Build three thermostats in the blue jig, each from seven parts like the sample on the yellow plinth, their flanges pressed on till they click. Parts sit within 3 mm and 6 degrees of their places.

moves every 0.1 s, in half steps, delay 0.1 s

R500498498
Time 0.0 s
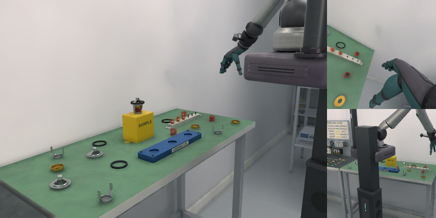C514 R585544613500600500437500577096t515488623i521606624m504606625r487607622l472604602e636430540

Rm500498500
Ri498500500m500481499r500489501l500498501
Ri496500500m500456485r500458494l502476507
R502498496i495500500m502444462r502436467l506446496
Rm502457456r503448447l507438468
Ri498500500m502481468r502477454l504461454
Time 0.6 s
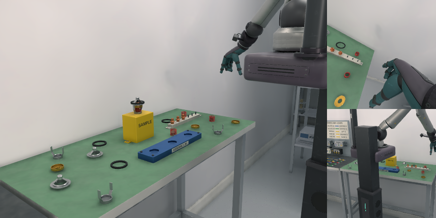C514 R585544613500600500437500577073t515488623i516605624m505548592r489543592l477551599e636430540

Rr501496475l502488462
Rm500499494r500500493
Rm500500495r500500498
Rr500500498l500500498 B500505500
B501516500
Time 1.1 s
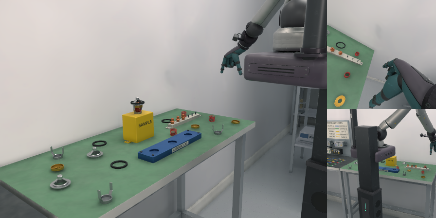C514 R585544613500600500437500577072t515488623i516605624m506544575r490540567l479539561e636430539

B502532500
B503545500
B503554500
B504556500
B503553500
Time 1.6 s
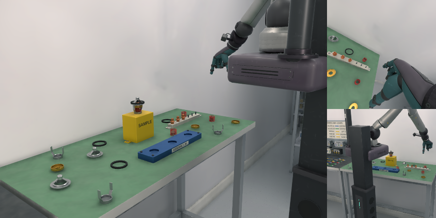C514 R565543599501600500437500577072t515488623i516605624m506544574r490540566l478539560e616429525

B503544500
B502531499
B501515499
hold
hold
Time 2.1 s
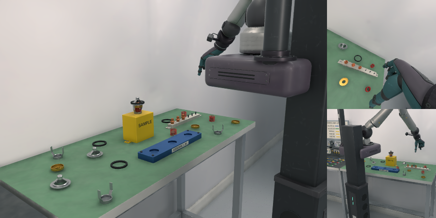C514 R554543591501600500437500578072t515488623i516605624m506544574r490540566l478539560e605430517

hold
hold
hold
hold
hold
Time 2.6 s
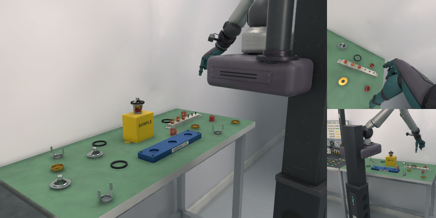C514 R554543591500600500437500578072t515488623i516605624m506544574r490540566l478539560e605430517

hold
R501496494500504500500t500508501i499493501
R501496490500510500500t500512501i499489501
R502498482500516500500t500514501i500487501
R503504473500524500500t500513500i500487500
R504510465500532500500t500503501i500496501
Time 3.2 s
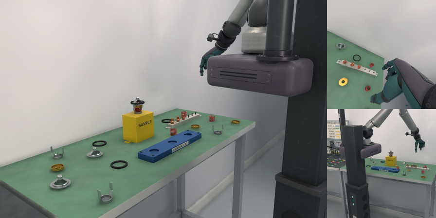C514 R554543590500600500441500581055t515499624i515594625m506544574r490540566l478539560e603428516

R505514459500540500500t500513500i500487500m500500498r500501498l501500498
R505518457500546500500t500504500i500496500m501500500r500501500l501500500
R505520455500548500500t500515499i501486499m500500498r500500499l501500498
R505522457500548498500t500499500i500502500m500500501r500500501l500500501
R507522459502546498500t500498500
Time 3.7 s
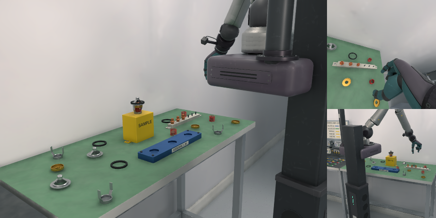C514 R555547581499600499471500596032t515514625i515579625m506544573r490540565l479539559e584420514

R507524459502546498500r500500501
R509526459502548498500
R507528459500548498500
R505528461500548500500e422510501
R505530461500546500500e430514502
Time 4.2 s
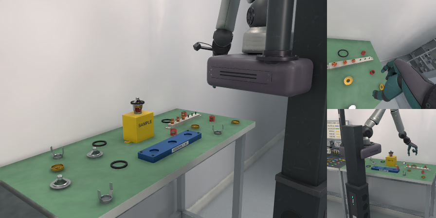C514 R557553572500600500507500600039t515510625i515584626m506544574r490540566l479539560e564420514

R508530463500546500500e432518504
R508532463500546498500e432522504
R504532463500548498500e434524506
R504534463498548498500e440528507
R506534465500548500500e447530508
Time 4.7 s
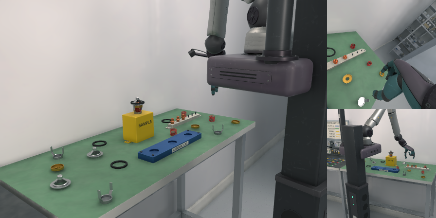C514 R557560564500600500542500591039t515510625i515584626m506544574r490540566l479539560e551424515

R506536467500546500500e455532511
R506536469500546500500
R505538471498546500500
R505540471498548500500
R503540473500548500500
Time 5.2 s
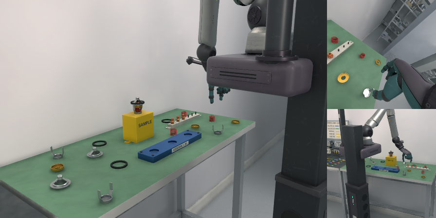C514 R558568558500600500571500570039t515510625i515584626m506544574r490540566l479539560e543431518

R503540475500546500500
R503542477500546500500
R506542479500546500500
R506544481500548500500
R504544485498546500500
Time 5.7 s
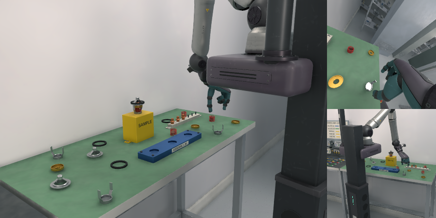C514 R559578553500600501592500540039t515510625i515584626m506544574r490540566l479539560e541441525

R503540490498538500500
R501534492498526500500
R502528496500516500500
R502522496
R502514498
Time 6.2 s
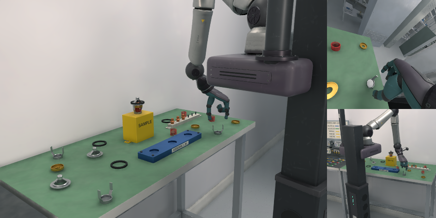C514 R559586551500600500598500518039t515510625i515584626m506544574r490540566l479539560e542448530

hold
R502502500
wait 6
R502498498
hold
hold
R504518500
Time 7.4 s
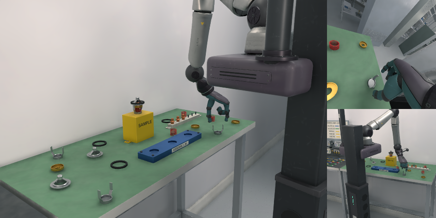C514 R559587551500600500599500517039t515510625i515584626m506544574r490540566l479539560e542449530

R504534500
R502540500500498500500
R502532500
R502520500
R502512500
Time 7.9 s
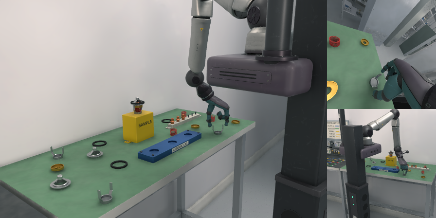C514 R559594551500600500598500518039t515510625i515584626m506544574r490540566l479539560e540456533

hold
R502502498
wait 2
Rt500506500i500496500
hold
Ri500495500
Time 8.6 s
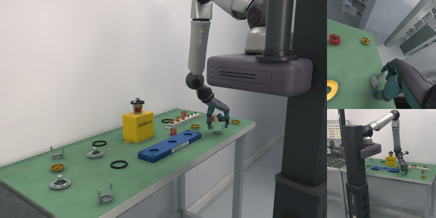C514 R559595551500600500598500518035t515512625i515582626m506544574r490540566l479539560e540456533

Rt500504500i500495500
Ri500495500
Rt500503500i500494500
Rt500500499i500499500
Rt501509499i501491499m500500499r500500499l500500499
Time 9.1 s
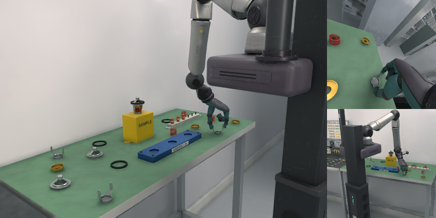C514 R559595551500600500598500518029t515516625i515576626m506544574r490540566l479539560e540456533

Rt501518497i502483497m500500497r500500497l500500497
Rt502523495i503477494l501500497
R502494498m500500497r500500497
R502484498t502524495i503476494m500500497r500500497l501501498
R498470496500494500500i502476494m500500497l501500498
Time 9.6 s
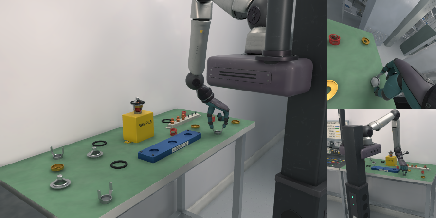C514 R559594551500600500598500518026t515518624i516574625m506544571r490540563l479539557e540455532

R491458495500484500500t502525494m500500497r500500497l500500498
R474450487500472500500m500500497r500500497l500500498
R457448477500464500500
R438454467500458500500m500500497r500501497l500501498e453454445
R425464463500456500500
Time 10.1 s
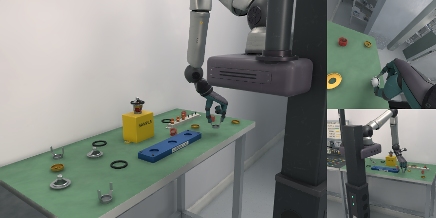C514 R554585549500600500594500535026t515518624i515575625m506544566r490540559l479540554e536445525

R421476459500454500500
R418486457500454500500t502524495m500501498r499501499l500501498
R418496457500454500500
R417506459500454500500
R427514462500458502500r500502499
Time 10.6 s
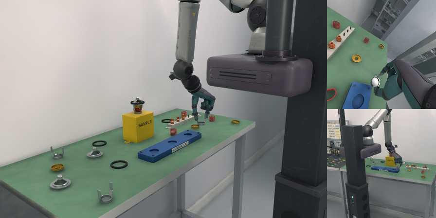C514 R536581540500600500576500565026t515518624i515574625m506545563r490542557l478541551e524442514

R442520471500466502500
R463522478500478502500
R478522488
R491516495500496500500
hold
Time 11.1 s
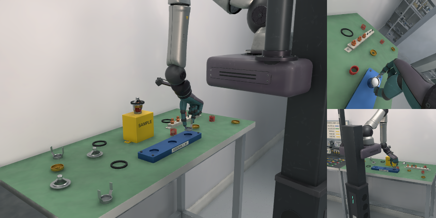C514 R525586535500600500562500579026t515518624i515574625m506545563r490543556l478542551e517447511

hold
R502500500
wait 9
R504500502500502500500
R506504503500504500500
R506508503
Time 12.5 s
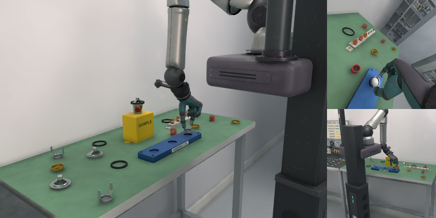C514 R525587535500600500562500578026t515518624i515574625m506545563r490543556l478542551e517448511

R504512502
R504512500
R502514500
R502512500
R502512500
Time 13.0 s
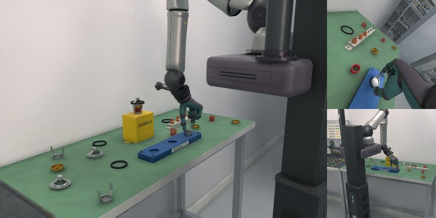C514 R525590535500600500563500578026t515518624i515574625m506545563r490543556l478542551e516451512

R502512500t501524494
R502510500
hold
hold
R504498500t501520496i502479495
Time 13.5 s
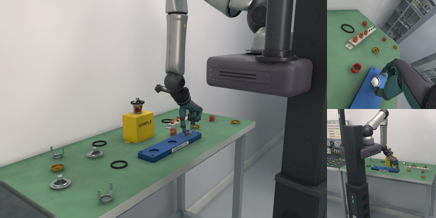C514 R525591536500600500563500578026t515518624i515575625m506545563r490543556l478542551e515452513

R504496500t500509499i501491499
R504488500t500499500i500501500
R502476500t500497500i501503500
R500454496t500496500i500505500
R497438488t500492500i500509500m500499504r500498504l500499503
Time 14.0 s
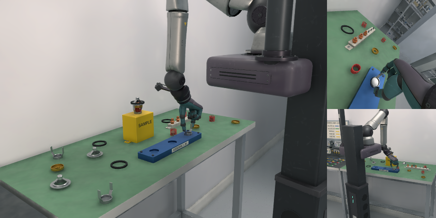C514 R525588535500600500563500578031t515515624i515578625m506545563r490543556l478542551e517449512

R481430462498498498500i500507500m500498507r500499503
R466434430498498496500t500496500i500504500m500498508r500498507l501498506
R450450403497496494500m500500506r500500504
R443464392495496495500m500501504r500500504l500500503
R440478386495496495500m500501503r500500502l500500502
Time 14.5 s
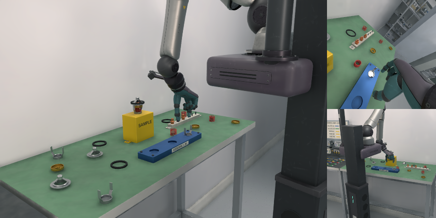C514 R517575520503600498561499579040t515509625i515584626m506543572r490541563l479539557e518437503

R440486386496496496500r500500502l500500502
R440492384496496496500
R440496384495496495500r500500501e460514450
R440498384495498495500r500499501l501500501
R440500384495498495500
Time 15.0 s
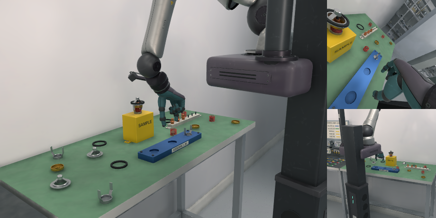C514 R503573495507600496559499581040t515509625i515584626m506544574r490541565l478539559e509439492

R442504384496496496500r500499501
R440504384496496496500
R440508384496496496500
R440508384495498495500
R442510384495496495500
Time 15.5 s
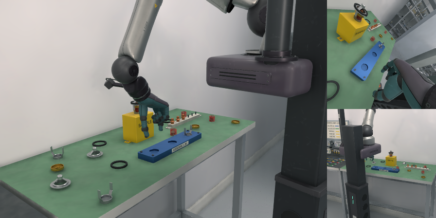C514 R489574469510599493557500582040t515509625i515584626m506544574r490540566l479539560e500447481

R442512384e460550434
R440514384496496496500e464552430
R440516386496496496500
R440518386495496495500
R442522386
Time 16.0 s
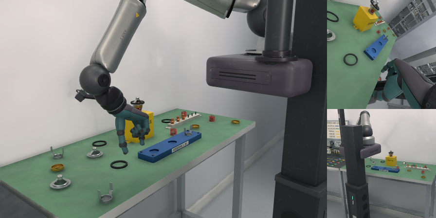C514 R475578444515598491555500584040t515509625i515584626m506544574r490540566l479539560e492459466

R443526388496496496500
R445528392496496496500
R455528411
R468528431
R481524458
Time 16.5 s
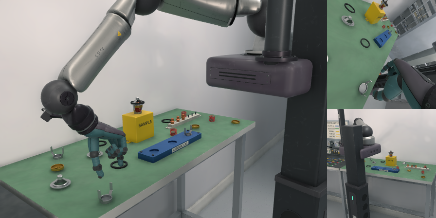C514 R463584422518598489553500585040t515509625i515584626m506544574r490540566l479539560e488476451

R489518477
R497510490
R500504496500500500500
hold
R502500500
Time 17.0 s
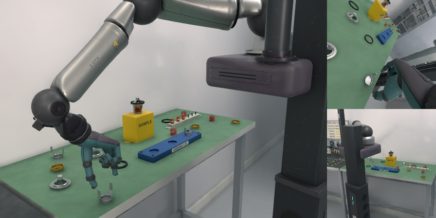C514 R462587419518598489553500585040t515509625i515584626m506544574r490540566l479539560e488480448

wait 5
R504498502
hold
hold
hold
R501518506500498500500
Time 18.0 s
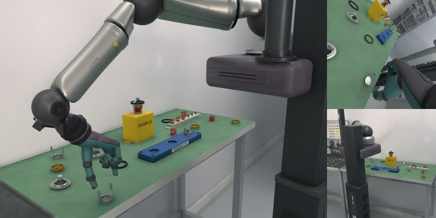C514 R462587419518598489553500585040t515509625i515584626m506544574r490540566l479539560e488480448

R499536508500496500500
R499542508
R500534504e498524486
R502522502
R502512500
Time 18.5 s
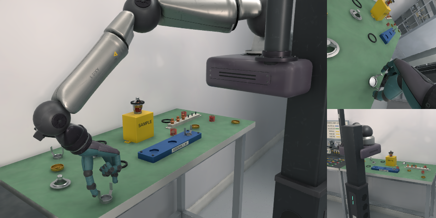C514 R461594420518598489551500586040t515509625i515584626m506544574r490540566l479539560e488485446

hold
R502500500
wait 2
Rt500504500i500496500
hold
Rt500504500i500496500
Rt500503500i500495500
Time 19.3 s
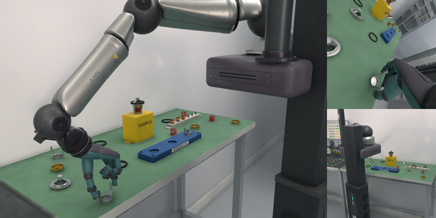C514 R461595420518598490551500586036t515511625i515582626m506544574r490540566l479539560e488486446

Rt500503500i500495500
Rt500503500i500495500
Rt500504500i500494500
Rt500504500i500494500
Ri501495499
Rt501512498i501487497m500500498r500500498l500500498
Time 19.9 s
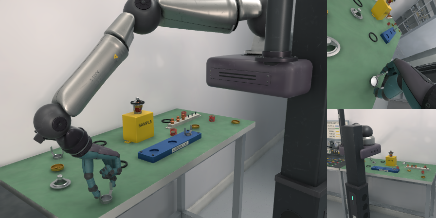C514 R461595420518598490551500586029t515515625i515575626m506544574r490540566l479539560e488486446

Rt502521496i503480495m500500497r500500497
Rt502524495i502478495m500500497l500500497
R504492500t502525494i503477494m500500497r500500497
R504482502m500500497r500500497l501501498
R505466509t502524495i503476494m500500497l501501498
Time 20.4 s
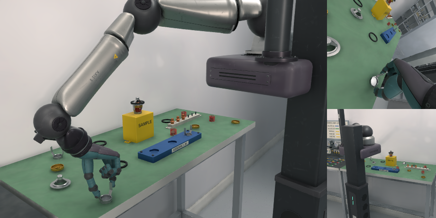C514 R461594420518598490551500586026t515517624i515574625m506544570r490540562l479539556e488485446

R511452523500502500500m500500497r500500497l501501498
R522446548500504500500
R533446577500506500500m500500497r500501497l500500498
R542454600500506500500
R548462613500506500500m500500497r500501498l500500498
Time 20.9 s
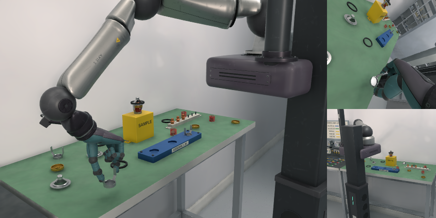C514 R465584429518598489553500585026t515517624i515573625m506544566r490541559l479540553e489471458

R550474617500506500500
R552480619500506500500e521444578
R552488619500506500500m500501499r499501499l500501499
R550492619500506500500
R550498619502506500500
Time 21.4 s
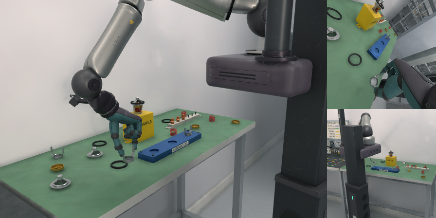C514 R476580456517598488557501582027t515517624i515573625m506544563r490542557l479541552e494458477

R550500619502506500500r500501499
R552506621502506500500
R552512619500506498500
R547518607e524496554
R536522584500504500500
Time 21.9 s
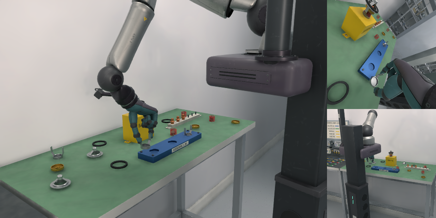C514 R487581482517598487561500579027t515517624i515573625m506545563r490542556l478541551e501454492

R525524555
R516522530
R510516515
hold
R504502502
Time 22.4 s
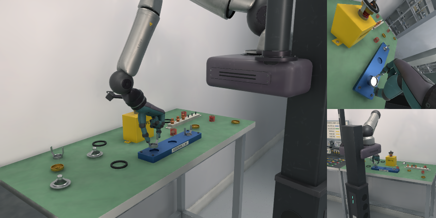C514 R491586492516598487562500579027t515517624i515573625m506545563r490543556l478541551e502456496

hold
hold
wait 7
R504502502500504500500
R505504505500508500500
R505508505500508500500
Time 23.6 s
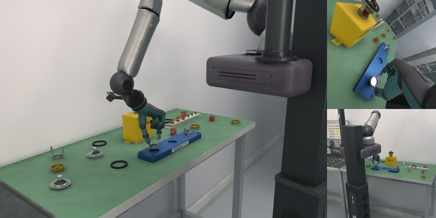C514 R491587492516598487563500577027t515517624i515573625m506545563r490543556l478541551e501457496

R502510504
R502512500
R502512500
R504512500
R504512500
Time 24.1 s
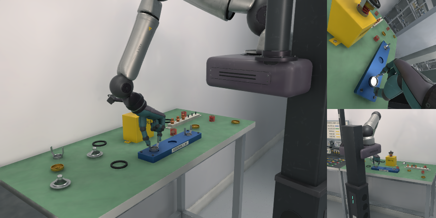C514 R491589493516598487565500576027t515517624i515573625m506545563r490543556l478541551e501460497

R504512500
R502510500
Rt500524495
hold
hold
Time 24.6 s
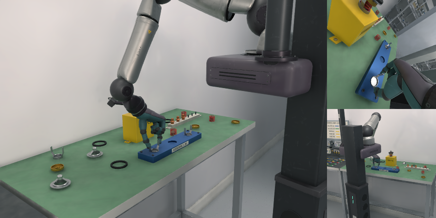C514 R491591493516598487565500576027t514517624i515573625m506545563r490543556l478541551e500461497

R502498500t501516498i502484497
R502494500t501504500i500496500
R502486500t501499500i500502500
R504476500t501497500i500503500
R502464500500496502500t500494500i500507500m500500501r500500501l500500501
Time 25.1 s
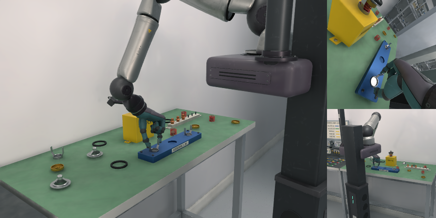C514 R491590493516598487565500576030t514515625i515576626m506545563r490543556l478541551e501460497

R496454498500490502500t500491500i500510500m500499505r500500503
R482454498502478502500t500495500i500507500m500498507r500499504l501498505
R463458496502466502500t501498500m500498508r500498507l500499503
R451468496502460504500t501501500m500500506r500499504l501497504
R445476496502458504500m500501504r500501503l501498503
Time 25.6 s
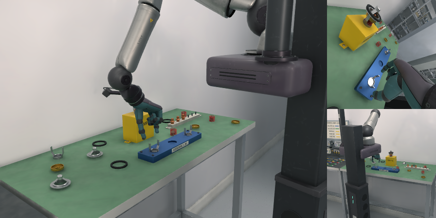C514 R485581493517598490550500586040t515509625i515585626m506543572r490541562l478540555e502452493

R443482497502458504500r500500502
R441486497502458504500l500500502
R441488495501458506500m500500501r500500502e491494471
R439490497501458506500r500500502
R441492497501458506500l500501501
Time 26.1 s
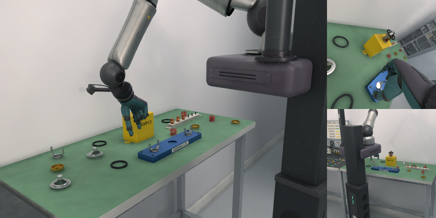C514 R472578492516599497520500598040t515509625i515584626m506544574r490541565l479538559e501450488

R441494497501458506500r500499501
R441494497501458506500
R439494497501458506500
R439496497500458504500
R441498497500458504500
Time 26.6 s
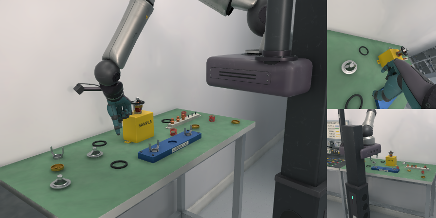C514 R457577492513599502488500599040t515509625i515584626m506544574r490540566l479539559e500451485

R441498497499458506500
R441498499499458506500
R441500499499458506500
R441500499498458504500
R441500497498458504500
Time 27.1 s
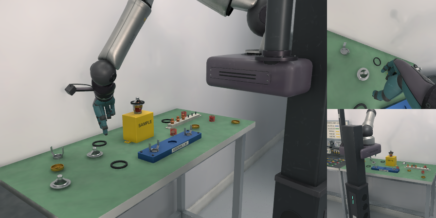C514 R444577492509600504457500590040t515509625i515584626m506544574r490540566l479539559e499452485

R441502497496458504500
R441502497497458506500
R441504499497458506500
R441504499496458504500
R441504499496458504500
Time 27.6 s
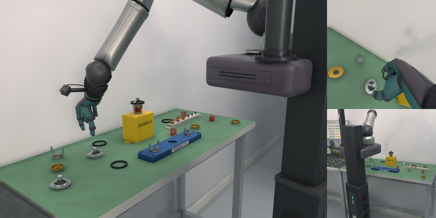C514 R430578491505600504430500571040t515509625i515584626m506544574r490540566l479539559e499455487

R439504499496458504500
R439506499496458504500
R441508499496458504500
R441510499496458504500
R441512499494458503500
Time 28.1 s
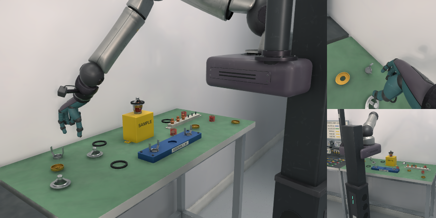C514 R416580491502600503411500545040t515509625i515584626m506544574r490540566l479539559e498461491

R443514499494460503500
R448516500496468502500
R456520499498478502500
R470518500498488502500
R484516500
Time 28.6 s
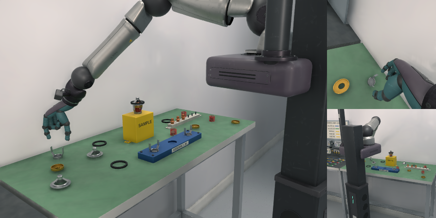C514 R404585491501600500403501524040t515509625i515584626m506544574r490540566l479539559e497473497

R494508501
R500504500
hold
R502500498
hold
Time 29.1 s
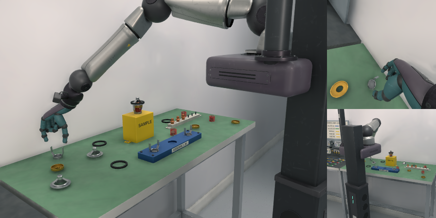C514 R403586491500600500403500524040t515509625i515584626m506544574r490540566l479539559e497476497

hold
R504498500
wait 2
R506518503
R508536503500498500500
R510544503
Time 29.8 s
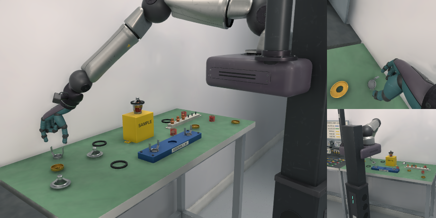C514 R403588491500600500403500524040t515509625i515584626m506544574r490540566l479539559e496478497

R506536501
R504522502
R504512500
hold
R504500500
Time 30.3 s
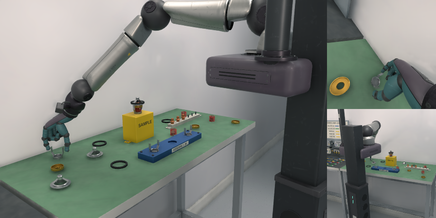C514 R404595491500600500403500523040t515509625i515584626m506544574r490540566l479539559e496482496

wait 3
Rt500504500i500496500
hold
hold
Rt500503500i500495500
Rt499503500i500495500
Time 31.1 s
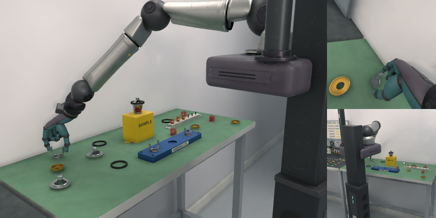C514 R404595491500600500403500523034t515513625i515581626m506544574r490540566l479539559e496482496

Rt500503500i500495500
Rt500504500i500494500
Rt500504500i500493500
Rt500501500i500497500
Rt500509499i501490498m500500499r500500499l500500499
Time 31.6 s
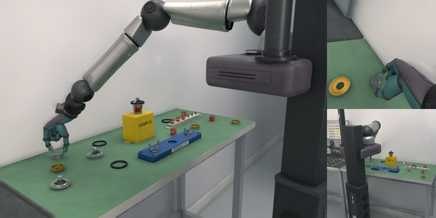C514 R404595491500600500403500523029t515515625i515575626m506544574r490540566l479539559e496482496

Rt501518496i502482495m500500497r500500497l501500497
Rt502524495i503477494
R504492500t502524495m500500497r500500497
R504480500500498502500t502525495i503477494m500500497r500500497l501500498
R514466502500492502500m500500497l501500498
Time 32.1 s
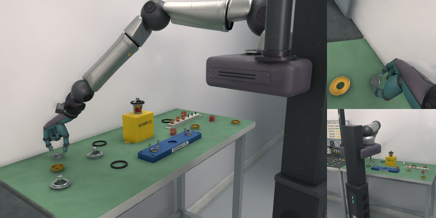C514 R404594491500600500403500523027t515516624i515573625m506544570r490540562l479539556e496481496

R531452506500484500500m500500497r500500497l500500498
R560448513500476500500m500500497r500500497l500500498e528428535
R591448520500468500500e539410538
R618458524500462500500m500500497r500501497l500501498e555416556
R634468527500460498500e579440589
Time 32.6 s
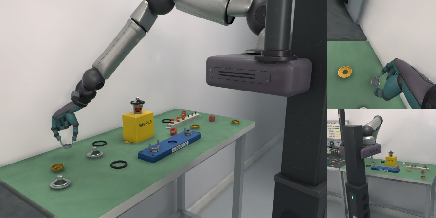C514 R417584495500600501400500504027t515517624i515573625m506544566r491540559l479539553e503465504

R640476526498460498500e595460604
R642482526498460500500m500501498r499501499l500501499e596466593
R638486524498458500500
R638492522500458500500
R636494524500458498500r500501499l500501499
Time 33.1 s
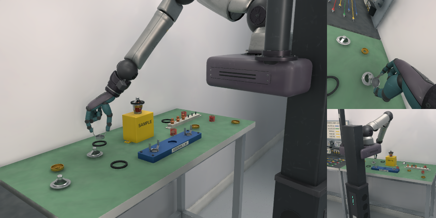C514 R446580501499600501404500473027t515517624i515573625m506545563r490541557l478541552e525458524

R636496526500458498500e566464529
R636498530498458498500e559462519
R636500528498458500500e558468517
R636504530498458500500e556474518
R634506528500458500500e554482518
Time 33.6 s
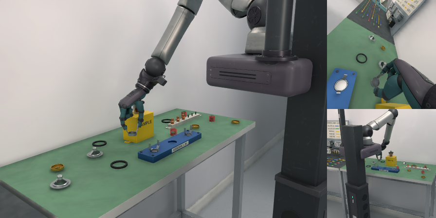C514 R476579507499600500417500444027t515517624i515573625m506545563r490542556l478542551e540451530

R634510528500458498500e555490520
R632516529500458498500e552496518
R620520526500464498500e544504517
R597524521500474500500e534510516
R568524514
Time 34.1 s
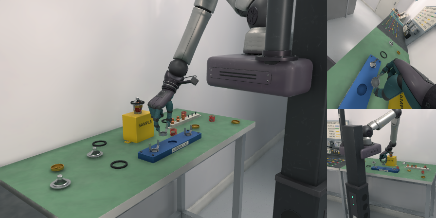C514 R501582512500600500435500424027t515517624i515573625m506545563r490542556l478542551e550450534

R539522507
R521516504500498498500
R508508501
hold
hold
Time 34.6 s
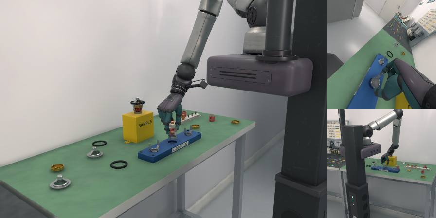C514 R508586514500600500438500422027t515517624i515573625m506545563r490542556l478542551e554452536

hold
hold
hold
R500500498
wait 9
R500500498500502500500
R500504498
R500508498
R502512498
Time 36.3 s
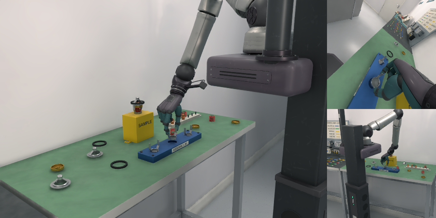C514 R507587514500600500437500422027t515517624i515573625m506545563r490542556l478542551e553453537

R502512498
R502512498
R502512498
R502512498
R502514498
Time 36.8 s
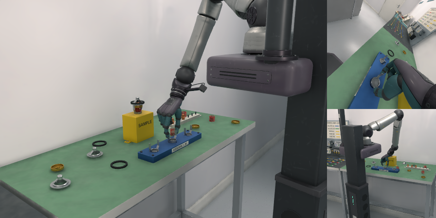C514 R508590513500600500437500422027t515516624i515573625m506545563r490542556l478542551e553456538

R502510500
hold
hold
Rt501525494r500501500
hold
hold
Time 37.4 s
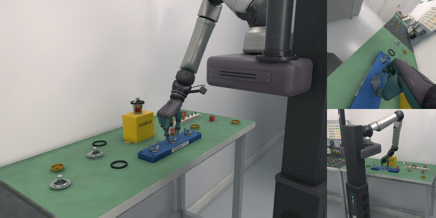C514 R508591513500600500437500422027t515517624i515573625m506545563r490543556l478542551e553458538

Rt501513498i502488498
R500496498t501500500i500499500r500499500
R500486498t500497500i500502500
R502476498500502500500t500496500i500504500
R502462500500506500500t500493500i500510500m500499503r500499502l500499501
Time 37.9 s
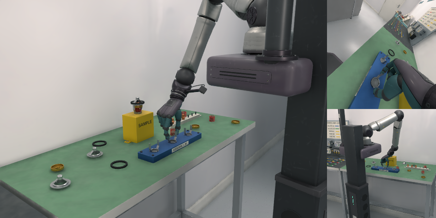C514 R507590513500600500437500422031t515514624i515576625m506545563r490542556l478542551e553456538

R502454504498512498500m500500506l501497503
R502454518498524498500t500497500i500505500m500500506r500499506l501498505
R504460534496534496500t500501500m500500506r500499504
R506472548493540495500m500499505l500500502
R505480556493542495500m500499504r500500502l500500503e520486496
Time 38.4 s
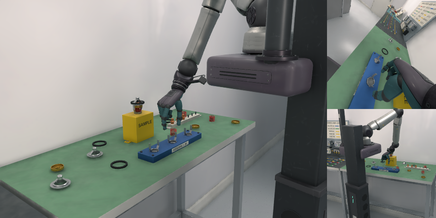C514 R508581518502600497424500435039t515510624i515584626m506544571r490540562l479539556e559448536

R505490558493542495500m500500503
R505496558493542495500r500500502l500500503
R505502560492542497500r500500502
R505504558492542497500r500500502
R507508558492542497500r500500502l501500501
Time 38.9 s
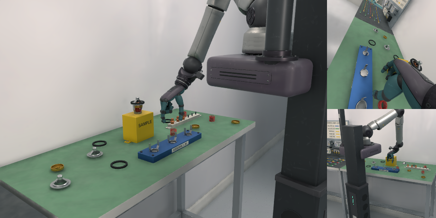C514 R509580531504599490407500463038t515510624i515583626m506544574r490540564l478539559e563448536

R507512558494542497500
R507516556494542499500
R507518556492542499500
R506522554492542501500e522530516
R506526550492542501500
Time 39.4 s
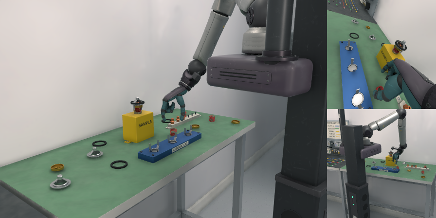C514 R510584544501598483400500495038t515510624i515583626m506544574r490540566l479539560e568453539

R504526538494536501500
R505524528496528500500
R504522516498516500500
R501518508
R500512502
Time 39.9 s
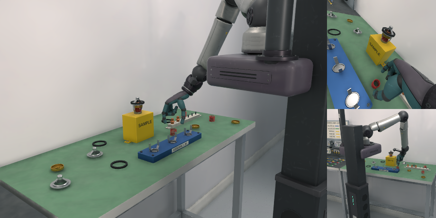C514 R510589550497598479401500514038t515510624i515583626m506544574r490540566l479539560e572459542

R500506500
hold
hold
R502500498
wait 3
R500520498t500504500i500495500
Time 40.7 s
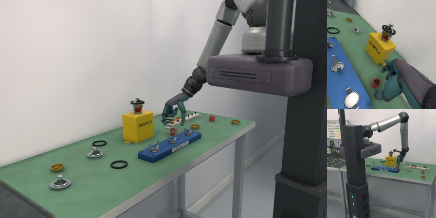C514 R510590550497598480401500514038t515510624i515583626m506544574r490540566l479539560e572461542

R500538498500502500500
R500544498t500504500
R502534500t500504500i500495500
R502522500t500504500
R502512500
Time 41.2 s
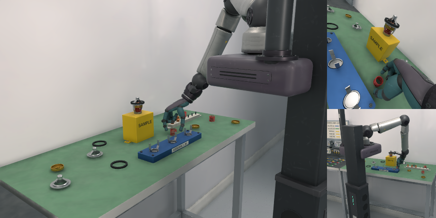C514 R510598550497598479401500515029t515516624i515576626m506544574r490540566l479539560e573468544

R500504500t500503499i500495499
Rt501509499i501490499m500500498r500500498l500500498
Rt500501500i500501500m500499500r500500501l499500500
Rr500500501l500500501
Rm500500501l500500501
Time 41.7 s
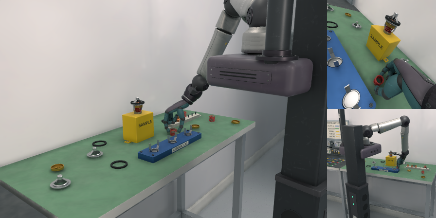C514 R510599550497598479401500515023t515520624i515573625m506543574r490540566l478539559e573469544

Rt500504500i500495500
Ri500495500
Rt500505500i500495500
Rt500504500i500495500
Rt500504500i500495500
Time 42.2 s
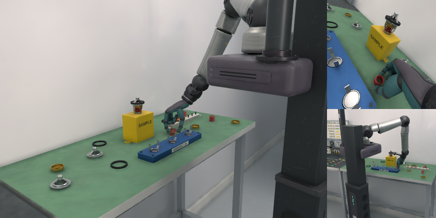C514 R510599550497598479401500515017t515524624i515569626m506543574r490540566l479539560e573469544

Ri500495500
Rt500501500
Rt500506499i501493498r500500499l500500499
Rt501513497i502486496m500500497r500500497l500500497
Rt502519495i503482494l501500497
R502498498m500500497r500500497
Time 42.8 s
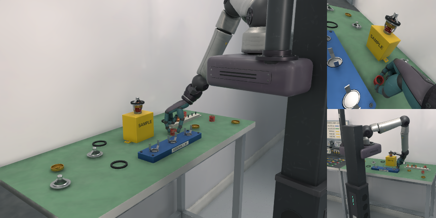C514 R510599550497598479401500515012t515526624i515565625m507544573r490540564l479539558e573469544

R502488498t501519494i502482494m500500497r500500497l501501498
R502474498i502482494m500500497l500500498
R502452496m500500497r499500497l500500498
R505432493m500500497r499500497l500500498e492434481
R514408484
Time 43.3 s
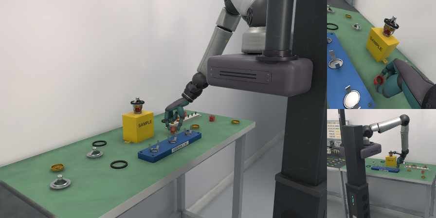C514 R510593550497598480401500515012t515527624i515565625m507544568r490540560l479540555e573462543

R529394470t502518495m500500497r500501497l500501498
R550402450
R567430436m500500497l500501498
R567490436
R554546447m500501498r500501499l500501499
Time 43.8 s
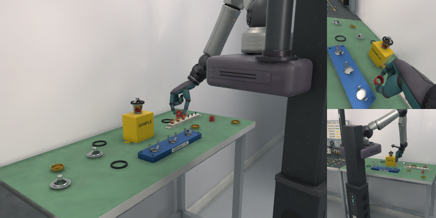C514 R519574541497598480401500515012t515527624i515565625m507544564r490541557l478541552e584445535

R532576466498498500500
R514574484e528576529
R503554494r500501499e509556521
R502534498
R502516496
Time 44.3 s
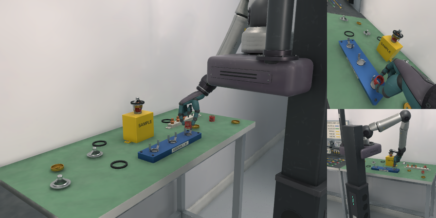C514 R525588536497598479401500514012t515527624i515565625m507545563r490542556l478542551e591459540

R502506498
hold
hold
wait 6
R500502500
R500504500
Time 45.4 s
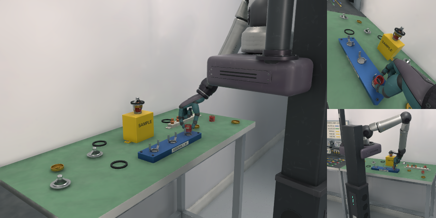C514 R525590536497598479401500514012t515527624i515565625m507545563r490543556l478542551e592460540

R500508500
R500512498t503519495
R502514498
R502512498
R502512498
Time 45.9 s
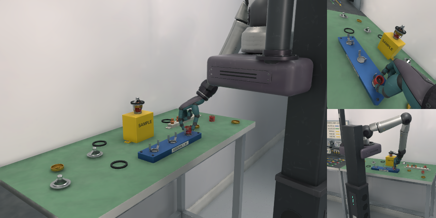C514 R525592536497598479401500514012t516527624i515565625m507545563r490543556l478542551e592463541

R500512498
R500514498
hold
hold
hold
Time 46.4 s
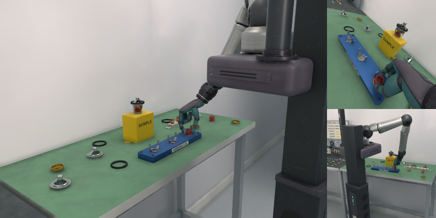C514 R525595536497598479401500514012t516527624i515565625m507545563r490543556l478542551e592466542

Rt502517495i503484495
R500496498t501508498i501493498
R500486498t500499500i500501500
R500474498t500497500i500502500
R502454498t500495500i500504500
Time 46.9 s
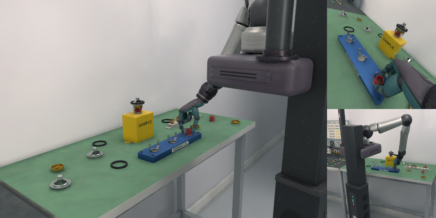C514 R525593536497598479401500514015t516525624i515567625m507545563r490543556l478542551e592464541

R500438504502504500500t500492500i500509500m500499504r500498502l500499501
R502432534504516500500i500508500m500499506r500498506l500499503e499434476
R502438568506530499500t500496500i500505500r500500505
R504456598506538497500m499500506r500499504l501498506
R503470610508540497500m499500506r500500502l501499503
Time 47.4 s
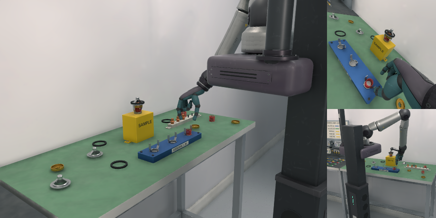C514 R525580546495598483404500529026t515518624i515575625m507544569r490541561l478540555e593452537

R504484616508540497500r500500502l500500503
R504490618508540497500m500500503r500500502l500500502
R504496618508540497500r500500502
R502498619507540495500r500500502
R502502619507542495500r500500502l501500501
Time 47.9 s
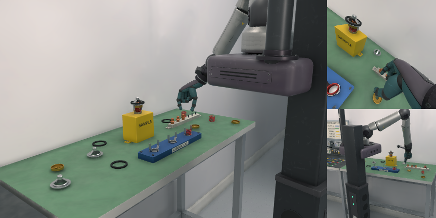C514 R526578573493599489417500556026t516518624i515575625m506543574r490541564l478539559e592453538

R502504619507540495500
R502510617507540495500
R504512618507540493500
R502516617507542493500e413526516
R502520619507542493500e368524509
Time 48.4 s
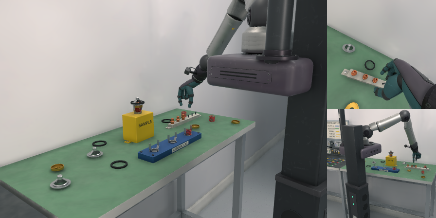C514 R527581600495600496439501579026t516518624i515575625m506543574r490541566l479539559e580458541

R500526617507542493500e335538501
R499528615505538493500e322560491
R495526597505530493500
R497526573504520496500
R497522543504510496500
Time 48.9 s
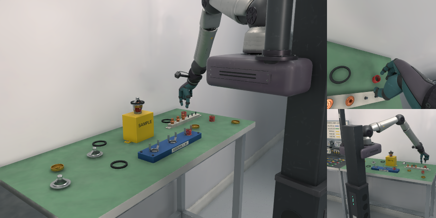C514 R526587623499600499462500592026t516518624i515575625m506543574r490541566l479539559e547470540

R500520520
R501512506
hold
R502502498
R502502498
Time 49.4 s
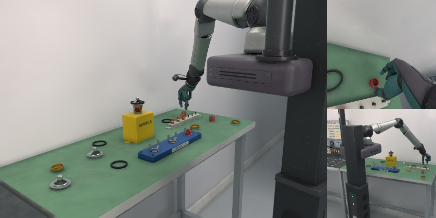C514 R526590626500600500463500593026t516518624i515575625m506543574r490541566l479539559e544475540

hold
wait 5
R502498496
hold
hold
hold
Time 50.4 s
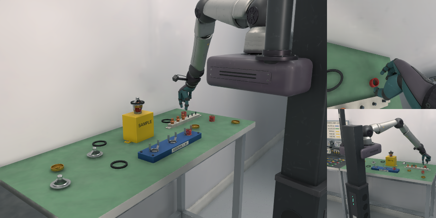C514 R527590626500600500463500593026t516518624i515575625m506543574r490541566l479539559e545475540

R504518496
R504534496
R504542496
R502532500
R502522498
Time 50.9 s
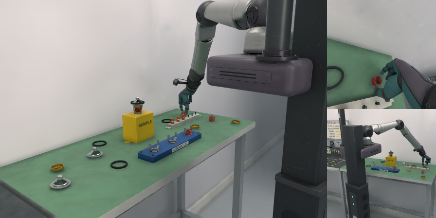C514 R527597625500600500463500593026t516518624i515575625m506543574r490541566l479539559e546480541

hold
R502504498
hold
hold
hold
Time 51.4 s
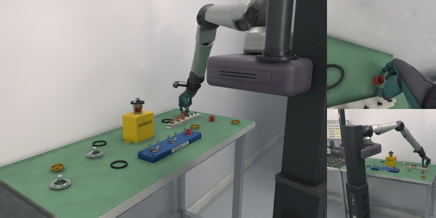C514 R527598626500600500463500593026t516518624i515575625m506543574r490541566l479539559e547482541

Rt500505500i500495500
hold
Ri500495500
Rt500504500i500495500
Rt500504500i500495500
Ri500495500
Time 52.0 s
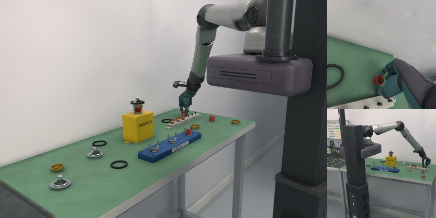C514 R527598626500600500463500593016t516524624i515568625m506543574r490541566l479539559e547482541

Rt499504500i500495500
Rt499504500i499499500
Rt500503499i500496499
Rt501510497i502489497m500500498r500500498l500500498
Rt502516495i503482494m500500497r500500497
Rt502518495i503481494m500500497l500500497
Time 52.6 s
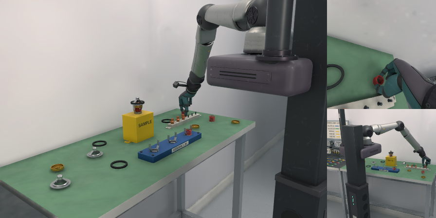C514 R527598626500600500463500593012t515527624i516565625m506543572r490541564l479539558e547482541

R500496496m500500497r500500497
R500488496m500500497r500500497l501501498
R499476494500504500500m500500497l501501498
R498462486500512500500t502518495m500500497r500500497l501501498
R495454472500520500500
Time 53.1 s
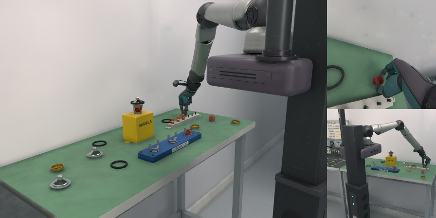C514 R527595625500600500465500594012t515527624i516564625m506544568r491541560l479540555e546478541

R488448449500532502500m500500497r499501497l500500498
R485448427500540500500
R479452410500544500500m500500497l499500498e514412482
R478460400500544500500e501424476
R478466396500544500500m500501498r500501499l500501499e482436470
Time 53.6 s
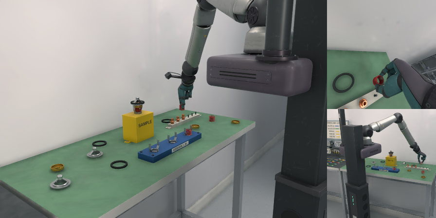C514 R523584611500600501494499600012t516527624i516564625m506544564r490541557l478541552e547460537

R476470396498544498500e464446464
R476474396498544498500
R476478396498546498500r500501499l500501499
R476480396498546500500
R476480396498546500500
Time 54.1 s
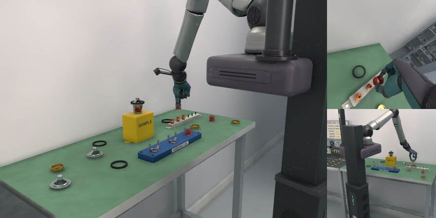C514 R517579588500600500528500596012t516527624i516564625m506545563r490543556l478542551e538449529

R476482398500546500500
R476484396500546498500
R474486398500546498500
R474488396498546500500
R476490398498546500500
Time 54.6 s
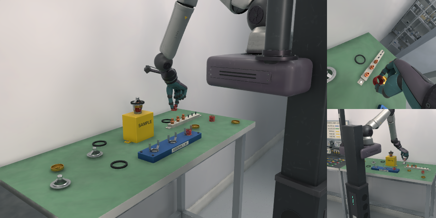C514 R511575566500600501559499581012t516527624i516564625m506545563r490543556l478542551e531444522

R476490398498546500500
R476490398498546500500
R474492396498546500500
R474494398500546500500
R474496398500546500500
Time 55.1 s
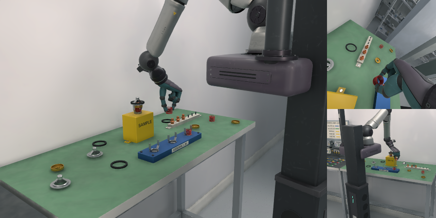C514 R505573544500600501583500556012t516527624i516564625m506545563r490543556l478542551e525444516

R474498398498546500500
R476498398498546500500
R476500398498544500500e469512477
R476500398500544500500
R476504398500546500500
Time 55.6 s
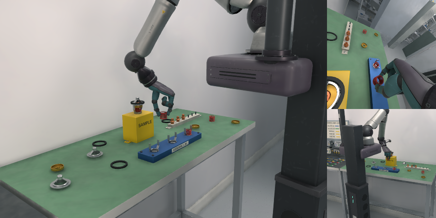C514 R499573521500600501597500525012t516527624i516564625m506545563r490543556l478542551e518446511

R476506398498546500500
R476510400498546500500
R476516402498544500500
R477536406498534500500e471548497
R480554414498524500500e473568509
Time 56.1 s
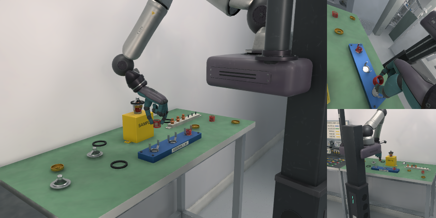C514 R493576499500600501600500491012t516527624i516564625m506545563r490543556l478542551e512451508

R487564441e476574515
R497562472500506500500t503519495i502483495
R501550494
R504534500
R502518500
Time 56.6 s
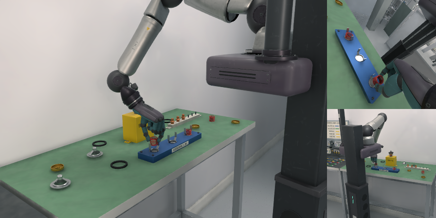C514 R491589492501600500599500485012t517528624i515565626m506545563r490543556l478542551e508464510

hold
Rt500517495i503481494
hold
hold
hold
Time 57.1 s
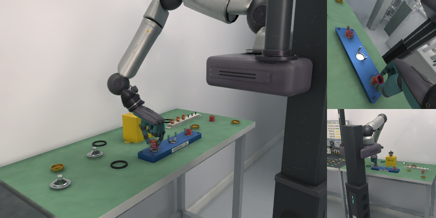C514 R491590492500600500599500486012t517528624i515565626m506545563r490543556l478542551e507465510

hold
R504498502
hold
hold
R504498502
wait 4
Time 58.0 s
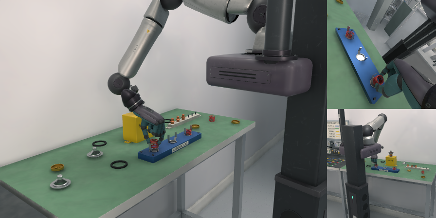C514 R491589492500600500599500486012t517528624i515565626m506545563r490543556l478542551e508465510

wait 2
Rt499517495
hold
R502502500
R500504500
R500508500
R502510500
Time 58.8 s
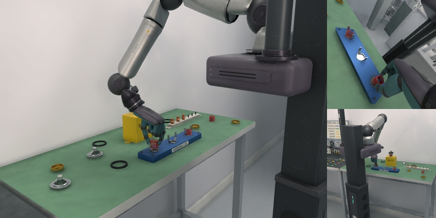C514 R491590492500600500599500486012t515528624i515565626m506545563r490543556l478542551e507465510

R502512500
R502514500
R502514500
R504512500
R504510500
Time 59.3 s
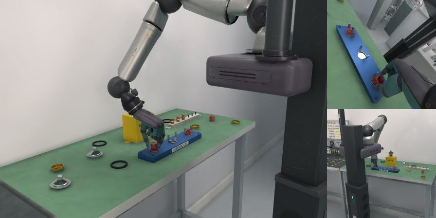C514 R491593492500600500599500486012t515528624i515565626m506545563r490543556l478542551e507468510

hold
R502504500
hold
hold
Rt501516495i503482494
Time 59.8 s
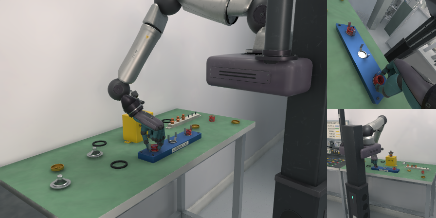C514 R491594492500600500599500486012t515528624i515565626m506545563r490543556l478542551e506469510

R502498500t500508498i501491498
R502494500t500499500i500501500
R502486500t500498500i500503500
R502476500t500496500i500504500
R504456500t500491500i500509500m500500502r500499502l501499502
R509440507500496500500m500500506r500499504l500499503
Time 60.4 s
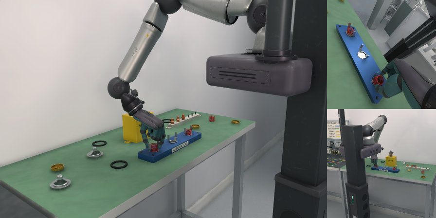C514 R491592492500600500599500486017t515525624i515569626m506545563r490543556l478542551e507466511

R526434535500488500500t500495500i500505500l500498504
R546442567500478500500m500500506r500499506l501498506
R561458593500472500500m500500505r500500504e547444523
R568472603500470500500m500499505r500500503l500500503
R571484606500470500500r500500502l500500502
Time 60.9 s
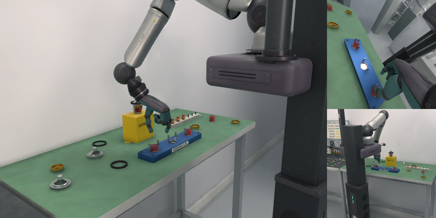C514 R498580504500600500600500499027t515518624i515576626m506544572r490541563l479539558e516453515

R571488606500470500500
R571492608500470500500
R573494608500470500500r500499501
R571498608502470500500
R573500608502470500500r500499501
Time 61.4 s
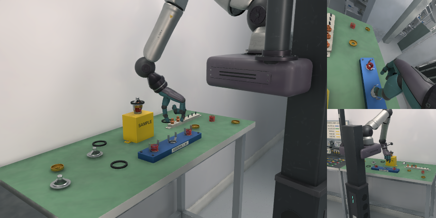C514 R514578528500600499598500522026t515518624i515576626m506543574r490541565l478539559e528448522

R571502608502470500500
R573502608502470500500
R571504608502470500500e541494521
R571504606500470500500e541496521
R571506606500470500500
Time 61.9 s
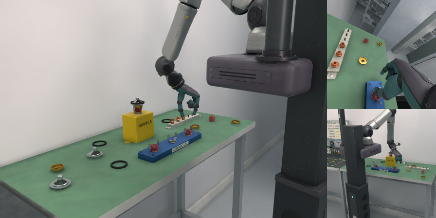C514 R529579552500600500590500544026t515518624i515576626m506543574r490540566l478539559e538446527

R571508606502470500500
R571510608502470500500
R571512608502470500500
R571514606502470502500
R571518606502468502500
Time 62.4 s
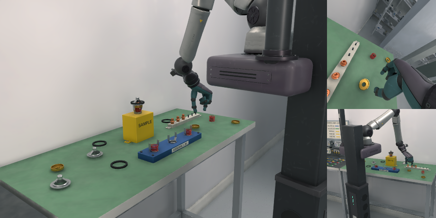C514 R545581576500600500577500563026t515518624i515576626m506543574r490540566l478539559e549448533

R569522605502470500500
R566526603502472500500
R554528584502480500500
R544526563502488502500
R525522537
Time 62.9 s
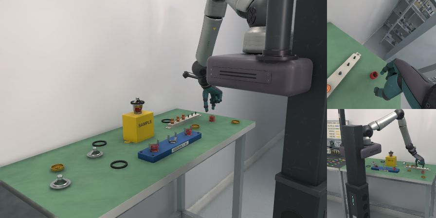C514 R559587598501600500563500578026t515518624i515576626m506543574r490540566l478539559e558457539

R512518519
R505510507
R502506502500500500500
hold
R500500498
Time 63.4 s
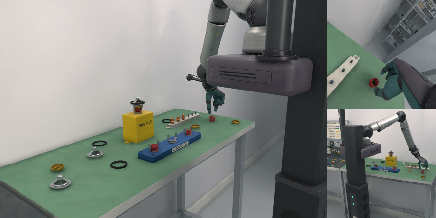C514 R562590602500600500562500579026t515518624i515576626m506543574r490540566l478539559e560460541

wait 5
R500498498
hold
R500498496
hold
hold
hold
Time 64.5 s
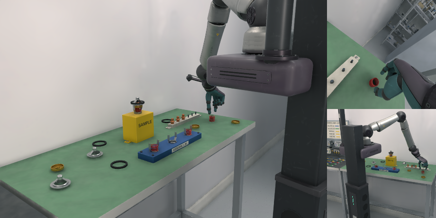C514 R561590602500600500562500579026t515518624i515576626m506543574r490540566l478539559e560460541

R500518498
R500536498
R500544496
R500536496
R500522498
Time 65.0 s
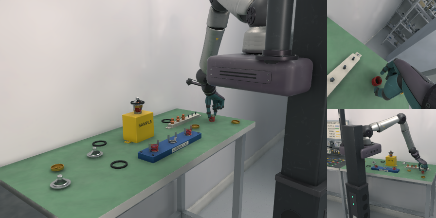C514 R561597602500600500562500579026t515518624i515576626m506543574r490540566l478539559e558465542

R502512498
R502504498
hold
hold
Rt500505500i500494500
hold
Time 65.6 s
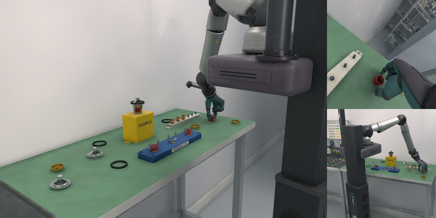C514 R561598602500600500562500579025t515519624i515575626m506543574r490540566l478539559e558467542

Ri500494500
Rt500504500i500493500
Rt500504500i500493500
Rt500504500i500493500
Rt500499500i500497499
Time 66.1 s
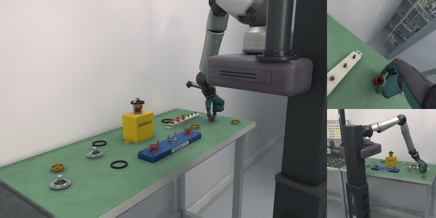C514 R561598602500600500562500579015t515525624i515566626m506543574r490540566l478539559e558467542

Rt500507498i501491497m500500499
Rt501514496i502485495m500500497r500500497l501500497
Rt502521494i503482494
Rt502519495m500500497r500500497
R500488498m500500497r500500497l501500498
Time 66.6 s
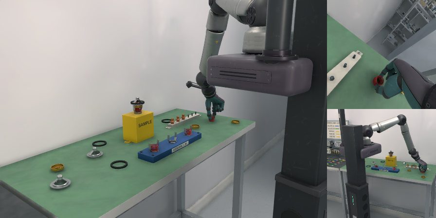C514 R561598602500600500562500579012t515526624i515564625m507544571r490540563l479539557e558467542

R500474498m500500497l500500498
R499454494500496500500m500500497r500500497l500500498
R494436487500488500500m500500497r500500497l500500498
R482420466500478500500
R469412443500472500500m500500497r500501498l500501498
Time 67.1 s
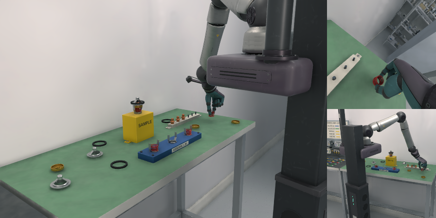C514 R560588600500600500557500582013t515526624i515563625m507544566r490540559l479539554e559457539

R454418421500468500500
R447430410500466500500
R442446400500466500500m500501498r499501499l500501499
R439456396500466500500
R439464392500466500500
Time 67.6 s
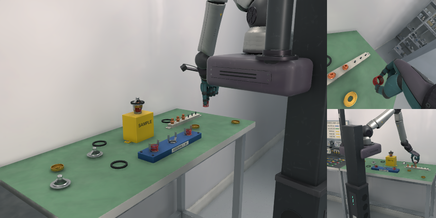C514 R548573580500600501534499594013t515526624i515563625m507545563r490541557l478541552e556438529

R437470393498464500500r500501499l500501499e500460470
R437478391498464500500
R439482390500466500500
R437488389500466500500
R437492389500466500500
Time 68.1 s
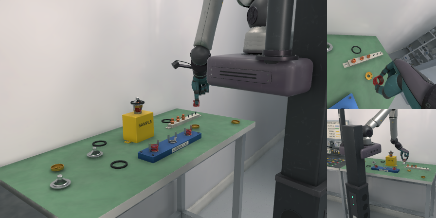C514 R534568556500600501508499600013t515526624i515564625m507545563r490542556l478542551e554431523

R437496391498466500500
R437500391498466502500e467506490
R437506391498466502500e461516495
R437514391500466500500e450526500
R439524392500464500500
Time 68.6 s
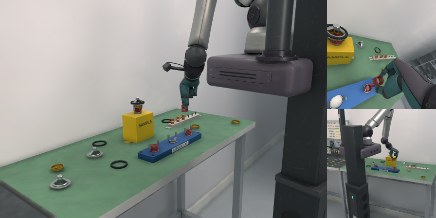C514 R519569532500600500482500598013t515526624i515563625m507545563r490542556l478542551e545433521

R439534396500466500500
R449556409500472500500
R461576428500482500500
R479582456
R491572479498496502500
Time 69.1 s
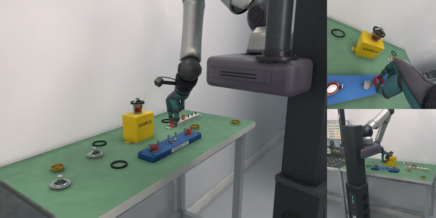C514 R508582514501600500464500593013t515526624i515564625m507545563r490542556l478542551e528450523

R501550494
R504532500
R504516502500500500500
hold
hold
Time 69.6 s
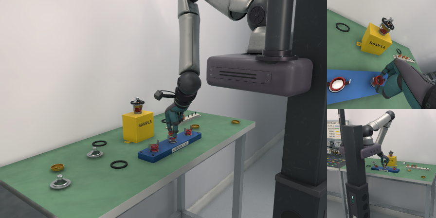C514 R508590514500600500463500593013t515526624i515563625m507545563r490542556l478542551e525458525

R502500498
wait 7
R502500504
R505504505
R505508505
R504512504
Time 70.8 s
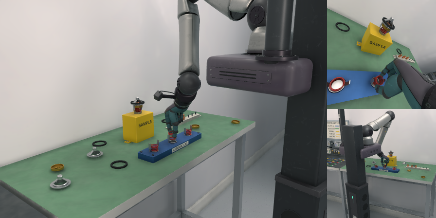C514 R508590514500600500463500593013t515526624i515563625m507545563r490542556l478542551e525459525

R502512502
R502512502
R502512500
R502514500
R502512500
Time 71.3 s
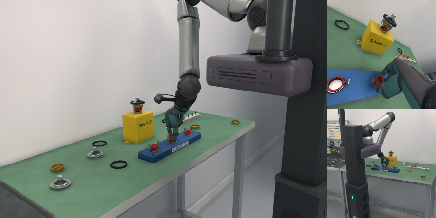C514 R508593515500600500463500593013t515526624i515563625m507545563r490542556l478542551e525462526

hold
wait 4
R504500500
hold
hold
hold
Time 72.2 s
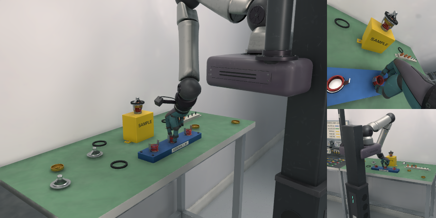C514 R508595515500600500463500593013t515526624i515563625m507545563r490542556l478542551e524463526

R502498500t502512497i502489497r500501500e507502505
R502494500t500503499i500497499r500501500
R502486500t500498500i500502500r500499500
R504476500t500496500i500503500r500499500
R502458500t500494500i500508500m500500501r500499501l500500501
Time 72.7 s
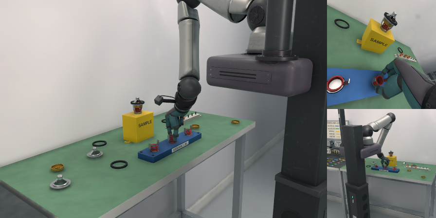C514 R508593515500600500463500593017t515523624i515566625m507545563r490542556l478542551e526462527

R505442505500498500500t500485500i500517500m500499505r500499504l500498504
R515434528500490500500t500490500i500514500m500498507l500499503
R531436557500482500500m500498508r500499507l501498505
R544450585500476500500t500499500m499500506l500500503
R550470601500474502500m499501504r500500504
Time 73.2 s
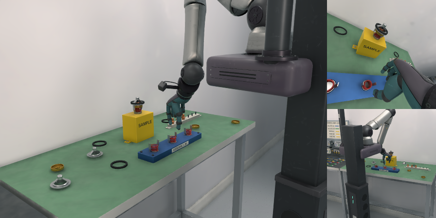C514 R512580523500600500455500589035t515512624i515581625m507543572r490540563l478540556e537445526

R555488608500474500500r500500502l500500502
R555498608500474500500r500500502e615486535
R555504610500472500500m500500501l501499503e617498535
R555510608500472502500l501499502e619512534
R555516608500474502500e619524532
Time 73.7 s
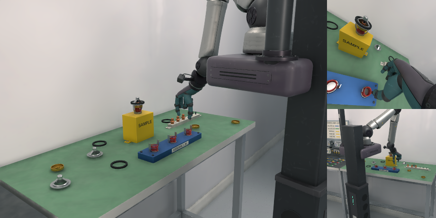C514 R523580547500600500437500578036t515512624i515582625m506544574r490540566l479539559e561442533

R553522607500474500500e623538532
R553530605500474500500e631554531
R550538599500474500500
R544542579502480502500
R531540557502486502500
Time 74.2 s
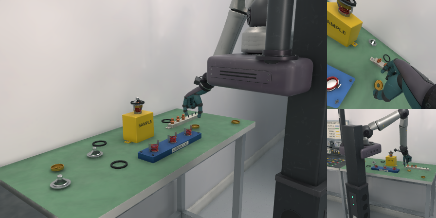C514 R535587570500600500423501564036t515512624i515582625m506543574r490540566l479539560e588454539

R518532530
R506522513
hold
R500504498
hold
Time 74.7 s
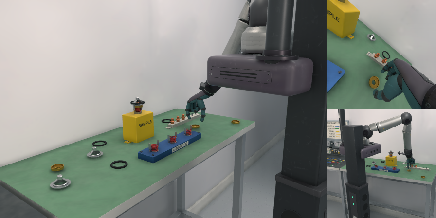C514 R537592574500600500421500562036t515512624i515582625m506543574r490540566l479539560e595462540

R502500498
R500500498
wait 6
R500498496
hold
hold
hold
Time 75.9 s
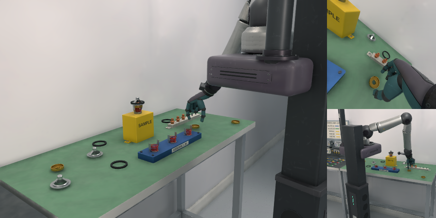C514 R537592574500600500422500562036t515512624i515582625m506543574r490540566l479539560e595462540

R500508498
R500518498
R500536498
R500544498
R500540496
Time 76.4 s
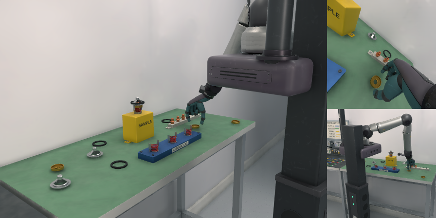C514 R536598574500600500422500562036t515512624i515582625m506543574r490540566l479539560e594466542

R500524498
R500510498
R502504498
hold
hold
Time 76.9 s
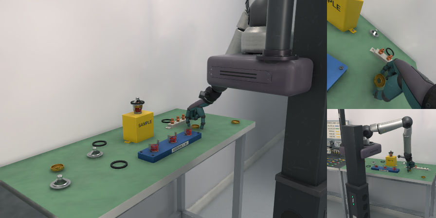C514 R536601574500600500421500562036t515512624i515582625m506543574r490540566l479539560e594470542

R500500498
hold
Rt500505500i500495500
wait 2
Rt500504500i500495500
Rt500504500i500495500
Ri500495500
Rt500504500i500495500
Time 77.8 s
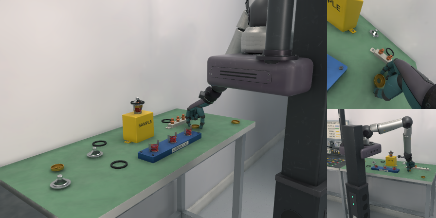C514 R536601574500600500422499562028t515517624i515577625m506543574r490540566l479539560e594470542

Rt500504500i500495500
Rt500504500i500494500
Rt500499500
Ri500494500
Ri500493500
Ri500493499
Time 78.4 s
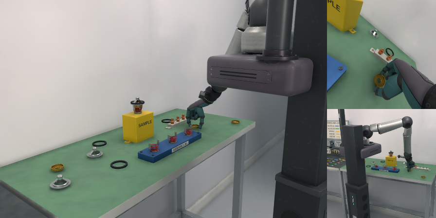C514 R536601574499600501422499562025t515518624i515574626m506543574r490540566l479539560e594470542

Ri500491499
Ri501491499
Rt500505500i501494499r500500499
Rt500510499i501490498m500500498r500500497l500500498
Rt501514498i502487497m500500497l501500497
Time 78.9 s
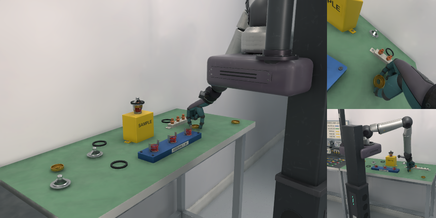C514 R536601574499600501422499562023t515518624i515570626m506543574r490540565l479539559e594470542

R502496496r500500497
R502484496t501513498i502486497m500500497r500500497l501501497
R499466492m500500497r500500497
R496446486m500500497r500500497l500500498
R490430465m500500497r500500497l500500498
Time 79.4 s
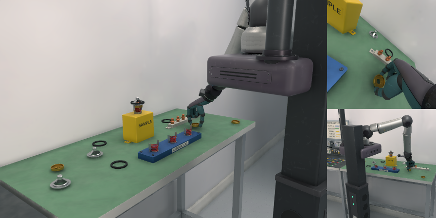C514 R536596573500600500422500562022t515519624i515569626m506543569r490540561l479540555e593465541

R482422436
R473426409m500500497r500501497l500501498
R469440391
R466460381m500500497l500501498
R465480375
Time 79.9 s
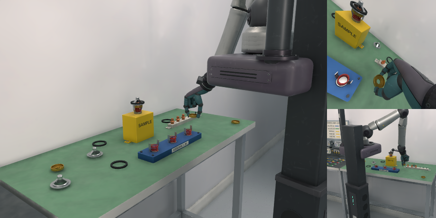C514 R530582554500600500422499562022t515519624i515569626m506544565r490541557l479541552e580446536

R469496387m500501498r499501499
R475512408
R485520439
R492524465r500502499l500501499
R496518484
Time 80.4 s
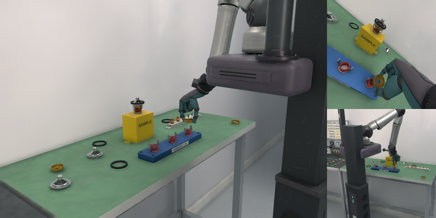C514 R525584536500600500422500562023t515519624i515569626m506544563r490542556l478541551e566448537

R499510494
hold
hold
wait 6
R500500500t502513498i501487497
R498502502
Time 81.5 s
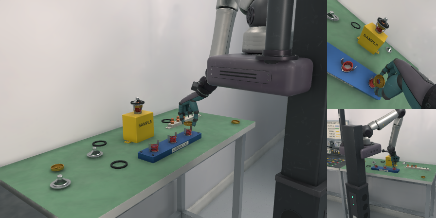C514 R525585535500600500422500562023t515519625i515569626m506545563r490543556l478542551e566449537

R498506504
R498510502
R500512500
R502514500
R502512500
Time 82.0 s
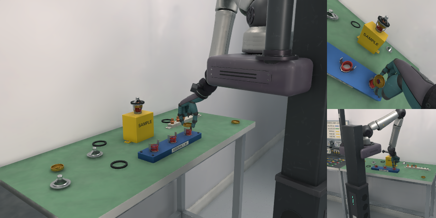C514 R524588536500600500422500562023t516519625i514569626m506544563r490543556l478542551e565452538

R502512500
R502512498
R502514498
R502514498
R500510498
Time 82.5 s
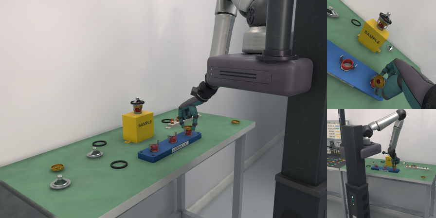C514 R524591536500600500422500562023t516519625i514569626m506544563r490543556l478542551e565455540

hold
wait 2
Rt500507499i501494499
R502496500t500499500i500499500
R502488500t500498500i500502500
R502476500t500496500i500504500
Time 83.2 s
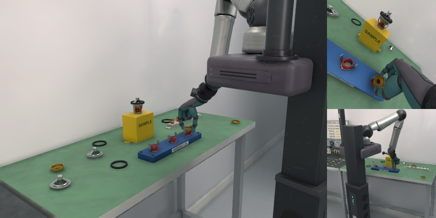C514 R524591536500600500422500562025t516517625i514570626m506544563r490543556l478542551e565455540

R502454500500502500500t500491500i500513500m500499503r500499502l500499501
R508436503500508500500m500500506r500497503l501497503
R531426523500522500500t500497500i501508500m500498507r500499505l500499504
R558428546500534500500m500500506r500499503l500499503
R580446567500542500500t499503500m500500505r500501505l501499506e561442467
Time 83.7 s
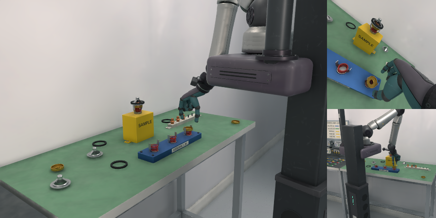C514 R529578540500600500429500570037t516510625i515582626m506543570r490541560l478540554e569441533

R594466578500544500500i500499500m500501504r500499505e566462476
R600486583500546500500r500499505e561484487
R603498585500546500500e554494494
R602508583500546500500e546506501
R600512581500544500500
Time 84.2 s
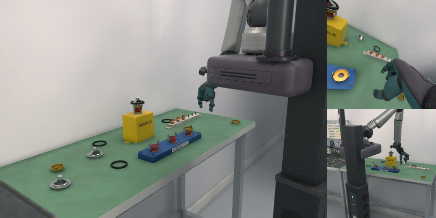C514 R550575558500600500457500590035t515512625i515582626m506544574r490540566l479539559e582437530

R600518581500544500500
R600522581500544498500
R598528581502546498500
R598532579502546498500
R596540577502546500500
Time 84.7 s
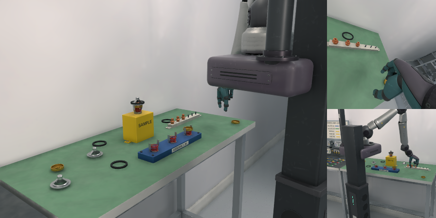C514 R572580576500600500490500600035t515512625i515582626m506544574r490540566l479539559e587443533

R591546574500544500500
R573546560500534500500
R551542542502522500500
R531532523
R517524510502504498500
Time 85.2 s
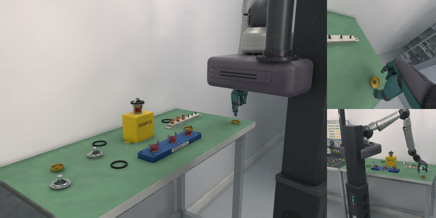C514 R587590589499600500514500599035t515512625i515582626m506544574r490540566l479539559e589453538

R506512503
R502506500
R500502498
hold
hold
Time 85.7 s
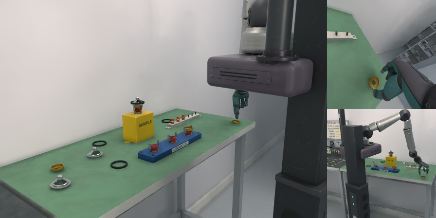C514 R588592590500600500514500599035t515512625i515582626m506544574r490540566l479539559e589456539

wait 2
R498520496
R498538496
R498546496
R500536498
R500522496
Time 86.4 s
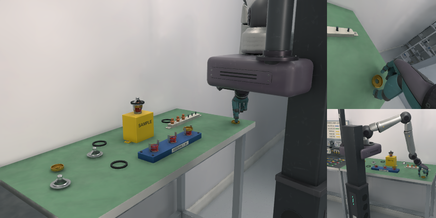C514 R588599589500600500514500599035t515512625i515582626m506544574r490540566l479539559e589462541

R500512496
R500504498
hold
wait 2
Rt500504500i500495500
hold
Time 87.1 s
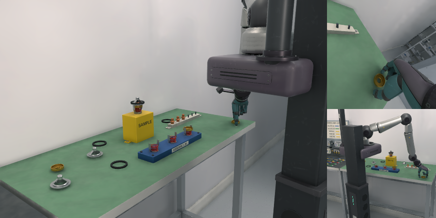C514 R588601589500600500514500599034t515513625i515581626m506544574r490540566l479539559e589463542

Rt500504500
Rt500504500i500494500
Rt500504500i500493500
Rt500504500i500493500
Rt500505499i500492499
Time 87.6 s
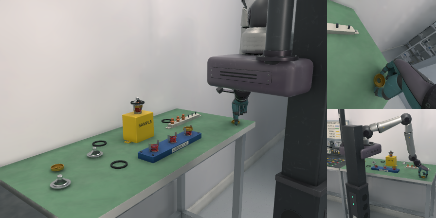C514 R588601589500600500514500599024t515519625i515573626m506544574r490540566l479539559e589463542

Ri500494499
Rt500502500
Rt500506499i501491498m500500499r500500499l500501499
Rt501511498i502487497m500500497r500500497l500500498
Rt501513498i502487497l501500497
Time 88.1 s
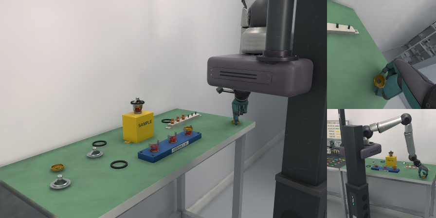C514 R588601589500600500514500599022t515520624i515570625m506544573r490540565l479539558e589463542

R500494498m500500497r500500497l501500497
R500482496m500500497r500500497
R493466493500494500500m500500497r500500497l500500498
R484450484500486500500m500500497r500500497l500500498
R466442466500474500500e523448477
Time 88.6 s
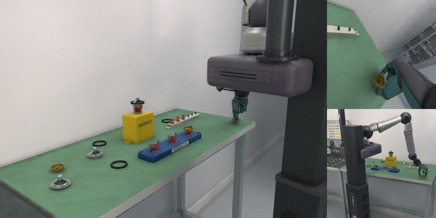C514 R587596588500600500511500599022t515520624i515570625m506544568r490540560l479539555e589459540

R445440444500466500500m500500497r500501497l500501498
R427446428500460500500
R416454417500458502500
R411462414500456502500m500501497r499501498l500501499
R409470412500456502500
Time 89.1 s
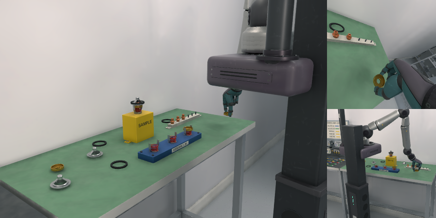C514 R571585574500600500482500598022t515520624i515570625m506544565r490541557l479540552e591447535

R409476412500456500500
R409480410500456500500r500502499l500501499
R409482410500456500500
R409484410498456500500
R409488410498458502500e462494500
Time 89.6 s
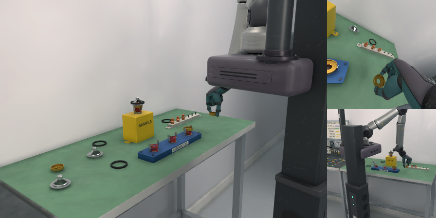C514 R551581554501600500450500587022t515520624i515570625m506545563r490543556l478542551e583443534

R409490410498458502500e456500501
R409494410500458502500e448504504
R409496410500456500500e438506503
R409498410500456500500
R409500410500456500500
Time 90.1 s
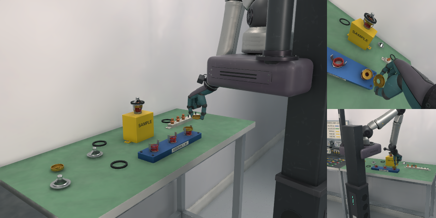C514 R530579535500600500425500566022t515520624i515570625m506545563r490543556l478542551e571443534

R409504410500456500500
R409510410500458500500
R420516419500464500500
R436518435500476500500
R456520455
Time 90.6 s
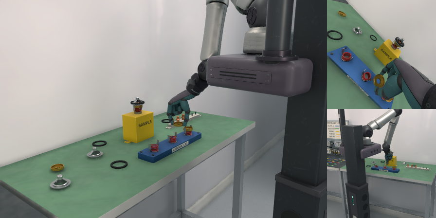C514 R511582517501600500409500541022t515520624i515570625m506545563r490543556l478542551e552447533

R477518475
R490516487
R498508496500500502500
Rt502512498
hold
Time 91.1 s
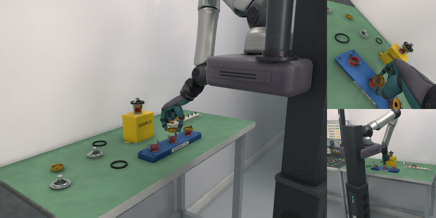C514 R508585514500600500408500540022t515520624i515570625m506545563r490543556l478542551e547451534

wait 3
R504500500
hold
hold
R502498500
R502498500
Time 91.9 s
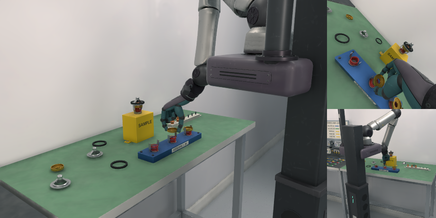C514 R508585514500600500408500540022t516520625i515570625m506545563r490543556l478542551e547451534

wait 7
R502502500
R500504502
R500508502
R500510502
R502512500
R502514500
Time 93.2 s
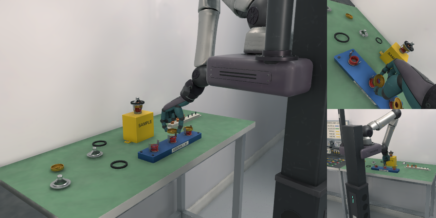C514 R508587514500600500408500540022t516520625i515570625m506545563r490543556l478542551e547453535

R502514498e503518510
R502512498
R502512498
R502512500
R502512500
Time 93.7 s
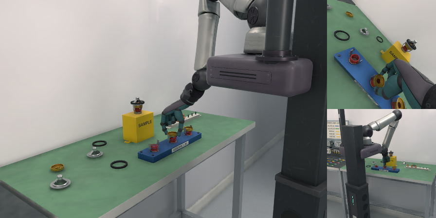C514 R508590514500600500408500540022t516520625i515570625m506545563r490543556l478542551e547457536

R502508500
hold
hold
R502498498t500509498i501491498
R502496498t500503500i500497500
R502488498t500499500i500501500
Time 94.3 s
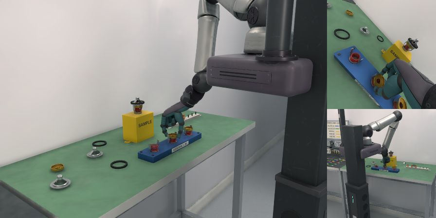C514 R508591514500600500408500540022t516520624i515570625m506545563r490543556l478542551e547458536

R500476500t500497500i500503500
R500456500500498500500t500495500i500505500
R491438495500496500500t500491500i500511500m500499505r500498504l500498504
R465430480500492500500t500494500i500509500m500499506r500499504l500499503
R433432464500486500500i500505500m500500506r500498507l501498506
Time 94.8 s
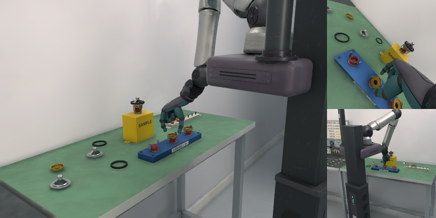C514 R507583514500600500408500538034t516513625i515579626m506544565r490542558l478541553e547447532

R406448451500482500500t499500500m500500506r500500504l501500503
R393466444500482500500m500500505r500500504l500500503
R386482441500482500500m500499504r500500502l500500502
R386492439500482500500t500501500r500500502
R386496439500482500500m500500501
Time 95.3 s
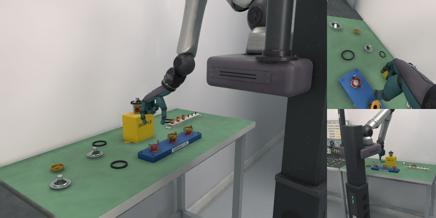C514 R485574503500600500403500526036t515511625i515582626m506543573r490541564l478540558e531440518

R386502439500482500500r500499501l501500501
R386506441500482502500r500499501
R386510441500482502500
R388512441498482502500r500500501l500499501
R388516441498482500500
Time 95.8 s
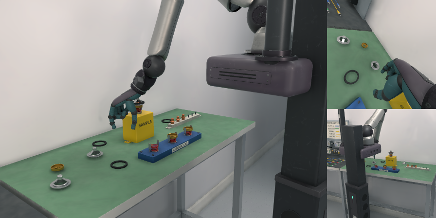C514 R459576490500600500401500512035t515512625i515582626m506544574r490540565l479540559e514443505

R389518443500482500500
R389520443500482502500
R391524442500482502500
R391528444500482502500
R393534444500482502500
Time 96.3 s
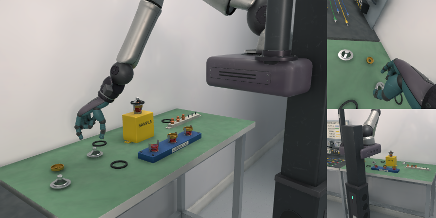C514 R434581477501600500400501498035t515512625i515582626m506544574r490540566l479539560e501453492

R397540446500484502500
R416540454500488502500
R440536467
R466528482
R485520492
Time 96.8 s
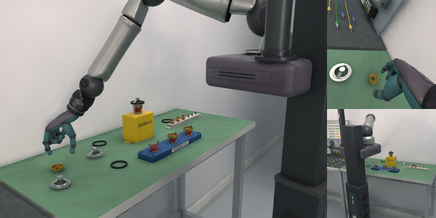C514 R414590467501600500401501489035t515512625i515582626m506544574r490540566l479539560e492467481

R496512496
hold
R502502500
hold
hold
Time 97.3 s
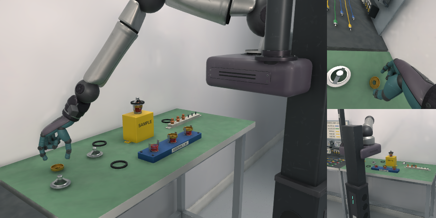C514 R412592467500600500401500489035t515512625i515582626m506544574r490540566l479539560e492470481

hold
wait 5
R504518502500498500500
R504536504
R504544504
R502536500
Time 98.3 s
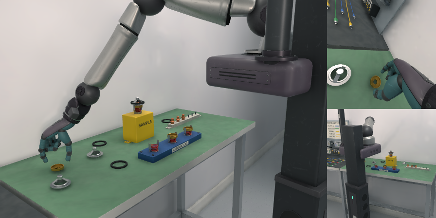C514 R412596467500600500401500488035t515512625i515582626m506544574r490540566l479539560e491474482

R502522498
R504512498
hold
hold
hold
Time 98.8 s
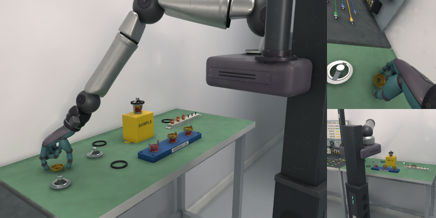C514 R412601467500600500401500488035t515512625i515582626m506544574r490540566l479539560e491477482

Rt500505500i500495500
hold
Ri500495500
Rt500504500i500494500
Rt500504500i500494500
Rt500504500i500494500
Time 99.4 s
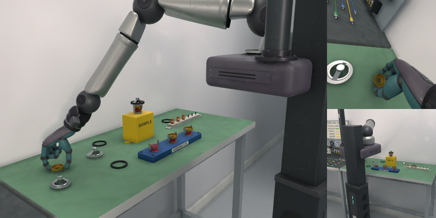C514 R412601467500600500401500488025t515518625i515574626m506544574r490540566l479539560e491477482

Rt500505500i500494500
Rt500501499i500497499
Rt500505499i500493499m500500499r500500499l500501499
Rt500510498i501489497m500500497r500500497l501500497
R502496502t501513498i501488497
R502488502m500500497r500500497l501500497
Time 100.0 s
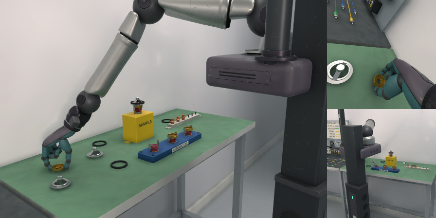C514 R412601467500600500401500488022t515519624i515570625m506544572r490540564l479539558e491477482

R504474502500504500500t501514498m500500497r500500497l501500497
R514458502500510500500m500500497
R529444507500520500500i502489498m500500497r500500497l500500498
R556436516500530500500t501512498i502488498m500500497r500500497l500500498
R579434525500538500500e521402473
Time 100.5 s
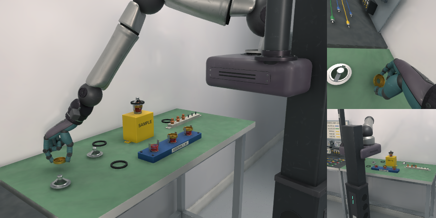C514 R416592468500600500400500498021t515521625i515571625m506544567r490540560l479539554e492466479

R600444532500542500500m500500497r500501497l500501498
R611454537502542500500
R615466539502542498500
R617472537500542498500m500501498r499501499l500501499
R619478536500544498500
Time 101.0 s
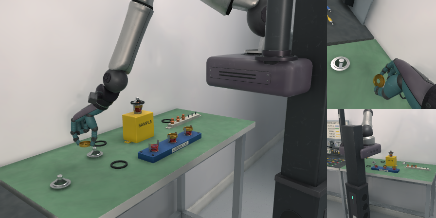C514 R439582476500600500405500530022t515521625i515571626m506544564r490541557l479540552e498448477

R619482538500544500500
R619486538502544500500r500502499l500501499
R619492538502542498500
R621496538500542498500
R621500538500544498500
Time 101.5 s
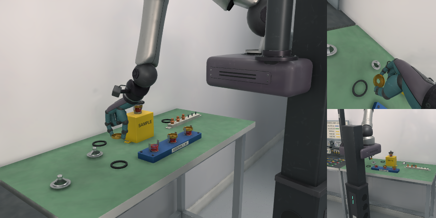C514 R465579484500600500419500559022t515521625i515571626m506545563r490543556l478542551e503441479

R621506538500544500500
R615512537502542500500
R596518531502532500500
R573522522500520498500
R546522513500510498500
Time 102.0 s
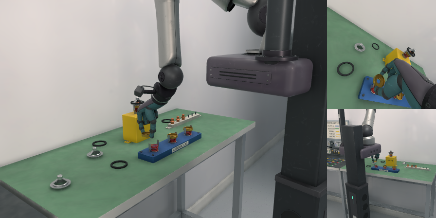C514 R488582491500600500439500579022t515521625i515571626m506545563r490543556l478542551e503444485

R527520507
R512512503
hold
hold
hold
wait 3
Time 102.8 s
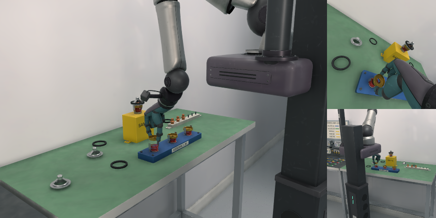C514 R491585492500600500440500580022t515521625i515571626m506545563r490543556l478542551e502448487

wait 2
R502500500
R500504502
R500506504
R502510502
R502512502
R504512500
R502512500
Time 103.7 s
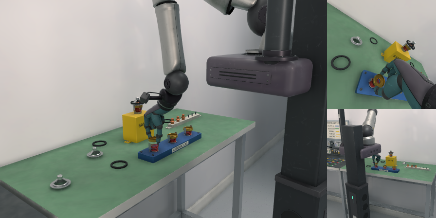C514 R491587493500600500440500580022t515521625i515571626m506545563r490543556l478542551e501450488

R504512500
R502512500
R502512500
R502512500
R502510500
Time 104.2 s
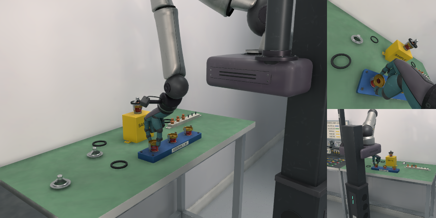C514 R491590493500600500440500580022t515521625i515571626m506545563r490543556l478542551e499453488

R504506500
hold
R504500500
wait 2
R502498500t500507499i500493499
R502496500t500501500i500499500
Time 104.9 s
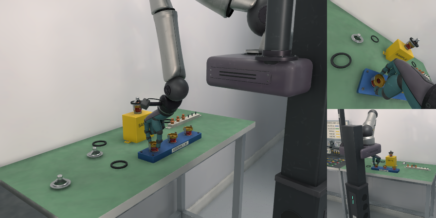C514 R491591493500600500440500580022t515520625i515571626m506545563r490543556l478542551e499454488

R502488500t500498500i500502500
R504478500t500496500i501504500
R502466500t500492500i500509500m500499502r500499502l500499501
R502458500m500499506r500498504l500499504
R502468500t500497500i500505500m500498507r500497505l501498506
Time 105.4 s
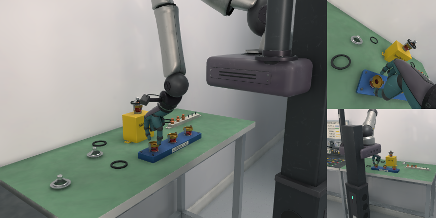C514 R491586493500600500440500580033t515513625i515579626m506544565r490542558l478541552e501449487

Rm500499507r500499506l500500504
Rm500500506l500500502
Rr500501503l500500502
Rr500500502
Rr500500502
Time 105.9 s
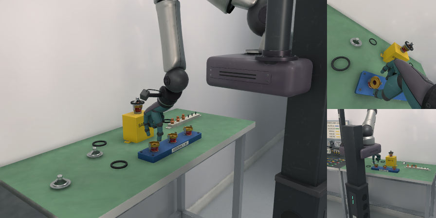C514 R491584493500600500440500580033t515513625i515581626m506543574r490541564l478540557e502447487

Rt500498500i500503500m499500504l501500501
Rt500490501i503512501m499505523
Rt500481500i505517500m498527543
Rt500478498i506521498m499552545r500499501l500499501
Rt500484497i506514497m498552528
Rt500491498i504508498m503539509
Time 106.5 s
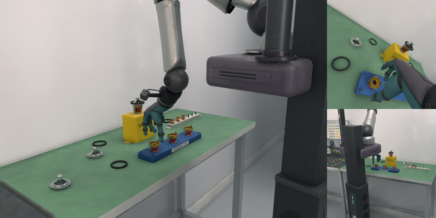C514 R491584493500600500440500580081t515494624i521601625m504578622r490541566l479539559e502447487

Rm502519500l500500501
hold
hold
R505492509500502502500t500506501i500492501m500493500
R509488523500506502500t500512501i500484501m500487500
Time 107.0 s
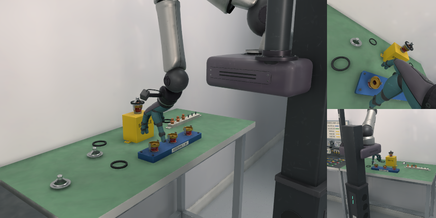C514 R491584493500600500440500580096t515488623i524606624m506606625r490540566l478539560e502446487

R513484545502514502500t500515501i500485501m500487500
R518486566502520502500t500514500i500488500m500487500
R523486592504526502500t500513500i500488500m500488500
R528486616504532502500t500513500i500488500m500488500
R531488629504536504500t500513500i500488500m500488500
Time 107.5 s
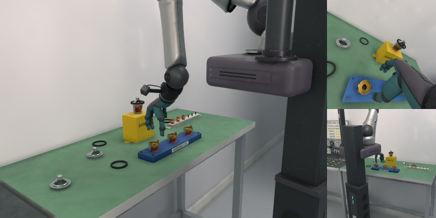C514 R494581506499600502451498587061t515508624i524583625m506586625r490540566l478539560e507443494

R532490633504538504500t500511500i500488500m500488500e536492552
R532492633506538503500t500510500i500488500m500488500e532498549
R530492633506536501500t500509500i500495500m500490500
R530496631506534501500t500507500i500496500m500496500
R532498631504528502500t500503500m500497500
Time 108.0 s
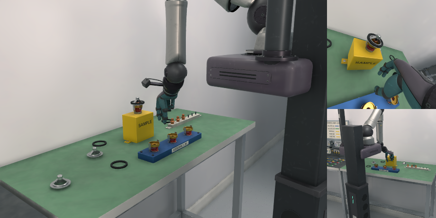C514 R500580536499600506478494597029t515524624i524568625m506568625r490540566l478539560e515443504

R534502633504518500500t500499500i500499500m501500500
R534504635502508500500t500505499i499496499m500496499r500500499l501500499
R532510633t500499500i500499500m500501500r500500499l501500500
R531514629t500507499i500497499m500497499l500500499
R527520608t501511498i500495499m500495499r500500497l500500497
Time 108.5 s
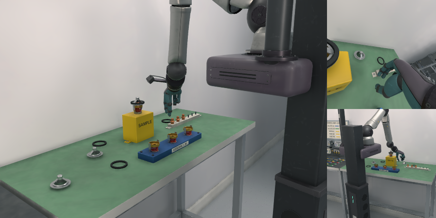C514 R507581566499600507488493599023t515528624i523565625m506566625r490540566l479539559e522447516

R522522580t500502500i500499500m500499500r500500501l500500501
R514520547t500496501i500503501m500502501r500500501l500500501
R507516525
R503512510
hold
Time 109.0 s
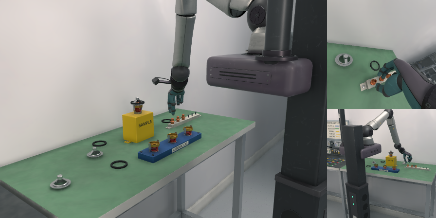C514 R510586580499600508488492599022t515529624i524566625m506566625r490540566l479539559e525453522

hold
R502500498
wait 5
R502500498
hold
hold
R502516500
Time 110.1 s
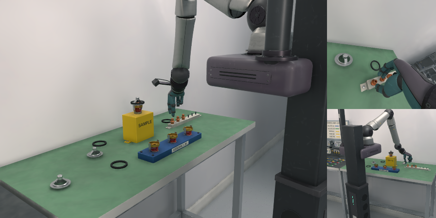C514 R510587580499600508488492599023t515528624i524566626m506566625r490540566l478539559e525454522

R500532500
R502538500
R500532500
R502520500
R502512498
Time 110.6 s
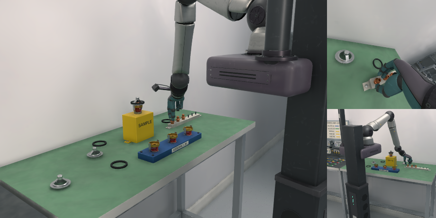C514 R510593580499600508488492599023t515528624i524566626m506566625r490540566l478539559e524460525

hold
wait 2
Rt500505500i500495500m500495500
hold
Rt500505500i500494500m500495500
Rt500504500i500494500m500495500
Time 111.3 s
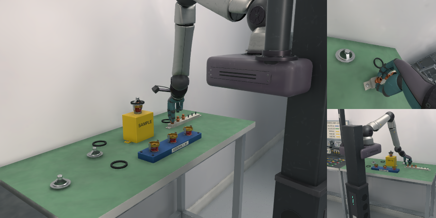C514 R510594580499600508488492599015t515532624i524562626m506562625r490540566l478539559e524460525

Rt500504500i500494500m500495500
Rt500504500i500494500m500495500
Rt500504500i500493500m500501500
Rt500503499i499497499m500498499
Rt500507498i499497498m500496498r500500498l500500499
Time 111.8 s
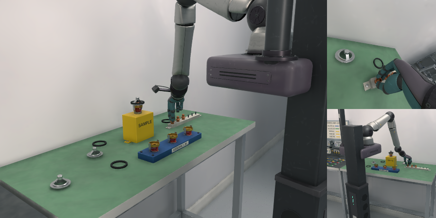C514 R510594580499600508488492599006t515536625i524555627m506559626r490540566l478539559e524460525

Rt501507497m500494497r500500497l501500497
R502498498t501506498i499497498m500495498
R502488498r500500497
R502474498t500507498i499496499r500500497l501500498
R505454495500494500500l500500498
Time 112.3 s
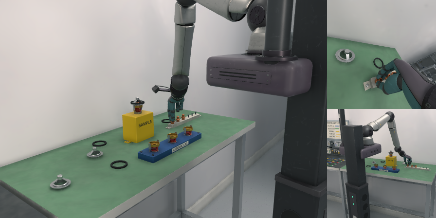C514 R510593580499600508488492599004t516537624i524555625m507558625r490540562l479539557e524459524

R508438485500488500500r500500497l500500498
R517424460500478500500l500500498
R526422430500470500500
R535432405500466500500r500501498l500501498
R539450391500464500500t501509497m499495498
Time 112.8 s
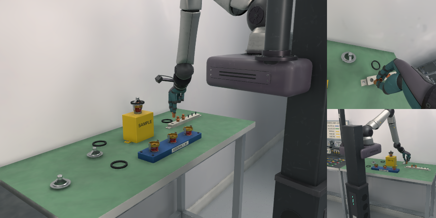C514 R513579572499600508475492596004t515537624i524554625m507558625r490540559l479539553e534442522

R543468382498464500500t501510497i499496498m499494498
R542482380498464502500r499501499l500501499
R544498378498464502500t500510497i499495498
R543512382498466502500r500501499l500501499
R533528405498472500500r500501499l500501499e514536535
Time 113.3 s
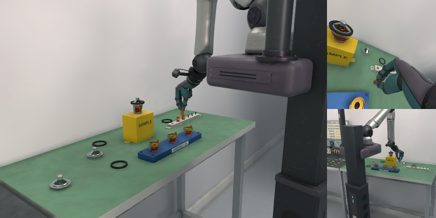C514 R522573546496600507449492586003t515538624i523554625m506558625r490541557l478541552e544437524

R523534435500482500500e504548536
R514534466e497546529
R508528485t500506498i500498500m500495498r500501499
hold
R502506498r500501500
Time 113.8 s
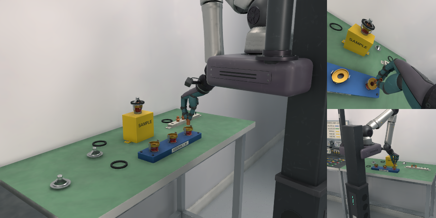C514 R525580535496600507441492580003t515537624i524554625m506558626r490542556l478542551e544446530

hold
hold
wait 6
R500500500
R498504500
R496506498
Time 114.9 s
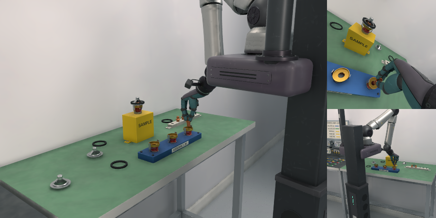C514 R525581535495600507441492580003t515537624i524553626m506558626r490543556l478542551e544446530

R498510498
R500512498
R502512500
R502512500
R502512500
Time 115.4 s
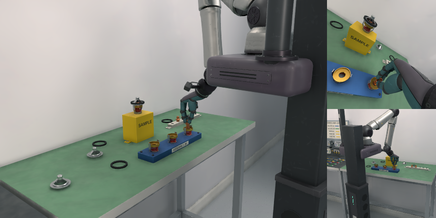C514 R525584535495600507441492580003t515537624i524553626m506558626r490543556l478542551e543449531

R502514498
R502514498
R502514498
R502512500
R502512500
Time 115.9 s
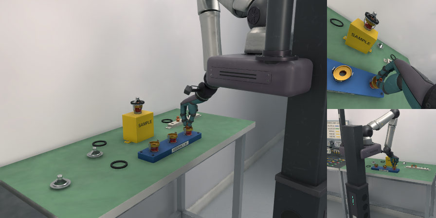C514 R525587535496600507441492580003t515537624i524553626m506558626r490543556l478542551e542453532

R502512500
R502512498
Rt499507498i499497498
hold
hold
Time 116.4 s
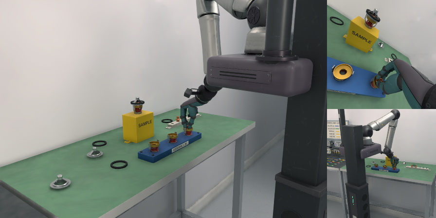C514 R525589535495600507441492580003t515537624i524553625m506558625r490543556l478542551e541455533

hold
Rt500507498
R502496500t500503499i500499500m500498499
R502488500t500499500i500501500m500501500
R502478500t500497500i500503500m500503500
R502458500t500495500i500505500m500504500
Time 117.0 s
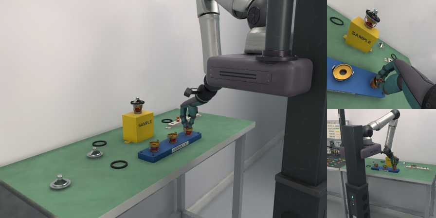C514 R525587535496600507441492580006t515535624i524554625m506559626r490543556l478542551e542453533

R501440506t500491500i500512500m500509500r500498502l500499501
R496428533t500493500m500506500r500499504l501498505
R491428563t500496500i500507501r500497505l500499504
R489444592r500499506l501498504
R487466610l501498503
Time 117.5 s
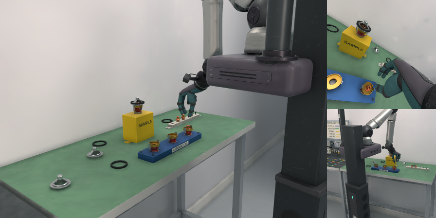C514 R523574544495600507441492580023t515527624i524566626m506566625r490540561l478540555e548437526

R486488618r500500504l501499503
R486504620
R486516618r500500502
R486526616l500500502
R485536613
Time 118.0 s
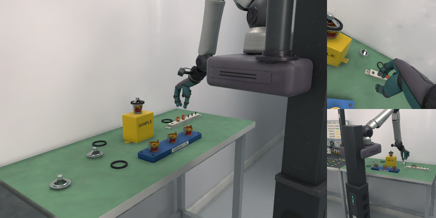C514 R520575571496600506440492580023t515527624i524566626m506566625r490540566l479539559e555441530

R488544606l500500501
R490546584
R493542561
R496532533
R498522514
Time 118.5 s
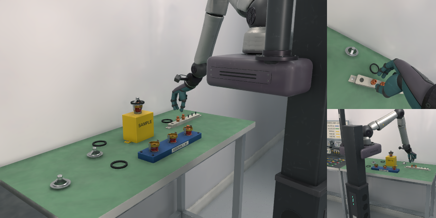C514 R518585588496600506441492580023t515527624i524566626m506566625r490540566l479539560e558454538

R500512504
R500506500
hold
hold
R502500498
hold
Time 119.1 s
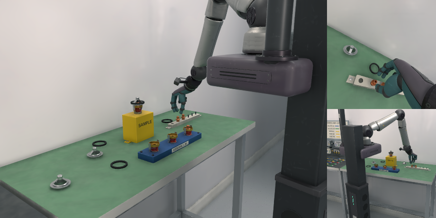C514 R517587589496600507441492580023t515527624i524566626m506566625r490540566l479539560e558456539

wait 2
R500516498
R500532498
R500538496
R502530498
R502518498
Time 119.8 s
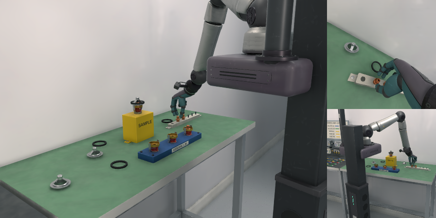C514 R517592589496600506441492580023t515527624i524566626m506566625r490540566l479539560e557460540

R502510498
R502504498
hold
hold
Rt500505500i500494500m500495500
hold
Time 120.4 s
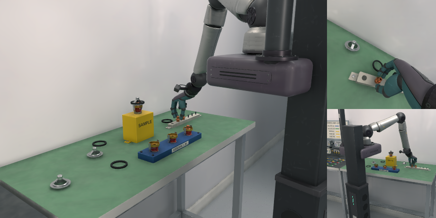C514 R517594589496600507441492580022t515528624i524565626m506566625r490540566l479539560e557462541

Ri500493500m500495500
Rt500504500i500493500m500495500
Rt500504500i500494500m500495500
Rt500504500i500493499m500495500
Rt500504500i499494499m500499499
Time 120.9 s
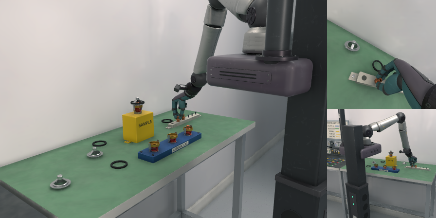C514 R517594589496600507441492580007t515535624i524555626m506558626r490540566l479539560e557462541

Rt500501500i499497499m500498499
Rt501506498i499497499m500496498r500500499l500500499
Rt501508497i499496498m500495498r500500497l501500497
R502498498
R502488498i498494498r500500497
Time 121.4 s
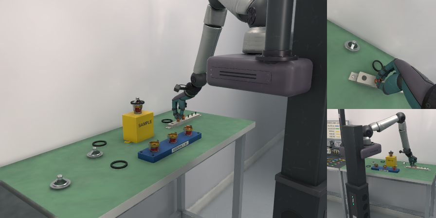C514 R517594589496600507441492580004t515536624i524553625m506557625r490540564l479539557e557462541

R502474496500498500500r500500497l501500497
R501454490500492500500
R499438476500486500500r500500497
R494428446500476500500i499496498r500500497l500501498
R490430415500468500500
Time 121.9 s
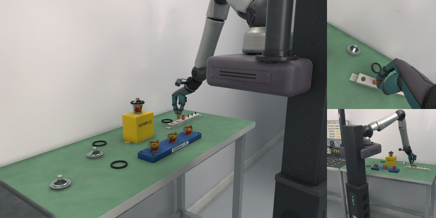C514 R517584585495600506435492575003t514536624i524552625m506557625r491540560l479539554e561453538

R487442389500462500500t501508498m500495499r499501498l500501498
R487454375498462500500t501509497i499495498m500495498r499501498
R487468369498462500500t502510497i498494498m500494498l500501499
R486476367498462502500r500501499
R486484367498462500500r500501499l500501499
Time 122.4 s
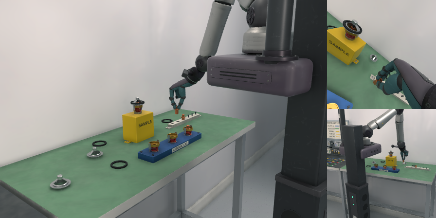C514 R514574559494600505416492554002t515536624i524552625m506557625r490541557l479541552e565441532

R486488367498462500500t501510497i499495498m500494497r500501499
R484494365500462500500
R486502365500462500500
R486510367500462500500r500502499
R489516372498462500500
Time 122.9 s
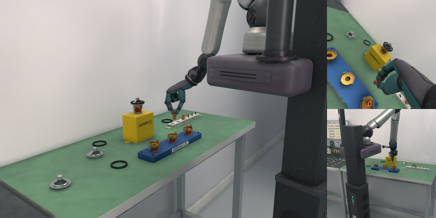C514 R510574529493600503404492528002t515536624i524551625m506556625r490542556l478541551e559438530

R492524394498472500500
R495530424498482500500
R497530458
R500526480
R501516494
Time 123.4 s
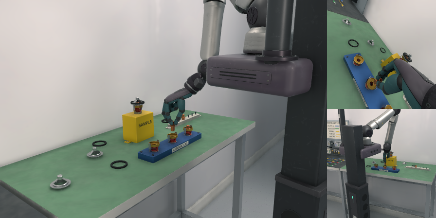C514 R509580513493600501401492514002t515536624i524551625m506556625r490543556l478541551e550445532

hold
hold
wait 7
R500502500
R498504500
R498508498
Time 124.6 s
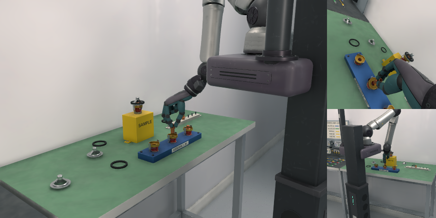C514 R508581514492600501401492514002t515536624i524551625m506556625r490543556l478541551e550446532

R500510498
R502512498
R502514500
R502514500
R502514500
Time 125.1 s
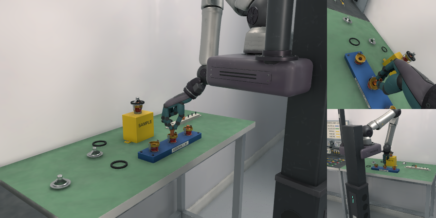C514 R508584514493600501401492514002t515536624i524551625m506556625r490543556l478541551e549450534

R502512498
R502512498
R502512498i499497499m499493497
R502512500
R502512500
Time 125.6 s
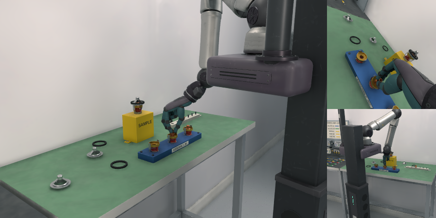C514 R508587513492600501401492514002t515537624i524551625m506556625r490543556l478541551e548453535

R502514500
R502510498
hold
hold
R502498500t500508498m500494497
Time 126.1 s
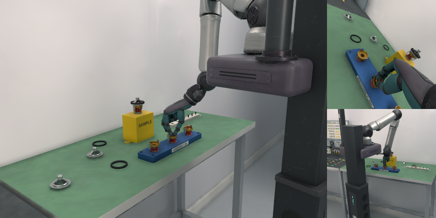C514 R508589513492600501401492514002t515537624i524552625m505556625r490543556l478541551e547455536

R502496500t500504499i499498499m500497499
R502488500t500499500i500501500m500501500
R502476500t500498500i500503500m500503500
R503460510500506500500t500496500i500505500m500505500
R507450525500512500500t500490500i501512500m500509500r500499502l500499502
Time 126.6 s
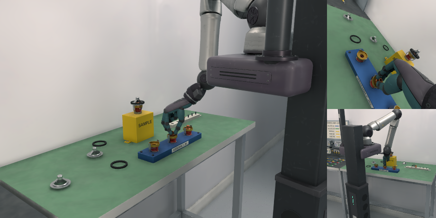C514 R508586514492600501401492514006t515535624i524554625m505559625r490543556l478541551e548451534

R513448559500520500500i500514500r500498506l500498505
R518456588500526500500t500496500i500509500m501505500r500498504l500499504
R523468612500530500500m501501500r500497504
R524480620500532500500r500498504l500500502
R525488624500534502500
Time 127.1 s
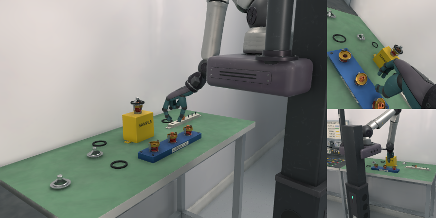C514 R511577530493600502405493531024t515527624i524566625m506566625r490540561l478540555e559441532

R524494622502534502500
R526498622502534500500r500500502l500500502
R526500622500532500500
R524504622500532500500r500501501
R524506622502534500500r500501501l501499502
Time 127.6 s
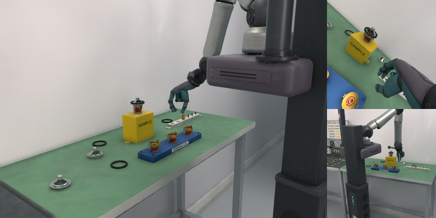C514 R517577558493600504416492554023t515528624i524566625m506566625r490539565l478540558e568443534

R524512622502534500500
R524514620502534500500
R524520620500532500500
R522526614502530500500
R519530594502524500500
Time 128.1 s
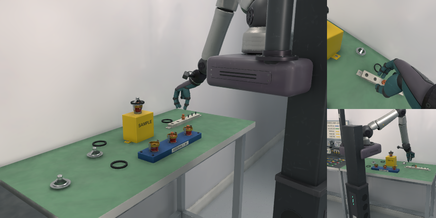C514 R522580585495600505433493574023t515528624i524566625m506566625r490540566l479539560e570451539

R514530571502516500500
R509524541
R505516522502504500500
R503510506
hold
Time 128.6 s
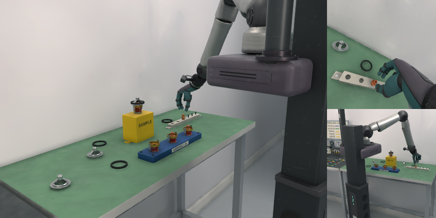C514 R525586598495600506440492580023t515528624i524566625m506566625r490540566l479539560e569459541

R500502498
hold
hold
R502500498
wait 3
R500516498
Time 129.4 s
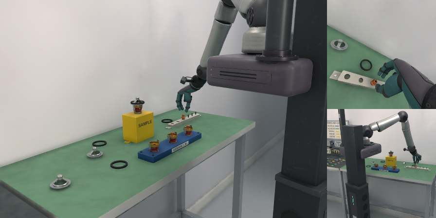C514 R525587598496600507440492580023t515528624i524566625m506566625r490540566l479539560e569459541

R500530496
R500538496
R500530498
R500518498
R502510498
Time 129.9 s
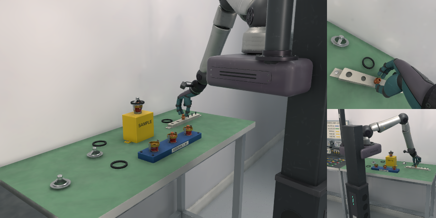C514 R524593598495600506440492580023t515528624i524566625m506566625r490540566l479539560e568464543

hold
hold
hold
R500498498
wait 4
R500498498
hold
hold
Rt500505500i499496500m500495500
hold
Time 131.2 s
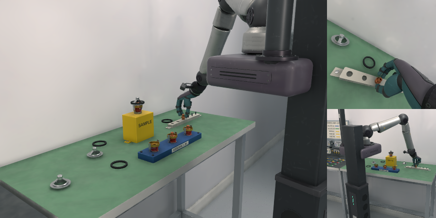C514 R524594598495600507440492580023t515528624i524566625m506566625r490540566l479539560e567465543

Ri500496500m500495500
Rt500504500i500496500m500494500
Rt500504500i500496500m500495500
Ri500495500m500494500
Rt500504500i500495500m500499499
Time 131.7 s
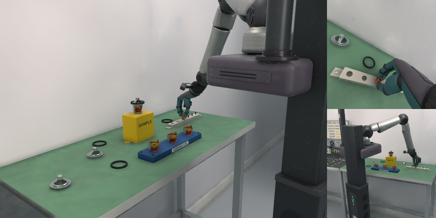C514 R524594598495600507440492580009t515535624i524560625m507558626r490540566l479539560e567465543

Rt500501500i500495500
Rt500499500i500495500
Rt500503499i499499499m500497499
R500498498t501509498i499498499m500495499r500500498l500501498
Rt501510497r500500497l501500497
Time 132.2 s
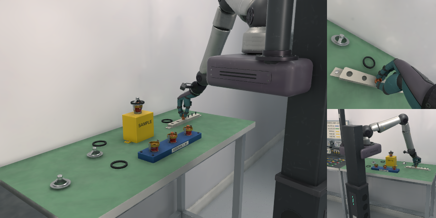C514 R524594598495600507440492580006t515535624i524555625m507557625r490540566l479539560e567465543

R500492498i500497499l501500497
R500482498i499496498m499495498r500500497l501500497
R499464492t501507498r500500497
R496448480500502500500l500500498
R487438457500504500500r500500497l500500498
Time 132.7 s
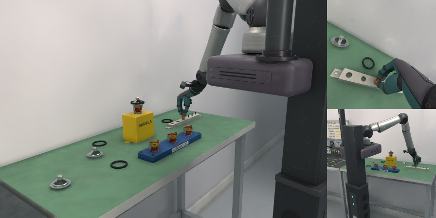C514 R524590597495600507440492580004t515537624i523556625m506556625r491540561l479539555e567460542

R477438424500506500500
R468444397500508500500m500496499r500500497l500501498
R466454383500510500500t501509498i499496499r499501498l500501498
R465464377500510500500t501510497i499495499m500496498
R465472375500510500500t501511496i499495498m500495497r500501499l500501499
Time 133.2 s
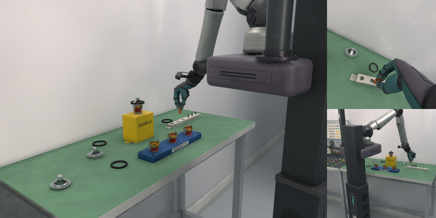C514 R518578579495600507445492583004t515537624i523556625m506556626r490540558l479540552e550444531

R465478375500508498500i499494498r500501499l500501499
R463482373498508498500
R463486373498508498500r500501499l500501499
R463490373500508500500
R465492373500508500500
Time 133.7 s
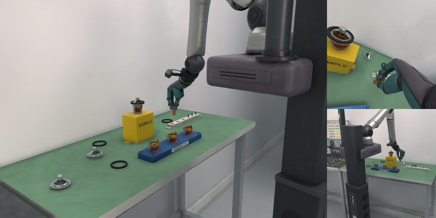C514 R509574551496600507451492587003t515538624i524556625m506556625r490542557l478542551e532437516

R465494373500508500500t500510497m500495498r499501499
R465496373500510500500e431498428
R463498371500510500500t500508497i499495498e435502425
R463502371500510500500t500507498i499497499m500496499r500501500e436506421
R463506373500508498500t501508497i499496498
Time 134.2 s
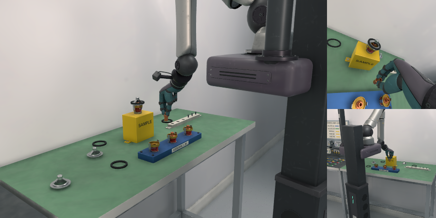C514 R501573523496600508457491590004t514537624i523555625m507556625r490542556l478542551e516436500

R465510373500508498500t501510497m499495498
R465514375500508500500t501509498
R471520389498508500500t501508498m499496498
R478526412t501509497m500495498
R487528443t501510497i499495499
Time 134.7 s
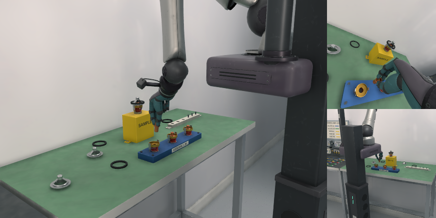C514 R492576497497600508463492592004t514537624i523556625m506556626r490543556l478542551e504441483

R495526472500500500500t501509497i499496499
R499518490t501507498m500496498
R502510498
hold
hold
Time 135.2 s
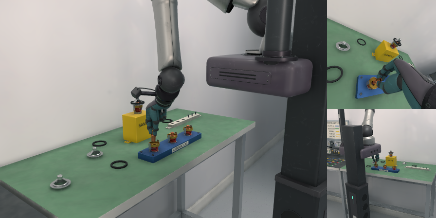C514 R491581491497600507463492593004t515537624i523556625m506556626r490543556l478542551e501446481

hold
hold
hold
R504498502
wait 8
R504500500
R504502502
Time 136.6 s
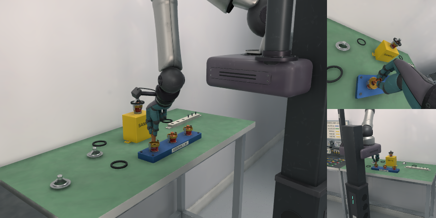C514 R491581491497600507463492593004t515537624i523556625m506556626r490543556l478542551e501446482

R504504502
R502508502
R502510502
R502512500
R502512500
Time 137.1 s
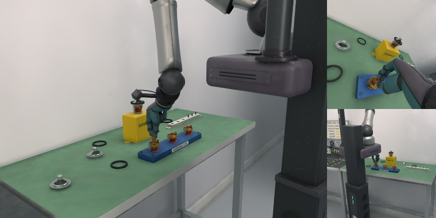C514 R491583492497600507463492593004t515537624i523556625m506556626r490543556l478542551e500448482

R504512500
R504512500
R502512500
R502512500
R502514500
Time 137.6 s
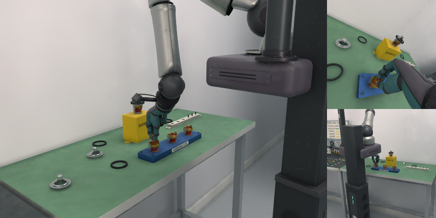C514 R491586492497600507463492593004t515537624i523556625m506556626r490543556l478542551e498451482

R504514500
R502512502
R502510502
R502508500
R504504500
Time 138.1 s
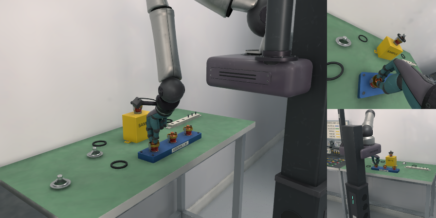C514 R491589492497600507463492593004t515537624i523556625m506556626r490543556l478542551e497454482

hold
hold
R502498500t500504498i500498499m500498499
R502496500t500501500i500499500m500499500
R502490500t500498500i500502500m500502500
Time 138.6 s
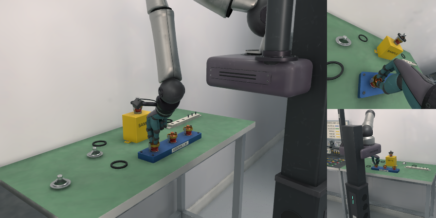C514 R491589492497600507463492593005t514536624i524556625m506557626r490543556l478542551e497454482

R504482500t500496500i500504500m500504500
R504472500t500493500i500508500m500508500r500499502l500499501
R502466500i500507500m500507500r500498503l500498504
R502474500t501496500r500497505l501497504
Rt501499500m500501499r500499506l501499505
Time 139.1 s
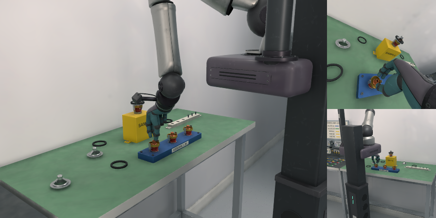C514 R491583492497600507463492593020t514529624i524564625m506565626r490541559l478540554e499449482

Rr500500504
Rr500501504l500500503
Rr500500502l500499502
Rl500500501
Rt500496501i500506502m500496498
Rt500483502i498520503m499485486r500500501
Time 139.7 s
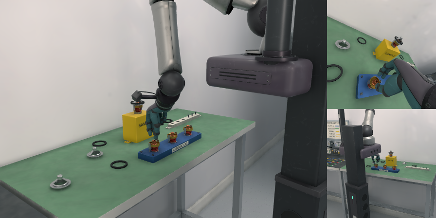C514 R491583492497600507463492593021t515529625i524566626m506564625r490541565l478539558e500449482

Rt500469501i498533501m499478467l500500501
Rt500465498i494533497m500483460l501500501
Rt500474496i494522495m501494468r500499501
Rt500486497i494510497m501499484
Rm500500494
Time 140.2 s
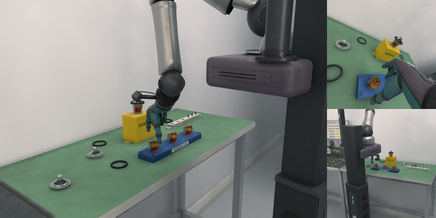C514 R491583492497600507463492593068t515490623i517603625m506543579r490540566l479539559e500449482

Rm500501495
hold
hold
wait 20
R505494509500498500500t500510502i500484502
R511490521t500511502i500482502
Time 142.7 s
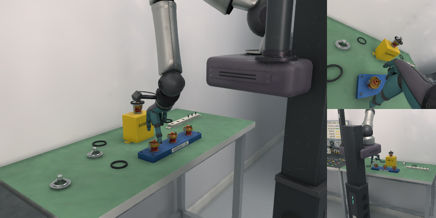C514 R491583492497600507463492593071t515488623i515605624m506544574r490540566l479539559e500448482

R517488542502494498500t500515501i500485501
R524488564502492498500t500511500i500489500
R533488589502488496500t500509500i500489500
R539490610502486496500t500510500i500489500
R545492622503484494500t500510500i500489500
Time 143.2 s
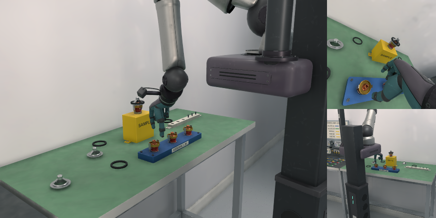C514 R495581505499600508457492590040t515506625i515581626m506544574r490540566l479539559e505445491

R545492626504484496500t500509500i500488500
R545494626504484496500t500509500i500487500
R547496625504484496500t500509500i500494500
R547498625503484494500t500510500i500495500
R545498626505484495500t500508500
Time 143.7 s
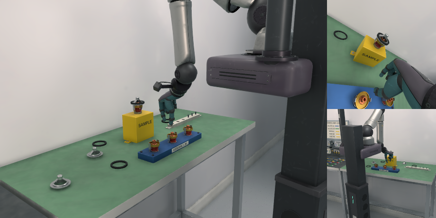C514 R505580533502599510446492584019t515521625i515566626m506544574r490540566l479539559e518443508

R545498626505484495500t500506498i501490498m500500499r500500499
R547500625505484495500t500505499i500499499m500500501r500501500
R547502625504484496500t501508498i501493498m500500499r500500499
R547502625504484496500t501514496i502489496m500500497r500500497l500500498
R545504626505484495500t502519494i503482493r500500497
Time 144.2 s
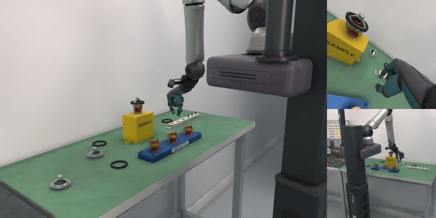C514 R515580561505599514436492576004t516532623i516559624m506544574r490540566l479539559e534445523

R543506624505482495500t499498501i499504501m500500501r500500501l500500501
R543508624505482495500t499491503i498513504r500500502
R545512624506484497500
R545516624506484497500m500500501
R542520618506484497500
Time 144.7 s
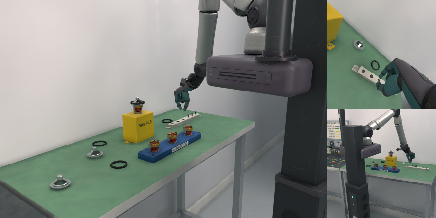C514 R524583589507598518426493567007t515531624i516562625m506544574r490540566l479539560e553452536

R536522598
R529524573504494500500
R517522542
R509518521
R503510508
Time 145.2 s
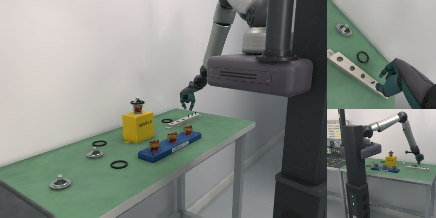C514 R531588607507598521422492562008t515530624i516563625m506544574r490540566l479539560e567462542

hold
R500500500
hold
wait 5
R500498496
hold
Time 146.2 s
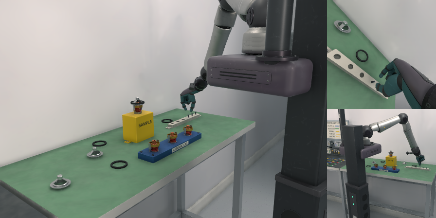C514 R531589608506598521422492562008t515530624i516563625m506544574r490540566l479539560e568463543

R498498496
hold
hold
R502498498
R502502498
R502516498
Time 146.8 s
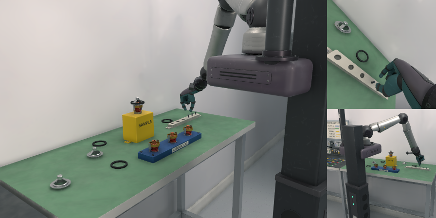C514 R531589608506598521422492562008t515530624i516563625m506544574r490540566l479539560e567463543

R500532498
R500538498
R500532498
R500520498
R500510498
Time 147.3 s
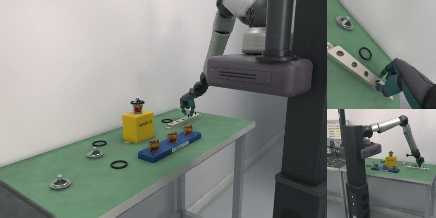C514 R531596608507598521422492562008t515530624i516563625m506544574r490540566l479539560e566469544

hold
hold
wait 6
R502498500t500504500i500495500
hold
Rt500504500i500494500
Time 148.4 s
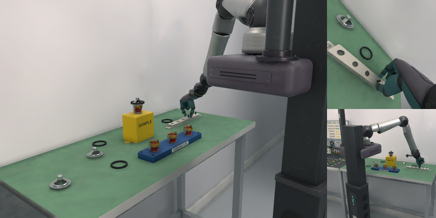C514 R531597608506598521422492562005t515532624i516560626m506544574r490540566l479539560e566470544

Rt500499500i501494500
R500494500i501495500
R500490500i501494500
R502488498t500504500i500497499
Rt500509498i501493497m500500498r500500498l500500498
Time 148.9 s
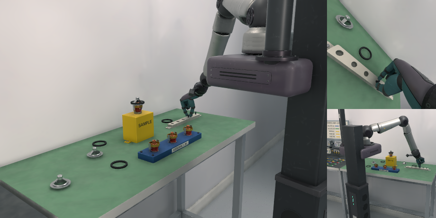C514 R531596608506598521422492562001t515532624i517552626m506544574r490540566l479539560e566469544

Rt500505500i500498500m500499500r500500501l500499500
Rt500501500r500500501
Rt501504499i501494498m500500499r500501500l501500500
Rt501509497i502489495m500500497r500500497l501500497
R500494498i502490496
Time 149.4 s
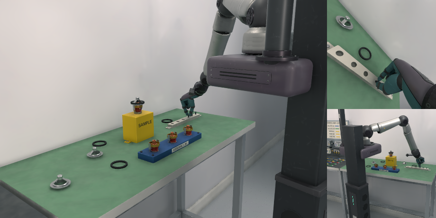C514 R531595608506598521422492562000t515535624i517551625m506543572r490540565l479539558e566469544

R502486496t501510497i502490497m500500497r500500497l501500497
R501464492500496500500t501508498i501492498m500500497r500500497l501500497
R500444480500490498500t500504499i500497499m500500497r500500497
R497426454500484500500t501507499i501495498m500500497r500500497l500500498
R495420422500478500500t501510498i501494498m500500497r500501497l500501498
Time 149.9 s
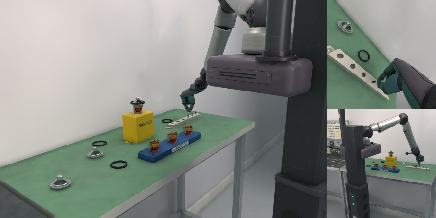C514 R531587605506597522419492558000t514537624i518546624m506543568r491540560l480539554e569460542

R494438416500480500500t502511497i501494497m500500497
R497464444t502512497i501494498m500500497r499501498
R499488474i501492497m500501498r499501498l500501499
Rm500501498
Rt501504499i500496499l500501499
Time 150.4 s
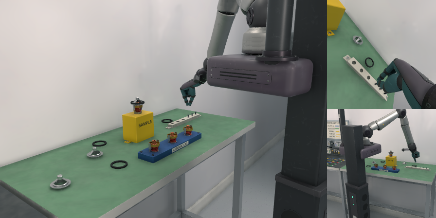C514 R530579594504597522414492551000t514539624i517549625m506544564r490541557l479541552e569450538

Rt501503499i500499500m500500501r500501500l500501500
Rt501501499i500501500m500500502r500501501l500500501
Rt501497499i499507501m500499506r500498503l500500503
Rt501492500i499513501m500499509r500499506l501497504
Rt501492500i499513500r500499504l501498506
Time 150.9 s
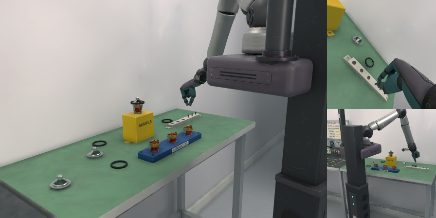C514 R530579594504597522414492551000t515536624i516555626m506543569r490540560l478540554e569450538

Ri499509500m500500505r500500503l500499504
Rr500500502l500500503
Rr500500502l500500502
Rr500500502
Rr500500502
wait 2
R501500510500502500500
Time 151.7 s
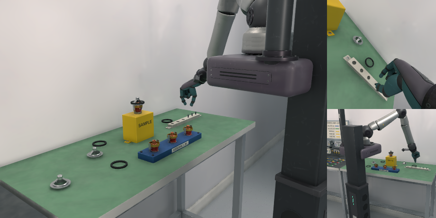C514 R530579594504597522414492551008t515530624i516563626m506543574r490540566l479539560e569450538

R503504522500506500500
R503514542500510500500
R504528554500514500500
R505540556500516500500
R503544546500516500500
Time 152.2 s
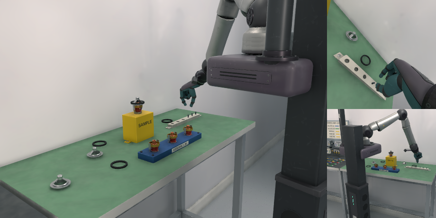C514 R531583603506598521418493557008t515530624i516563626m506543574r490540566l479539560e570457541

R501538528502512500500
R502526514502508500500
R500514504
hold
R500500500
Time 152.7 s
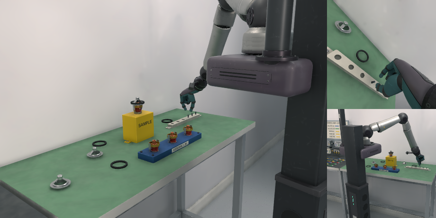C514 R531589607507598521422492562008t515530624i516563626m506543574r490540566l479539560e567463542

hold
R500500498
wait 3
R502516498
R502532500
R502538500
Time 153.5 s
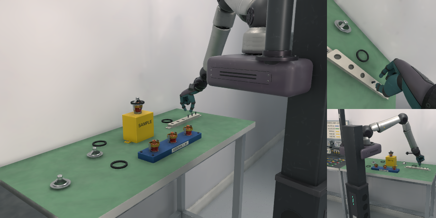C514 R531592608507598521422492562008t515530624i516563626m506543574r490540566l479539560e566466543

R500530500
R500520498
R500512496
hold
hold
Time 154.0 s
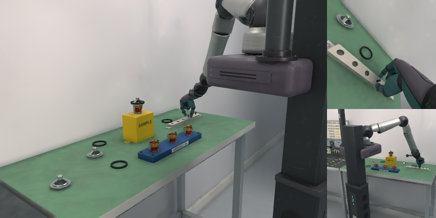C514 R531597608507597521422492562008t515530624i516563626m506543574r490540566l479539560e565470544

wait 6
Rt500503500i500496500
R502498500t500504500i500495500
hold
Rt500498500i501495500
Rt500498500i501495500
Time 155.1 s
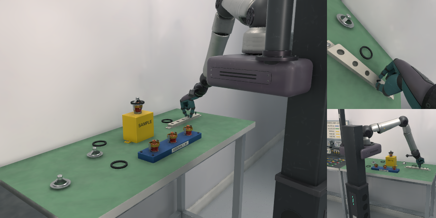C514 R531597608507597521422492562004t515532624i516559626m506543574r490540566l479539560e565470544

Ri501495500
Ri500495499
Rt500504500i500496499
Ri500498500
Rt500505500i500501500
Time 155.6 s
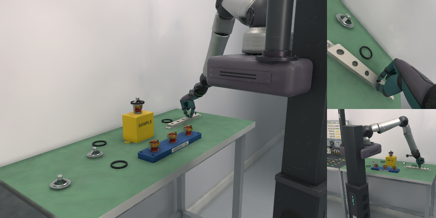C514 R531597608507597521422492562002t515531624i516553625m506543574r490540566l479539560e565470544

Rt500503499i500498499
Rt500507498i501493497m500500498r500500499l500500498
Rt501510497i502489496m500500497r500500497l501500497
Rm500500497
Rt501511497m500500497r500500497l501501497
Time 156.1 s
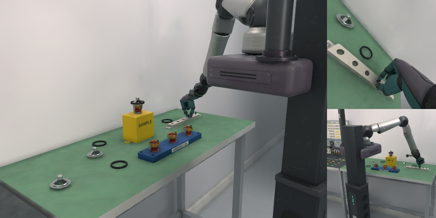C514 R531597608507597521422492562001t515532624i517552625m506543572r490540564l479539558e565470544

Rm500500497r500500497
Rm500500497l501500498
Rm500500497r500500497l500500498
Rm500500497l500500498
Rm500500497r500501497l500500498
Rm500500497l500501498
Rr500501498
Rm500501498r500501498l500501499
Rl500501499
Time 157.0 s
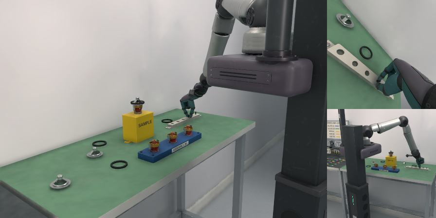C514 R531597608507597521422492562001t515532625i517552625m506544563r490542556l478541551e565470544

Rm500501499r499501499
Rm500501499r499502499
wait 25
Rt502511497
hold
R500494498
R500488498i501491497
R500488498
R502492498t500508498i501491497
hold
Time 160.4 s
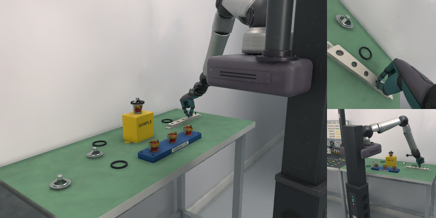C514 R531596608507597521422492562000t516535624i517551625m506545563r490543556l478542551e565469544

hold
Ri502491496
hold
R500494498
R500490498
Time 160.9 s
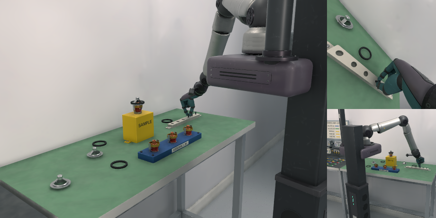C514 R531595608507597521422492562000t515534624i517551625m506545563r490543556l478542551e566469544

R500484498
R502476496500498500500
R501466492500496500500
R500454482500492500500
R499440456500486500500t502509497
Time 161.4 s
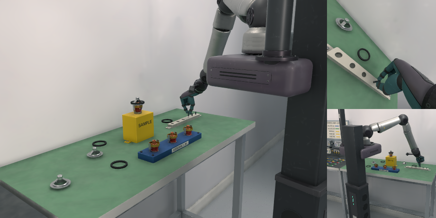C514 R531591607507597521421492561000t515534624i517551625m506545563r490543556l478542551e567463543

R495428426500480500500
R492430400500476500500
R490442384500474500500
R491456376498474500500
R491466372498474500500
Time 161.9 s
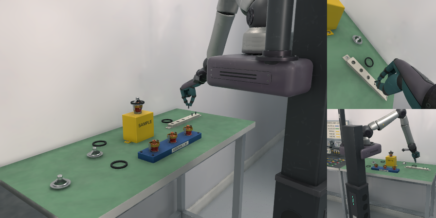C514 R529577589503597523412492547000t516535624i517551625m506545563r490543556l478542551e568446536

R491474370498474500500
R491480368498476500500
R491486368500476500500
R491492368500476500500
R493500370500474500500
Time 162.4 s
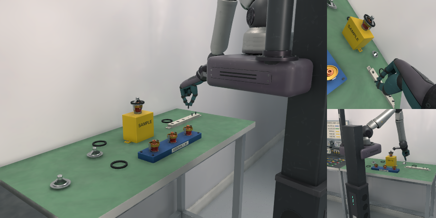C514 R527572561499597523405492530000t516535624i517551625m506545563r490543556l478542551e564437529

R493508372498474500500
R493514392498480500500
R496520416498486500500
R498522448
R500522470
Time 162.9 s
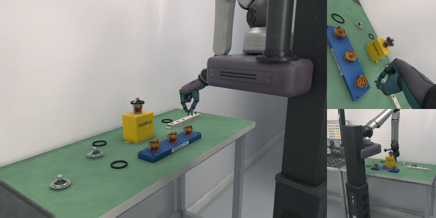C514 R525574537496597522401492515000t516535624i517551625m506545563r490543556l478542551e558439530

hold
R501506494
hold
hold
hold
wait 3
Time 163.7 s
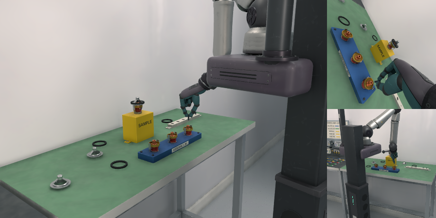C514 R525577535496598521401492514000t516535624i517551625m506545563r490543556l478542551e557441531

hold
R500500500
R498502504
R496506504
R498510504
R500512500
R502512500
R502512498
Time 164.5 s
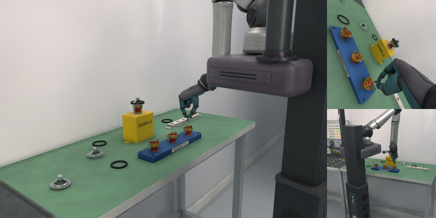C514 R524579536496598521401492514000t516535624i517551625m506545563r490543556l478542551e557443532

R502514500
R502514498
R502514498
R502512498
hold
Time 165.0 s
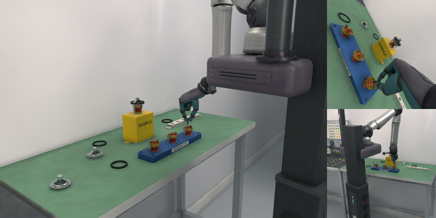C514 R524582536495598521401492514000t516535624i517551625m506545563r490543556l478542551e556446534

R502506500
R500504500
R500504500
R500504498
hold
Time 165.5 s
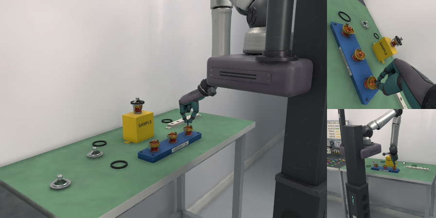C514 R524583536496598521401492514000t516535624i517551625m506545563r490543556l478542551e556448534

R502502498
R502504500
R502508500t503508498i501491497
R502510500
R502512498
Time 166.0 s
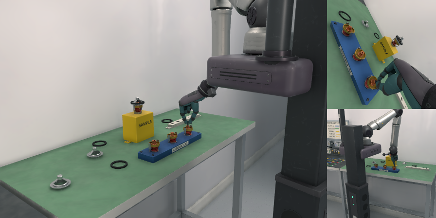C514 R524585536496598521401492514000t516535624i517551625m506545563r490543556l478542551e555449535

hold
hold
R502498500t500508498
hold
hold
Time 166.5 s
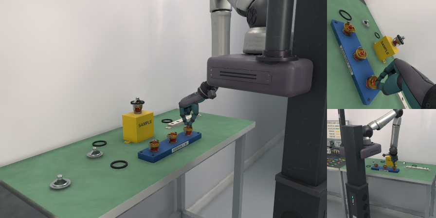C514 R524586536495598521401492514000t517535624i517551625m506545563r490543556l478542551e555450535

hold
hold
hold
R502498498t500505499i501495498
R502496498t500501500i500499500
R502486498t500498500i500502500
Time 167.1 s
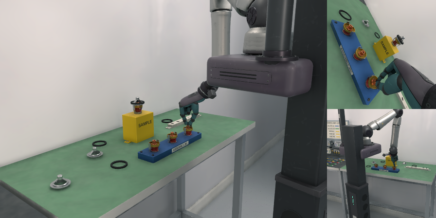C514 R524585536496598521401492514000t517534624i517552626m506545563r490543556l478542551e555450535

R500476500t500496500i499504500
R501460512500504500500t500493499i499510499m500499502r500499502l500499501
R505450530500508500500t499494500i498511500m500500502r500498504
R512450567500516500500t499499500i499508500m500500505r501497505l501498505
R516460599500520500500m500497506r500499506l501499504
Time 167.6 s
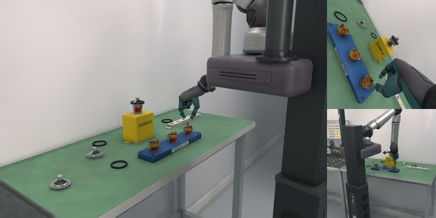C514 R525577541497598522402492519011t516528624i516563625m506545565r490541559l478540553e559441531

R521476624500524500500t499503500m500499507
R522488632500524500500r500500504l501499503
R522498634500526500500m500501504r500500502
R522504632502526500500r500500502l500499502
R522510632502526500500l500500502
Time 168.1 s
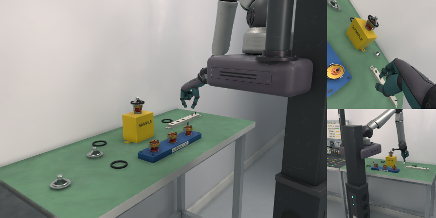C514 R529575570501598521407493537008t515530624i516563625m507544573r490540565l479538558e566441532

R521514630502526502500m500500501r500500501
R519520631502524502500
R519524629502524500500
R521532628500526500500
R518538621500524500500
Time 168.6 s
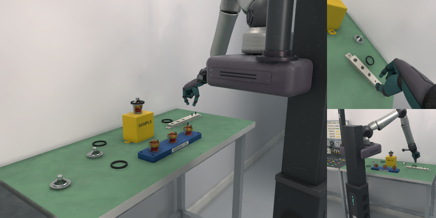C514 R534580599505598521416493554008t515530624i516563625m507544574r490541566l479539559e572453539

R518542599502520500500
R512540571502512500500
R507532539502506500500
R502524518
R499514506
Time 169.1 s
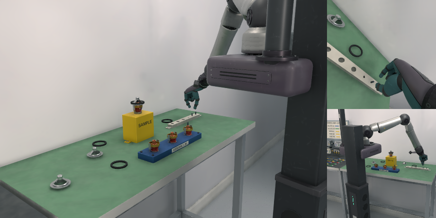C514 R537588614507598520422493562008t515530624i516563625m507544574r490541566l479539559e576466544

hold
R500502498
hold
hold
hold
hold
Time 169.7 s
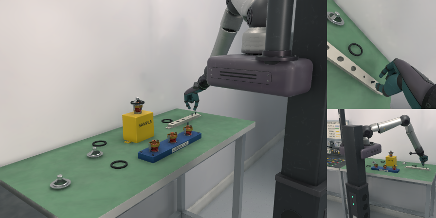C514 R536589615507598521422492562008t515530624i516563625m507544574r490541566l479539559e575467544

R500516498
R500534498
R500540496
R502532498
R502518498
R502510498
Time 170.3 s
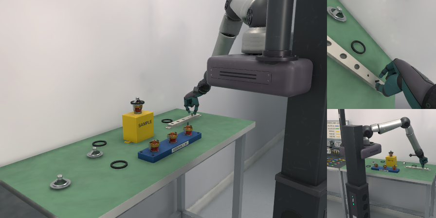C514 R536596615507598521422492562008t515530624i516563625m507544574r490541566l479539559e574473545

hold
hold
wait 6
Rt500504500i500496500
hold
R500498498t499504500i500496500
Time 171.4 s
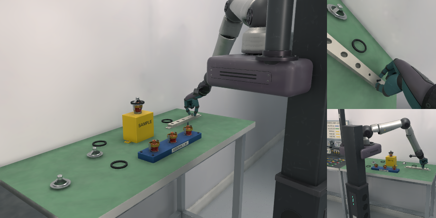C514 R537597615507598521422492562005t515532624i516562625m507544574r490541566l479539559e574474545

Rt499500500i500495500
hold
R498500498t500499500i501495500
Ri501495500
Ri500495500
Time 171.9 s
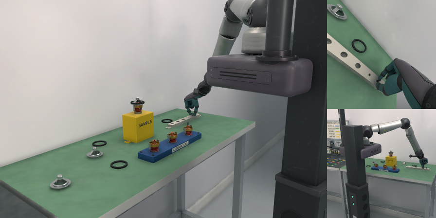C514 R536597615507598521422492562003t515532625i516555626m507544574r490541566l479539559e574474545

Rt500504499i500498499
Rt501509498i501495498m500500498r500500498l500501499
Rt501511497i501493496m500500497r500500497l501500497
Rt501515496i501492496m500500497l501500497
R502498498t502516496i502489496m500500497r500500497l501500497
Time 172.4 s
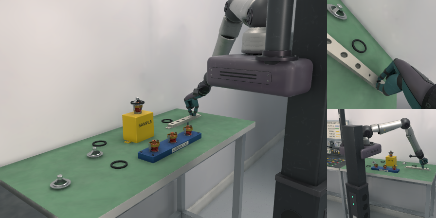C514 R536597615507598521422493562001t515532625i517552626m507544572r490541564l479539558e574474545

R500492498m500500497r500500497l501500497
R500488498m500500497
R500488498m500500497r500500497l500500498
Rt501511497m500500497l500500498
Rt501508498i501492497m500500497r500501497l500501498
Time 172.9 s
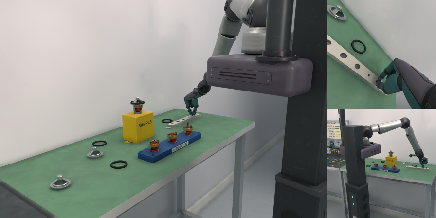C514 R536596615507598521422492562000t515536624i517552626m507544567r490540560l479539554e574472545

Rt501505499i501494498m500501498l500501499
R500498498t501505499m500501500r499502500l500502500
Ri501493498m500500501r499501501l500501501
R500494498m500500502r500500502l500500502
R500490498
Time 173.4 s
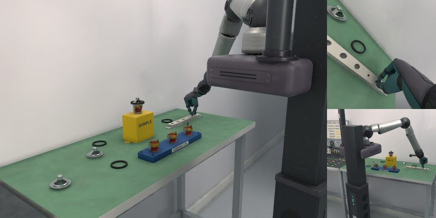C514 R536595615507598521422492562000t515536625i517553626m507544566r490542559l479541553e574472545

R502484498
R502478496
R499468490500496500500
R496456480500490500500
R488446453500480500500
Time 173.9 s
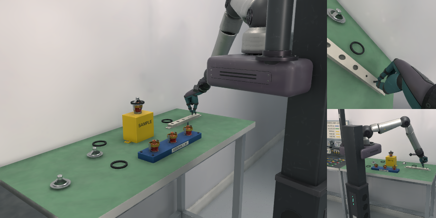C514 R536591614507598521421492561000t515535625i517552626m507544567r490541560l479540554e575467544

R481438426500472500500
R474440400500466500500e513426476
R471448389500464500500t501507498
R470460381500464500500t501508497i501492497
R470468379498464500500t501509497i501491497m500500499r500501499l500501499
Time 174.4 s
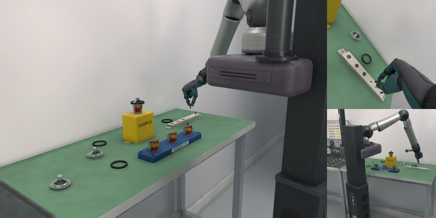C514 R531579597502597523409492541000t515535625i517552626m507544567r490541560l479540554e578452539

R467474377498464500500t501510497i501490496m500500498r500501498l500501498
R467478377498464500500t501511497i502489496m500500497
R467482375498464500500i502488496r499501498l500501498
R467484377498464500500t502511497m500500498r499501498
R467486377500464502500
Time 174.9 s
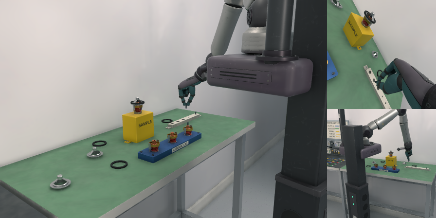C514 R524574570496597522401493515000t514536624i516552626m507544564r490543557l478542552e576442534

R467488377500464502500e488480487
R467492377498466500500t502510497i502491497m500501499r500500499e487486489
R469496377498466500500t501509497i501492497
R469498377500464500500t501508498i501493498m500500501
R467502377500464500500t501506498i500495498m500499502r500499501l501499501
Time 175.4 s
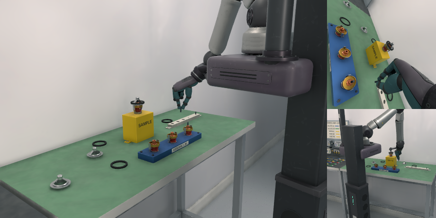C514 R516572543490597520401492489000t514535625i517551625m507545563r490543556l478542551e572439531

R468506379500464500500m500499503r500499502l501499502
R470510381498466500500t502508498m500499503r500499503
R476516398498474500500i501497499l500499502
R480518420500484500500
R488520449
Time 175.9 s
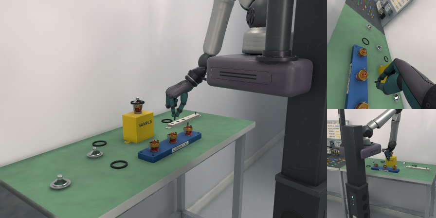C514 R509574518485597517407492465000t515534625i517550625m507544566r490542559l478541554e562441532

R495518470
hold
hold
R502500498
hold
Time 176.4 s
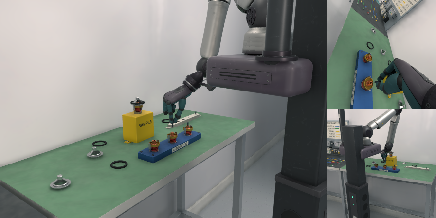C514 R508577513485597517407492463000t515534625i517550625m507544567r490542559l478540554e558443532

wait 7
R500502500
R496504502
R496508502
R498510500
R502512498
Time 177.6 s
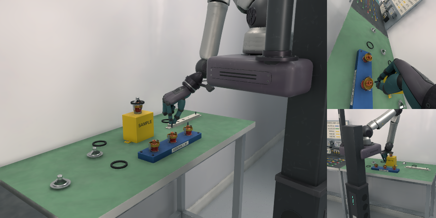C514 R507578514485597517407492463000t515534625i517550625m507544567r490542559l478540554e557445533

R502512498
R502514498
R502514500
R502514500
R502512500
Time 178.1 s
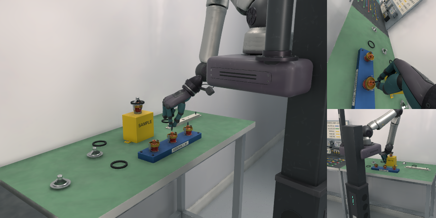C514 R507581514485597517407492463000t515534625i517550625m507544567r490542559l478540554e556448535

R502510498
R502506498
R502504498
R502504500
hold
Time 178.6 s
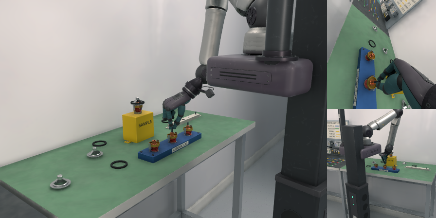C514 R507583514485597517407492463000t515534625i517550625m507544567r490542559l478540554e555450535

R502502500
R502502498
R502504498
R500506498
R502510500
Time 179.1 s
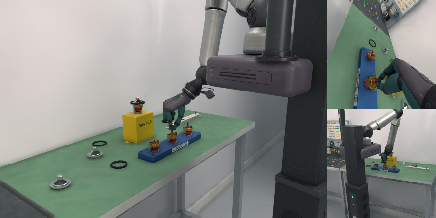C514 R507584514485597517407492463000t515534625i517550625m507544567r490542559l478540554e555451536

R502512500
R502510500
hold
R502498498t502510497i500497499m500500501r500500501
R502498500t502511497
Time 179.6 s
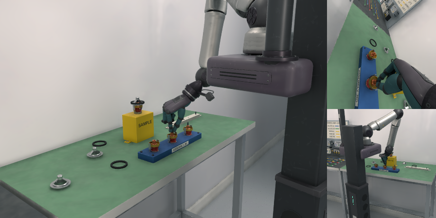C514 R507586514485597517407492463000t515534625i517550625m507544567r490542559l478540554e554452536

Rm500501500r500500499
hold
Ri500495498m500500499l501501499
hold
Rt502509498i501496499
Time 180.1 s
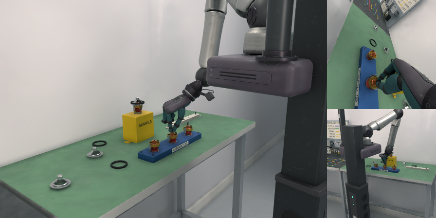C514 R507586514485597517407492463000t515535625i517551625m507544566r490542559l479541553e555452536

Rt501504499i500498500
R502496498t500499500i500501500l500499501
R502490498t500497500i500502501m500501500
R502480498t500496500i499504501
R505466507500504500500t500491499i498517500m500500503r500500502l500500502
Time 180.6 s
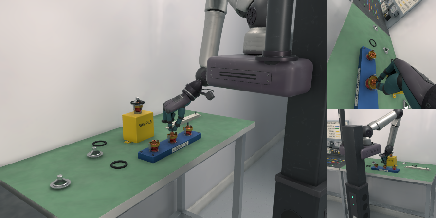C514 R507584514485597517407492463001t515532625i517552626m507545566r490542559l478540554e555451536

R509454523498512500500i497518500m500499505r500500503l500500503
R518452554500524500500t500498500i499509499m500499505r500500504
R528460585500534500500t501504500i500501499m500499504
R537472610500540500500m500500502r500500502l500500502
R541482622500542500500m499500502r500500502
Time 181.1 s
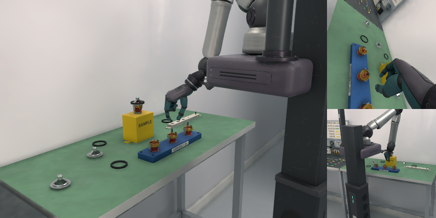C514 R511575527489597519402492481010t515529625i515564625m507543572r490541563l478540557e564441532

R541490624500544500500i500499500
R539496624500544500500t500501500m500500502r500500502l501500501
R539498624500544500500m500500501r500499501
R541502624502544500500r500499501
R541504624502544500500r500499501l500499501
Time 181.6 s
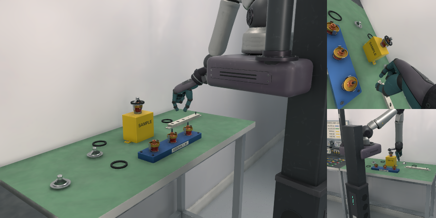C514 R520575555495598521401492514008t515530624i515564625m506543574r490541565l479540559e573441533

R541506624502544500500
R539508622500544500500
R539510622502544500500
R539512622502544500500l501500500
R539514622502544500500
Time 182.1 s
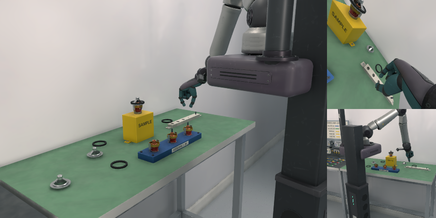C514 R529577583503598522412492547008t515530624i515564625m506543574r490540566l478539560e575446536

R539518622500544500500
R539522622502544500500
R538526620502544500500
R538532618502544500500
R530534601502534500500
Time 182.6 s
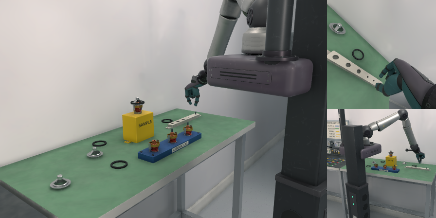C514 R538583610510598519433493573008t515530624i515564625m506543574r490540566l479539560e572457541

R525536578502522500500
R516530548502512500500
R509522525
R503514510
R500508500
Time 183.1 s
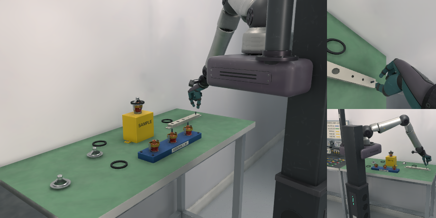C514 R542589622512598518441492580008t515531624i515564625m506543574r490540566l479539560e572468544

hold
R500500498
hold
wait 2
R500516498500498500500
R500532498
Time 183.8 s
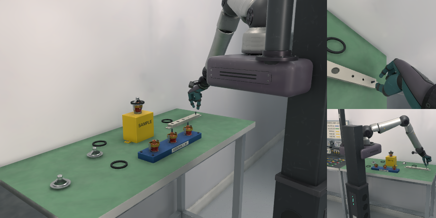C514 R542590622512598519441492580008t515531624i515564625m506543574r490540566l479539560e571469544

R500538498
R500530498
R500518498
R500510498
hold
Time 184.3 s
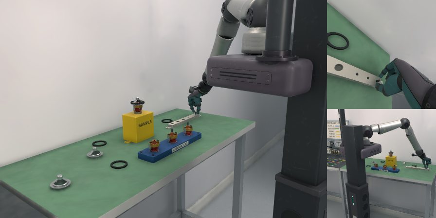C514 R542596622512598518440492580008t515531624i515564625m506543574r490540566l479539560e571475545

hold
hold
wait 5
Rt499505500i500496500
hold
Rt500501500i501495500
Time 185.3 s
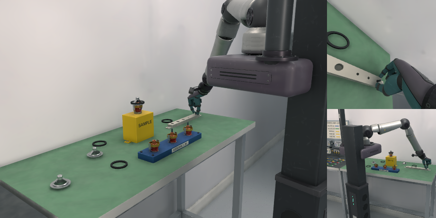C514 R542597622512598518440492580005t515532625i515561625m506543574r490540566l479539560e571475545

Ri500495500
Ri500495500
Ri500495500
R502498498i500495500
Ri500495500
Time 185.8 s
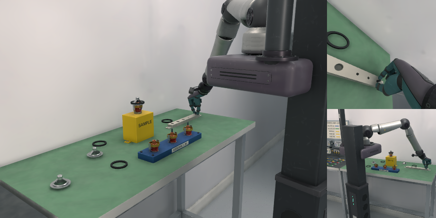C514 R542597622512598519440492580002t515531625i516554626m506543574r490540566l479539560e571475545

Rt501506498i501497498r500500499l500500499
Rt501512497i502492496m500500497r500500497l500500498
Rt501514497i502491496l501500497
Rt501513497m500500497r500500497
Rm500500497r500500497l501501497
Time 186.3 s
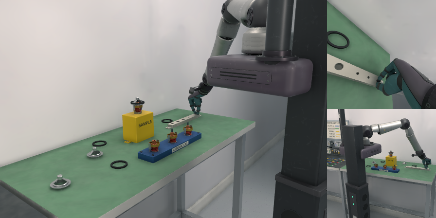C514 R542597622512598518440492580000t515533625i517553625m506543571r490540563l479539557e571475545

R498492498m500500497r500500497
R498488498m500500497r500500497l500500498
Rm500500497r500500497l500500498
R502492496i501491497m500500497l500500498
R502496498m500500497r500501497l500501498
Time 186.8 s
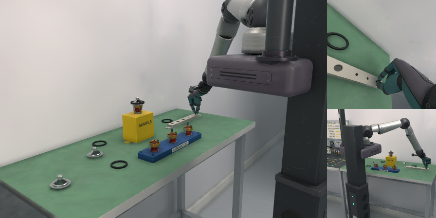C514 R542596622512598519440492580000t515536624i517552625m506543567r490540559l479540553e571474545

Rm500500497l500501498
Rm500501498
hold
R500494498m500501499r499501499l500501499
R500490498
R500482498
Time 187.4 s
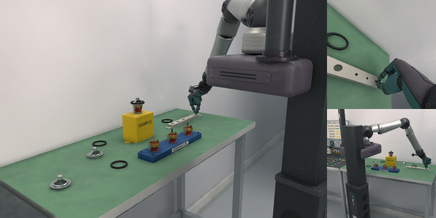C514 R542595622512598519440492580000t514536624i517552625m506545563r490541556l478541551e571473545

R500476496r500502499
R499466488
R493458473
R477448444
R466444413
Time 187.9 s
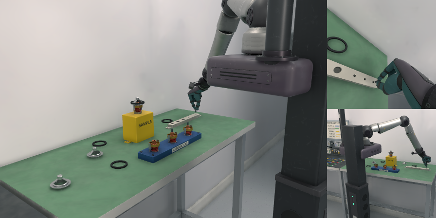C514 R541589620512598519440492580000t514536624i517552625m506545563r490543556l478542551e568464543

R457446392
R456452382
R455462376
R455470374
R453476375
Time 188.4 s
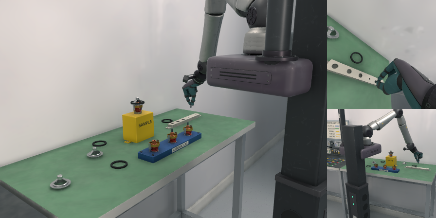C514 R531578596511598519440492580000t514536624i517552625m506545563r490543556l478542551e548447532

R453478375
R453480375
R453484373
R453486373
R453488373
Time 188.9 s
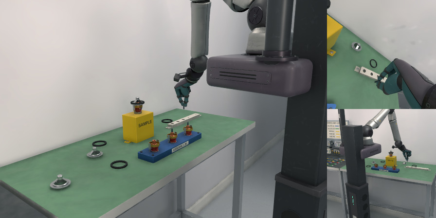C514 R520574568511598519440492580000t514536624i517552625m506545563r490543556l478542551e531439517

R453490375
R453492375
R453494375
R455494372
R455496372
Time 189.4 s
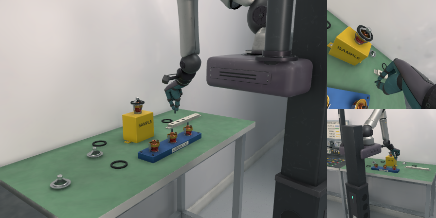C514 R510572543512598519440492580000t514536624i517552625m506545563r490543556l478542551e519436503

R453498373
R453502375
R453504375
R455508374
R455510376
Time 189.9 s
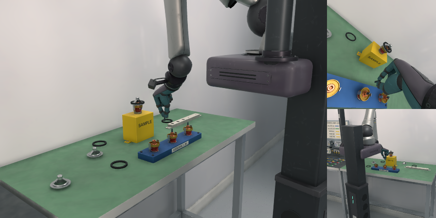C514 R498572512512598519440492580000t514536624i517552625m506545563r490543556l478542551e506436477

R463514394
R472518419
R484518448
R491516471
R498510486
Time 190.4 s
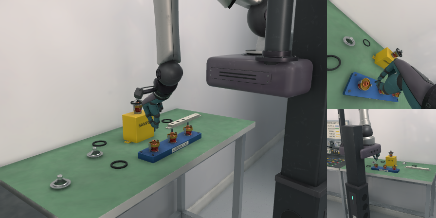C514 R491576493512597519440492580000t514536624i517552625m506545563r490543556l478542551e501440464

hold
hold
R502500500
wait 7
R504500502
R507504505
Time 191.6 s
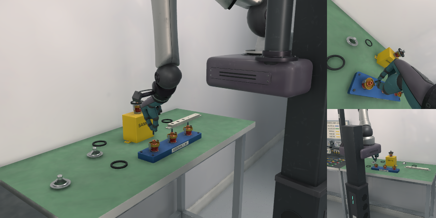C514 R490577492512598519440492580000t514536624i517552625m506545563r490543556l478542551e501441464

R507508505
R505510505
R502512502
R504512500
R504512500t503509498i502490496
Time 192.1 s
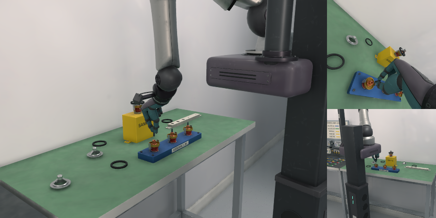C514 R491579493512598519440492580000t514536624i517552625m506545563r490543556l478542551e499443465

R502512500
R502514500
R502512500500502500500
R502508500
R504504500
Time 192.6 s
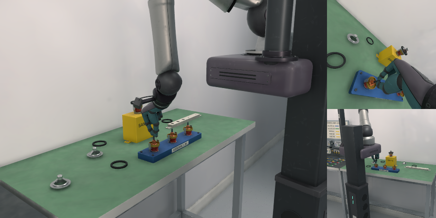C514 R491582493512598519441492580000t515536625i518551625m506545563r490543556l478542551e498446465

R504504500
hold
R502502500
R502502500
R502504500
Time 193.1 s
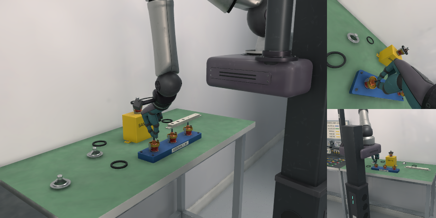C514 R491583493512598519441492580000t515536625i518551625m506545563r490543556l478542551e497447465

R502506500
R502508500
R504510500
R504510500
hold
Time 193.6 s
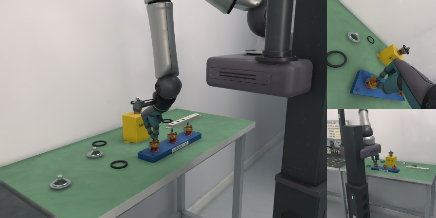C514 R491585493512597519441492580000t515536625i518551625m506545563r490543556l478542551e496449465

hold
hold
Rt501506498i500495498
R502496500t500501500i500499500
R502488500t500498500i500502500
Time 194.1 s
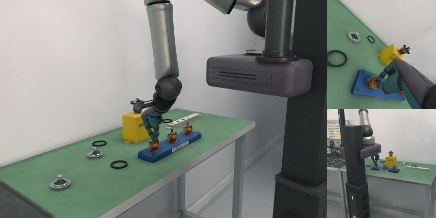C514 R491585493512598519441492580000t515536625i518552625m506545563r490543556l478542551e496449465

R502476500t500496500i500503500
R500456500500498500500t500492500i499509500m500500502r500499501l500499501
R494440501498496502500t500488500i498516500m500499505r500499502
R466430502495494505500t500493500i498513500m500499506r500498506l501498505
R434434504491494505500m500500503r500499504l501499504
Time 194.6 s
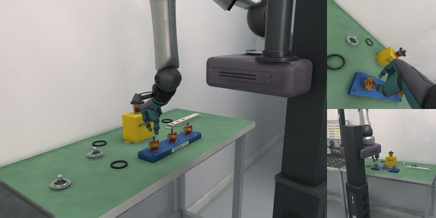C514 R489576493511598518439493579015t515524625i516566625m506544568r490542558l478540552e502439465

R404454505489492505500i499502500m500498504r500499507l501498504
R388478507489492505500m500499504l501498503
R380502506489490507500r500499505l501499503
R380516506489490507500r500500502
R384528506489492507500m500501502
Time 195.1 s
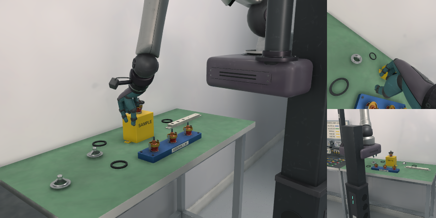C514 R464572494506599510434497575016t515525625i515568625m506543572r490540566l479538558e504436467

R386538505489492507500l500501501
R390550505489492507500
R398558506489492507500
R422558505491492505500l500500501
R448552502495494505500
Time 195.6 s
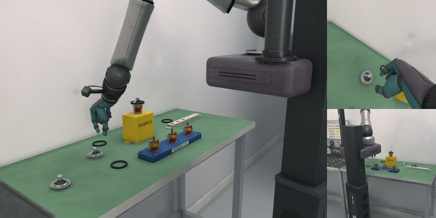C514 R440583495502600501430500571016t515525625i515568625m506543574r490541566l479539559e496451471

R474538501
R490524499
R498512500
R500506500
hold
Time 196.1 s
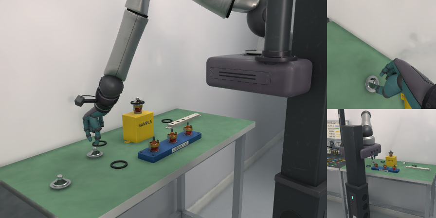C514 R436589495500600500429500571016t515525625i515568625m506543574r490541566l479539560e494457472

hold
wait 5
R506498501
hold
hold
hold
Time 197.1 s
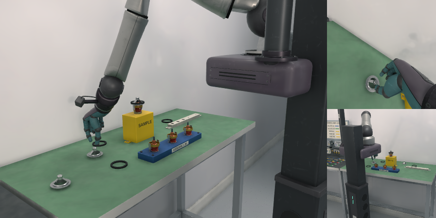C514 R436589495500600500429500571016t515525625i515568625m506543574r490541566l479539560e494457472

R506516501
R508532503
R508538503
R504530502
R502518500
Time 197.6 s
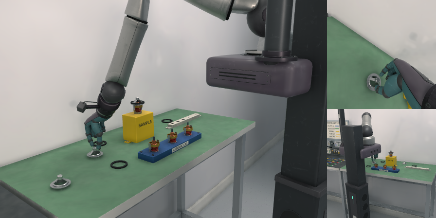C514 R437595496500600500429500571016t515525625i515568625m506543574r490541566l479539560e492462474

R504510500
hold
R502500500
hold
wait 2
R504498500t501506500i500495500
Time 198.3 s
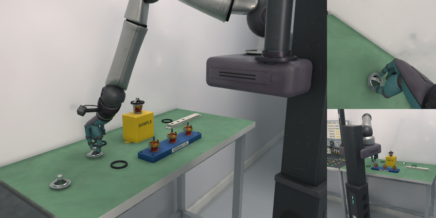C514 R437596496500600500429500571016t515525625i515568625m506543574r490541566l479539560e492463474

hold
Rt500506500i500495500
Rt500505500i500495500
Rt499505500i500495500
Rt500505500i501494500
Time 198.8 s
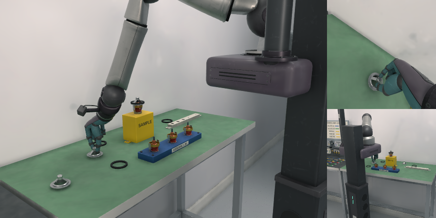C514 R437596496500600500429500571004t515533625i516561626m506543574r490541566l479539560e492463474

Rt500505500i501494500
Rt500503499i500496499
Rt501507497i501493497m500500498r500500498l500500498
Rt501508497i501492497m500500497r500500497l501500497
R502492500t501510497i502491497
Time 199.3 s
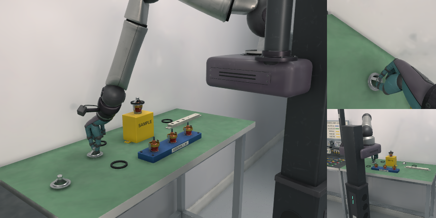C514 R437596496500600500429500571002t515534624i516559625m506544572r490541564l479539558e492463474

R504480500m500500497r500500497l501501497
R510462503i501491497m500500497r500500497
R521446508i501490497m500500497l500500498
R543432519500498500500t501510497m500500497r500500497l500500498
R570424532m500500497l500500498
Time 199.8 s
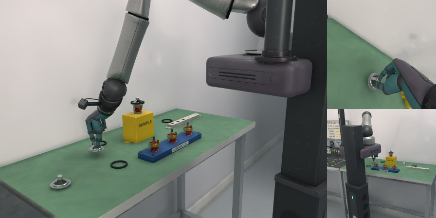C514 R440588497500600500429500570001t515535624i516559626m506544568r490540560l479540555e495455475

R594426543m500500497r500501497l500501498
R609434550498498500500
R617444551m500500497l500501498
R619452552500496500500r499501498e576442584
R621460552
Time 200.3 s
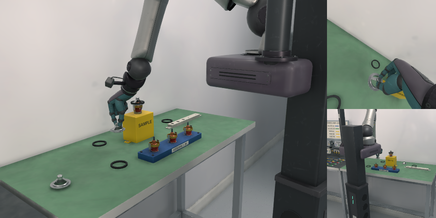C514 R462574507500600500428500569001t515535624i516559626m507544564r490541557l478541552e509438489

R623466554m500501499l500501499
R623470556500498500500
R625474556
R625480556498498500500
R625484556498496500500
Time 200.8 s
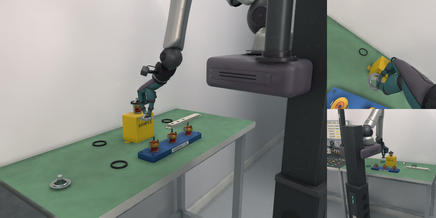C514 R489568520500600501427499568002t515535624i516559626m507545563r490542556l478542551e528430506

R627492555
R625496556
R625510556500498500500
R621524554
R602540542500498500500
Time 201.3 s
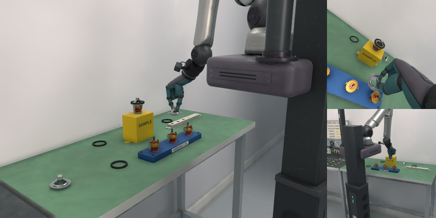C514 R517569532500600500425500566002t515535624i516559626m507545563r490542556l478542551e552430521

R566552529
R532552512e520556548
R510542503e502546534
R502524500e496528519
R502512498e495514509
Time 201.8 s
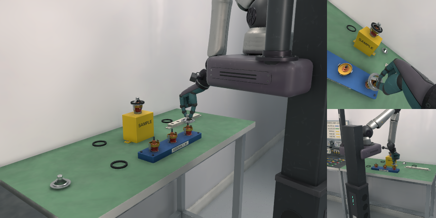C514 R525579536500600500425500566002t515535624i516559626m507545563r490542556l478542551e558440531

Re498504502
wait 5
R500498498
hold
hold
hold
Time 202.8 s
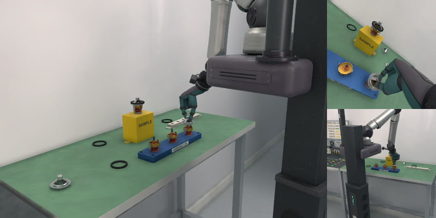C514 R525579536500600500425500566002t515535624i516559626m507545563r490542556l478542551e557441531

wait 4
R502500500
R502502502
R504506502
R504510502
R502512500
R502512500
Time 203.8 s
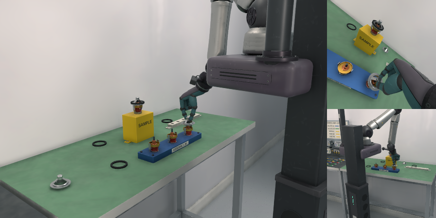C514 R525581536500600500425500566002t515535624i516559626m507545563r490542556l478542551e557443532

R500512498
R502512498
R502512498
R502508498
hold
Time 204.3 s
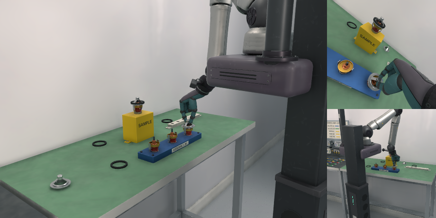C514 R525584536500600500425500566002t515535624i516559626m507545563r490542556l478542551e557446534

hold
Rt500507498i501492498r500501500
R502498500t500502499i500497499
R502492500t500499500i500501500r500499500
R502486500t500497500i500503500r500499500
R500476498t500495500i499505500
R500468498t500492500i499509500m500498503r500500503l500498504
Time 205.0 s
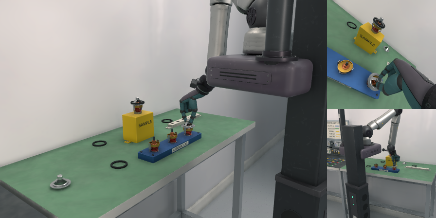C514 R525582536500600500425500566005t515532624i516561626m507545563r490541556l478542551e557444533

R502476498t500494500i499506500m500497505r500499504l500499503
Rt500497500m500500506r500499507l501498506
Rm500500504
Rm500500503r500500503l500500503
Rm500500502r500500502l500500502
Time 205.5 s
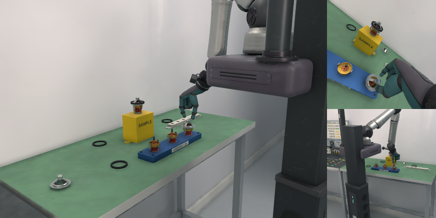C514 R525579536500600500425500566014t515526624i515568626m507543569r490540563l479539557e558441531

Rt500506500i501493500m499501505r500500503l500500503
R502498498t500505500l501499502
Rt500505500i501493500
Rt500504500i501493500m500500501
Rt500504500i500493500
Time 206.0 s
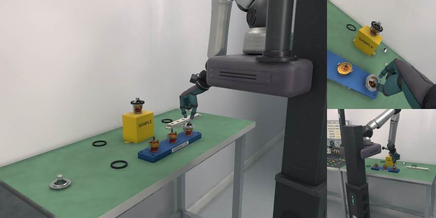C514 R525579536500600500425500566005t515532624i516560626m506544574r490540566l479539560e558440531

Rt500504500i500493500
Rt500505500i501493499
Rt500505500
Rt500505500
R500504498t500505500i500499500
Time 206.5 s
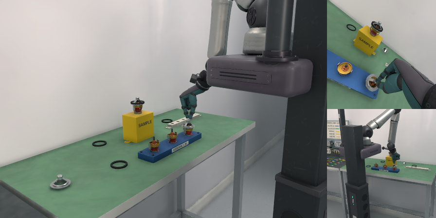C514 R525579536500600500425500566000t515538625i517551626m506544574r490540566l479539560e558440531

R498510496t500503500
R500512496t501506498i501493498m500500499r500500499l500500499
R500512498t501510496i502489496m500500497r500500497l500500498
R502510498t501509497i502491497l501500497
R502512498i501491497m500500497r500500497
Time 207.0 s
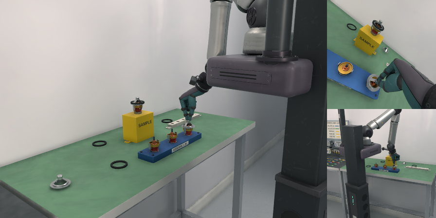C514 R525580536500600500425500566000t515540624i517551625m506544572r490540564l479539558e557443532

R502514498t501509497i501490496m500500497r500500497l501501497
R502518498t501510497i501489496m500500497
Rt501511496i502488495m500500497r500500497l500500498
Rt501512496i502487495m500500497r500501497l500500498
Rm500500497l500500498
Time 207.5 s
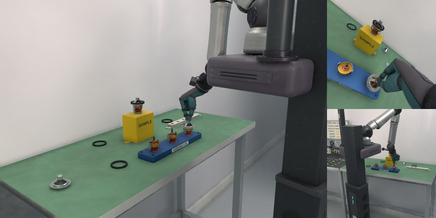C514 R525581536499600501425499566000t515540624i517551625m506544567r490540560l479539554e557443532

Rm500500497r500501497l500501498
Rt502512496m500500497l500501498
R502514498i502488495
R502504498t501505498i501495498m500500501r500500501l500500501
R502490498t501493500i499509501m500500506r500501504
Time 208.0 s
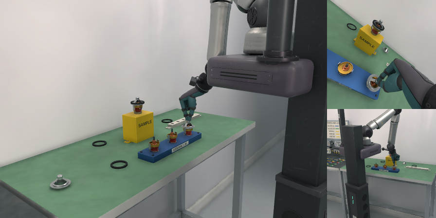C514 R525581536500600500425500566000t515540624i517551625m506544564r490541557l478541552e557443532

R502466500500502500500t500486500i498517500m500500508r500499505l500499505
R496440504500506500500t500485500i498517500m500501507
R475426523500514500500m500500505r500498504
R449430546500520500500m500500502r500499503l500500502
R424452569500526500500m500500501
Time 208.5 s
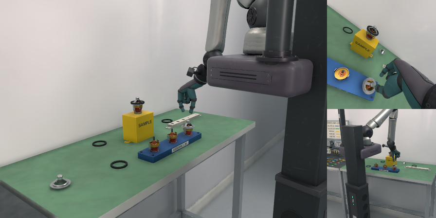C514 R521570540500600500430500571015t515525624i515568625m506544574r490539564l478540557e556431523

R409474581500528500500m500500501r500500502l501500502
R403496586500528500500
R404510588500528500500r500501501
R407522585500528500500l500500501
R409530585502528500500
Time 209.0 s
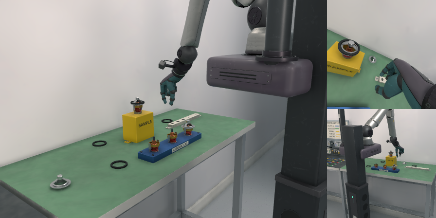C514 R500569559500600499447501584016t515525624i515569625m506544574r490540566l479539559e538434517

R409538583502528500500
R411546583502528500500
R415556579502528500500
R420562574502528500500
R436562558502522500500
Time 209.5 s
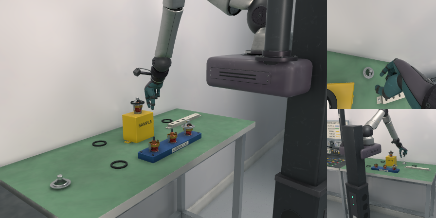C514 R481580577500600499466501594016t515525624i515569625m506544574r490540566l479539559e511454508

R456554539502514502500
R479540523
R495526511502504500500
R500514504502502500500
R502508502
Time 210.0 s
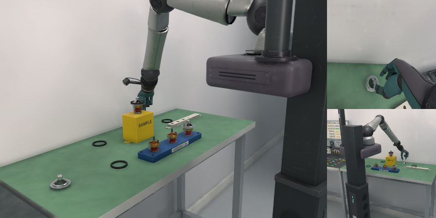C514 R474589583500600499473501596016t515525624i515569625m506544574r490540566l479539559e502469503

hold
R504502500
hold
hold
hold
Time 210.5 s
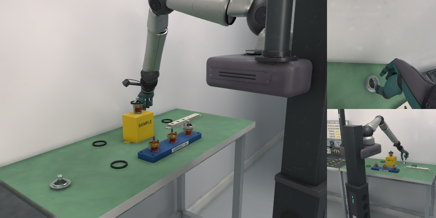C514 R474589583500600500473500596016t515525624i515569625m506544574r490540566l479539559e502469503

hold
hold
R504498502
hold
hold
R504498500
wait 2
R504516500
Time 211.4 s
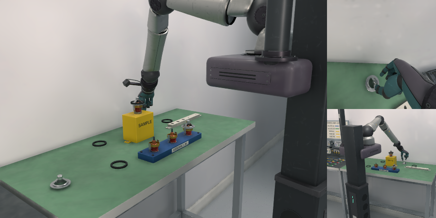C514 R475589583500600500473500596016t515525624i515569625m506544574r490540566l479539559e502469504

R504532500
R506538499
R504530502
R504518502
R504510500
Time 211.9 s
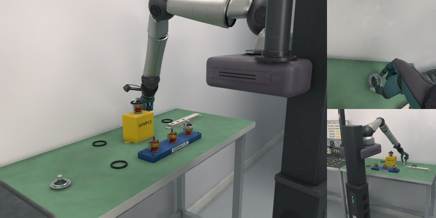C514 R475596583500600500473500596016t515525624i515569625m506544574r490540566l479539559e502474505

hold
hold
hold
Rt500504500i500495500
hold
Ri500495500
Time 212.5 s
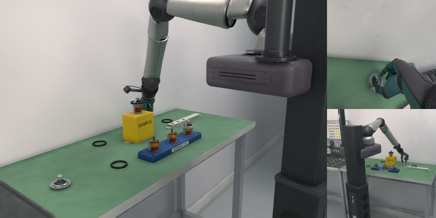C514 R475596583500600500473500596012t515527624i515565626m506544574r490540566l479539559e502475505

R502498500t500503500i501494500
Rt500503500i501495500
Rt500503500i501494500
Rt500503501i500498500
Rt500503501i500500499
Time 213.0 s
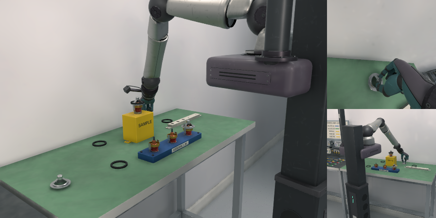C514 R475596583500600500473500596005t515531624i516559626m506544574r490540566l479539559e502475505

Rt500504500
Rt500502499i500496499
Rt501506498i501491499m500500498r500500499l500500499
Rt501508497i502489497m500500497r500500497l501500497
Rm500500497
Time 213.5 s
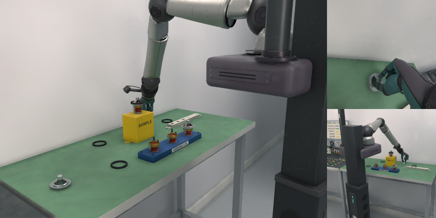C514 R475596583500600500473500596003t515533624i516558626m506544573r490540565l479539558e502475505

R502488500t501509497m500500497r500500497
R504476500500498500500i501492498m500500497r500500497l500500498
R504456500500492500500m500500497l500500498
R506442497500484500500m500500497r500500497l500500498
R507424491500474500500t501509498i501490497m500500497r500500497l500501498
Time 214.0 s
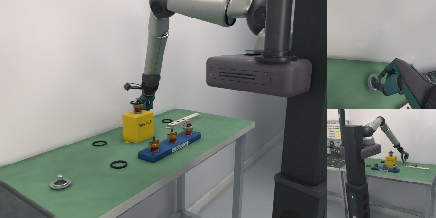C514 R475590583500600500469500595003t515533624i516558626m506544568r491540561l479540555e505468507

R514412480500464500500
R518406468500458500500m500500497r500501497l500501498
R523408455500456502500
R527416442498456502500
R534426432498456500500m500501498r499501499l500501498
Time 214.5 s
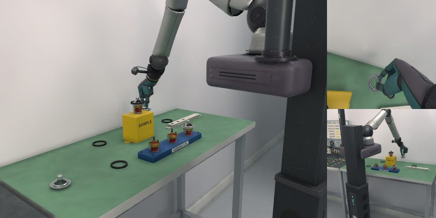C514 R479572575500600501442500582003t515532624i516557626m506544565r491541557l479541552e527445518

R539440423498456500500
R541452417498456500500
R544464412498456500500m500500499r500502499
R544472408498454500500
R545480406498454500500
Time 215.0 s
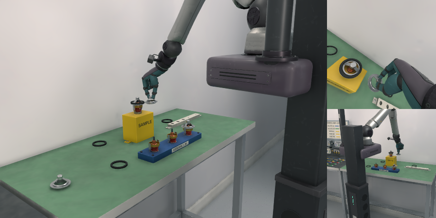C514 R487561557501600501418500558004t515532624i516557626m506545563r490543556l478542551e551433523

R545488406498456502500
R547496406498456502500
R547502406498456500500
R547510404498456500500
R545518404498456500500
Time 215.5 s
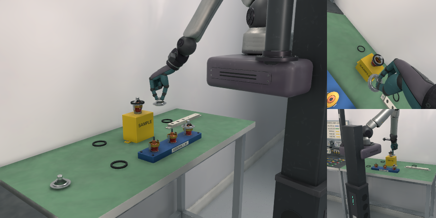C514 R497560537500600501404500527003t515532624i516557626m506545563r490543556l478542550e570433527

R545526406498456500500
R544532410498458500500
R543546416498460500500
R537558425498464500500
R526564447500474500500
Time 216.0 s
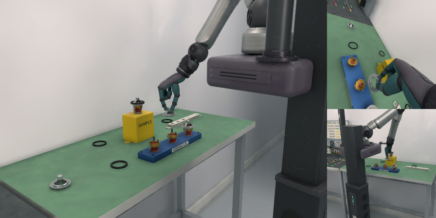C514 R506569518500600500400500496003t515532624i516557626m506545563r490543556l478542550e579442534

R514560468e488560532
R507548487
R504532496
R504516498
hold
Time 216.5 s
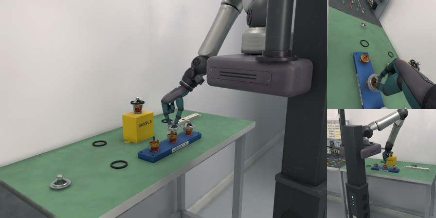C514 R508579514500600500401500490003t515532624i516557626m506545563r490543556l478542550e577452539

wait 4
R500498500
R498498498
hold
hold
hold
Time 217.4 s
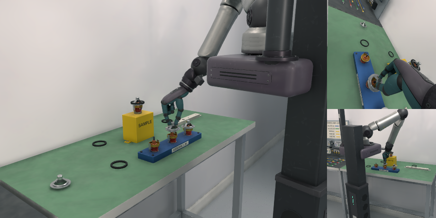C514 R508579514500600500401500490003t515532624i516557626m506545563r490543556l478542550e577452539

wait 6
R500502500500502500500
R498504500500504500500
R496508500500504500500
R498510498
R500512498
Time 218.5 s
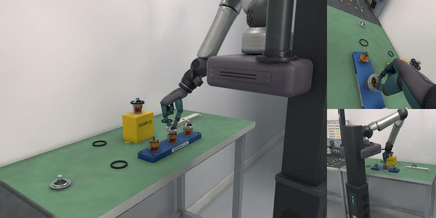C514 R507580514500600500400500492003t515532624i516557626m506545563r490543556l478542550e575453539

R502514498
R502514500
R502514500
R502510500
hold
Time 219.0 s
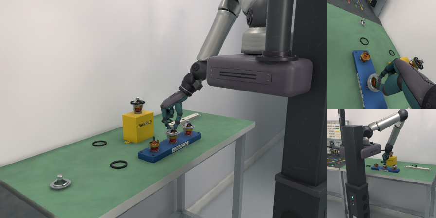C514 R507583514500600500400500492003t515532624i516557626m506545563r490543556l478542550e574456540

hold
R502500498t500508498i501493498
R502498498t500503499i500497499
R502492498t500499500i500501500
R500486498t500497500i500503500
R500476498t500495500i499505500
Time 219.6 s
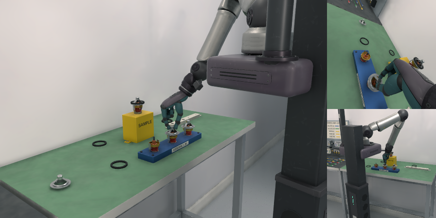C514 R507582514500600500400500492006t515530625i516559626m507545563r490543556l478542550e574455540

R502470498t500492500i499511500m500500503r500499502l500499501
R502476498t500495500i499508500m500499506r500498506l500498505
Rt501499500m500499504r500498505l500498504
Rt500502500m500499506r500499507l501499506
Rm500501504r500499505
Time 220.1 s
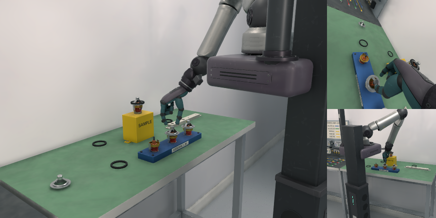C514 R507578514500600500400500492015t515525625i515568626m507544568r490541561l478540555e575451538

Rt500501500r500499504l501500504
Rt500506500i500493500m500500504r500499502
Rr500500501
Ri501493500
Rt500505500i501493500
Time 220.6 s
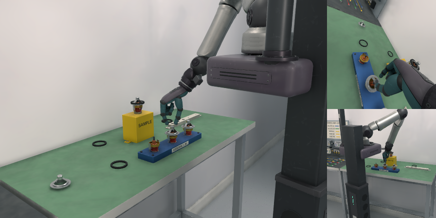C514 R507578514500600500400500492006t515531625i515561626m507544574r490540566l479540559e575451538

Rt500505500i501493500
Rt500505500i501493500
Rt500505500i501493499
Rt500505500
R502500500t500505500
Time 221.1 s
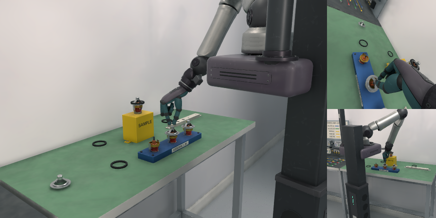C514 R507578514500600500400500492000t515538625i517552626m507544574r490540566l479540559e575451538

R504506500
R506510499t500506498i501494498m500500499r500500499
R504514498m500500497r500500497l500500498
R502512498
R502510498m500500497r500500497l500500497
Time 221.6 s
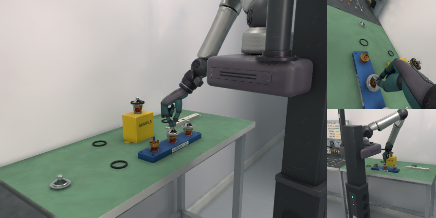C514 R507580514500600500400500492000t515540625i517551625m507544572r490540564l479540558e575453539

R504512500t501508497i501492497m500500497r500501498
R504516500m500500497r500501498l500501498
R502518498t501509497i501491497m500500497r500501498l500501498
R504518498t501510497i502490497m500500497r500500497l500501498
Rt501511496i502489496m500500497l500501498
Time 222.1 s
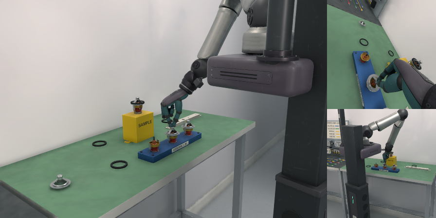C514 R507581514500600500400500492000t514540624i517550625m507544567r490541560l478541554e575454540

Rt502512496i502488495m500500497r499501497l500501498
Rm500500497l500501498
R502516500m500501498r500501498
R502514500i502489496l500500499
R502504500t502505498i501495498m500500502r500500501l501499501
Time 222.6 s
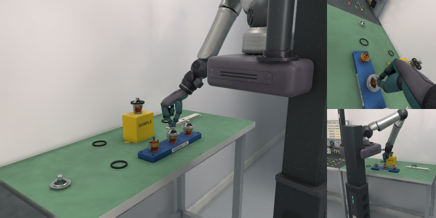C514 R507581514500600501400500492000t514540624i517550625m507545564r490542557l478542552e575453540

R502490498t501494500i499508500m500499507r500499504l501498505
R500464496500504500500t500486500i498517500m500499509r500497506l501497505
R493440491500510500500t500486501i498519501m499500506r500499507l500499505
R468428468500522500500i499513500m499500505l500499504
R439434441500532500500m500500502r500501503l500500502
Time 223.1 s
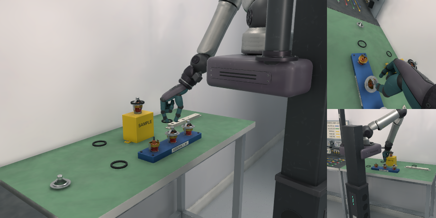C514 R506573513500600500400500498014t515526625i515567626m506544573r490540565l479539558e572444535

R414454420500540500500l500500501
R403472413500544500500r500500501e325456414
R401488409500544500500e330480409
R403496409502544500500e343496402
R403504409502544500500
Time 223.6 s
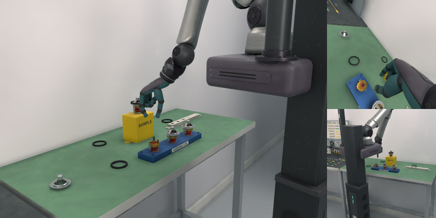C514 R484567495500600499404500529016t515525625i515568625m507544574r490540566l478539559e535434516

R402508407502544500500
R400514407500544500500
R400516407500544500500e398536401
R403520409500544500500e409548410
R405522409500544500500e418558415
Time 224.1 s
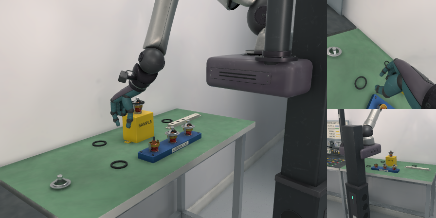C514 R461570475500600500420500560016t515525625i515568625m507544574r490540566l478539559e510440494

R407526408500544500500e424568418
R405528409500544500500
R405534412500546500500
R407538412500544500500
R409544414500544500500
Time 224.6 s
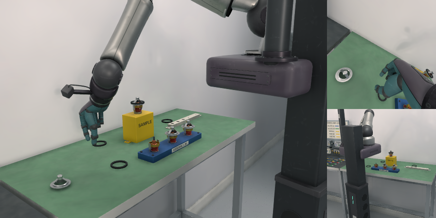C514 R439577455500600500445500583016t515525625i515568625m507544574r490540566l478539559e494457477

R414548418500542500500
R430550434500532500500
R450546454500520502500
R473534473
R486522487
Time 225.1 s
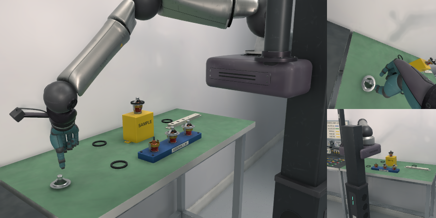C514 R425587441501600500464500593016t515525625i515568625m507544574r490540566l478539559e488478461

R496512496
hold
R502502498
hold
hold
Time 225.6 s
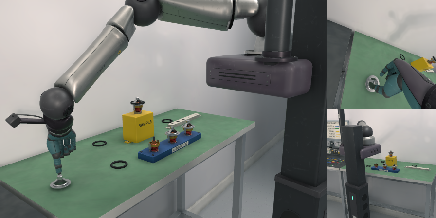C514 R424589441500600500464500593016t515525625i515568625m507544574r490540566l478539559e487480460

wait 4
R504498502
hold
R504496502
hold
hold
hold
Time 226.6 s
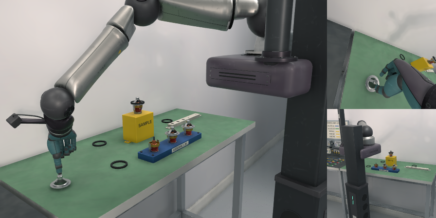C514 R424589441500600500464500593016t515525625i515568625m507544574r490540566l478539559e488480461

R504516500
R504532500
R504538500
R504530500
R504518502
R504510502
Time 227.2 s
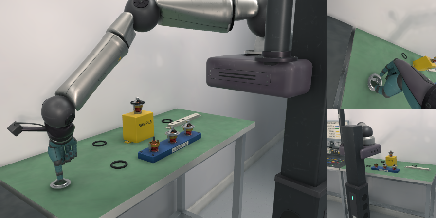C514 R424595441500600500464500593016t515525625i515568625m507544574r490540566l478539559e487485459

hold
hold
hold
Rt500507499i500495500
hold
Rt500507500i500495500
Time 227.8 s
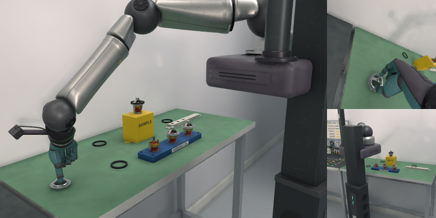C514 R424596441500600500464500593012t515528625i515566626m507544574r490540566l478539559e487485459

Rt500504500i500495500
Rt500503500i500495500
Rt500505500i500495500
Rt501500500i501494500
Rt501503499i501496499
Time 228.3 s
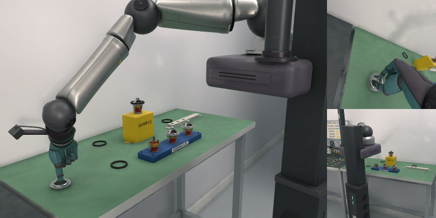C514 R424596441500600500464500593004t515533625i515560626m507544574r490540566l478539559e487485459

Rt501507497i501493497m500500498r500500497l501500498
Rt501509497i501493497m500500497
R502496500t500510497i501492497m500500497r500500497l501501497
R502486500t500509498m500500497r500500497
R504472502500498500500m500500497r500500497l500500498
R513452507500494500500t501509498i501491498m500500497r500500497l500500498
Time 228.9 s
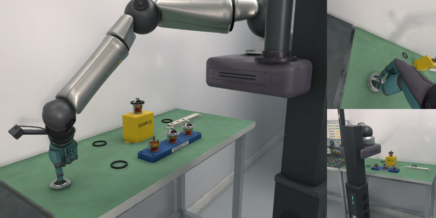C514 R424595441500600500464500593002t515534624i516559625m507544570r490540562l479540556e487484460

R524436517500488500500m500500497r500500497l500500498
R548422535500484500500m500500497l500501498
R571418552500480500500m500500497r500501497l500501498
R588424566500478500500
R597434573500476500500m500500497l500501498
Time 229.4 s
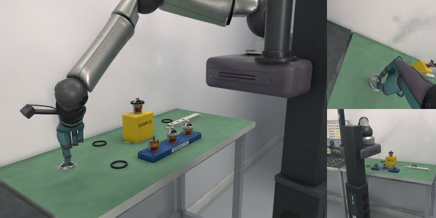C514 R433581448500600500454500589002t515534624i516559626m507544566r490541558l479541553e492463471

R602446579502476498500r499501499
R606454580502478498500
R608462580500478498500
R608468582500478500500m500501499r500501499
R608474582500476500500
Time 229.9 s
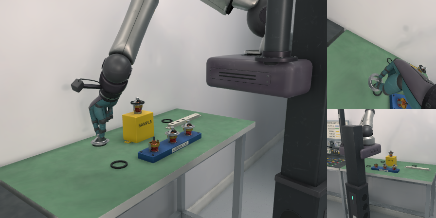C514 R455570465500600500439500579002t515534624i516559626m507544563r490542557l478542551e504443485

R609480584500476500500
R611488584500476498500e564458565
R611496584500478498500e563476575
R608514582500478500500
R601532575500480500500
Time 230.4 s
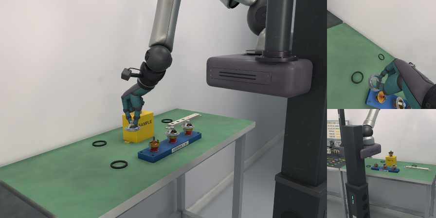C514 R479567484500600500426500567003t515534624i516559626m507545563r490542556l478542551e518435500

R575548552500486500500
R543554527
R517548508
R506534503
R502518502
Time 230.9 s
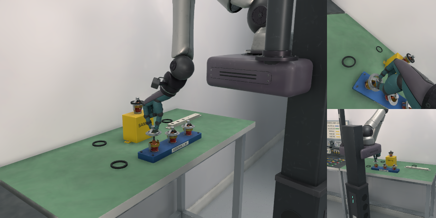C514 R491577492500600500420500561003t515534624i516559626m507545563r490542556l478542551e519445511

hold
R504500500
hold
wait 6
R502500500500502500500
R502502502500508500500
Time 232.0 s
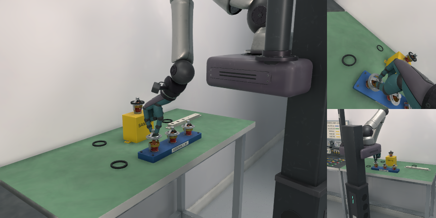C514 R491579492500600500421500561003t515534624i516559626m507545563r490542556l478542551e518447512

R502506504500512500500
R502510504
R502512502
R502512500
R502512500
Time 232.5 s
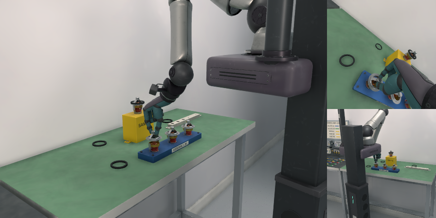C514 R491581493500600500424500565003t515534624i516559626m507545563r490542556l478542551e516449512

R504512500
R504510500
R504508500
hold
R502500500
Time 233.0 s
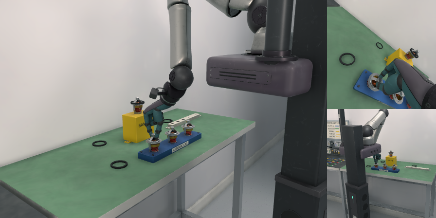C514 R491583493500600500424500565003t515534624i516558626m507545563r490542556l478542551e515452513

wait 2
Rt501504499i501495499
R502496500t500501500i500499500
R502492500t500498500i500502500
R502486500t500496500i499504500
R504476498t500492499i499510499m500500502r500499502l500499501
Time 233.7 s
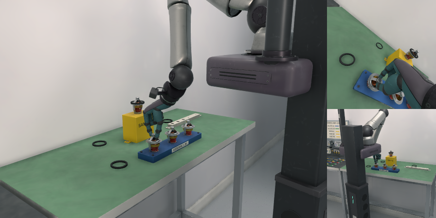C514 R491583493500600500424500565006t515531625i516560626m507545563r490542556l478542551e516450512

R504470500t500492499i499509499m500497504r500497503l500499504
R504476500t500496500i500505500m499499505r500498506l500499503
R502486500t501500500i500501500m500498505r500499504l501499505
Rm500500507r500500503l500500503
R502498500t500501500m500500505r500500502l500500503
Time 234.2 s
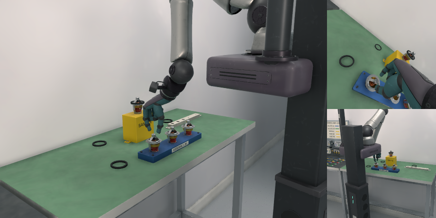C514 R491578493500600500424500565014t515526624i515568626m507543569r490540562l478540556e518446511

Rm499501504r500500502l500500502
Rt500504500i500495500m499501503r500500504l501499503
Rl501499502
Rt500504500i500494500m500500501
Rt500504500i501494500
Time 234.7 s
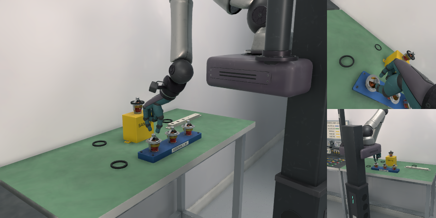C514 R491578493500600500424500565009t515529624i515563626m506544574r490540566l479539560e518446511

Ri501494500
Rt500503500i501494500
Rt500504500i501494500
Ri501494500
Rt500504500i501494499
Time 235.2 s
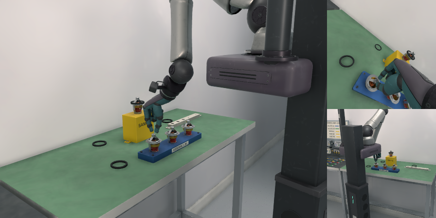C514 R491578493500600500424500565000t515535624i517555626m506543574r490540566l479539560e518446511

Rt500504500i500496499
Rt500504500
R502504498t500504500
R502510498t500505500
R502514498t500505500
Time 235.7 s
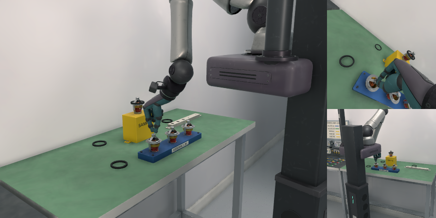C514 R491579493500600500424500565000t515539625i517552625m506543574r490540566l479539560e517447511

R502512500t500504499i501496499r500500499
R502510500t500505498i501494498m500500497r500500498l500500498e499518510
R504512500t501508497i502490497r500500497e499518512
R504516500t501512495i502487495m500500497r500500497l501500497e497520510
R504518500m500500497r500500497e493522507
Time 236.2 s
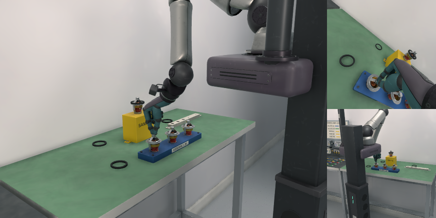C514 R491581493500600501424500565000t515540624i517551625m506543571r490540564l479539558e517449512

Rt501512496m500500497r500500497l501501497e493520505
Rm500500497r500500497
R504516500m500500497r500500497l500500498
Rm500500497r500501497l500500498
hold
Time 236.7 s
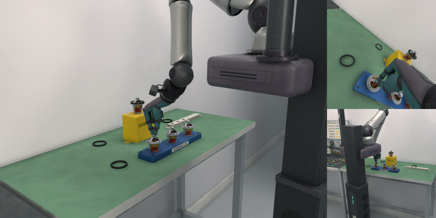C514 R491581493500600501424500565000t515540624i517551625m506544567r490540559l479540554e517449512

Rt502515495i503485494m500500497r500501498l500501498
R504508500t503523490i505477489m500501498r500501499
R504500500t504528487i506473486
R502488498i505472485m500501499r499501499l500501499
R502476498
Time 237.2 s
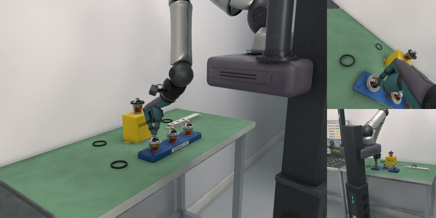C514 R491581493500600500424500565000t515541624i517550625m506544564r490541557l478541552e517448512

R504476498r500501499l500501499
R504484500r500501499
Rt505527487m500500499r500501499
hold
hold
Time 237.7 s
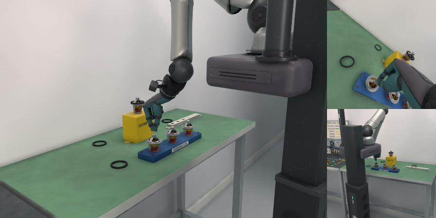C514 R491578493500600500424500565000t513542624i517549625m506545563r490542556l478542551e518445511

Rt504522490i504477489r500501500
Rt504518492i503485493m500500501
Rt501495501i499512503m500499504r500500501
Rt499468503i497539503m500499506r500498503l501499502
Rt500455501i497551499m500500506r500497507
Rt502458499i499540497m500500505r500499505l500498504
Rt502473496i501519496r500499503l501498507
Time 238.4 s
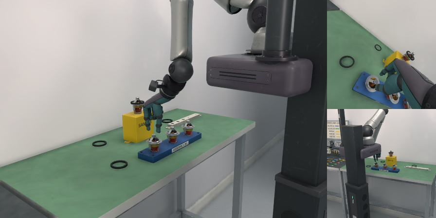C514 R491578493500600500424500565043t513509627i514590628m506544569r490540561l479541553e518445511

Rt501486498i501512497m500500505r500500502l500499506
Rt500492498i501509497m500500504r500500502
R504498502t500506501i500499500r500500504l500500501
R507494509500502500500t500513501i500489501r500500503
R513492521t500514501
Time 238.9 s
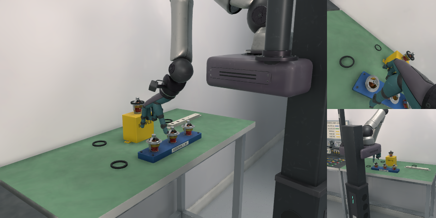C514 R491578493500600500424500565068t515489623i515601625m506544574r490540564l478539559e518445511

R523492540500506502500i500494499
R531494559500508502500i500493491
R540496586500512500500i500491487
R547498605500514500500t500499497i501489483
R546500619500514500500t500505493i501491488
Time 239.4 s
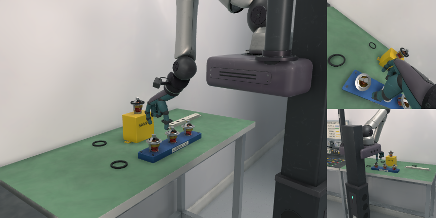C514 R496576505500600500428500569044t515504625i515582616m506544574r490540566l479539559e528442517

R543504626500516500500t501511485i501490494
R537506629500516500500t500511484i501490499e571496542
R531508629500516500500t501510488i502488500
R525508630500516500500t501509494i501495500
R519510629500516500500t501510498i500495500
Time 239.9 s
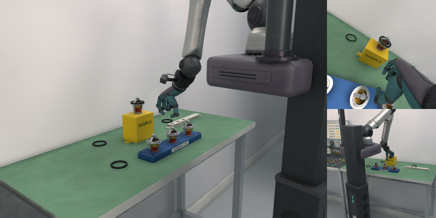C514 R504578533500600500437500578022t516518607i518566608m506544574r490540566l479539559e543441526

R513510629500516502500t501510499i500498500
R509512630500516502500t501508500
R505514630502516500500t500501500i500498499
R501514631502514500500t500501498i501493497m500500498r500500498l500500499
R495516627502514500500t500501500i500499500m500499500r499500500l501500500
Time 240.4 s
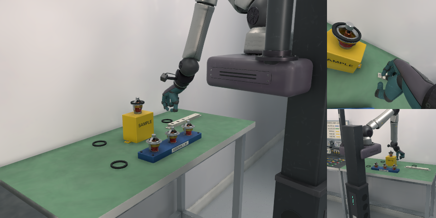C514 R507581562500600500447500585010t517529606i518563607m506544574r490540566l479539559e547446531

R493518630500516500500t500502499i500498499m500499500r500500499
R489522628500516500500t501507498i501496498m500500498r500500498l500500498
R485524627502516502500t500501501i499502501m500501500r500500501l500500501
R484530625502516502500i499503502r500500501l500500501
R484534619502516500500m500500502
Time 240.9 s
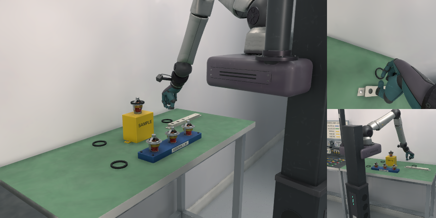C514 R505586591500600499457500590004t518533605i518560607m506543573r490540565l479539559e542458534

R487538596
R488536568502506500500i500501500
R495530539
R498520518
R501512506
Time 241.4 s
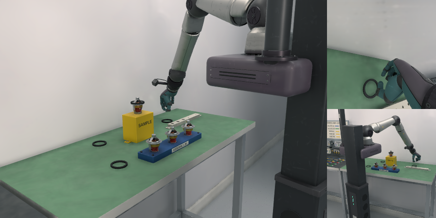C514 R502594609500600499463501593007t517531607i518563608m506543574r490540566l479539560e536472536

R500506502
R502504500
hold
hold
hold
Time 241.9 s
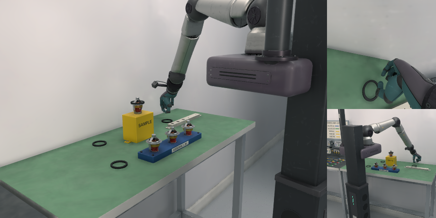C514 R502595610500600500463500593007t517531607i518563608m506543574r490540566l479539560e535473536

hold
hold
R500498498
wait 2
R502508498
R502522496
R502542496
R502552498
R502546498
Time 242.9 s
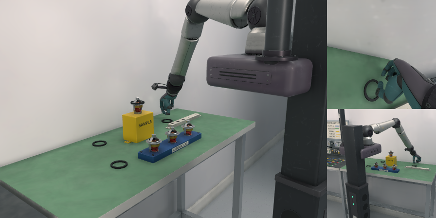C514 R502600609500600500463500593007t517531607i518563608m506543574r490540566l479539560e535479536

R502528500
R502514500
hold
R502502498
hold
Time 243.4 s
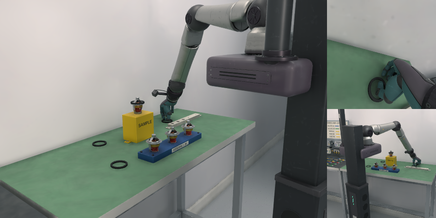C514 R502606609500600500463500593007t517531607i518563608m506543574r490540566l479539560e535483537

hold
hold
Rt500505500i500495500
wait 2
Ri500495500
hold
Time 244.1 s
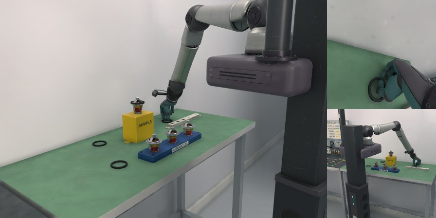C514 R502606609500600500463500593000t517536607i518559608m506543574r490540566l479539560e535483537

Rt500501500i500495500
Rt500497500i500495500
hold
Rt500500499i500499499
Rt501504498i501497498m500500498r500500498l500500498
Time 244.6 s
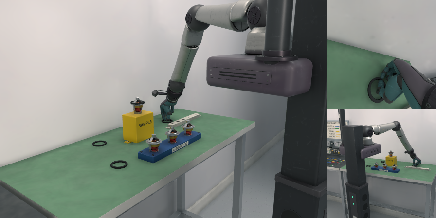C514 R502606609500600500463500593000t517535606i519554608m506543574r490540566l479539560e535483537

Rt501505498m500500497r500500497l501500497
Rm500500497
R500498498t500503499m500500497r500500497l501500497
R500488498m500500497r500500497
R502476496i500497499m500500497l500500498
R507456491t500503499m500500497r500500497l500500498
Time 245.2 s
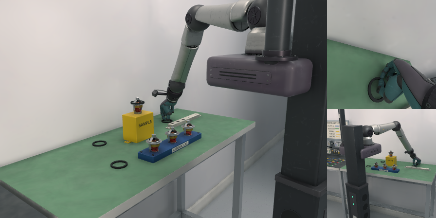C514 R502605609500600500463500593000t518537606i519553607m506543569r490540561l479539555e535481537

R516444478m500500497l500501498
R532452446m500500497r500501498
R547468418t501504498i501496498m500501498l500501499
R546490412r500501499l500501499
R538504429
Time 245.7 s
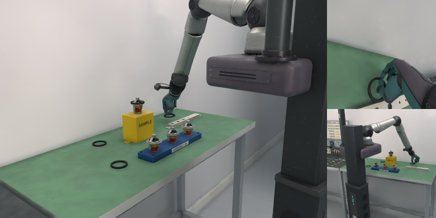C514 R507596599500600500463500593000t518537606i519553608m506544565r490541559l479540553e542466537

R523518455r499501499
R513526476e518520512
R507524489
R504518496
R502510496
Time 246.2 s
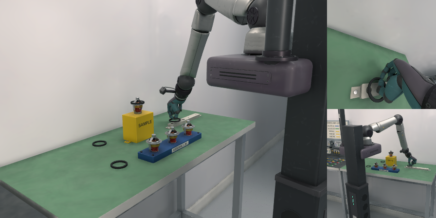C514 R511600591500600500463500593000t518537606i519553608m506544565r490542558l478541552e546468539

hold
R502502498
hold
hold
hold
R502496500t500503499i500497498
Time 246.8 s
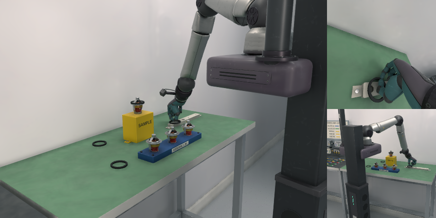C514 R511602591500600500463500593000t518537606i519553608m506544565r490542558l478541552e546469539

R502494500t500501500i500499500
R502488500t500499500i500501500
R502482498t500497500i500503500
R502468498t500494501i500506499
R502454496t500494500i499509500m500499504r500500502l500498502
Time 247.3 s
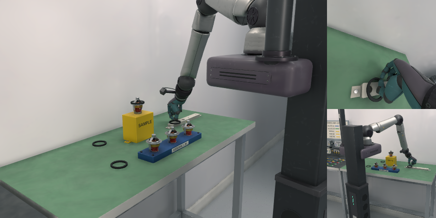C514 R511599591500600500463500593001t518534606i519556607m506544565r490542558l478541552e546466539

R505436489t500497500m500500506l501498503
R506430479m500500506r500499506l501499506
R508452469500498500500m500500505
R510486465m500500504r500499505l500500503
R509508471r500500502l500500502
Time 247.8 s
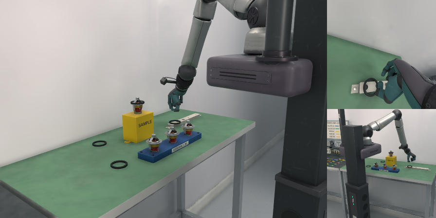C514 R512588587500600500463500593007t518531606i518563608m506544572r490541564l479539558e547456535

R506512483r500500502
R503508492
hold
R502502498
hold
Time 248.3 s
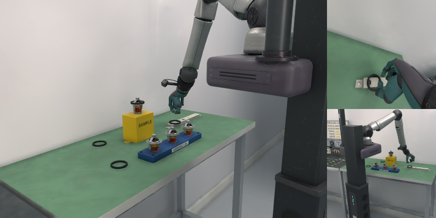C514 R513590585500600500462500593007t518531606i518563608m506544574r490540566l479539560e548456536

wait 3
Rt500497504i498504506
Rt500486514i497517515
Rt501471518i497533517
Rt500463513i499536509
Rt499471504
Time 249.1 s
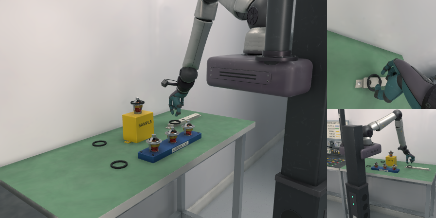C514 R513590585500600500462500593040t518511623i514589626m506544574r490540566l479539560e548456536

Rt497484498i501510498
hold
hold
R502518498t499509501i500495501
R502538498t499516501i499489501
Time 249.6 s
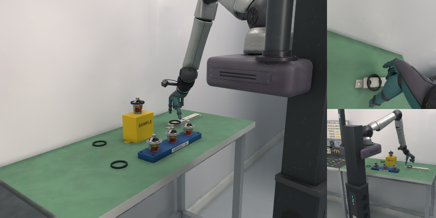C514 R513590585500600500462500593071t516488623i515605624m506544574r490540566l479539560e548457536

R502546498i499487501
R500536500t500503501i500495501
R500522500t500507501i500490501m500500497r500500497l500500498
R502512498t500504500i500498500m500499500r501500500l501500500
Rt500509499i500494500m500500499r500500499l500500499
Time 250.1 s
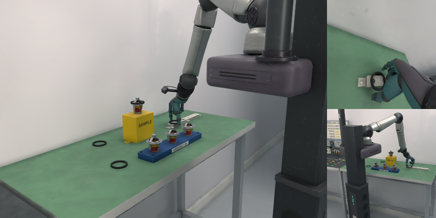C514 R513598585500600500462500593047t515504625i515589626m506544573r490540565l478539559e547464538

Rt500507499i500497500m500500497r500500497l501500497
Rt500497500i500502500m500500501r500500501l500500501
Ri500502499
Rt500494500r500500502l500500502
Rt500503500i500497500r500500501l500500501
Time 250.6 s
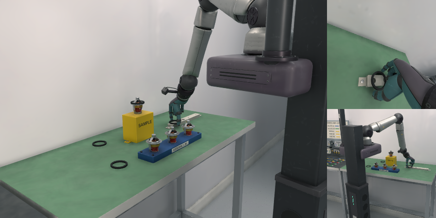C514 R513599585500600500462500593045t515506625i515589625m506543574r490540566l479539559e547464539

Rt500503500i500494500
Rt500504500
Rt500503500i500496500
Ri500498500
Rt500499500i500499500
Rt500501500i500496500m500500499r500500499l500500499
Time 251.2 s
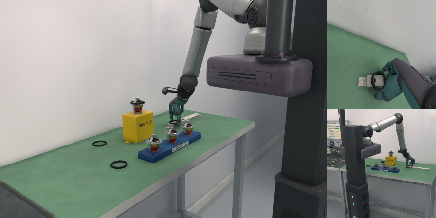C514 R513599585500600500462500593037t515510625i515582625m506543574r490540566l479539560e547464539

Rt500502500i500499500m499500500r499500500l501500500
Ri500497500m500500499r500500499l500500499
Rm500500498r500500498l500500498
R500498500t500502500i500497500
R500490500t500503500m500500498
R502476498500498500500t500502500r500501499
R503458492500494500500
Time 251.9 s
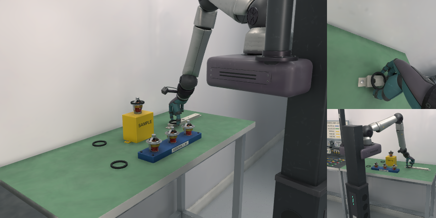C514 R513598585500600500462500593034t515512625i515579625m506543571r490540564l478539558e547464538

R506442483500488500500
R509430461500480500500
R517422440500474500500m500500501r500499501
R522428417500470500500
R525438404500470500500l501500501
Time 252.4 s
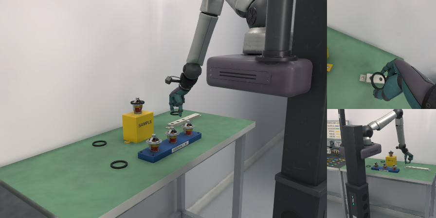C514 R515583575500600500449500586033t515512625i515579625m506543572r490540564l478539557e557448535

R526454396498470500500
R528464392498470500500r500500501e563462489
R529476388498470500500m500500501e560474493
R529486386500472502500e550486496
R529502388500472502500
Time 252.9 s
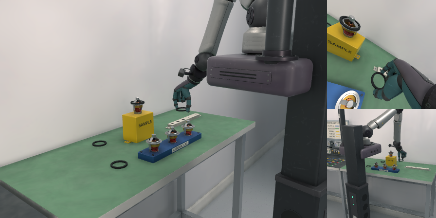C514 R521575551500600500431500572033t515513625i515579625m506543573r490540565l479539558e569439532

R528516394500472500500
R521530419498480500500
R512540450
R505538477
R503528492
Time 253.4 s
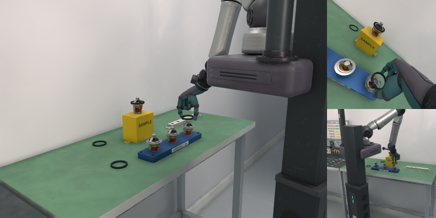C514 R525581536500600500422500562033t515513625i515579625m506543573r490540565l479539558e571446536

R502514498
R502506498
hold
hold
hold
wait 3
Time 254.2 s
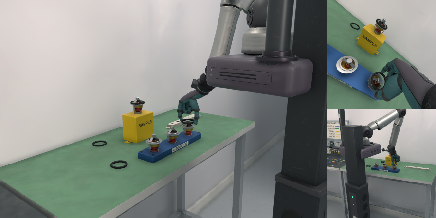C514 R525583536500600500422500562035t515511625i515580625m506543573r490540565l479539558e571448537

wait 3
R500502500
R500506500
R500512500
R502512498
R502514498
R502512498
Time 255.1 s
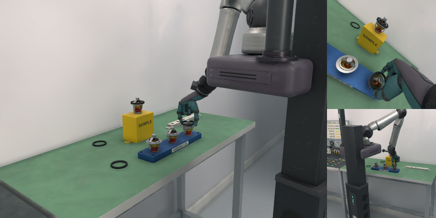C514 R525586536500600500422500562035t515511625i515580625m506543573r490540565l479539558e571451538

R502514498
R502512498
hold
hold
hold
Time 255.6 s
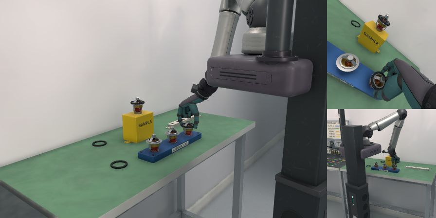C514 R525588536500600500422500562035t515511625i515580625m506543573r490540565l479539558e570453539

hold
hold
R500502498
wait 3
Rt500501500i500499500
Rt500496500i500506501
Rt500489501i500514501m500500501
Rt501485500i501522499r500500501l500500501
Rt501483498i501516498
Rt501487497i501511497
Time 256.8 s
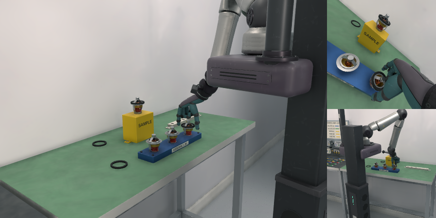C514 R525588536500600500422500562061t515497625i515601625m506543574r490540565l479539559e570453539

Rt500491498
hold
hold
R502488500t500516501i500490500
R502474498t500517499
R500452496500504500500t500515498
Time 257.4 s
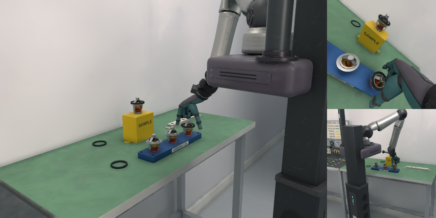C514 R525587536500600500422500562059t515495624i515596626m506543574r490540566l479539559e570452539

R491436491500510500500t500510492i500491489
R466432470500522500500t501512484i500488483
R439438445500534500500i501489484e404442451
R416458421500542500500t501511490i501491491e367468449
R409478412500544500500t500510496i501490497e355492449
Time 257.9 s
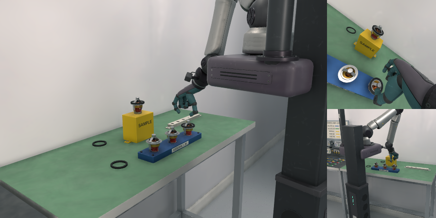C514 R518574530499600500432500573030t516516608i516578609m506543574r490540566l479539559e557439530

R407496408500544498500t501511499i501489499e353514449
R407506408502544498500t501509500i501490500e359528446
R407516408502546498500t501506500i501495500e367542447
R407522408500546500500t500504500i500496500
R409528410500546500500t499498500i500499500
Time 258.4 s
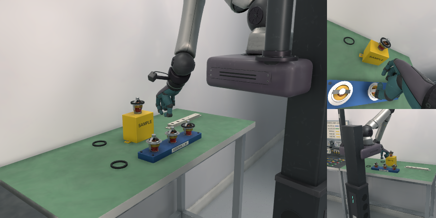C514 R496575511500600500461499592010t518529607i518565608m506543574r490540566l479539559e526445518

R409532412500544500500t500498499i501494498m500500499r500500499l500500499
R411538414500544498500t501500500i500499500m500500501r500500501l500500501
R411542414500544498500t501503499i501497499m500501500r499500500l500501500
R416552415498546500500t501509497i501493497m500500498r500501498l500501498
R420558421500544500500t500502500i500501500m500500501r499500500l501500500e431598444
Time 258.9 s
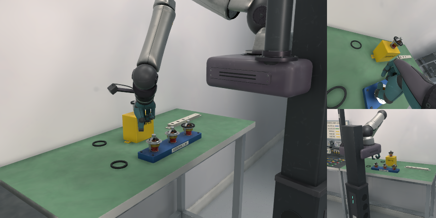C514 R475583491500600500494500600007t518530606i518561607m506544574r490540566l479539559e505462505

R438558439500534500500i499503501m500500501r500500501l500499501
R457550457500522500500
R477538477
R491524489
R498514496
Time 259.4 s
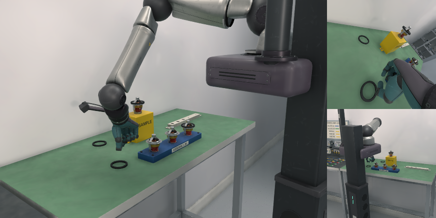C514 R463594480501600500515500599006t518531606i518563607m506544574r490540566l478539560e497476498

R500506500
hold
hold
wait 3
R504498502
hold
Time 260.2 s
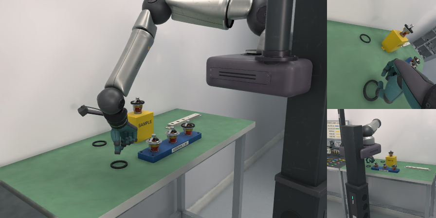C514 R463596480500600500514500599006t518531606i518563607m506544574r490540566l478539560e497477497

hold
hold
R504508500
R506520499
R506538499
R506550499
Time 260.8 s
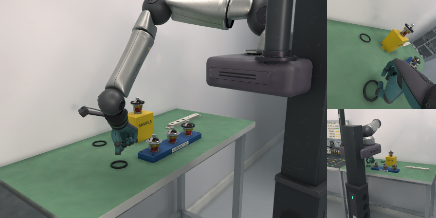C514 R464598480500600500514500599006t518531606i518563607m506544574r490540566l478539560e496480497

R504544500
R504528500
R502512502
R502506502
hold
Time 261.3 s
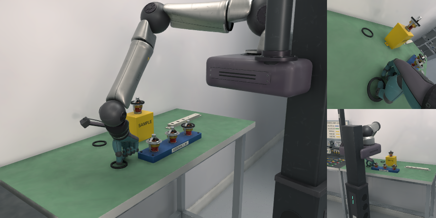C514 R464605480500600500514500599006t518531606i518563607m506544574r490540566l478539560e495485496

hold
hold
Rt500505500i501496500
hold
Ri501496500
Ri500496500
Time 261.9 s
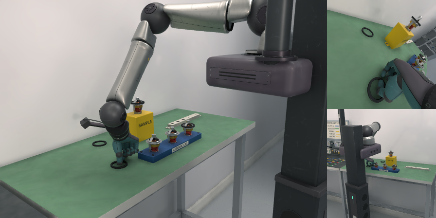C514 R464606481500600500514500599001t518536606i519559607m506544574r490540566l478539560e495485496

Ri500496500
Rt500497500i500496500
Rt500496500i501496500
Ri501496500
Ri501496500
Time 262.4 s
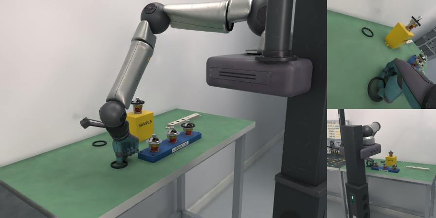C514 R464606481500600500514500599001t518533606i519554607m506544574r490540566l478539560e495485496

Rt500502499i500499499r500500499l501500499
Rt500505498i500498498m500500497r500500497l501500497
hold
Rt500504499m500500497r500500497
Ri500498499m500500497r500500497l501500497
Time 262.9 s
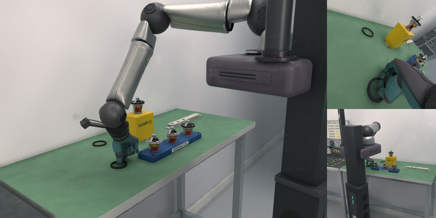C514 R464606480500600500514500599000t518535605i519553607m506544571r490540563l479539557e495485496

R502492500m500500497
R504482500i500497499m500500497r500500497
R504462500m500500497r500501497l500501498
R504442502500498500500
R511422511500496500500t501504499m500500497
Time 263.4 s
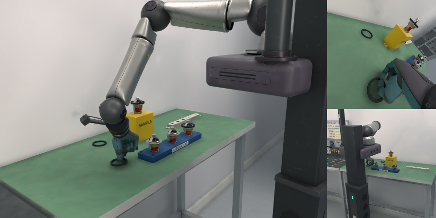C514 R464600481500600500514500599000t518536606i519553607m507544567r490541559l479540554e496480497

R527406527500490500500r500501499l500501499
R548404547500488500500
R565416569500486500500
R576436584500486500500t500504498i501496498m500501499r499501499l500501499
R581456593500484500500e574432564
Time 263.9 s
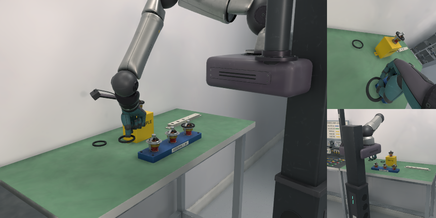C514 R474582492500600500505500600000t518536606i519553607m507544565r490542558l479541553e507460507

R582470599500484500500e578444561
R579478604500484500500e579452557
R575486610500486500500e579456551
R572492612500486500500e580462549
R566498615500486500500e578472545
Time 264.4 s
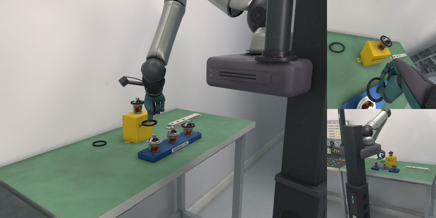C514 R490577515500600500493500600000t518536606i519553607m507545564r489542557l478542552e524449519

R560502618502486500500e578480543
R554506620502484500500
R550510621500484500500
R547514623500484500500
R541518624500486500500
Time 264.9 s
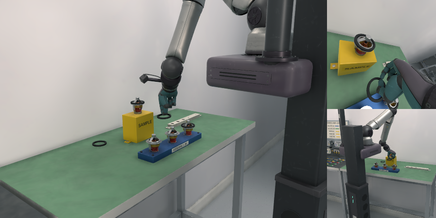C514 R502579542501600500481500598000t518536606i519553607m507545564r489542557l478542552e541446528

R535520625500486502500
R531524625500486502500
R529528625502484502500e549534537
R525532626502484500500e542544535
R520538622502486500500
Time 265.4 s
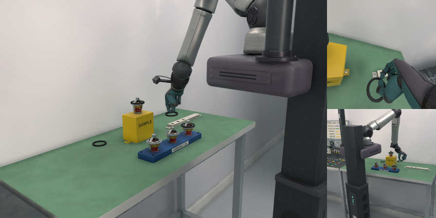C514 R509585570500600500470500595000t518536606i519553608m507545564r489542557l478542552e551452535

R516544619500486500500
R514548603500488502500
R509550575
R507548545
R502540520
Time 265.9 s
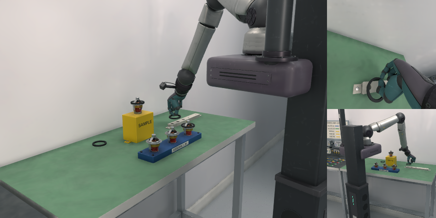C514 R512596590500600499463501593000t518536606i519553608m507545564r489542557l478542552e555465541

R501532506
R500522498
R500514498
R502508498
hold
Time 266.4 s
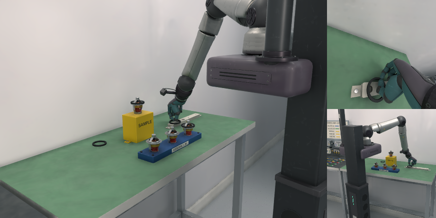C514 R511601591500600500463500593000t518536606i519553608m507545564r489542557l478542552e555471542

hold
hold
hold
R500500498
hold
hold
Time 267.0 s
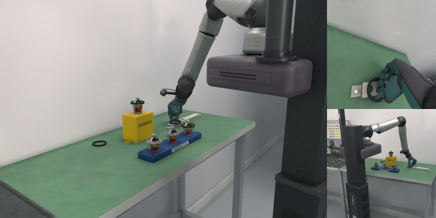C514 R511602591500600500463500593000t518536606i519553608m507545564r489542557l478542552e555471542

R500496498t500502499i500498499
R500494498t500500501i500499500
R500488498t500498500i500502500
R502482498t500495501i500505500
R502468498t500492500i499510500m500499503r500500502l500500502
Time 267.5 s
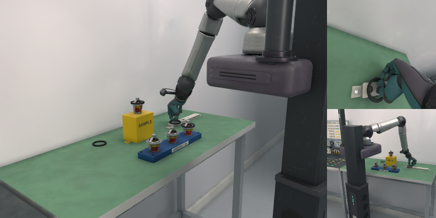C514 R511601591500600500463500593000t518535607i519553608m507545564r489542557l478542552e555469542

R502454496t500496500m500499505r500500503l500498504
R503436488t500499499m500500506r500499503l500499503
R505430477i499502500m500500506l501498504
R510452467m500500505r500500502l501499504
R512484464500498500500r500500502l501499503e520484500
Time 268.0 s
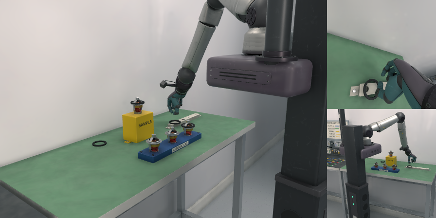C514 R512589589500600500463500593008t518531606i518563608m507544571r490541561l478540556e556457539

R509508471e519504506
R506512483r500500502l500500501e511512507
R503508492m500500501r500500502e502508504
R502504496e500506502
Rr500500502e500504502
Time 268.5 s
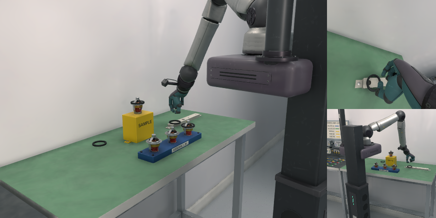C514 R513590585500600500462500593008t518531606i518563608m507544574r490541564l478539559e558458540

hold
Rr500499501
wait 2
Rt500499501i500501502
Rt500493510i498509511
Rt501481517i497525517
Rt500468516i498534513
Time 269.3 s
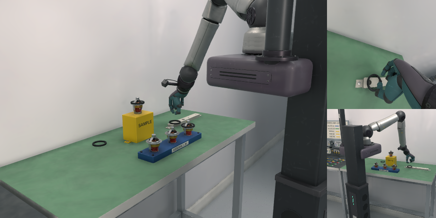C514 R513590585500600500462500593020t518523616i516574620m507544574r490540566l478539559e558459540

Rt499467508i500529505
Rt498476501
Rt497488499i500508499
Rt498494499
hold
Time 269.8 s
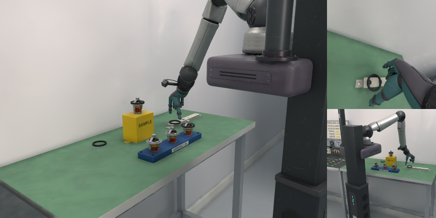C514 R513590585500600500462500593070t515489623i515605624m507544574r490540566l478539559e558459540

R502508498t500511501i500488501
R502528498t500515501i500488501
R502542500t500515501i500487501
R502542500t500505500i500498500m500500499
R502530500t500503500i500497500m499500500
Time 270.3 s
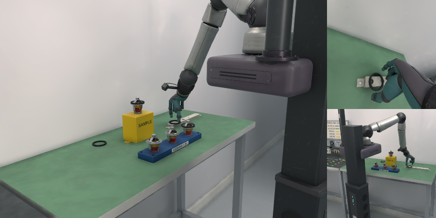C514 R513596585500600500462500593048t515503624i515590626m507544574r490540566l478539559e559464542

R502518498t500505500i500497500
R500508498t500502500i500498500
Rt500504500i500497500
Rt500498500i500501500
hold
hold
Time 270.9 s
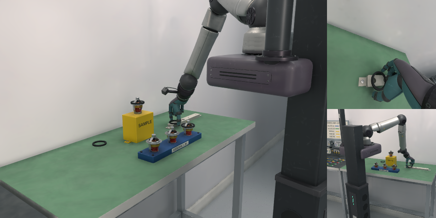C514 R513599585500600500462500593046t515505624i515589626m506544574r490540566l478539559e559467542

hold
Rt500504500i500497500
hold
Rt500504500i500496500
Rt500504500i500496500
Rt500504500i500496500
Rt499500500i500500499
Rt500502500i500498500m501500499r500500499l501500499
Rt500501500m501500500r500500501l501500500
Rt500502500i500497500m500500499r500500499l501500499
Rm500500501r500500501l500500501
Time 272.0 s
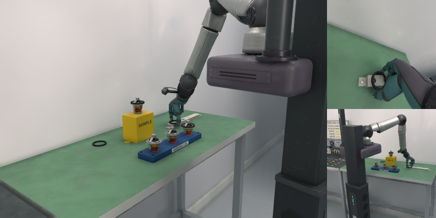C514 R513599585500600500462500593036t515511624i515582626m506544574r490540566l479539559e559467542

R502494498t500502500i500497500m500500499r500500499l500500499
R502482498t500503500m500500498r500500498
R501466494500498500500i500497500m500500497l500501498
R500446484500492500500
R500430462500486500500
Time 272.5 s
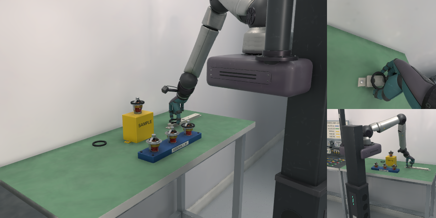C514 R513595584500600500462500592034t515513625i515580625m506544572r490540564l478540558e559462541

R498420434500480500500
R495420406500476500500e531422472
R493428388500474500500m500500501l501499501e529428470
R491438376500474500500r500500501e523438471
R491450372500474500500e515448474
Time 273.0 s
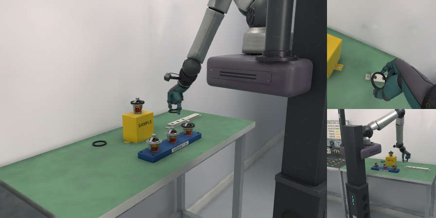C514 R512579567500600501447499585033t515513625i515579625m506544571r490540563l479539558e565446535

R493460368498476500500m500500501e507460477
R492468366498476500500e500470482
R492476364498474500500e492480487
R492488364500474500500e481494494
R492504366500474500500e470516505
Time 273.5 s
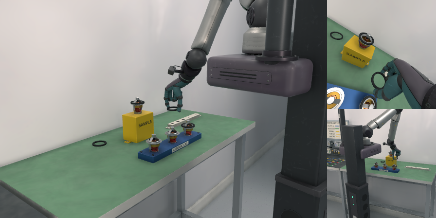C514 R510571538500600500432500573032t515514625i515579625m506544573r490540564l479539558e564439531

R493524370500476500500e458544519
R493542392498480500500e455568529
R498556430e462580535
R500558468e473574529
R503546490500498500500e486556522
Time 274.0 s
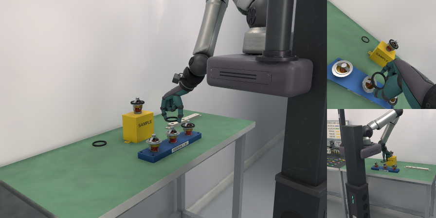C514 R508578515500600500422500562032t515514625i515579625m506544573r490540564l479539558e556452537

R502528496e493536513
R502512498
hold
hold
hold
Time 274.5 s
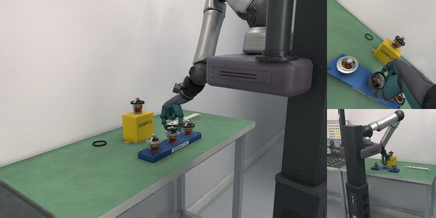C514 R508583514500600500421500562034t515512625i515580625m506544573r490540564l479539558e555457539

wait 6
R502500500
R502502500
R502506500
R502510500
R502512500
R502514498
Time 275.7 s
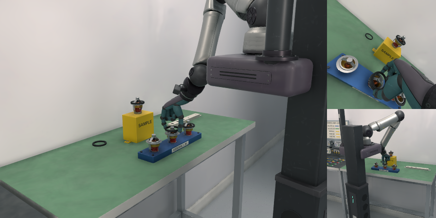C514 R508585514500600500422500562035t515512625i515581625m506544573r490540564l479539558e555459539

R502514498
R502512500
R502512500
R502508500
hold
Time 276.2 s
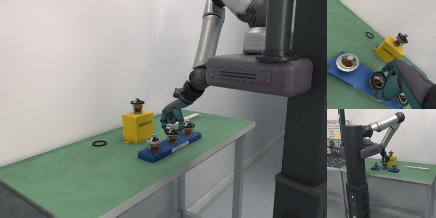C514 R508588514500600500421500562035t515512625i515581625m506544573r490540564l479539558e554462540

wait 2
Rt500501500i500500501
Rt500494501i500508501m500500501r500500501
Rt500486501i500515501l500500501
Rt500482500i500521498m500500501r500500501
Rt501486499i501514498m500500501r500500501l500500501
Rt500489497i500510497
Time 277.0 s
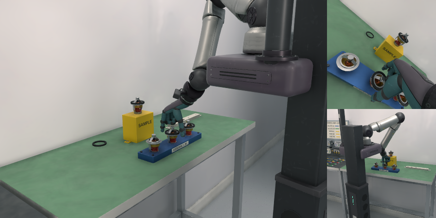C514 R508588514500600500421500562063t515494625i515601625m506544574r490540565l479539559e554462540

hold
Ri500503499
Rt500502500i500497501
R502492498t500515501i500482499
R502480498t500517497i500483499
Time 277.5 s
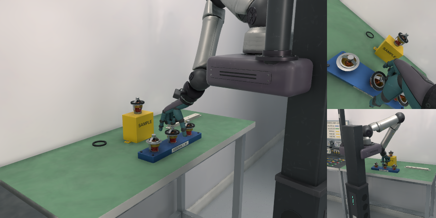C514 R508588514500600500421500562063t515493624i515600625m506544574r490540566l479539559e554462540

R500460498t500515494i500487495
R498440498500498500500t500512486i501487484
R475430489500494500500t501510486i501489485
R443430477500490500500t501512489i501490489e468422451
R408452475500488500500t501513495i501491497e442448452
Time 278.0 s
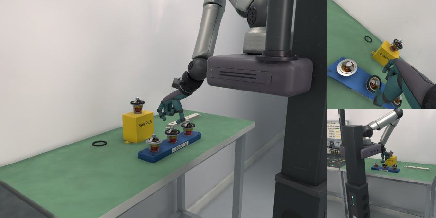C514 R504576513500600500420500560029t516516609i516576608m506544574r490540566l479539559e553448534

R385482481500488500500t501510498i502488500e425480461
R375508495500488500500t501510499i501489500e418508469
R374524505500488500500i501495500
R375530515500486500500i500497500
R378534522500486502500t500499500i500499499
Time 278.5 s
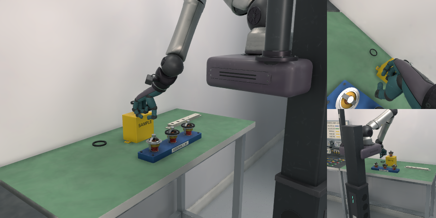C514 R477577512501600500414501552009t517530606i518564608m506544574r490540566l479539559e536448527

R381536530500488502500t500498499i501494498m500500499r500500499l500500499
R383538532500488502500t500501500i500499500m500500501r500500501l501500500
R385544536500488500500t501503499i501496499m500500499r500500499
R387548535500486502500t500500501i499502501m500500501r500500501e432566474
R405550531500490502500t500501500e445564478
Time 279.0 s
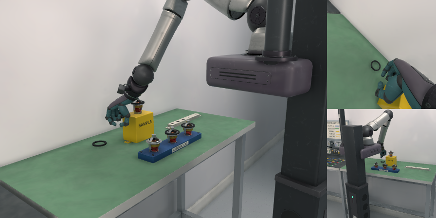C514 R450587519501600500410501543006t518531606i518560607m506544574r490540566l479539559e520459520

R430546524500492502500e458562485
R459536515t500501500i500501500e473548491
R479526509
R495516505
R500510502
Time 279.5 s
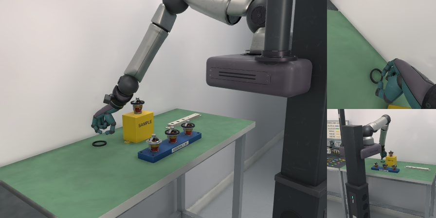C514 R440595523500600500408500540007t517531606i518563608m506544575r490540566l479539559e513468518

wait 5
R504498500
hold
hold
R504508500
R506520499
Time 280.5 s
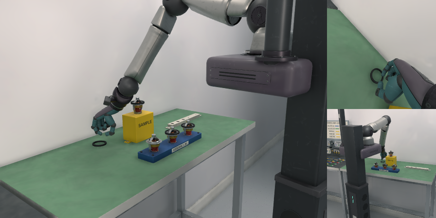C514 R440596523500600500408500540007t517531606i518563608m506544575r490540566l479539559e513469519

R506540501
R504550502
R504546500
R502528500
R502512500
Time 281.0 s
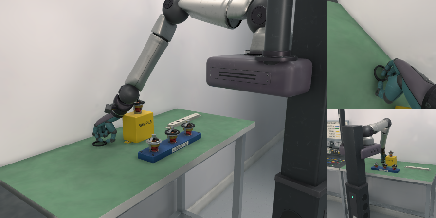C514 R440605523500600500408500539007t517531606i518563608m506544575r490540566l479539559e513478520

R504506502
hold
R504500500
hold
hold
Rt500505500i500496500
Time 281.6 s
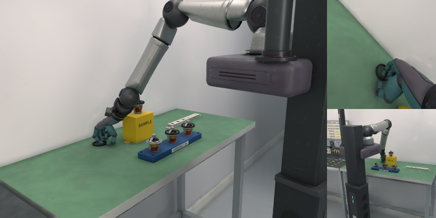C514 R440606523500600500408500540007t517531606i518563607m506544575r490540566l479539559e513479521

hold
Ri500495500
Ri500495500
Rt500501500
Rt500496500i501495500
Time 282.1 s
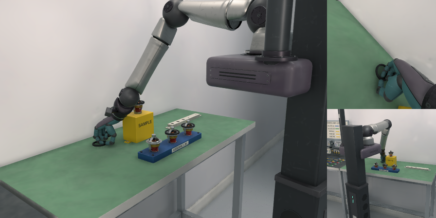C514 R440606523500600500408500540000t517536606i518557608m506543575r490540566l479539559e513479521

Rt500496500i501495500
hold
Rt500499500i499500500
Rt500504499i500499499m500500499r500500499l500500499
Rt500505498i500497498m500500497r500500497l500500497
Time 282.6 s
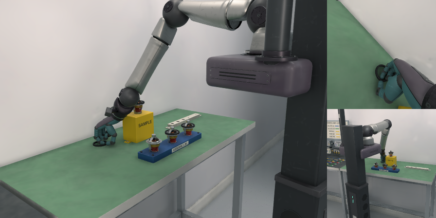C514 R440606523500600500408500540001t517533606i519554607m506544574r490540566l479539559e513479521

hold
Rt500503499m500500497r500500497
Rm500500497r500500497l501500497
R502492500m500500497
R502482500i501497499m500500497r500500497
R502462500t501503499m500500497r500501497l500501498
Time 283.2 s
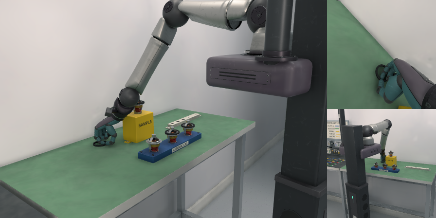C514 R440605523500600500408500540000t517536606i519553607m507544569r490540561l479539555e513478520

R502440502500502500500m500500497
R504414502500508500500i500497499m500500497e502418480
R509390505500512500500m500501498r500501499l500501499
R515374508500516500500t500503499i500496498
R524366513500518500500
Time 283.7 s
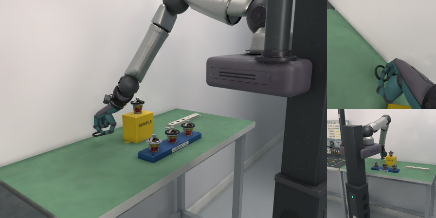C514 R441589524500600500410500544000t518536606i519553608m507544565r490541558l479540553e515459516

R532366518500520500500t500504499r499501499
R541370527500520500500
R551378536500520498500e532388430
R562386545500520498500e536398429
R573396552500520500500e538410431
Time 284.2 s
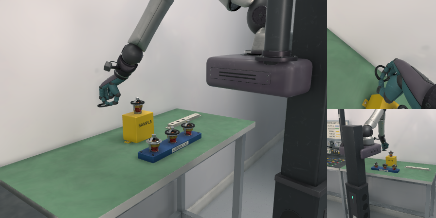C514 R448561529500600500418500557000t517536606i519553608m507545565r490542557l479541552e521433502

R583406559500518500500e541424435
R592422564500518500500e543438451
R599438571500520500500e547452470
R606456576500520498500e552464500
R610474580500520498500e564476529
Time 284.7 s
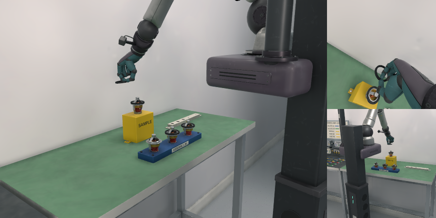C514 R467542543499600500427499569000t517536606i519553608m507545565r490542557l479541552e533419494

R612492581500520500500e575490556
R612512579500520500500e583504575
R610530578500518500500
R603548574500518500500
R597564569500520500500
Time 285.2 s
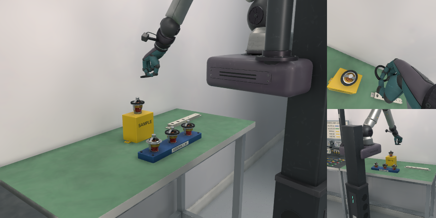C514 R491543561500600500438500579000t517536606i519553608m507545565r490542557l479541552e551420510

R588578564500520500500
R579590555500520500500
R570602548500520500500e567594593
R559612541500520502500e559606588
R548620535500520502500e546616581
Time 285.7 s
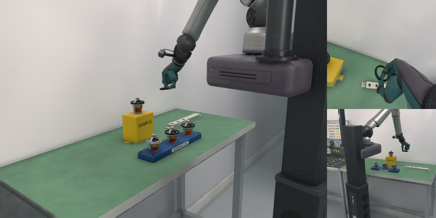C514 R509563574501600500451501587000t517536606i519553608m507545565r490542557l479541552e566438530

R537626526502518500500e531624571
R528630517502516500500e519628560
R519620510502514500500e514620547
R513598505e504598532
R506572499e500572520
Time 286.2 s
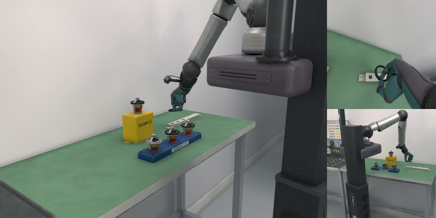C514 R516590579500600500462500593000t517536606i519553608m507545565r490542557l479541552e571463543

R502552498e497552512
R500536498e499538508
R500524498
R502514498
R502508498
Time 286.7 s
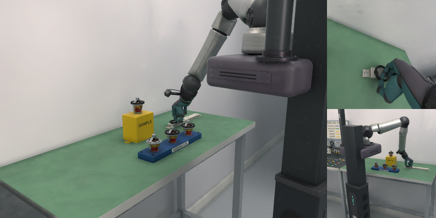C514 R516601579500600500463500593000t517536606i519553608m507545565r490542557l479541552e571472545

hold
hold
hold
hold
hold
R500500498
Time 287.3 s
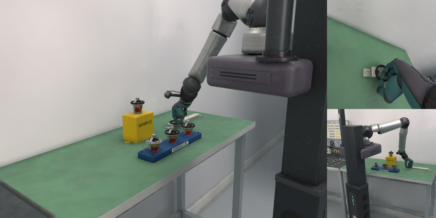C514 R516602579500600500463500593000t517536606i519553608m507545565r490542557l479541552e571472545

R498500498
hold
R500498498
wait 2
Rt500502499i500498498
R502494498t499500500i500499500
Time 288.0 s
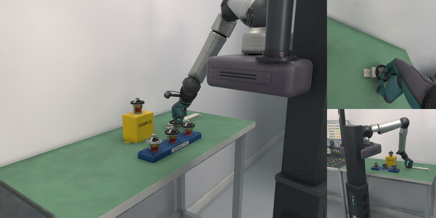C514 R516602579500600500463500593000t517536606i519553608m507545565r490542557l479541552e570472545

R502488498t500498500i500502500
R500478498t500495500i499504500
R500462500t501492501i499511500m500500502r500500502l500500502
R496448504t500496500i499509500
R492446515t500499500m500498505r500499506l500498505
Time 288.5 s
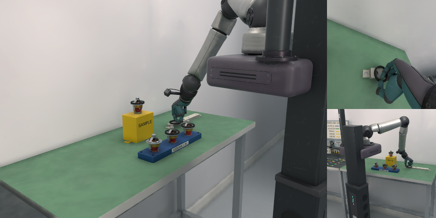C514 R516597579500600500463500593007t517530607i518560608m507545566r490542558l478541553e570467544

R487456524500498500500m500499507
R487472524r500499505l500500503
R490486519m500500504r500499503l501500502
Rr500500502l501500502
R500498504r500500501
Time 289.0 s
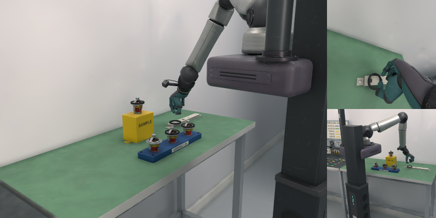C514 R514590584500600500462500593007t517531607i518563608m507543573r490540565l478539558e566461542

R500500500
hold
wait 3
Rt501497504i499504506
Rt500486514i497517515
Rt502470518i497532517
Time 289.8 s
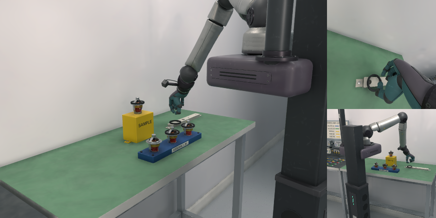C514 R513590584500600500462500593014t518527612i516569615m507543574r490540566l479539559e566462542

Rt500466513i499536509
Rt499471504
Rt497484498i501511497
Rt497493498i500503499
hold
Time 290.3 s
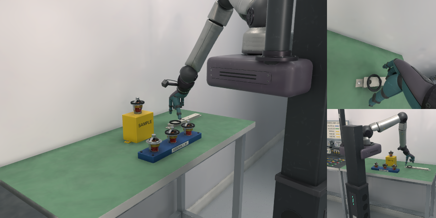C514 R513590584500600500462500593069t516489623i515603625m507543574r490540566l479539559e566462542

R502502498t499509501i500494501
R502518498t500512501i500488501e507522507
R502536498t500514501i500487501
R502542500t500503501i500497501
R502536500t500508501i500492501m500500498r500500498l500500498
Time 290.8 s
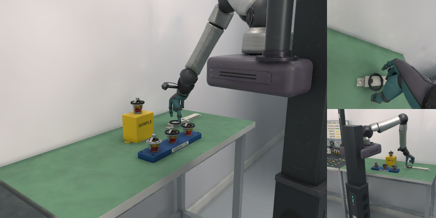C514 R513595584500600500462500593051t515501625i515592626m507543574r490540566l479539559e567467543

R502522500t500501500i500498500m500501500r501500500l500500501
R502512498t500506500i500493500m500500499r500500499l500500499
Rt500505500i500496500m500500497r500500497l501501498
Rt500505500
Rt500499499i500502499m500500502r500500502l500500502
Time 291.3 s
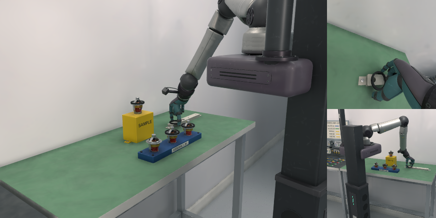C514 R514599584500600500462500593041t515508625i515585626m507543570r490540563l479540557e567470544

Rt500499499i500500499m500500503r500500503l500499502
Rt500496499i500504499m500500504r500500502l500500502
Rt500504500i500496500r500500501l500500501
Rt500505500i500495500
Ri500495500
Rt500502500
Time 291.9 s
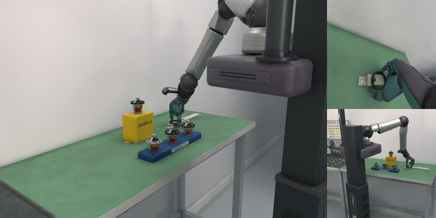C514 R514599584500600500462500593038t515510624i515583625m507543575r490540566l478539560e567470544

Rt500503500i500498500m500500498r500500498l501500499
Rt500501500m500500499r500500499l501500500
Rt500502500i500497500m500500498r500500499l500500499
R500488498t500502500i500497500m500500498r500500499l500500498
R500474496i500497500r500500498
R498454486500496500500m500500498
R495440470500490500500
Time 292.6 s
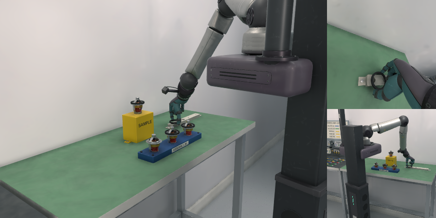C514 R513596584500600500462500593034t515512624i515579625m507543572r490540564l479539557e567466543

R487430441500486500500e510432481
R480428414500482500500m500500501e512432478
R475432392498480500500r500500501l500500501e507436477
R474442382498480500500
R471452377500480500500
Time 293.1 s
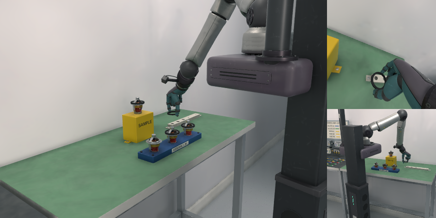C514 R510581568500600500451500587033t515513624i515579626m507543572r490540564l479539558e569452539

R471460375500480500500m500500501
R471466373500480500500
R471470373498480500500e474478485
R471474371498480500500r500500501e466488486
R471480371500480500500e458494489
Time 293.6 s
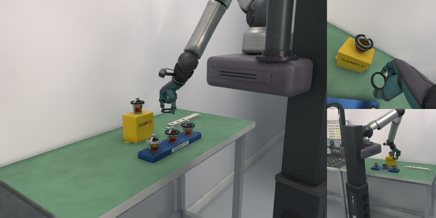C514 R503573540500600500439500579033t515513624i515579626m507543573r490540564l478539558e564445535

R470484369500480500500e446502490
R470490369500480500500e439510491
R470496369500480500500e429522492
R471506371500480500500e418534491
R471522375498482500500e409554493
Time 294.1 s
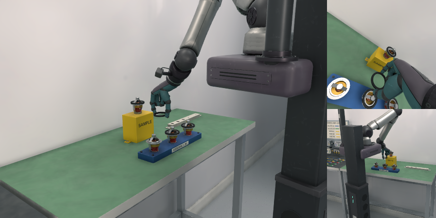C514 R495571512500600501427499569033t515513624i515579626m507543573r490540565l478539558e550448533

R474536384498484500500e404572491
R482550416e421580497
R493556455e446578500
R500550484e470562504
R502534496e487538506
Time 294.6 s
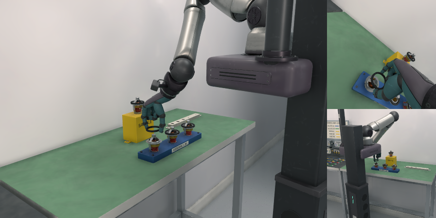C514 R491580492500600500422500562033t515513624i515579626m507543573r490540565l478539558e534464533

R502518500e494520503
R502506500e498508500
Re500502500
hold
hold
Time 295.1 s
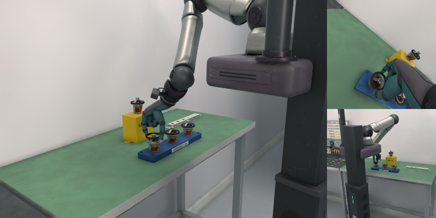C514 R491583492500600500422500562035t515511624i515580626m507543573r490540565l478539558e533466533

hold
hold
hold
R504498502
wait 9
R502502500
R502504500
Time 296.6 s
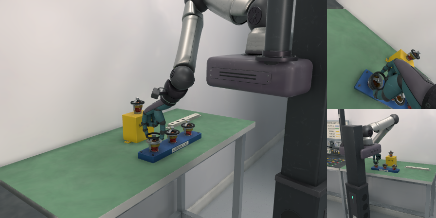C514 R491583493500600500422500562035t515511624i515580626m507543573r490540565l478539558e534466533

R502508500
R502510500
R502512500
R502514500
R502514500
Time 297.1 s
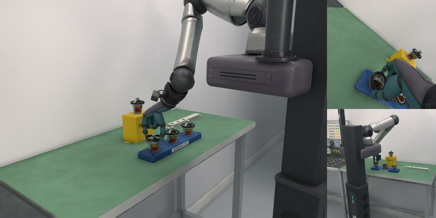C514 R491586493500600500422500562035t515511624i515580626m507543573r490540565l478539558e533469533

R502512500
R502508500
hold
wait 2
R502496500t500501500i500499500
R502488500t500499500i500501500
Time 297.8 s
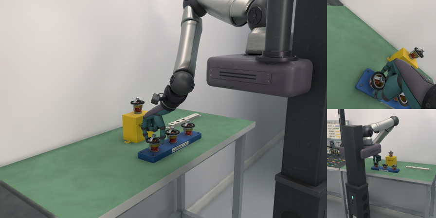C514 R491588493500600500422500562035t515511624i515580626m507543573r490540565l478539558e532470533

R504476500t500497500i500503500
R504456500500498500500t500495500i500505500e516460496
R508436503500494500500t500488500i500513500e530434495
R520414516500490500500t500485500i500517500m500500501r500500501l500500501e555402491
R538402530500488500500e583378486
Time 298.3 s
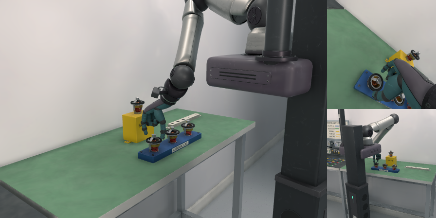C514 R491579493500600500421500561049t515503625i515590626m507543573r490540565l478539558e537459533

R556402546500486500500m500500501e613370483
R569410556500486500500e634374474
R580424567500486500500e649388466
R585438573500486500500m500500501e654404458
R591450576500486500500e657426451
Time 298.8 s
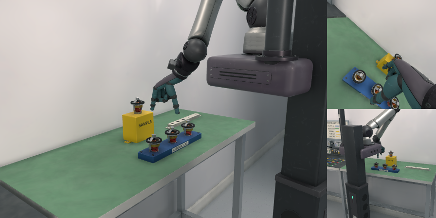C514 R504560504500600500415500552063t515494624i515600626m507543574r490540566l478539559e566432527

R594460578500484500500
R596474579500484500500
R596486579500486500500
R582502567500490500500
R564512551500492500500
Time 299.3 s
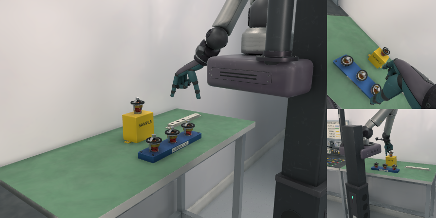C514 R525553522500600500409500542063t515493624i515600626m507543574r490540566l478539559e598426517

R538518530
R518516516
R507512505
hold
hold
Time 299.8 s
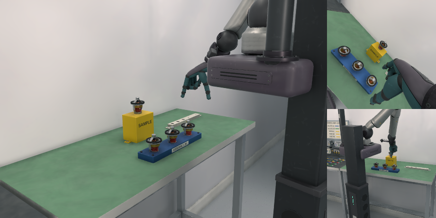C514 R531556527500600500408500539063t515494624i515600626m507543574r490540566l478539559e605430518

R500500498
hold
hold
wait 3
R500500496
hold
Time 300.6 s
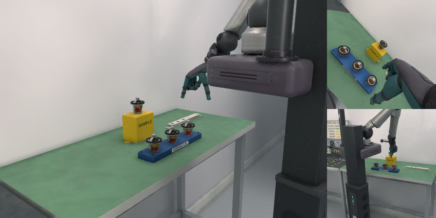C514 R531557527500600500408500539063t515494624i515600626m507543574r490540566l478539559e605430518

hold
hold
hold
hold
hold
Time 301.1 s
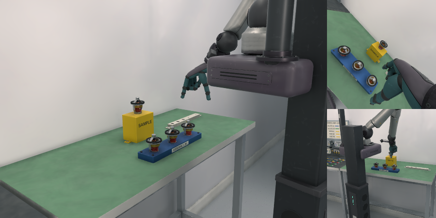C514 R531557527500600500408500539063t515494624i515600626m507543574r490540566l478539559e605431518

hold
hold
hold
hold
hold
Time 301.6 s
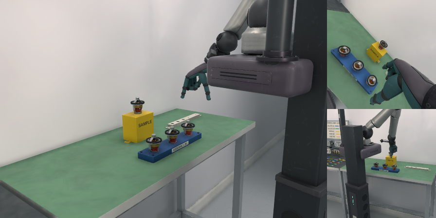C514 R531557527500600500408500539063t515494624i515600626m507543574r490540566l478539559e605431518

done
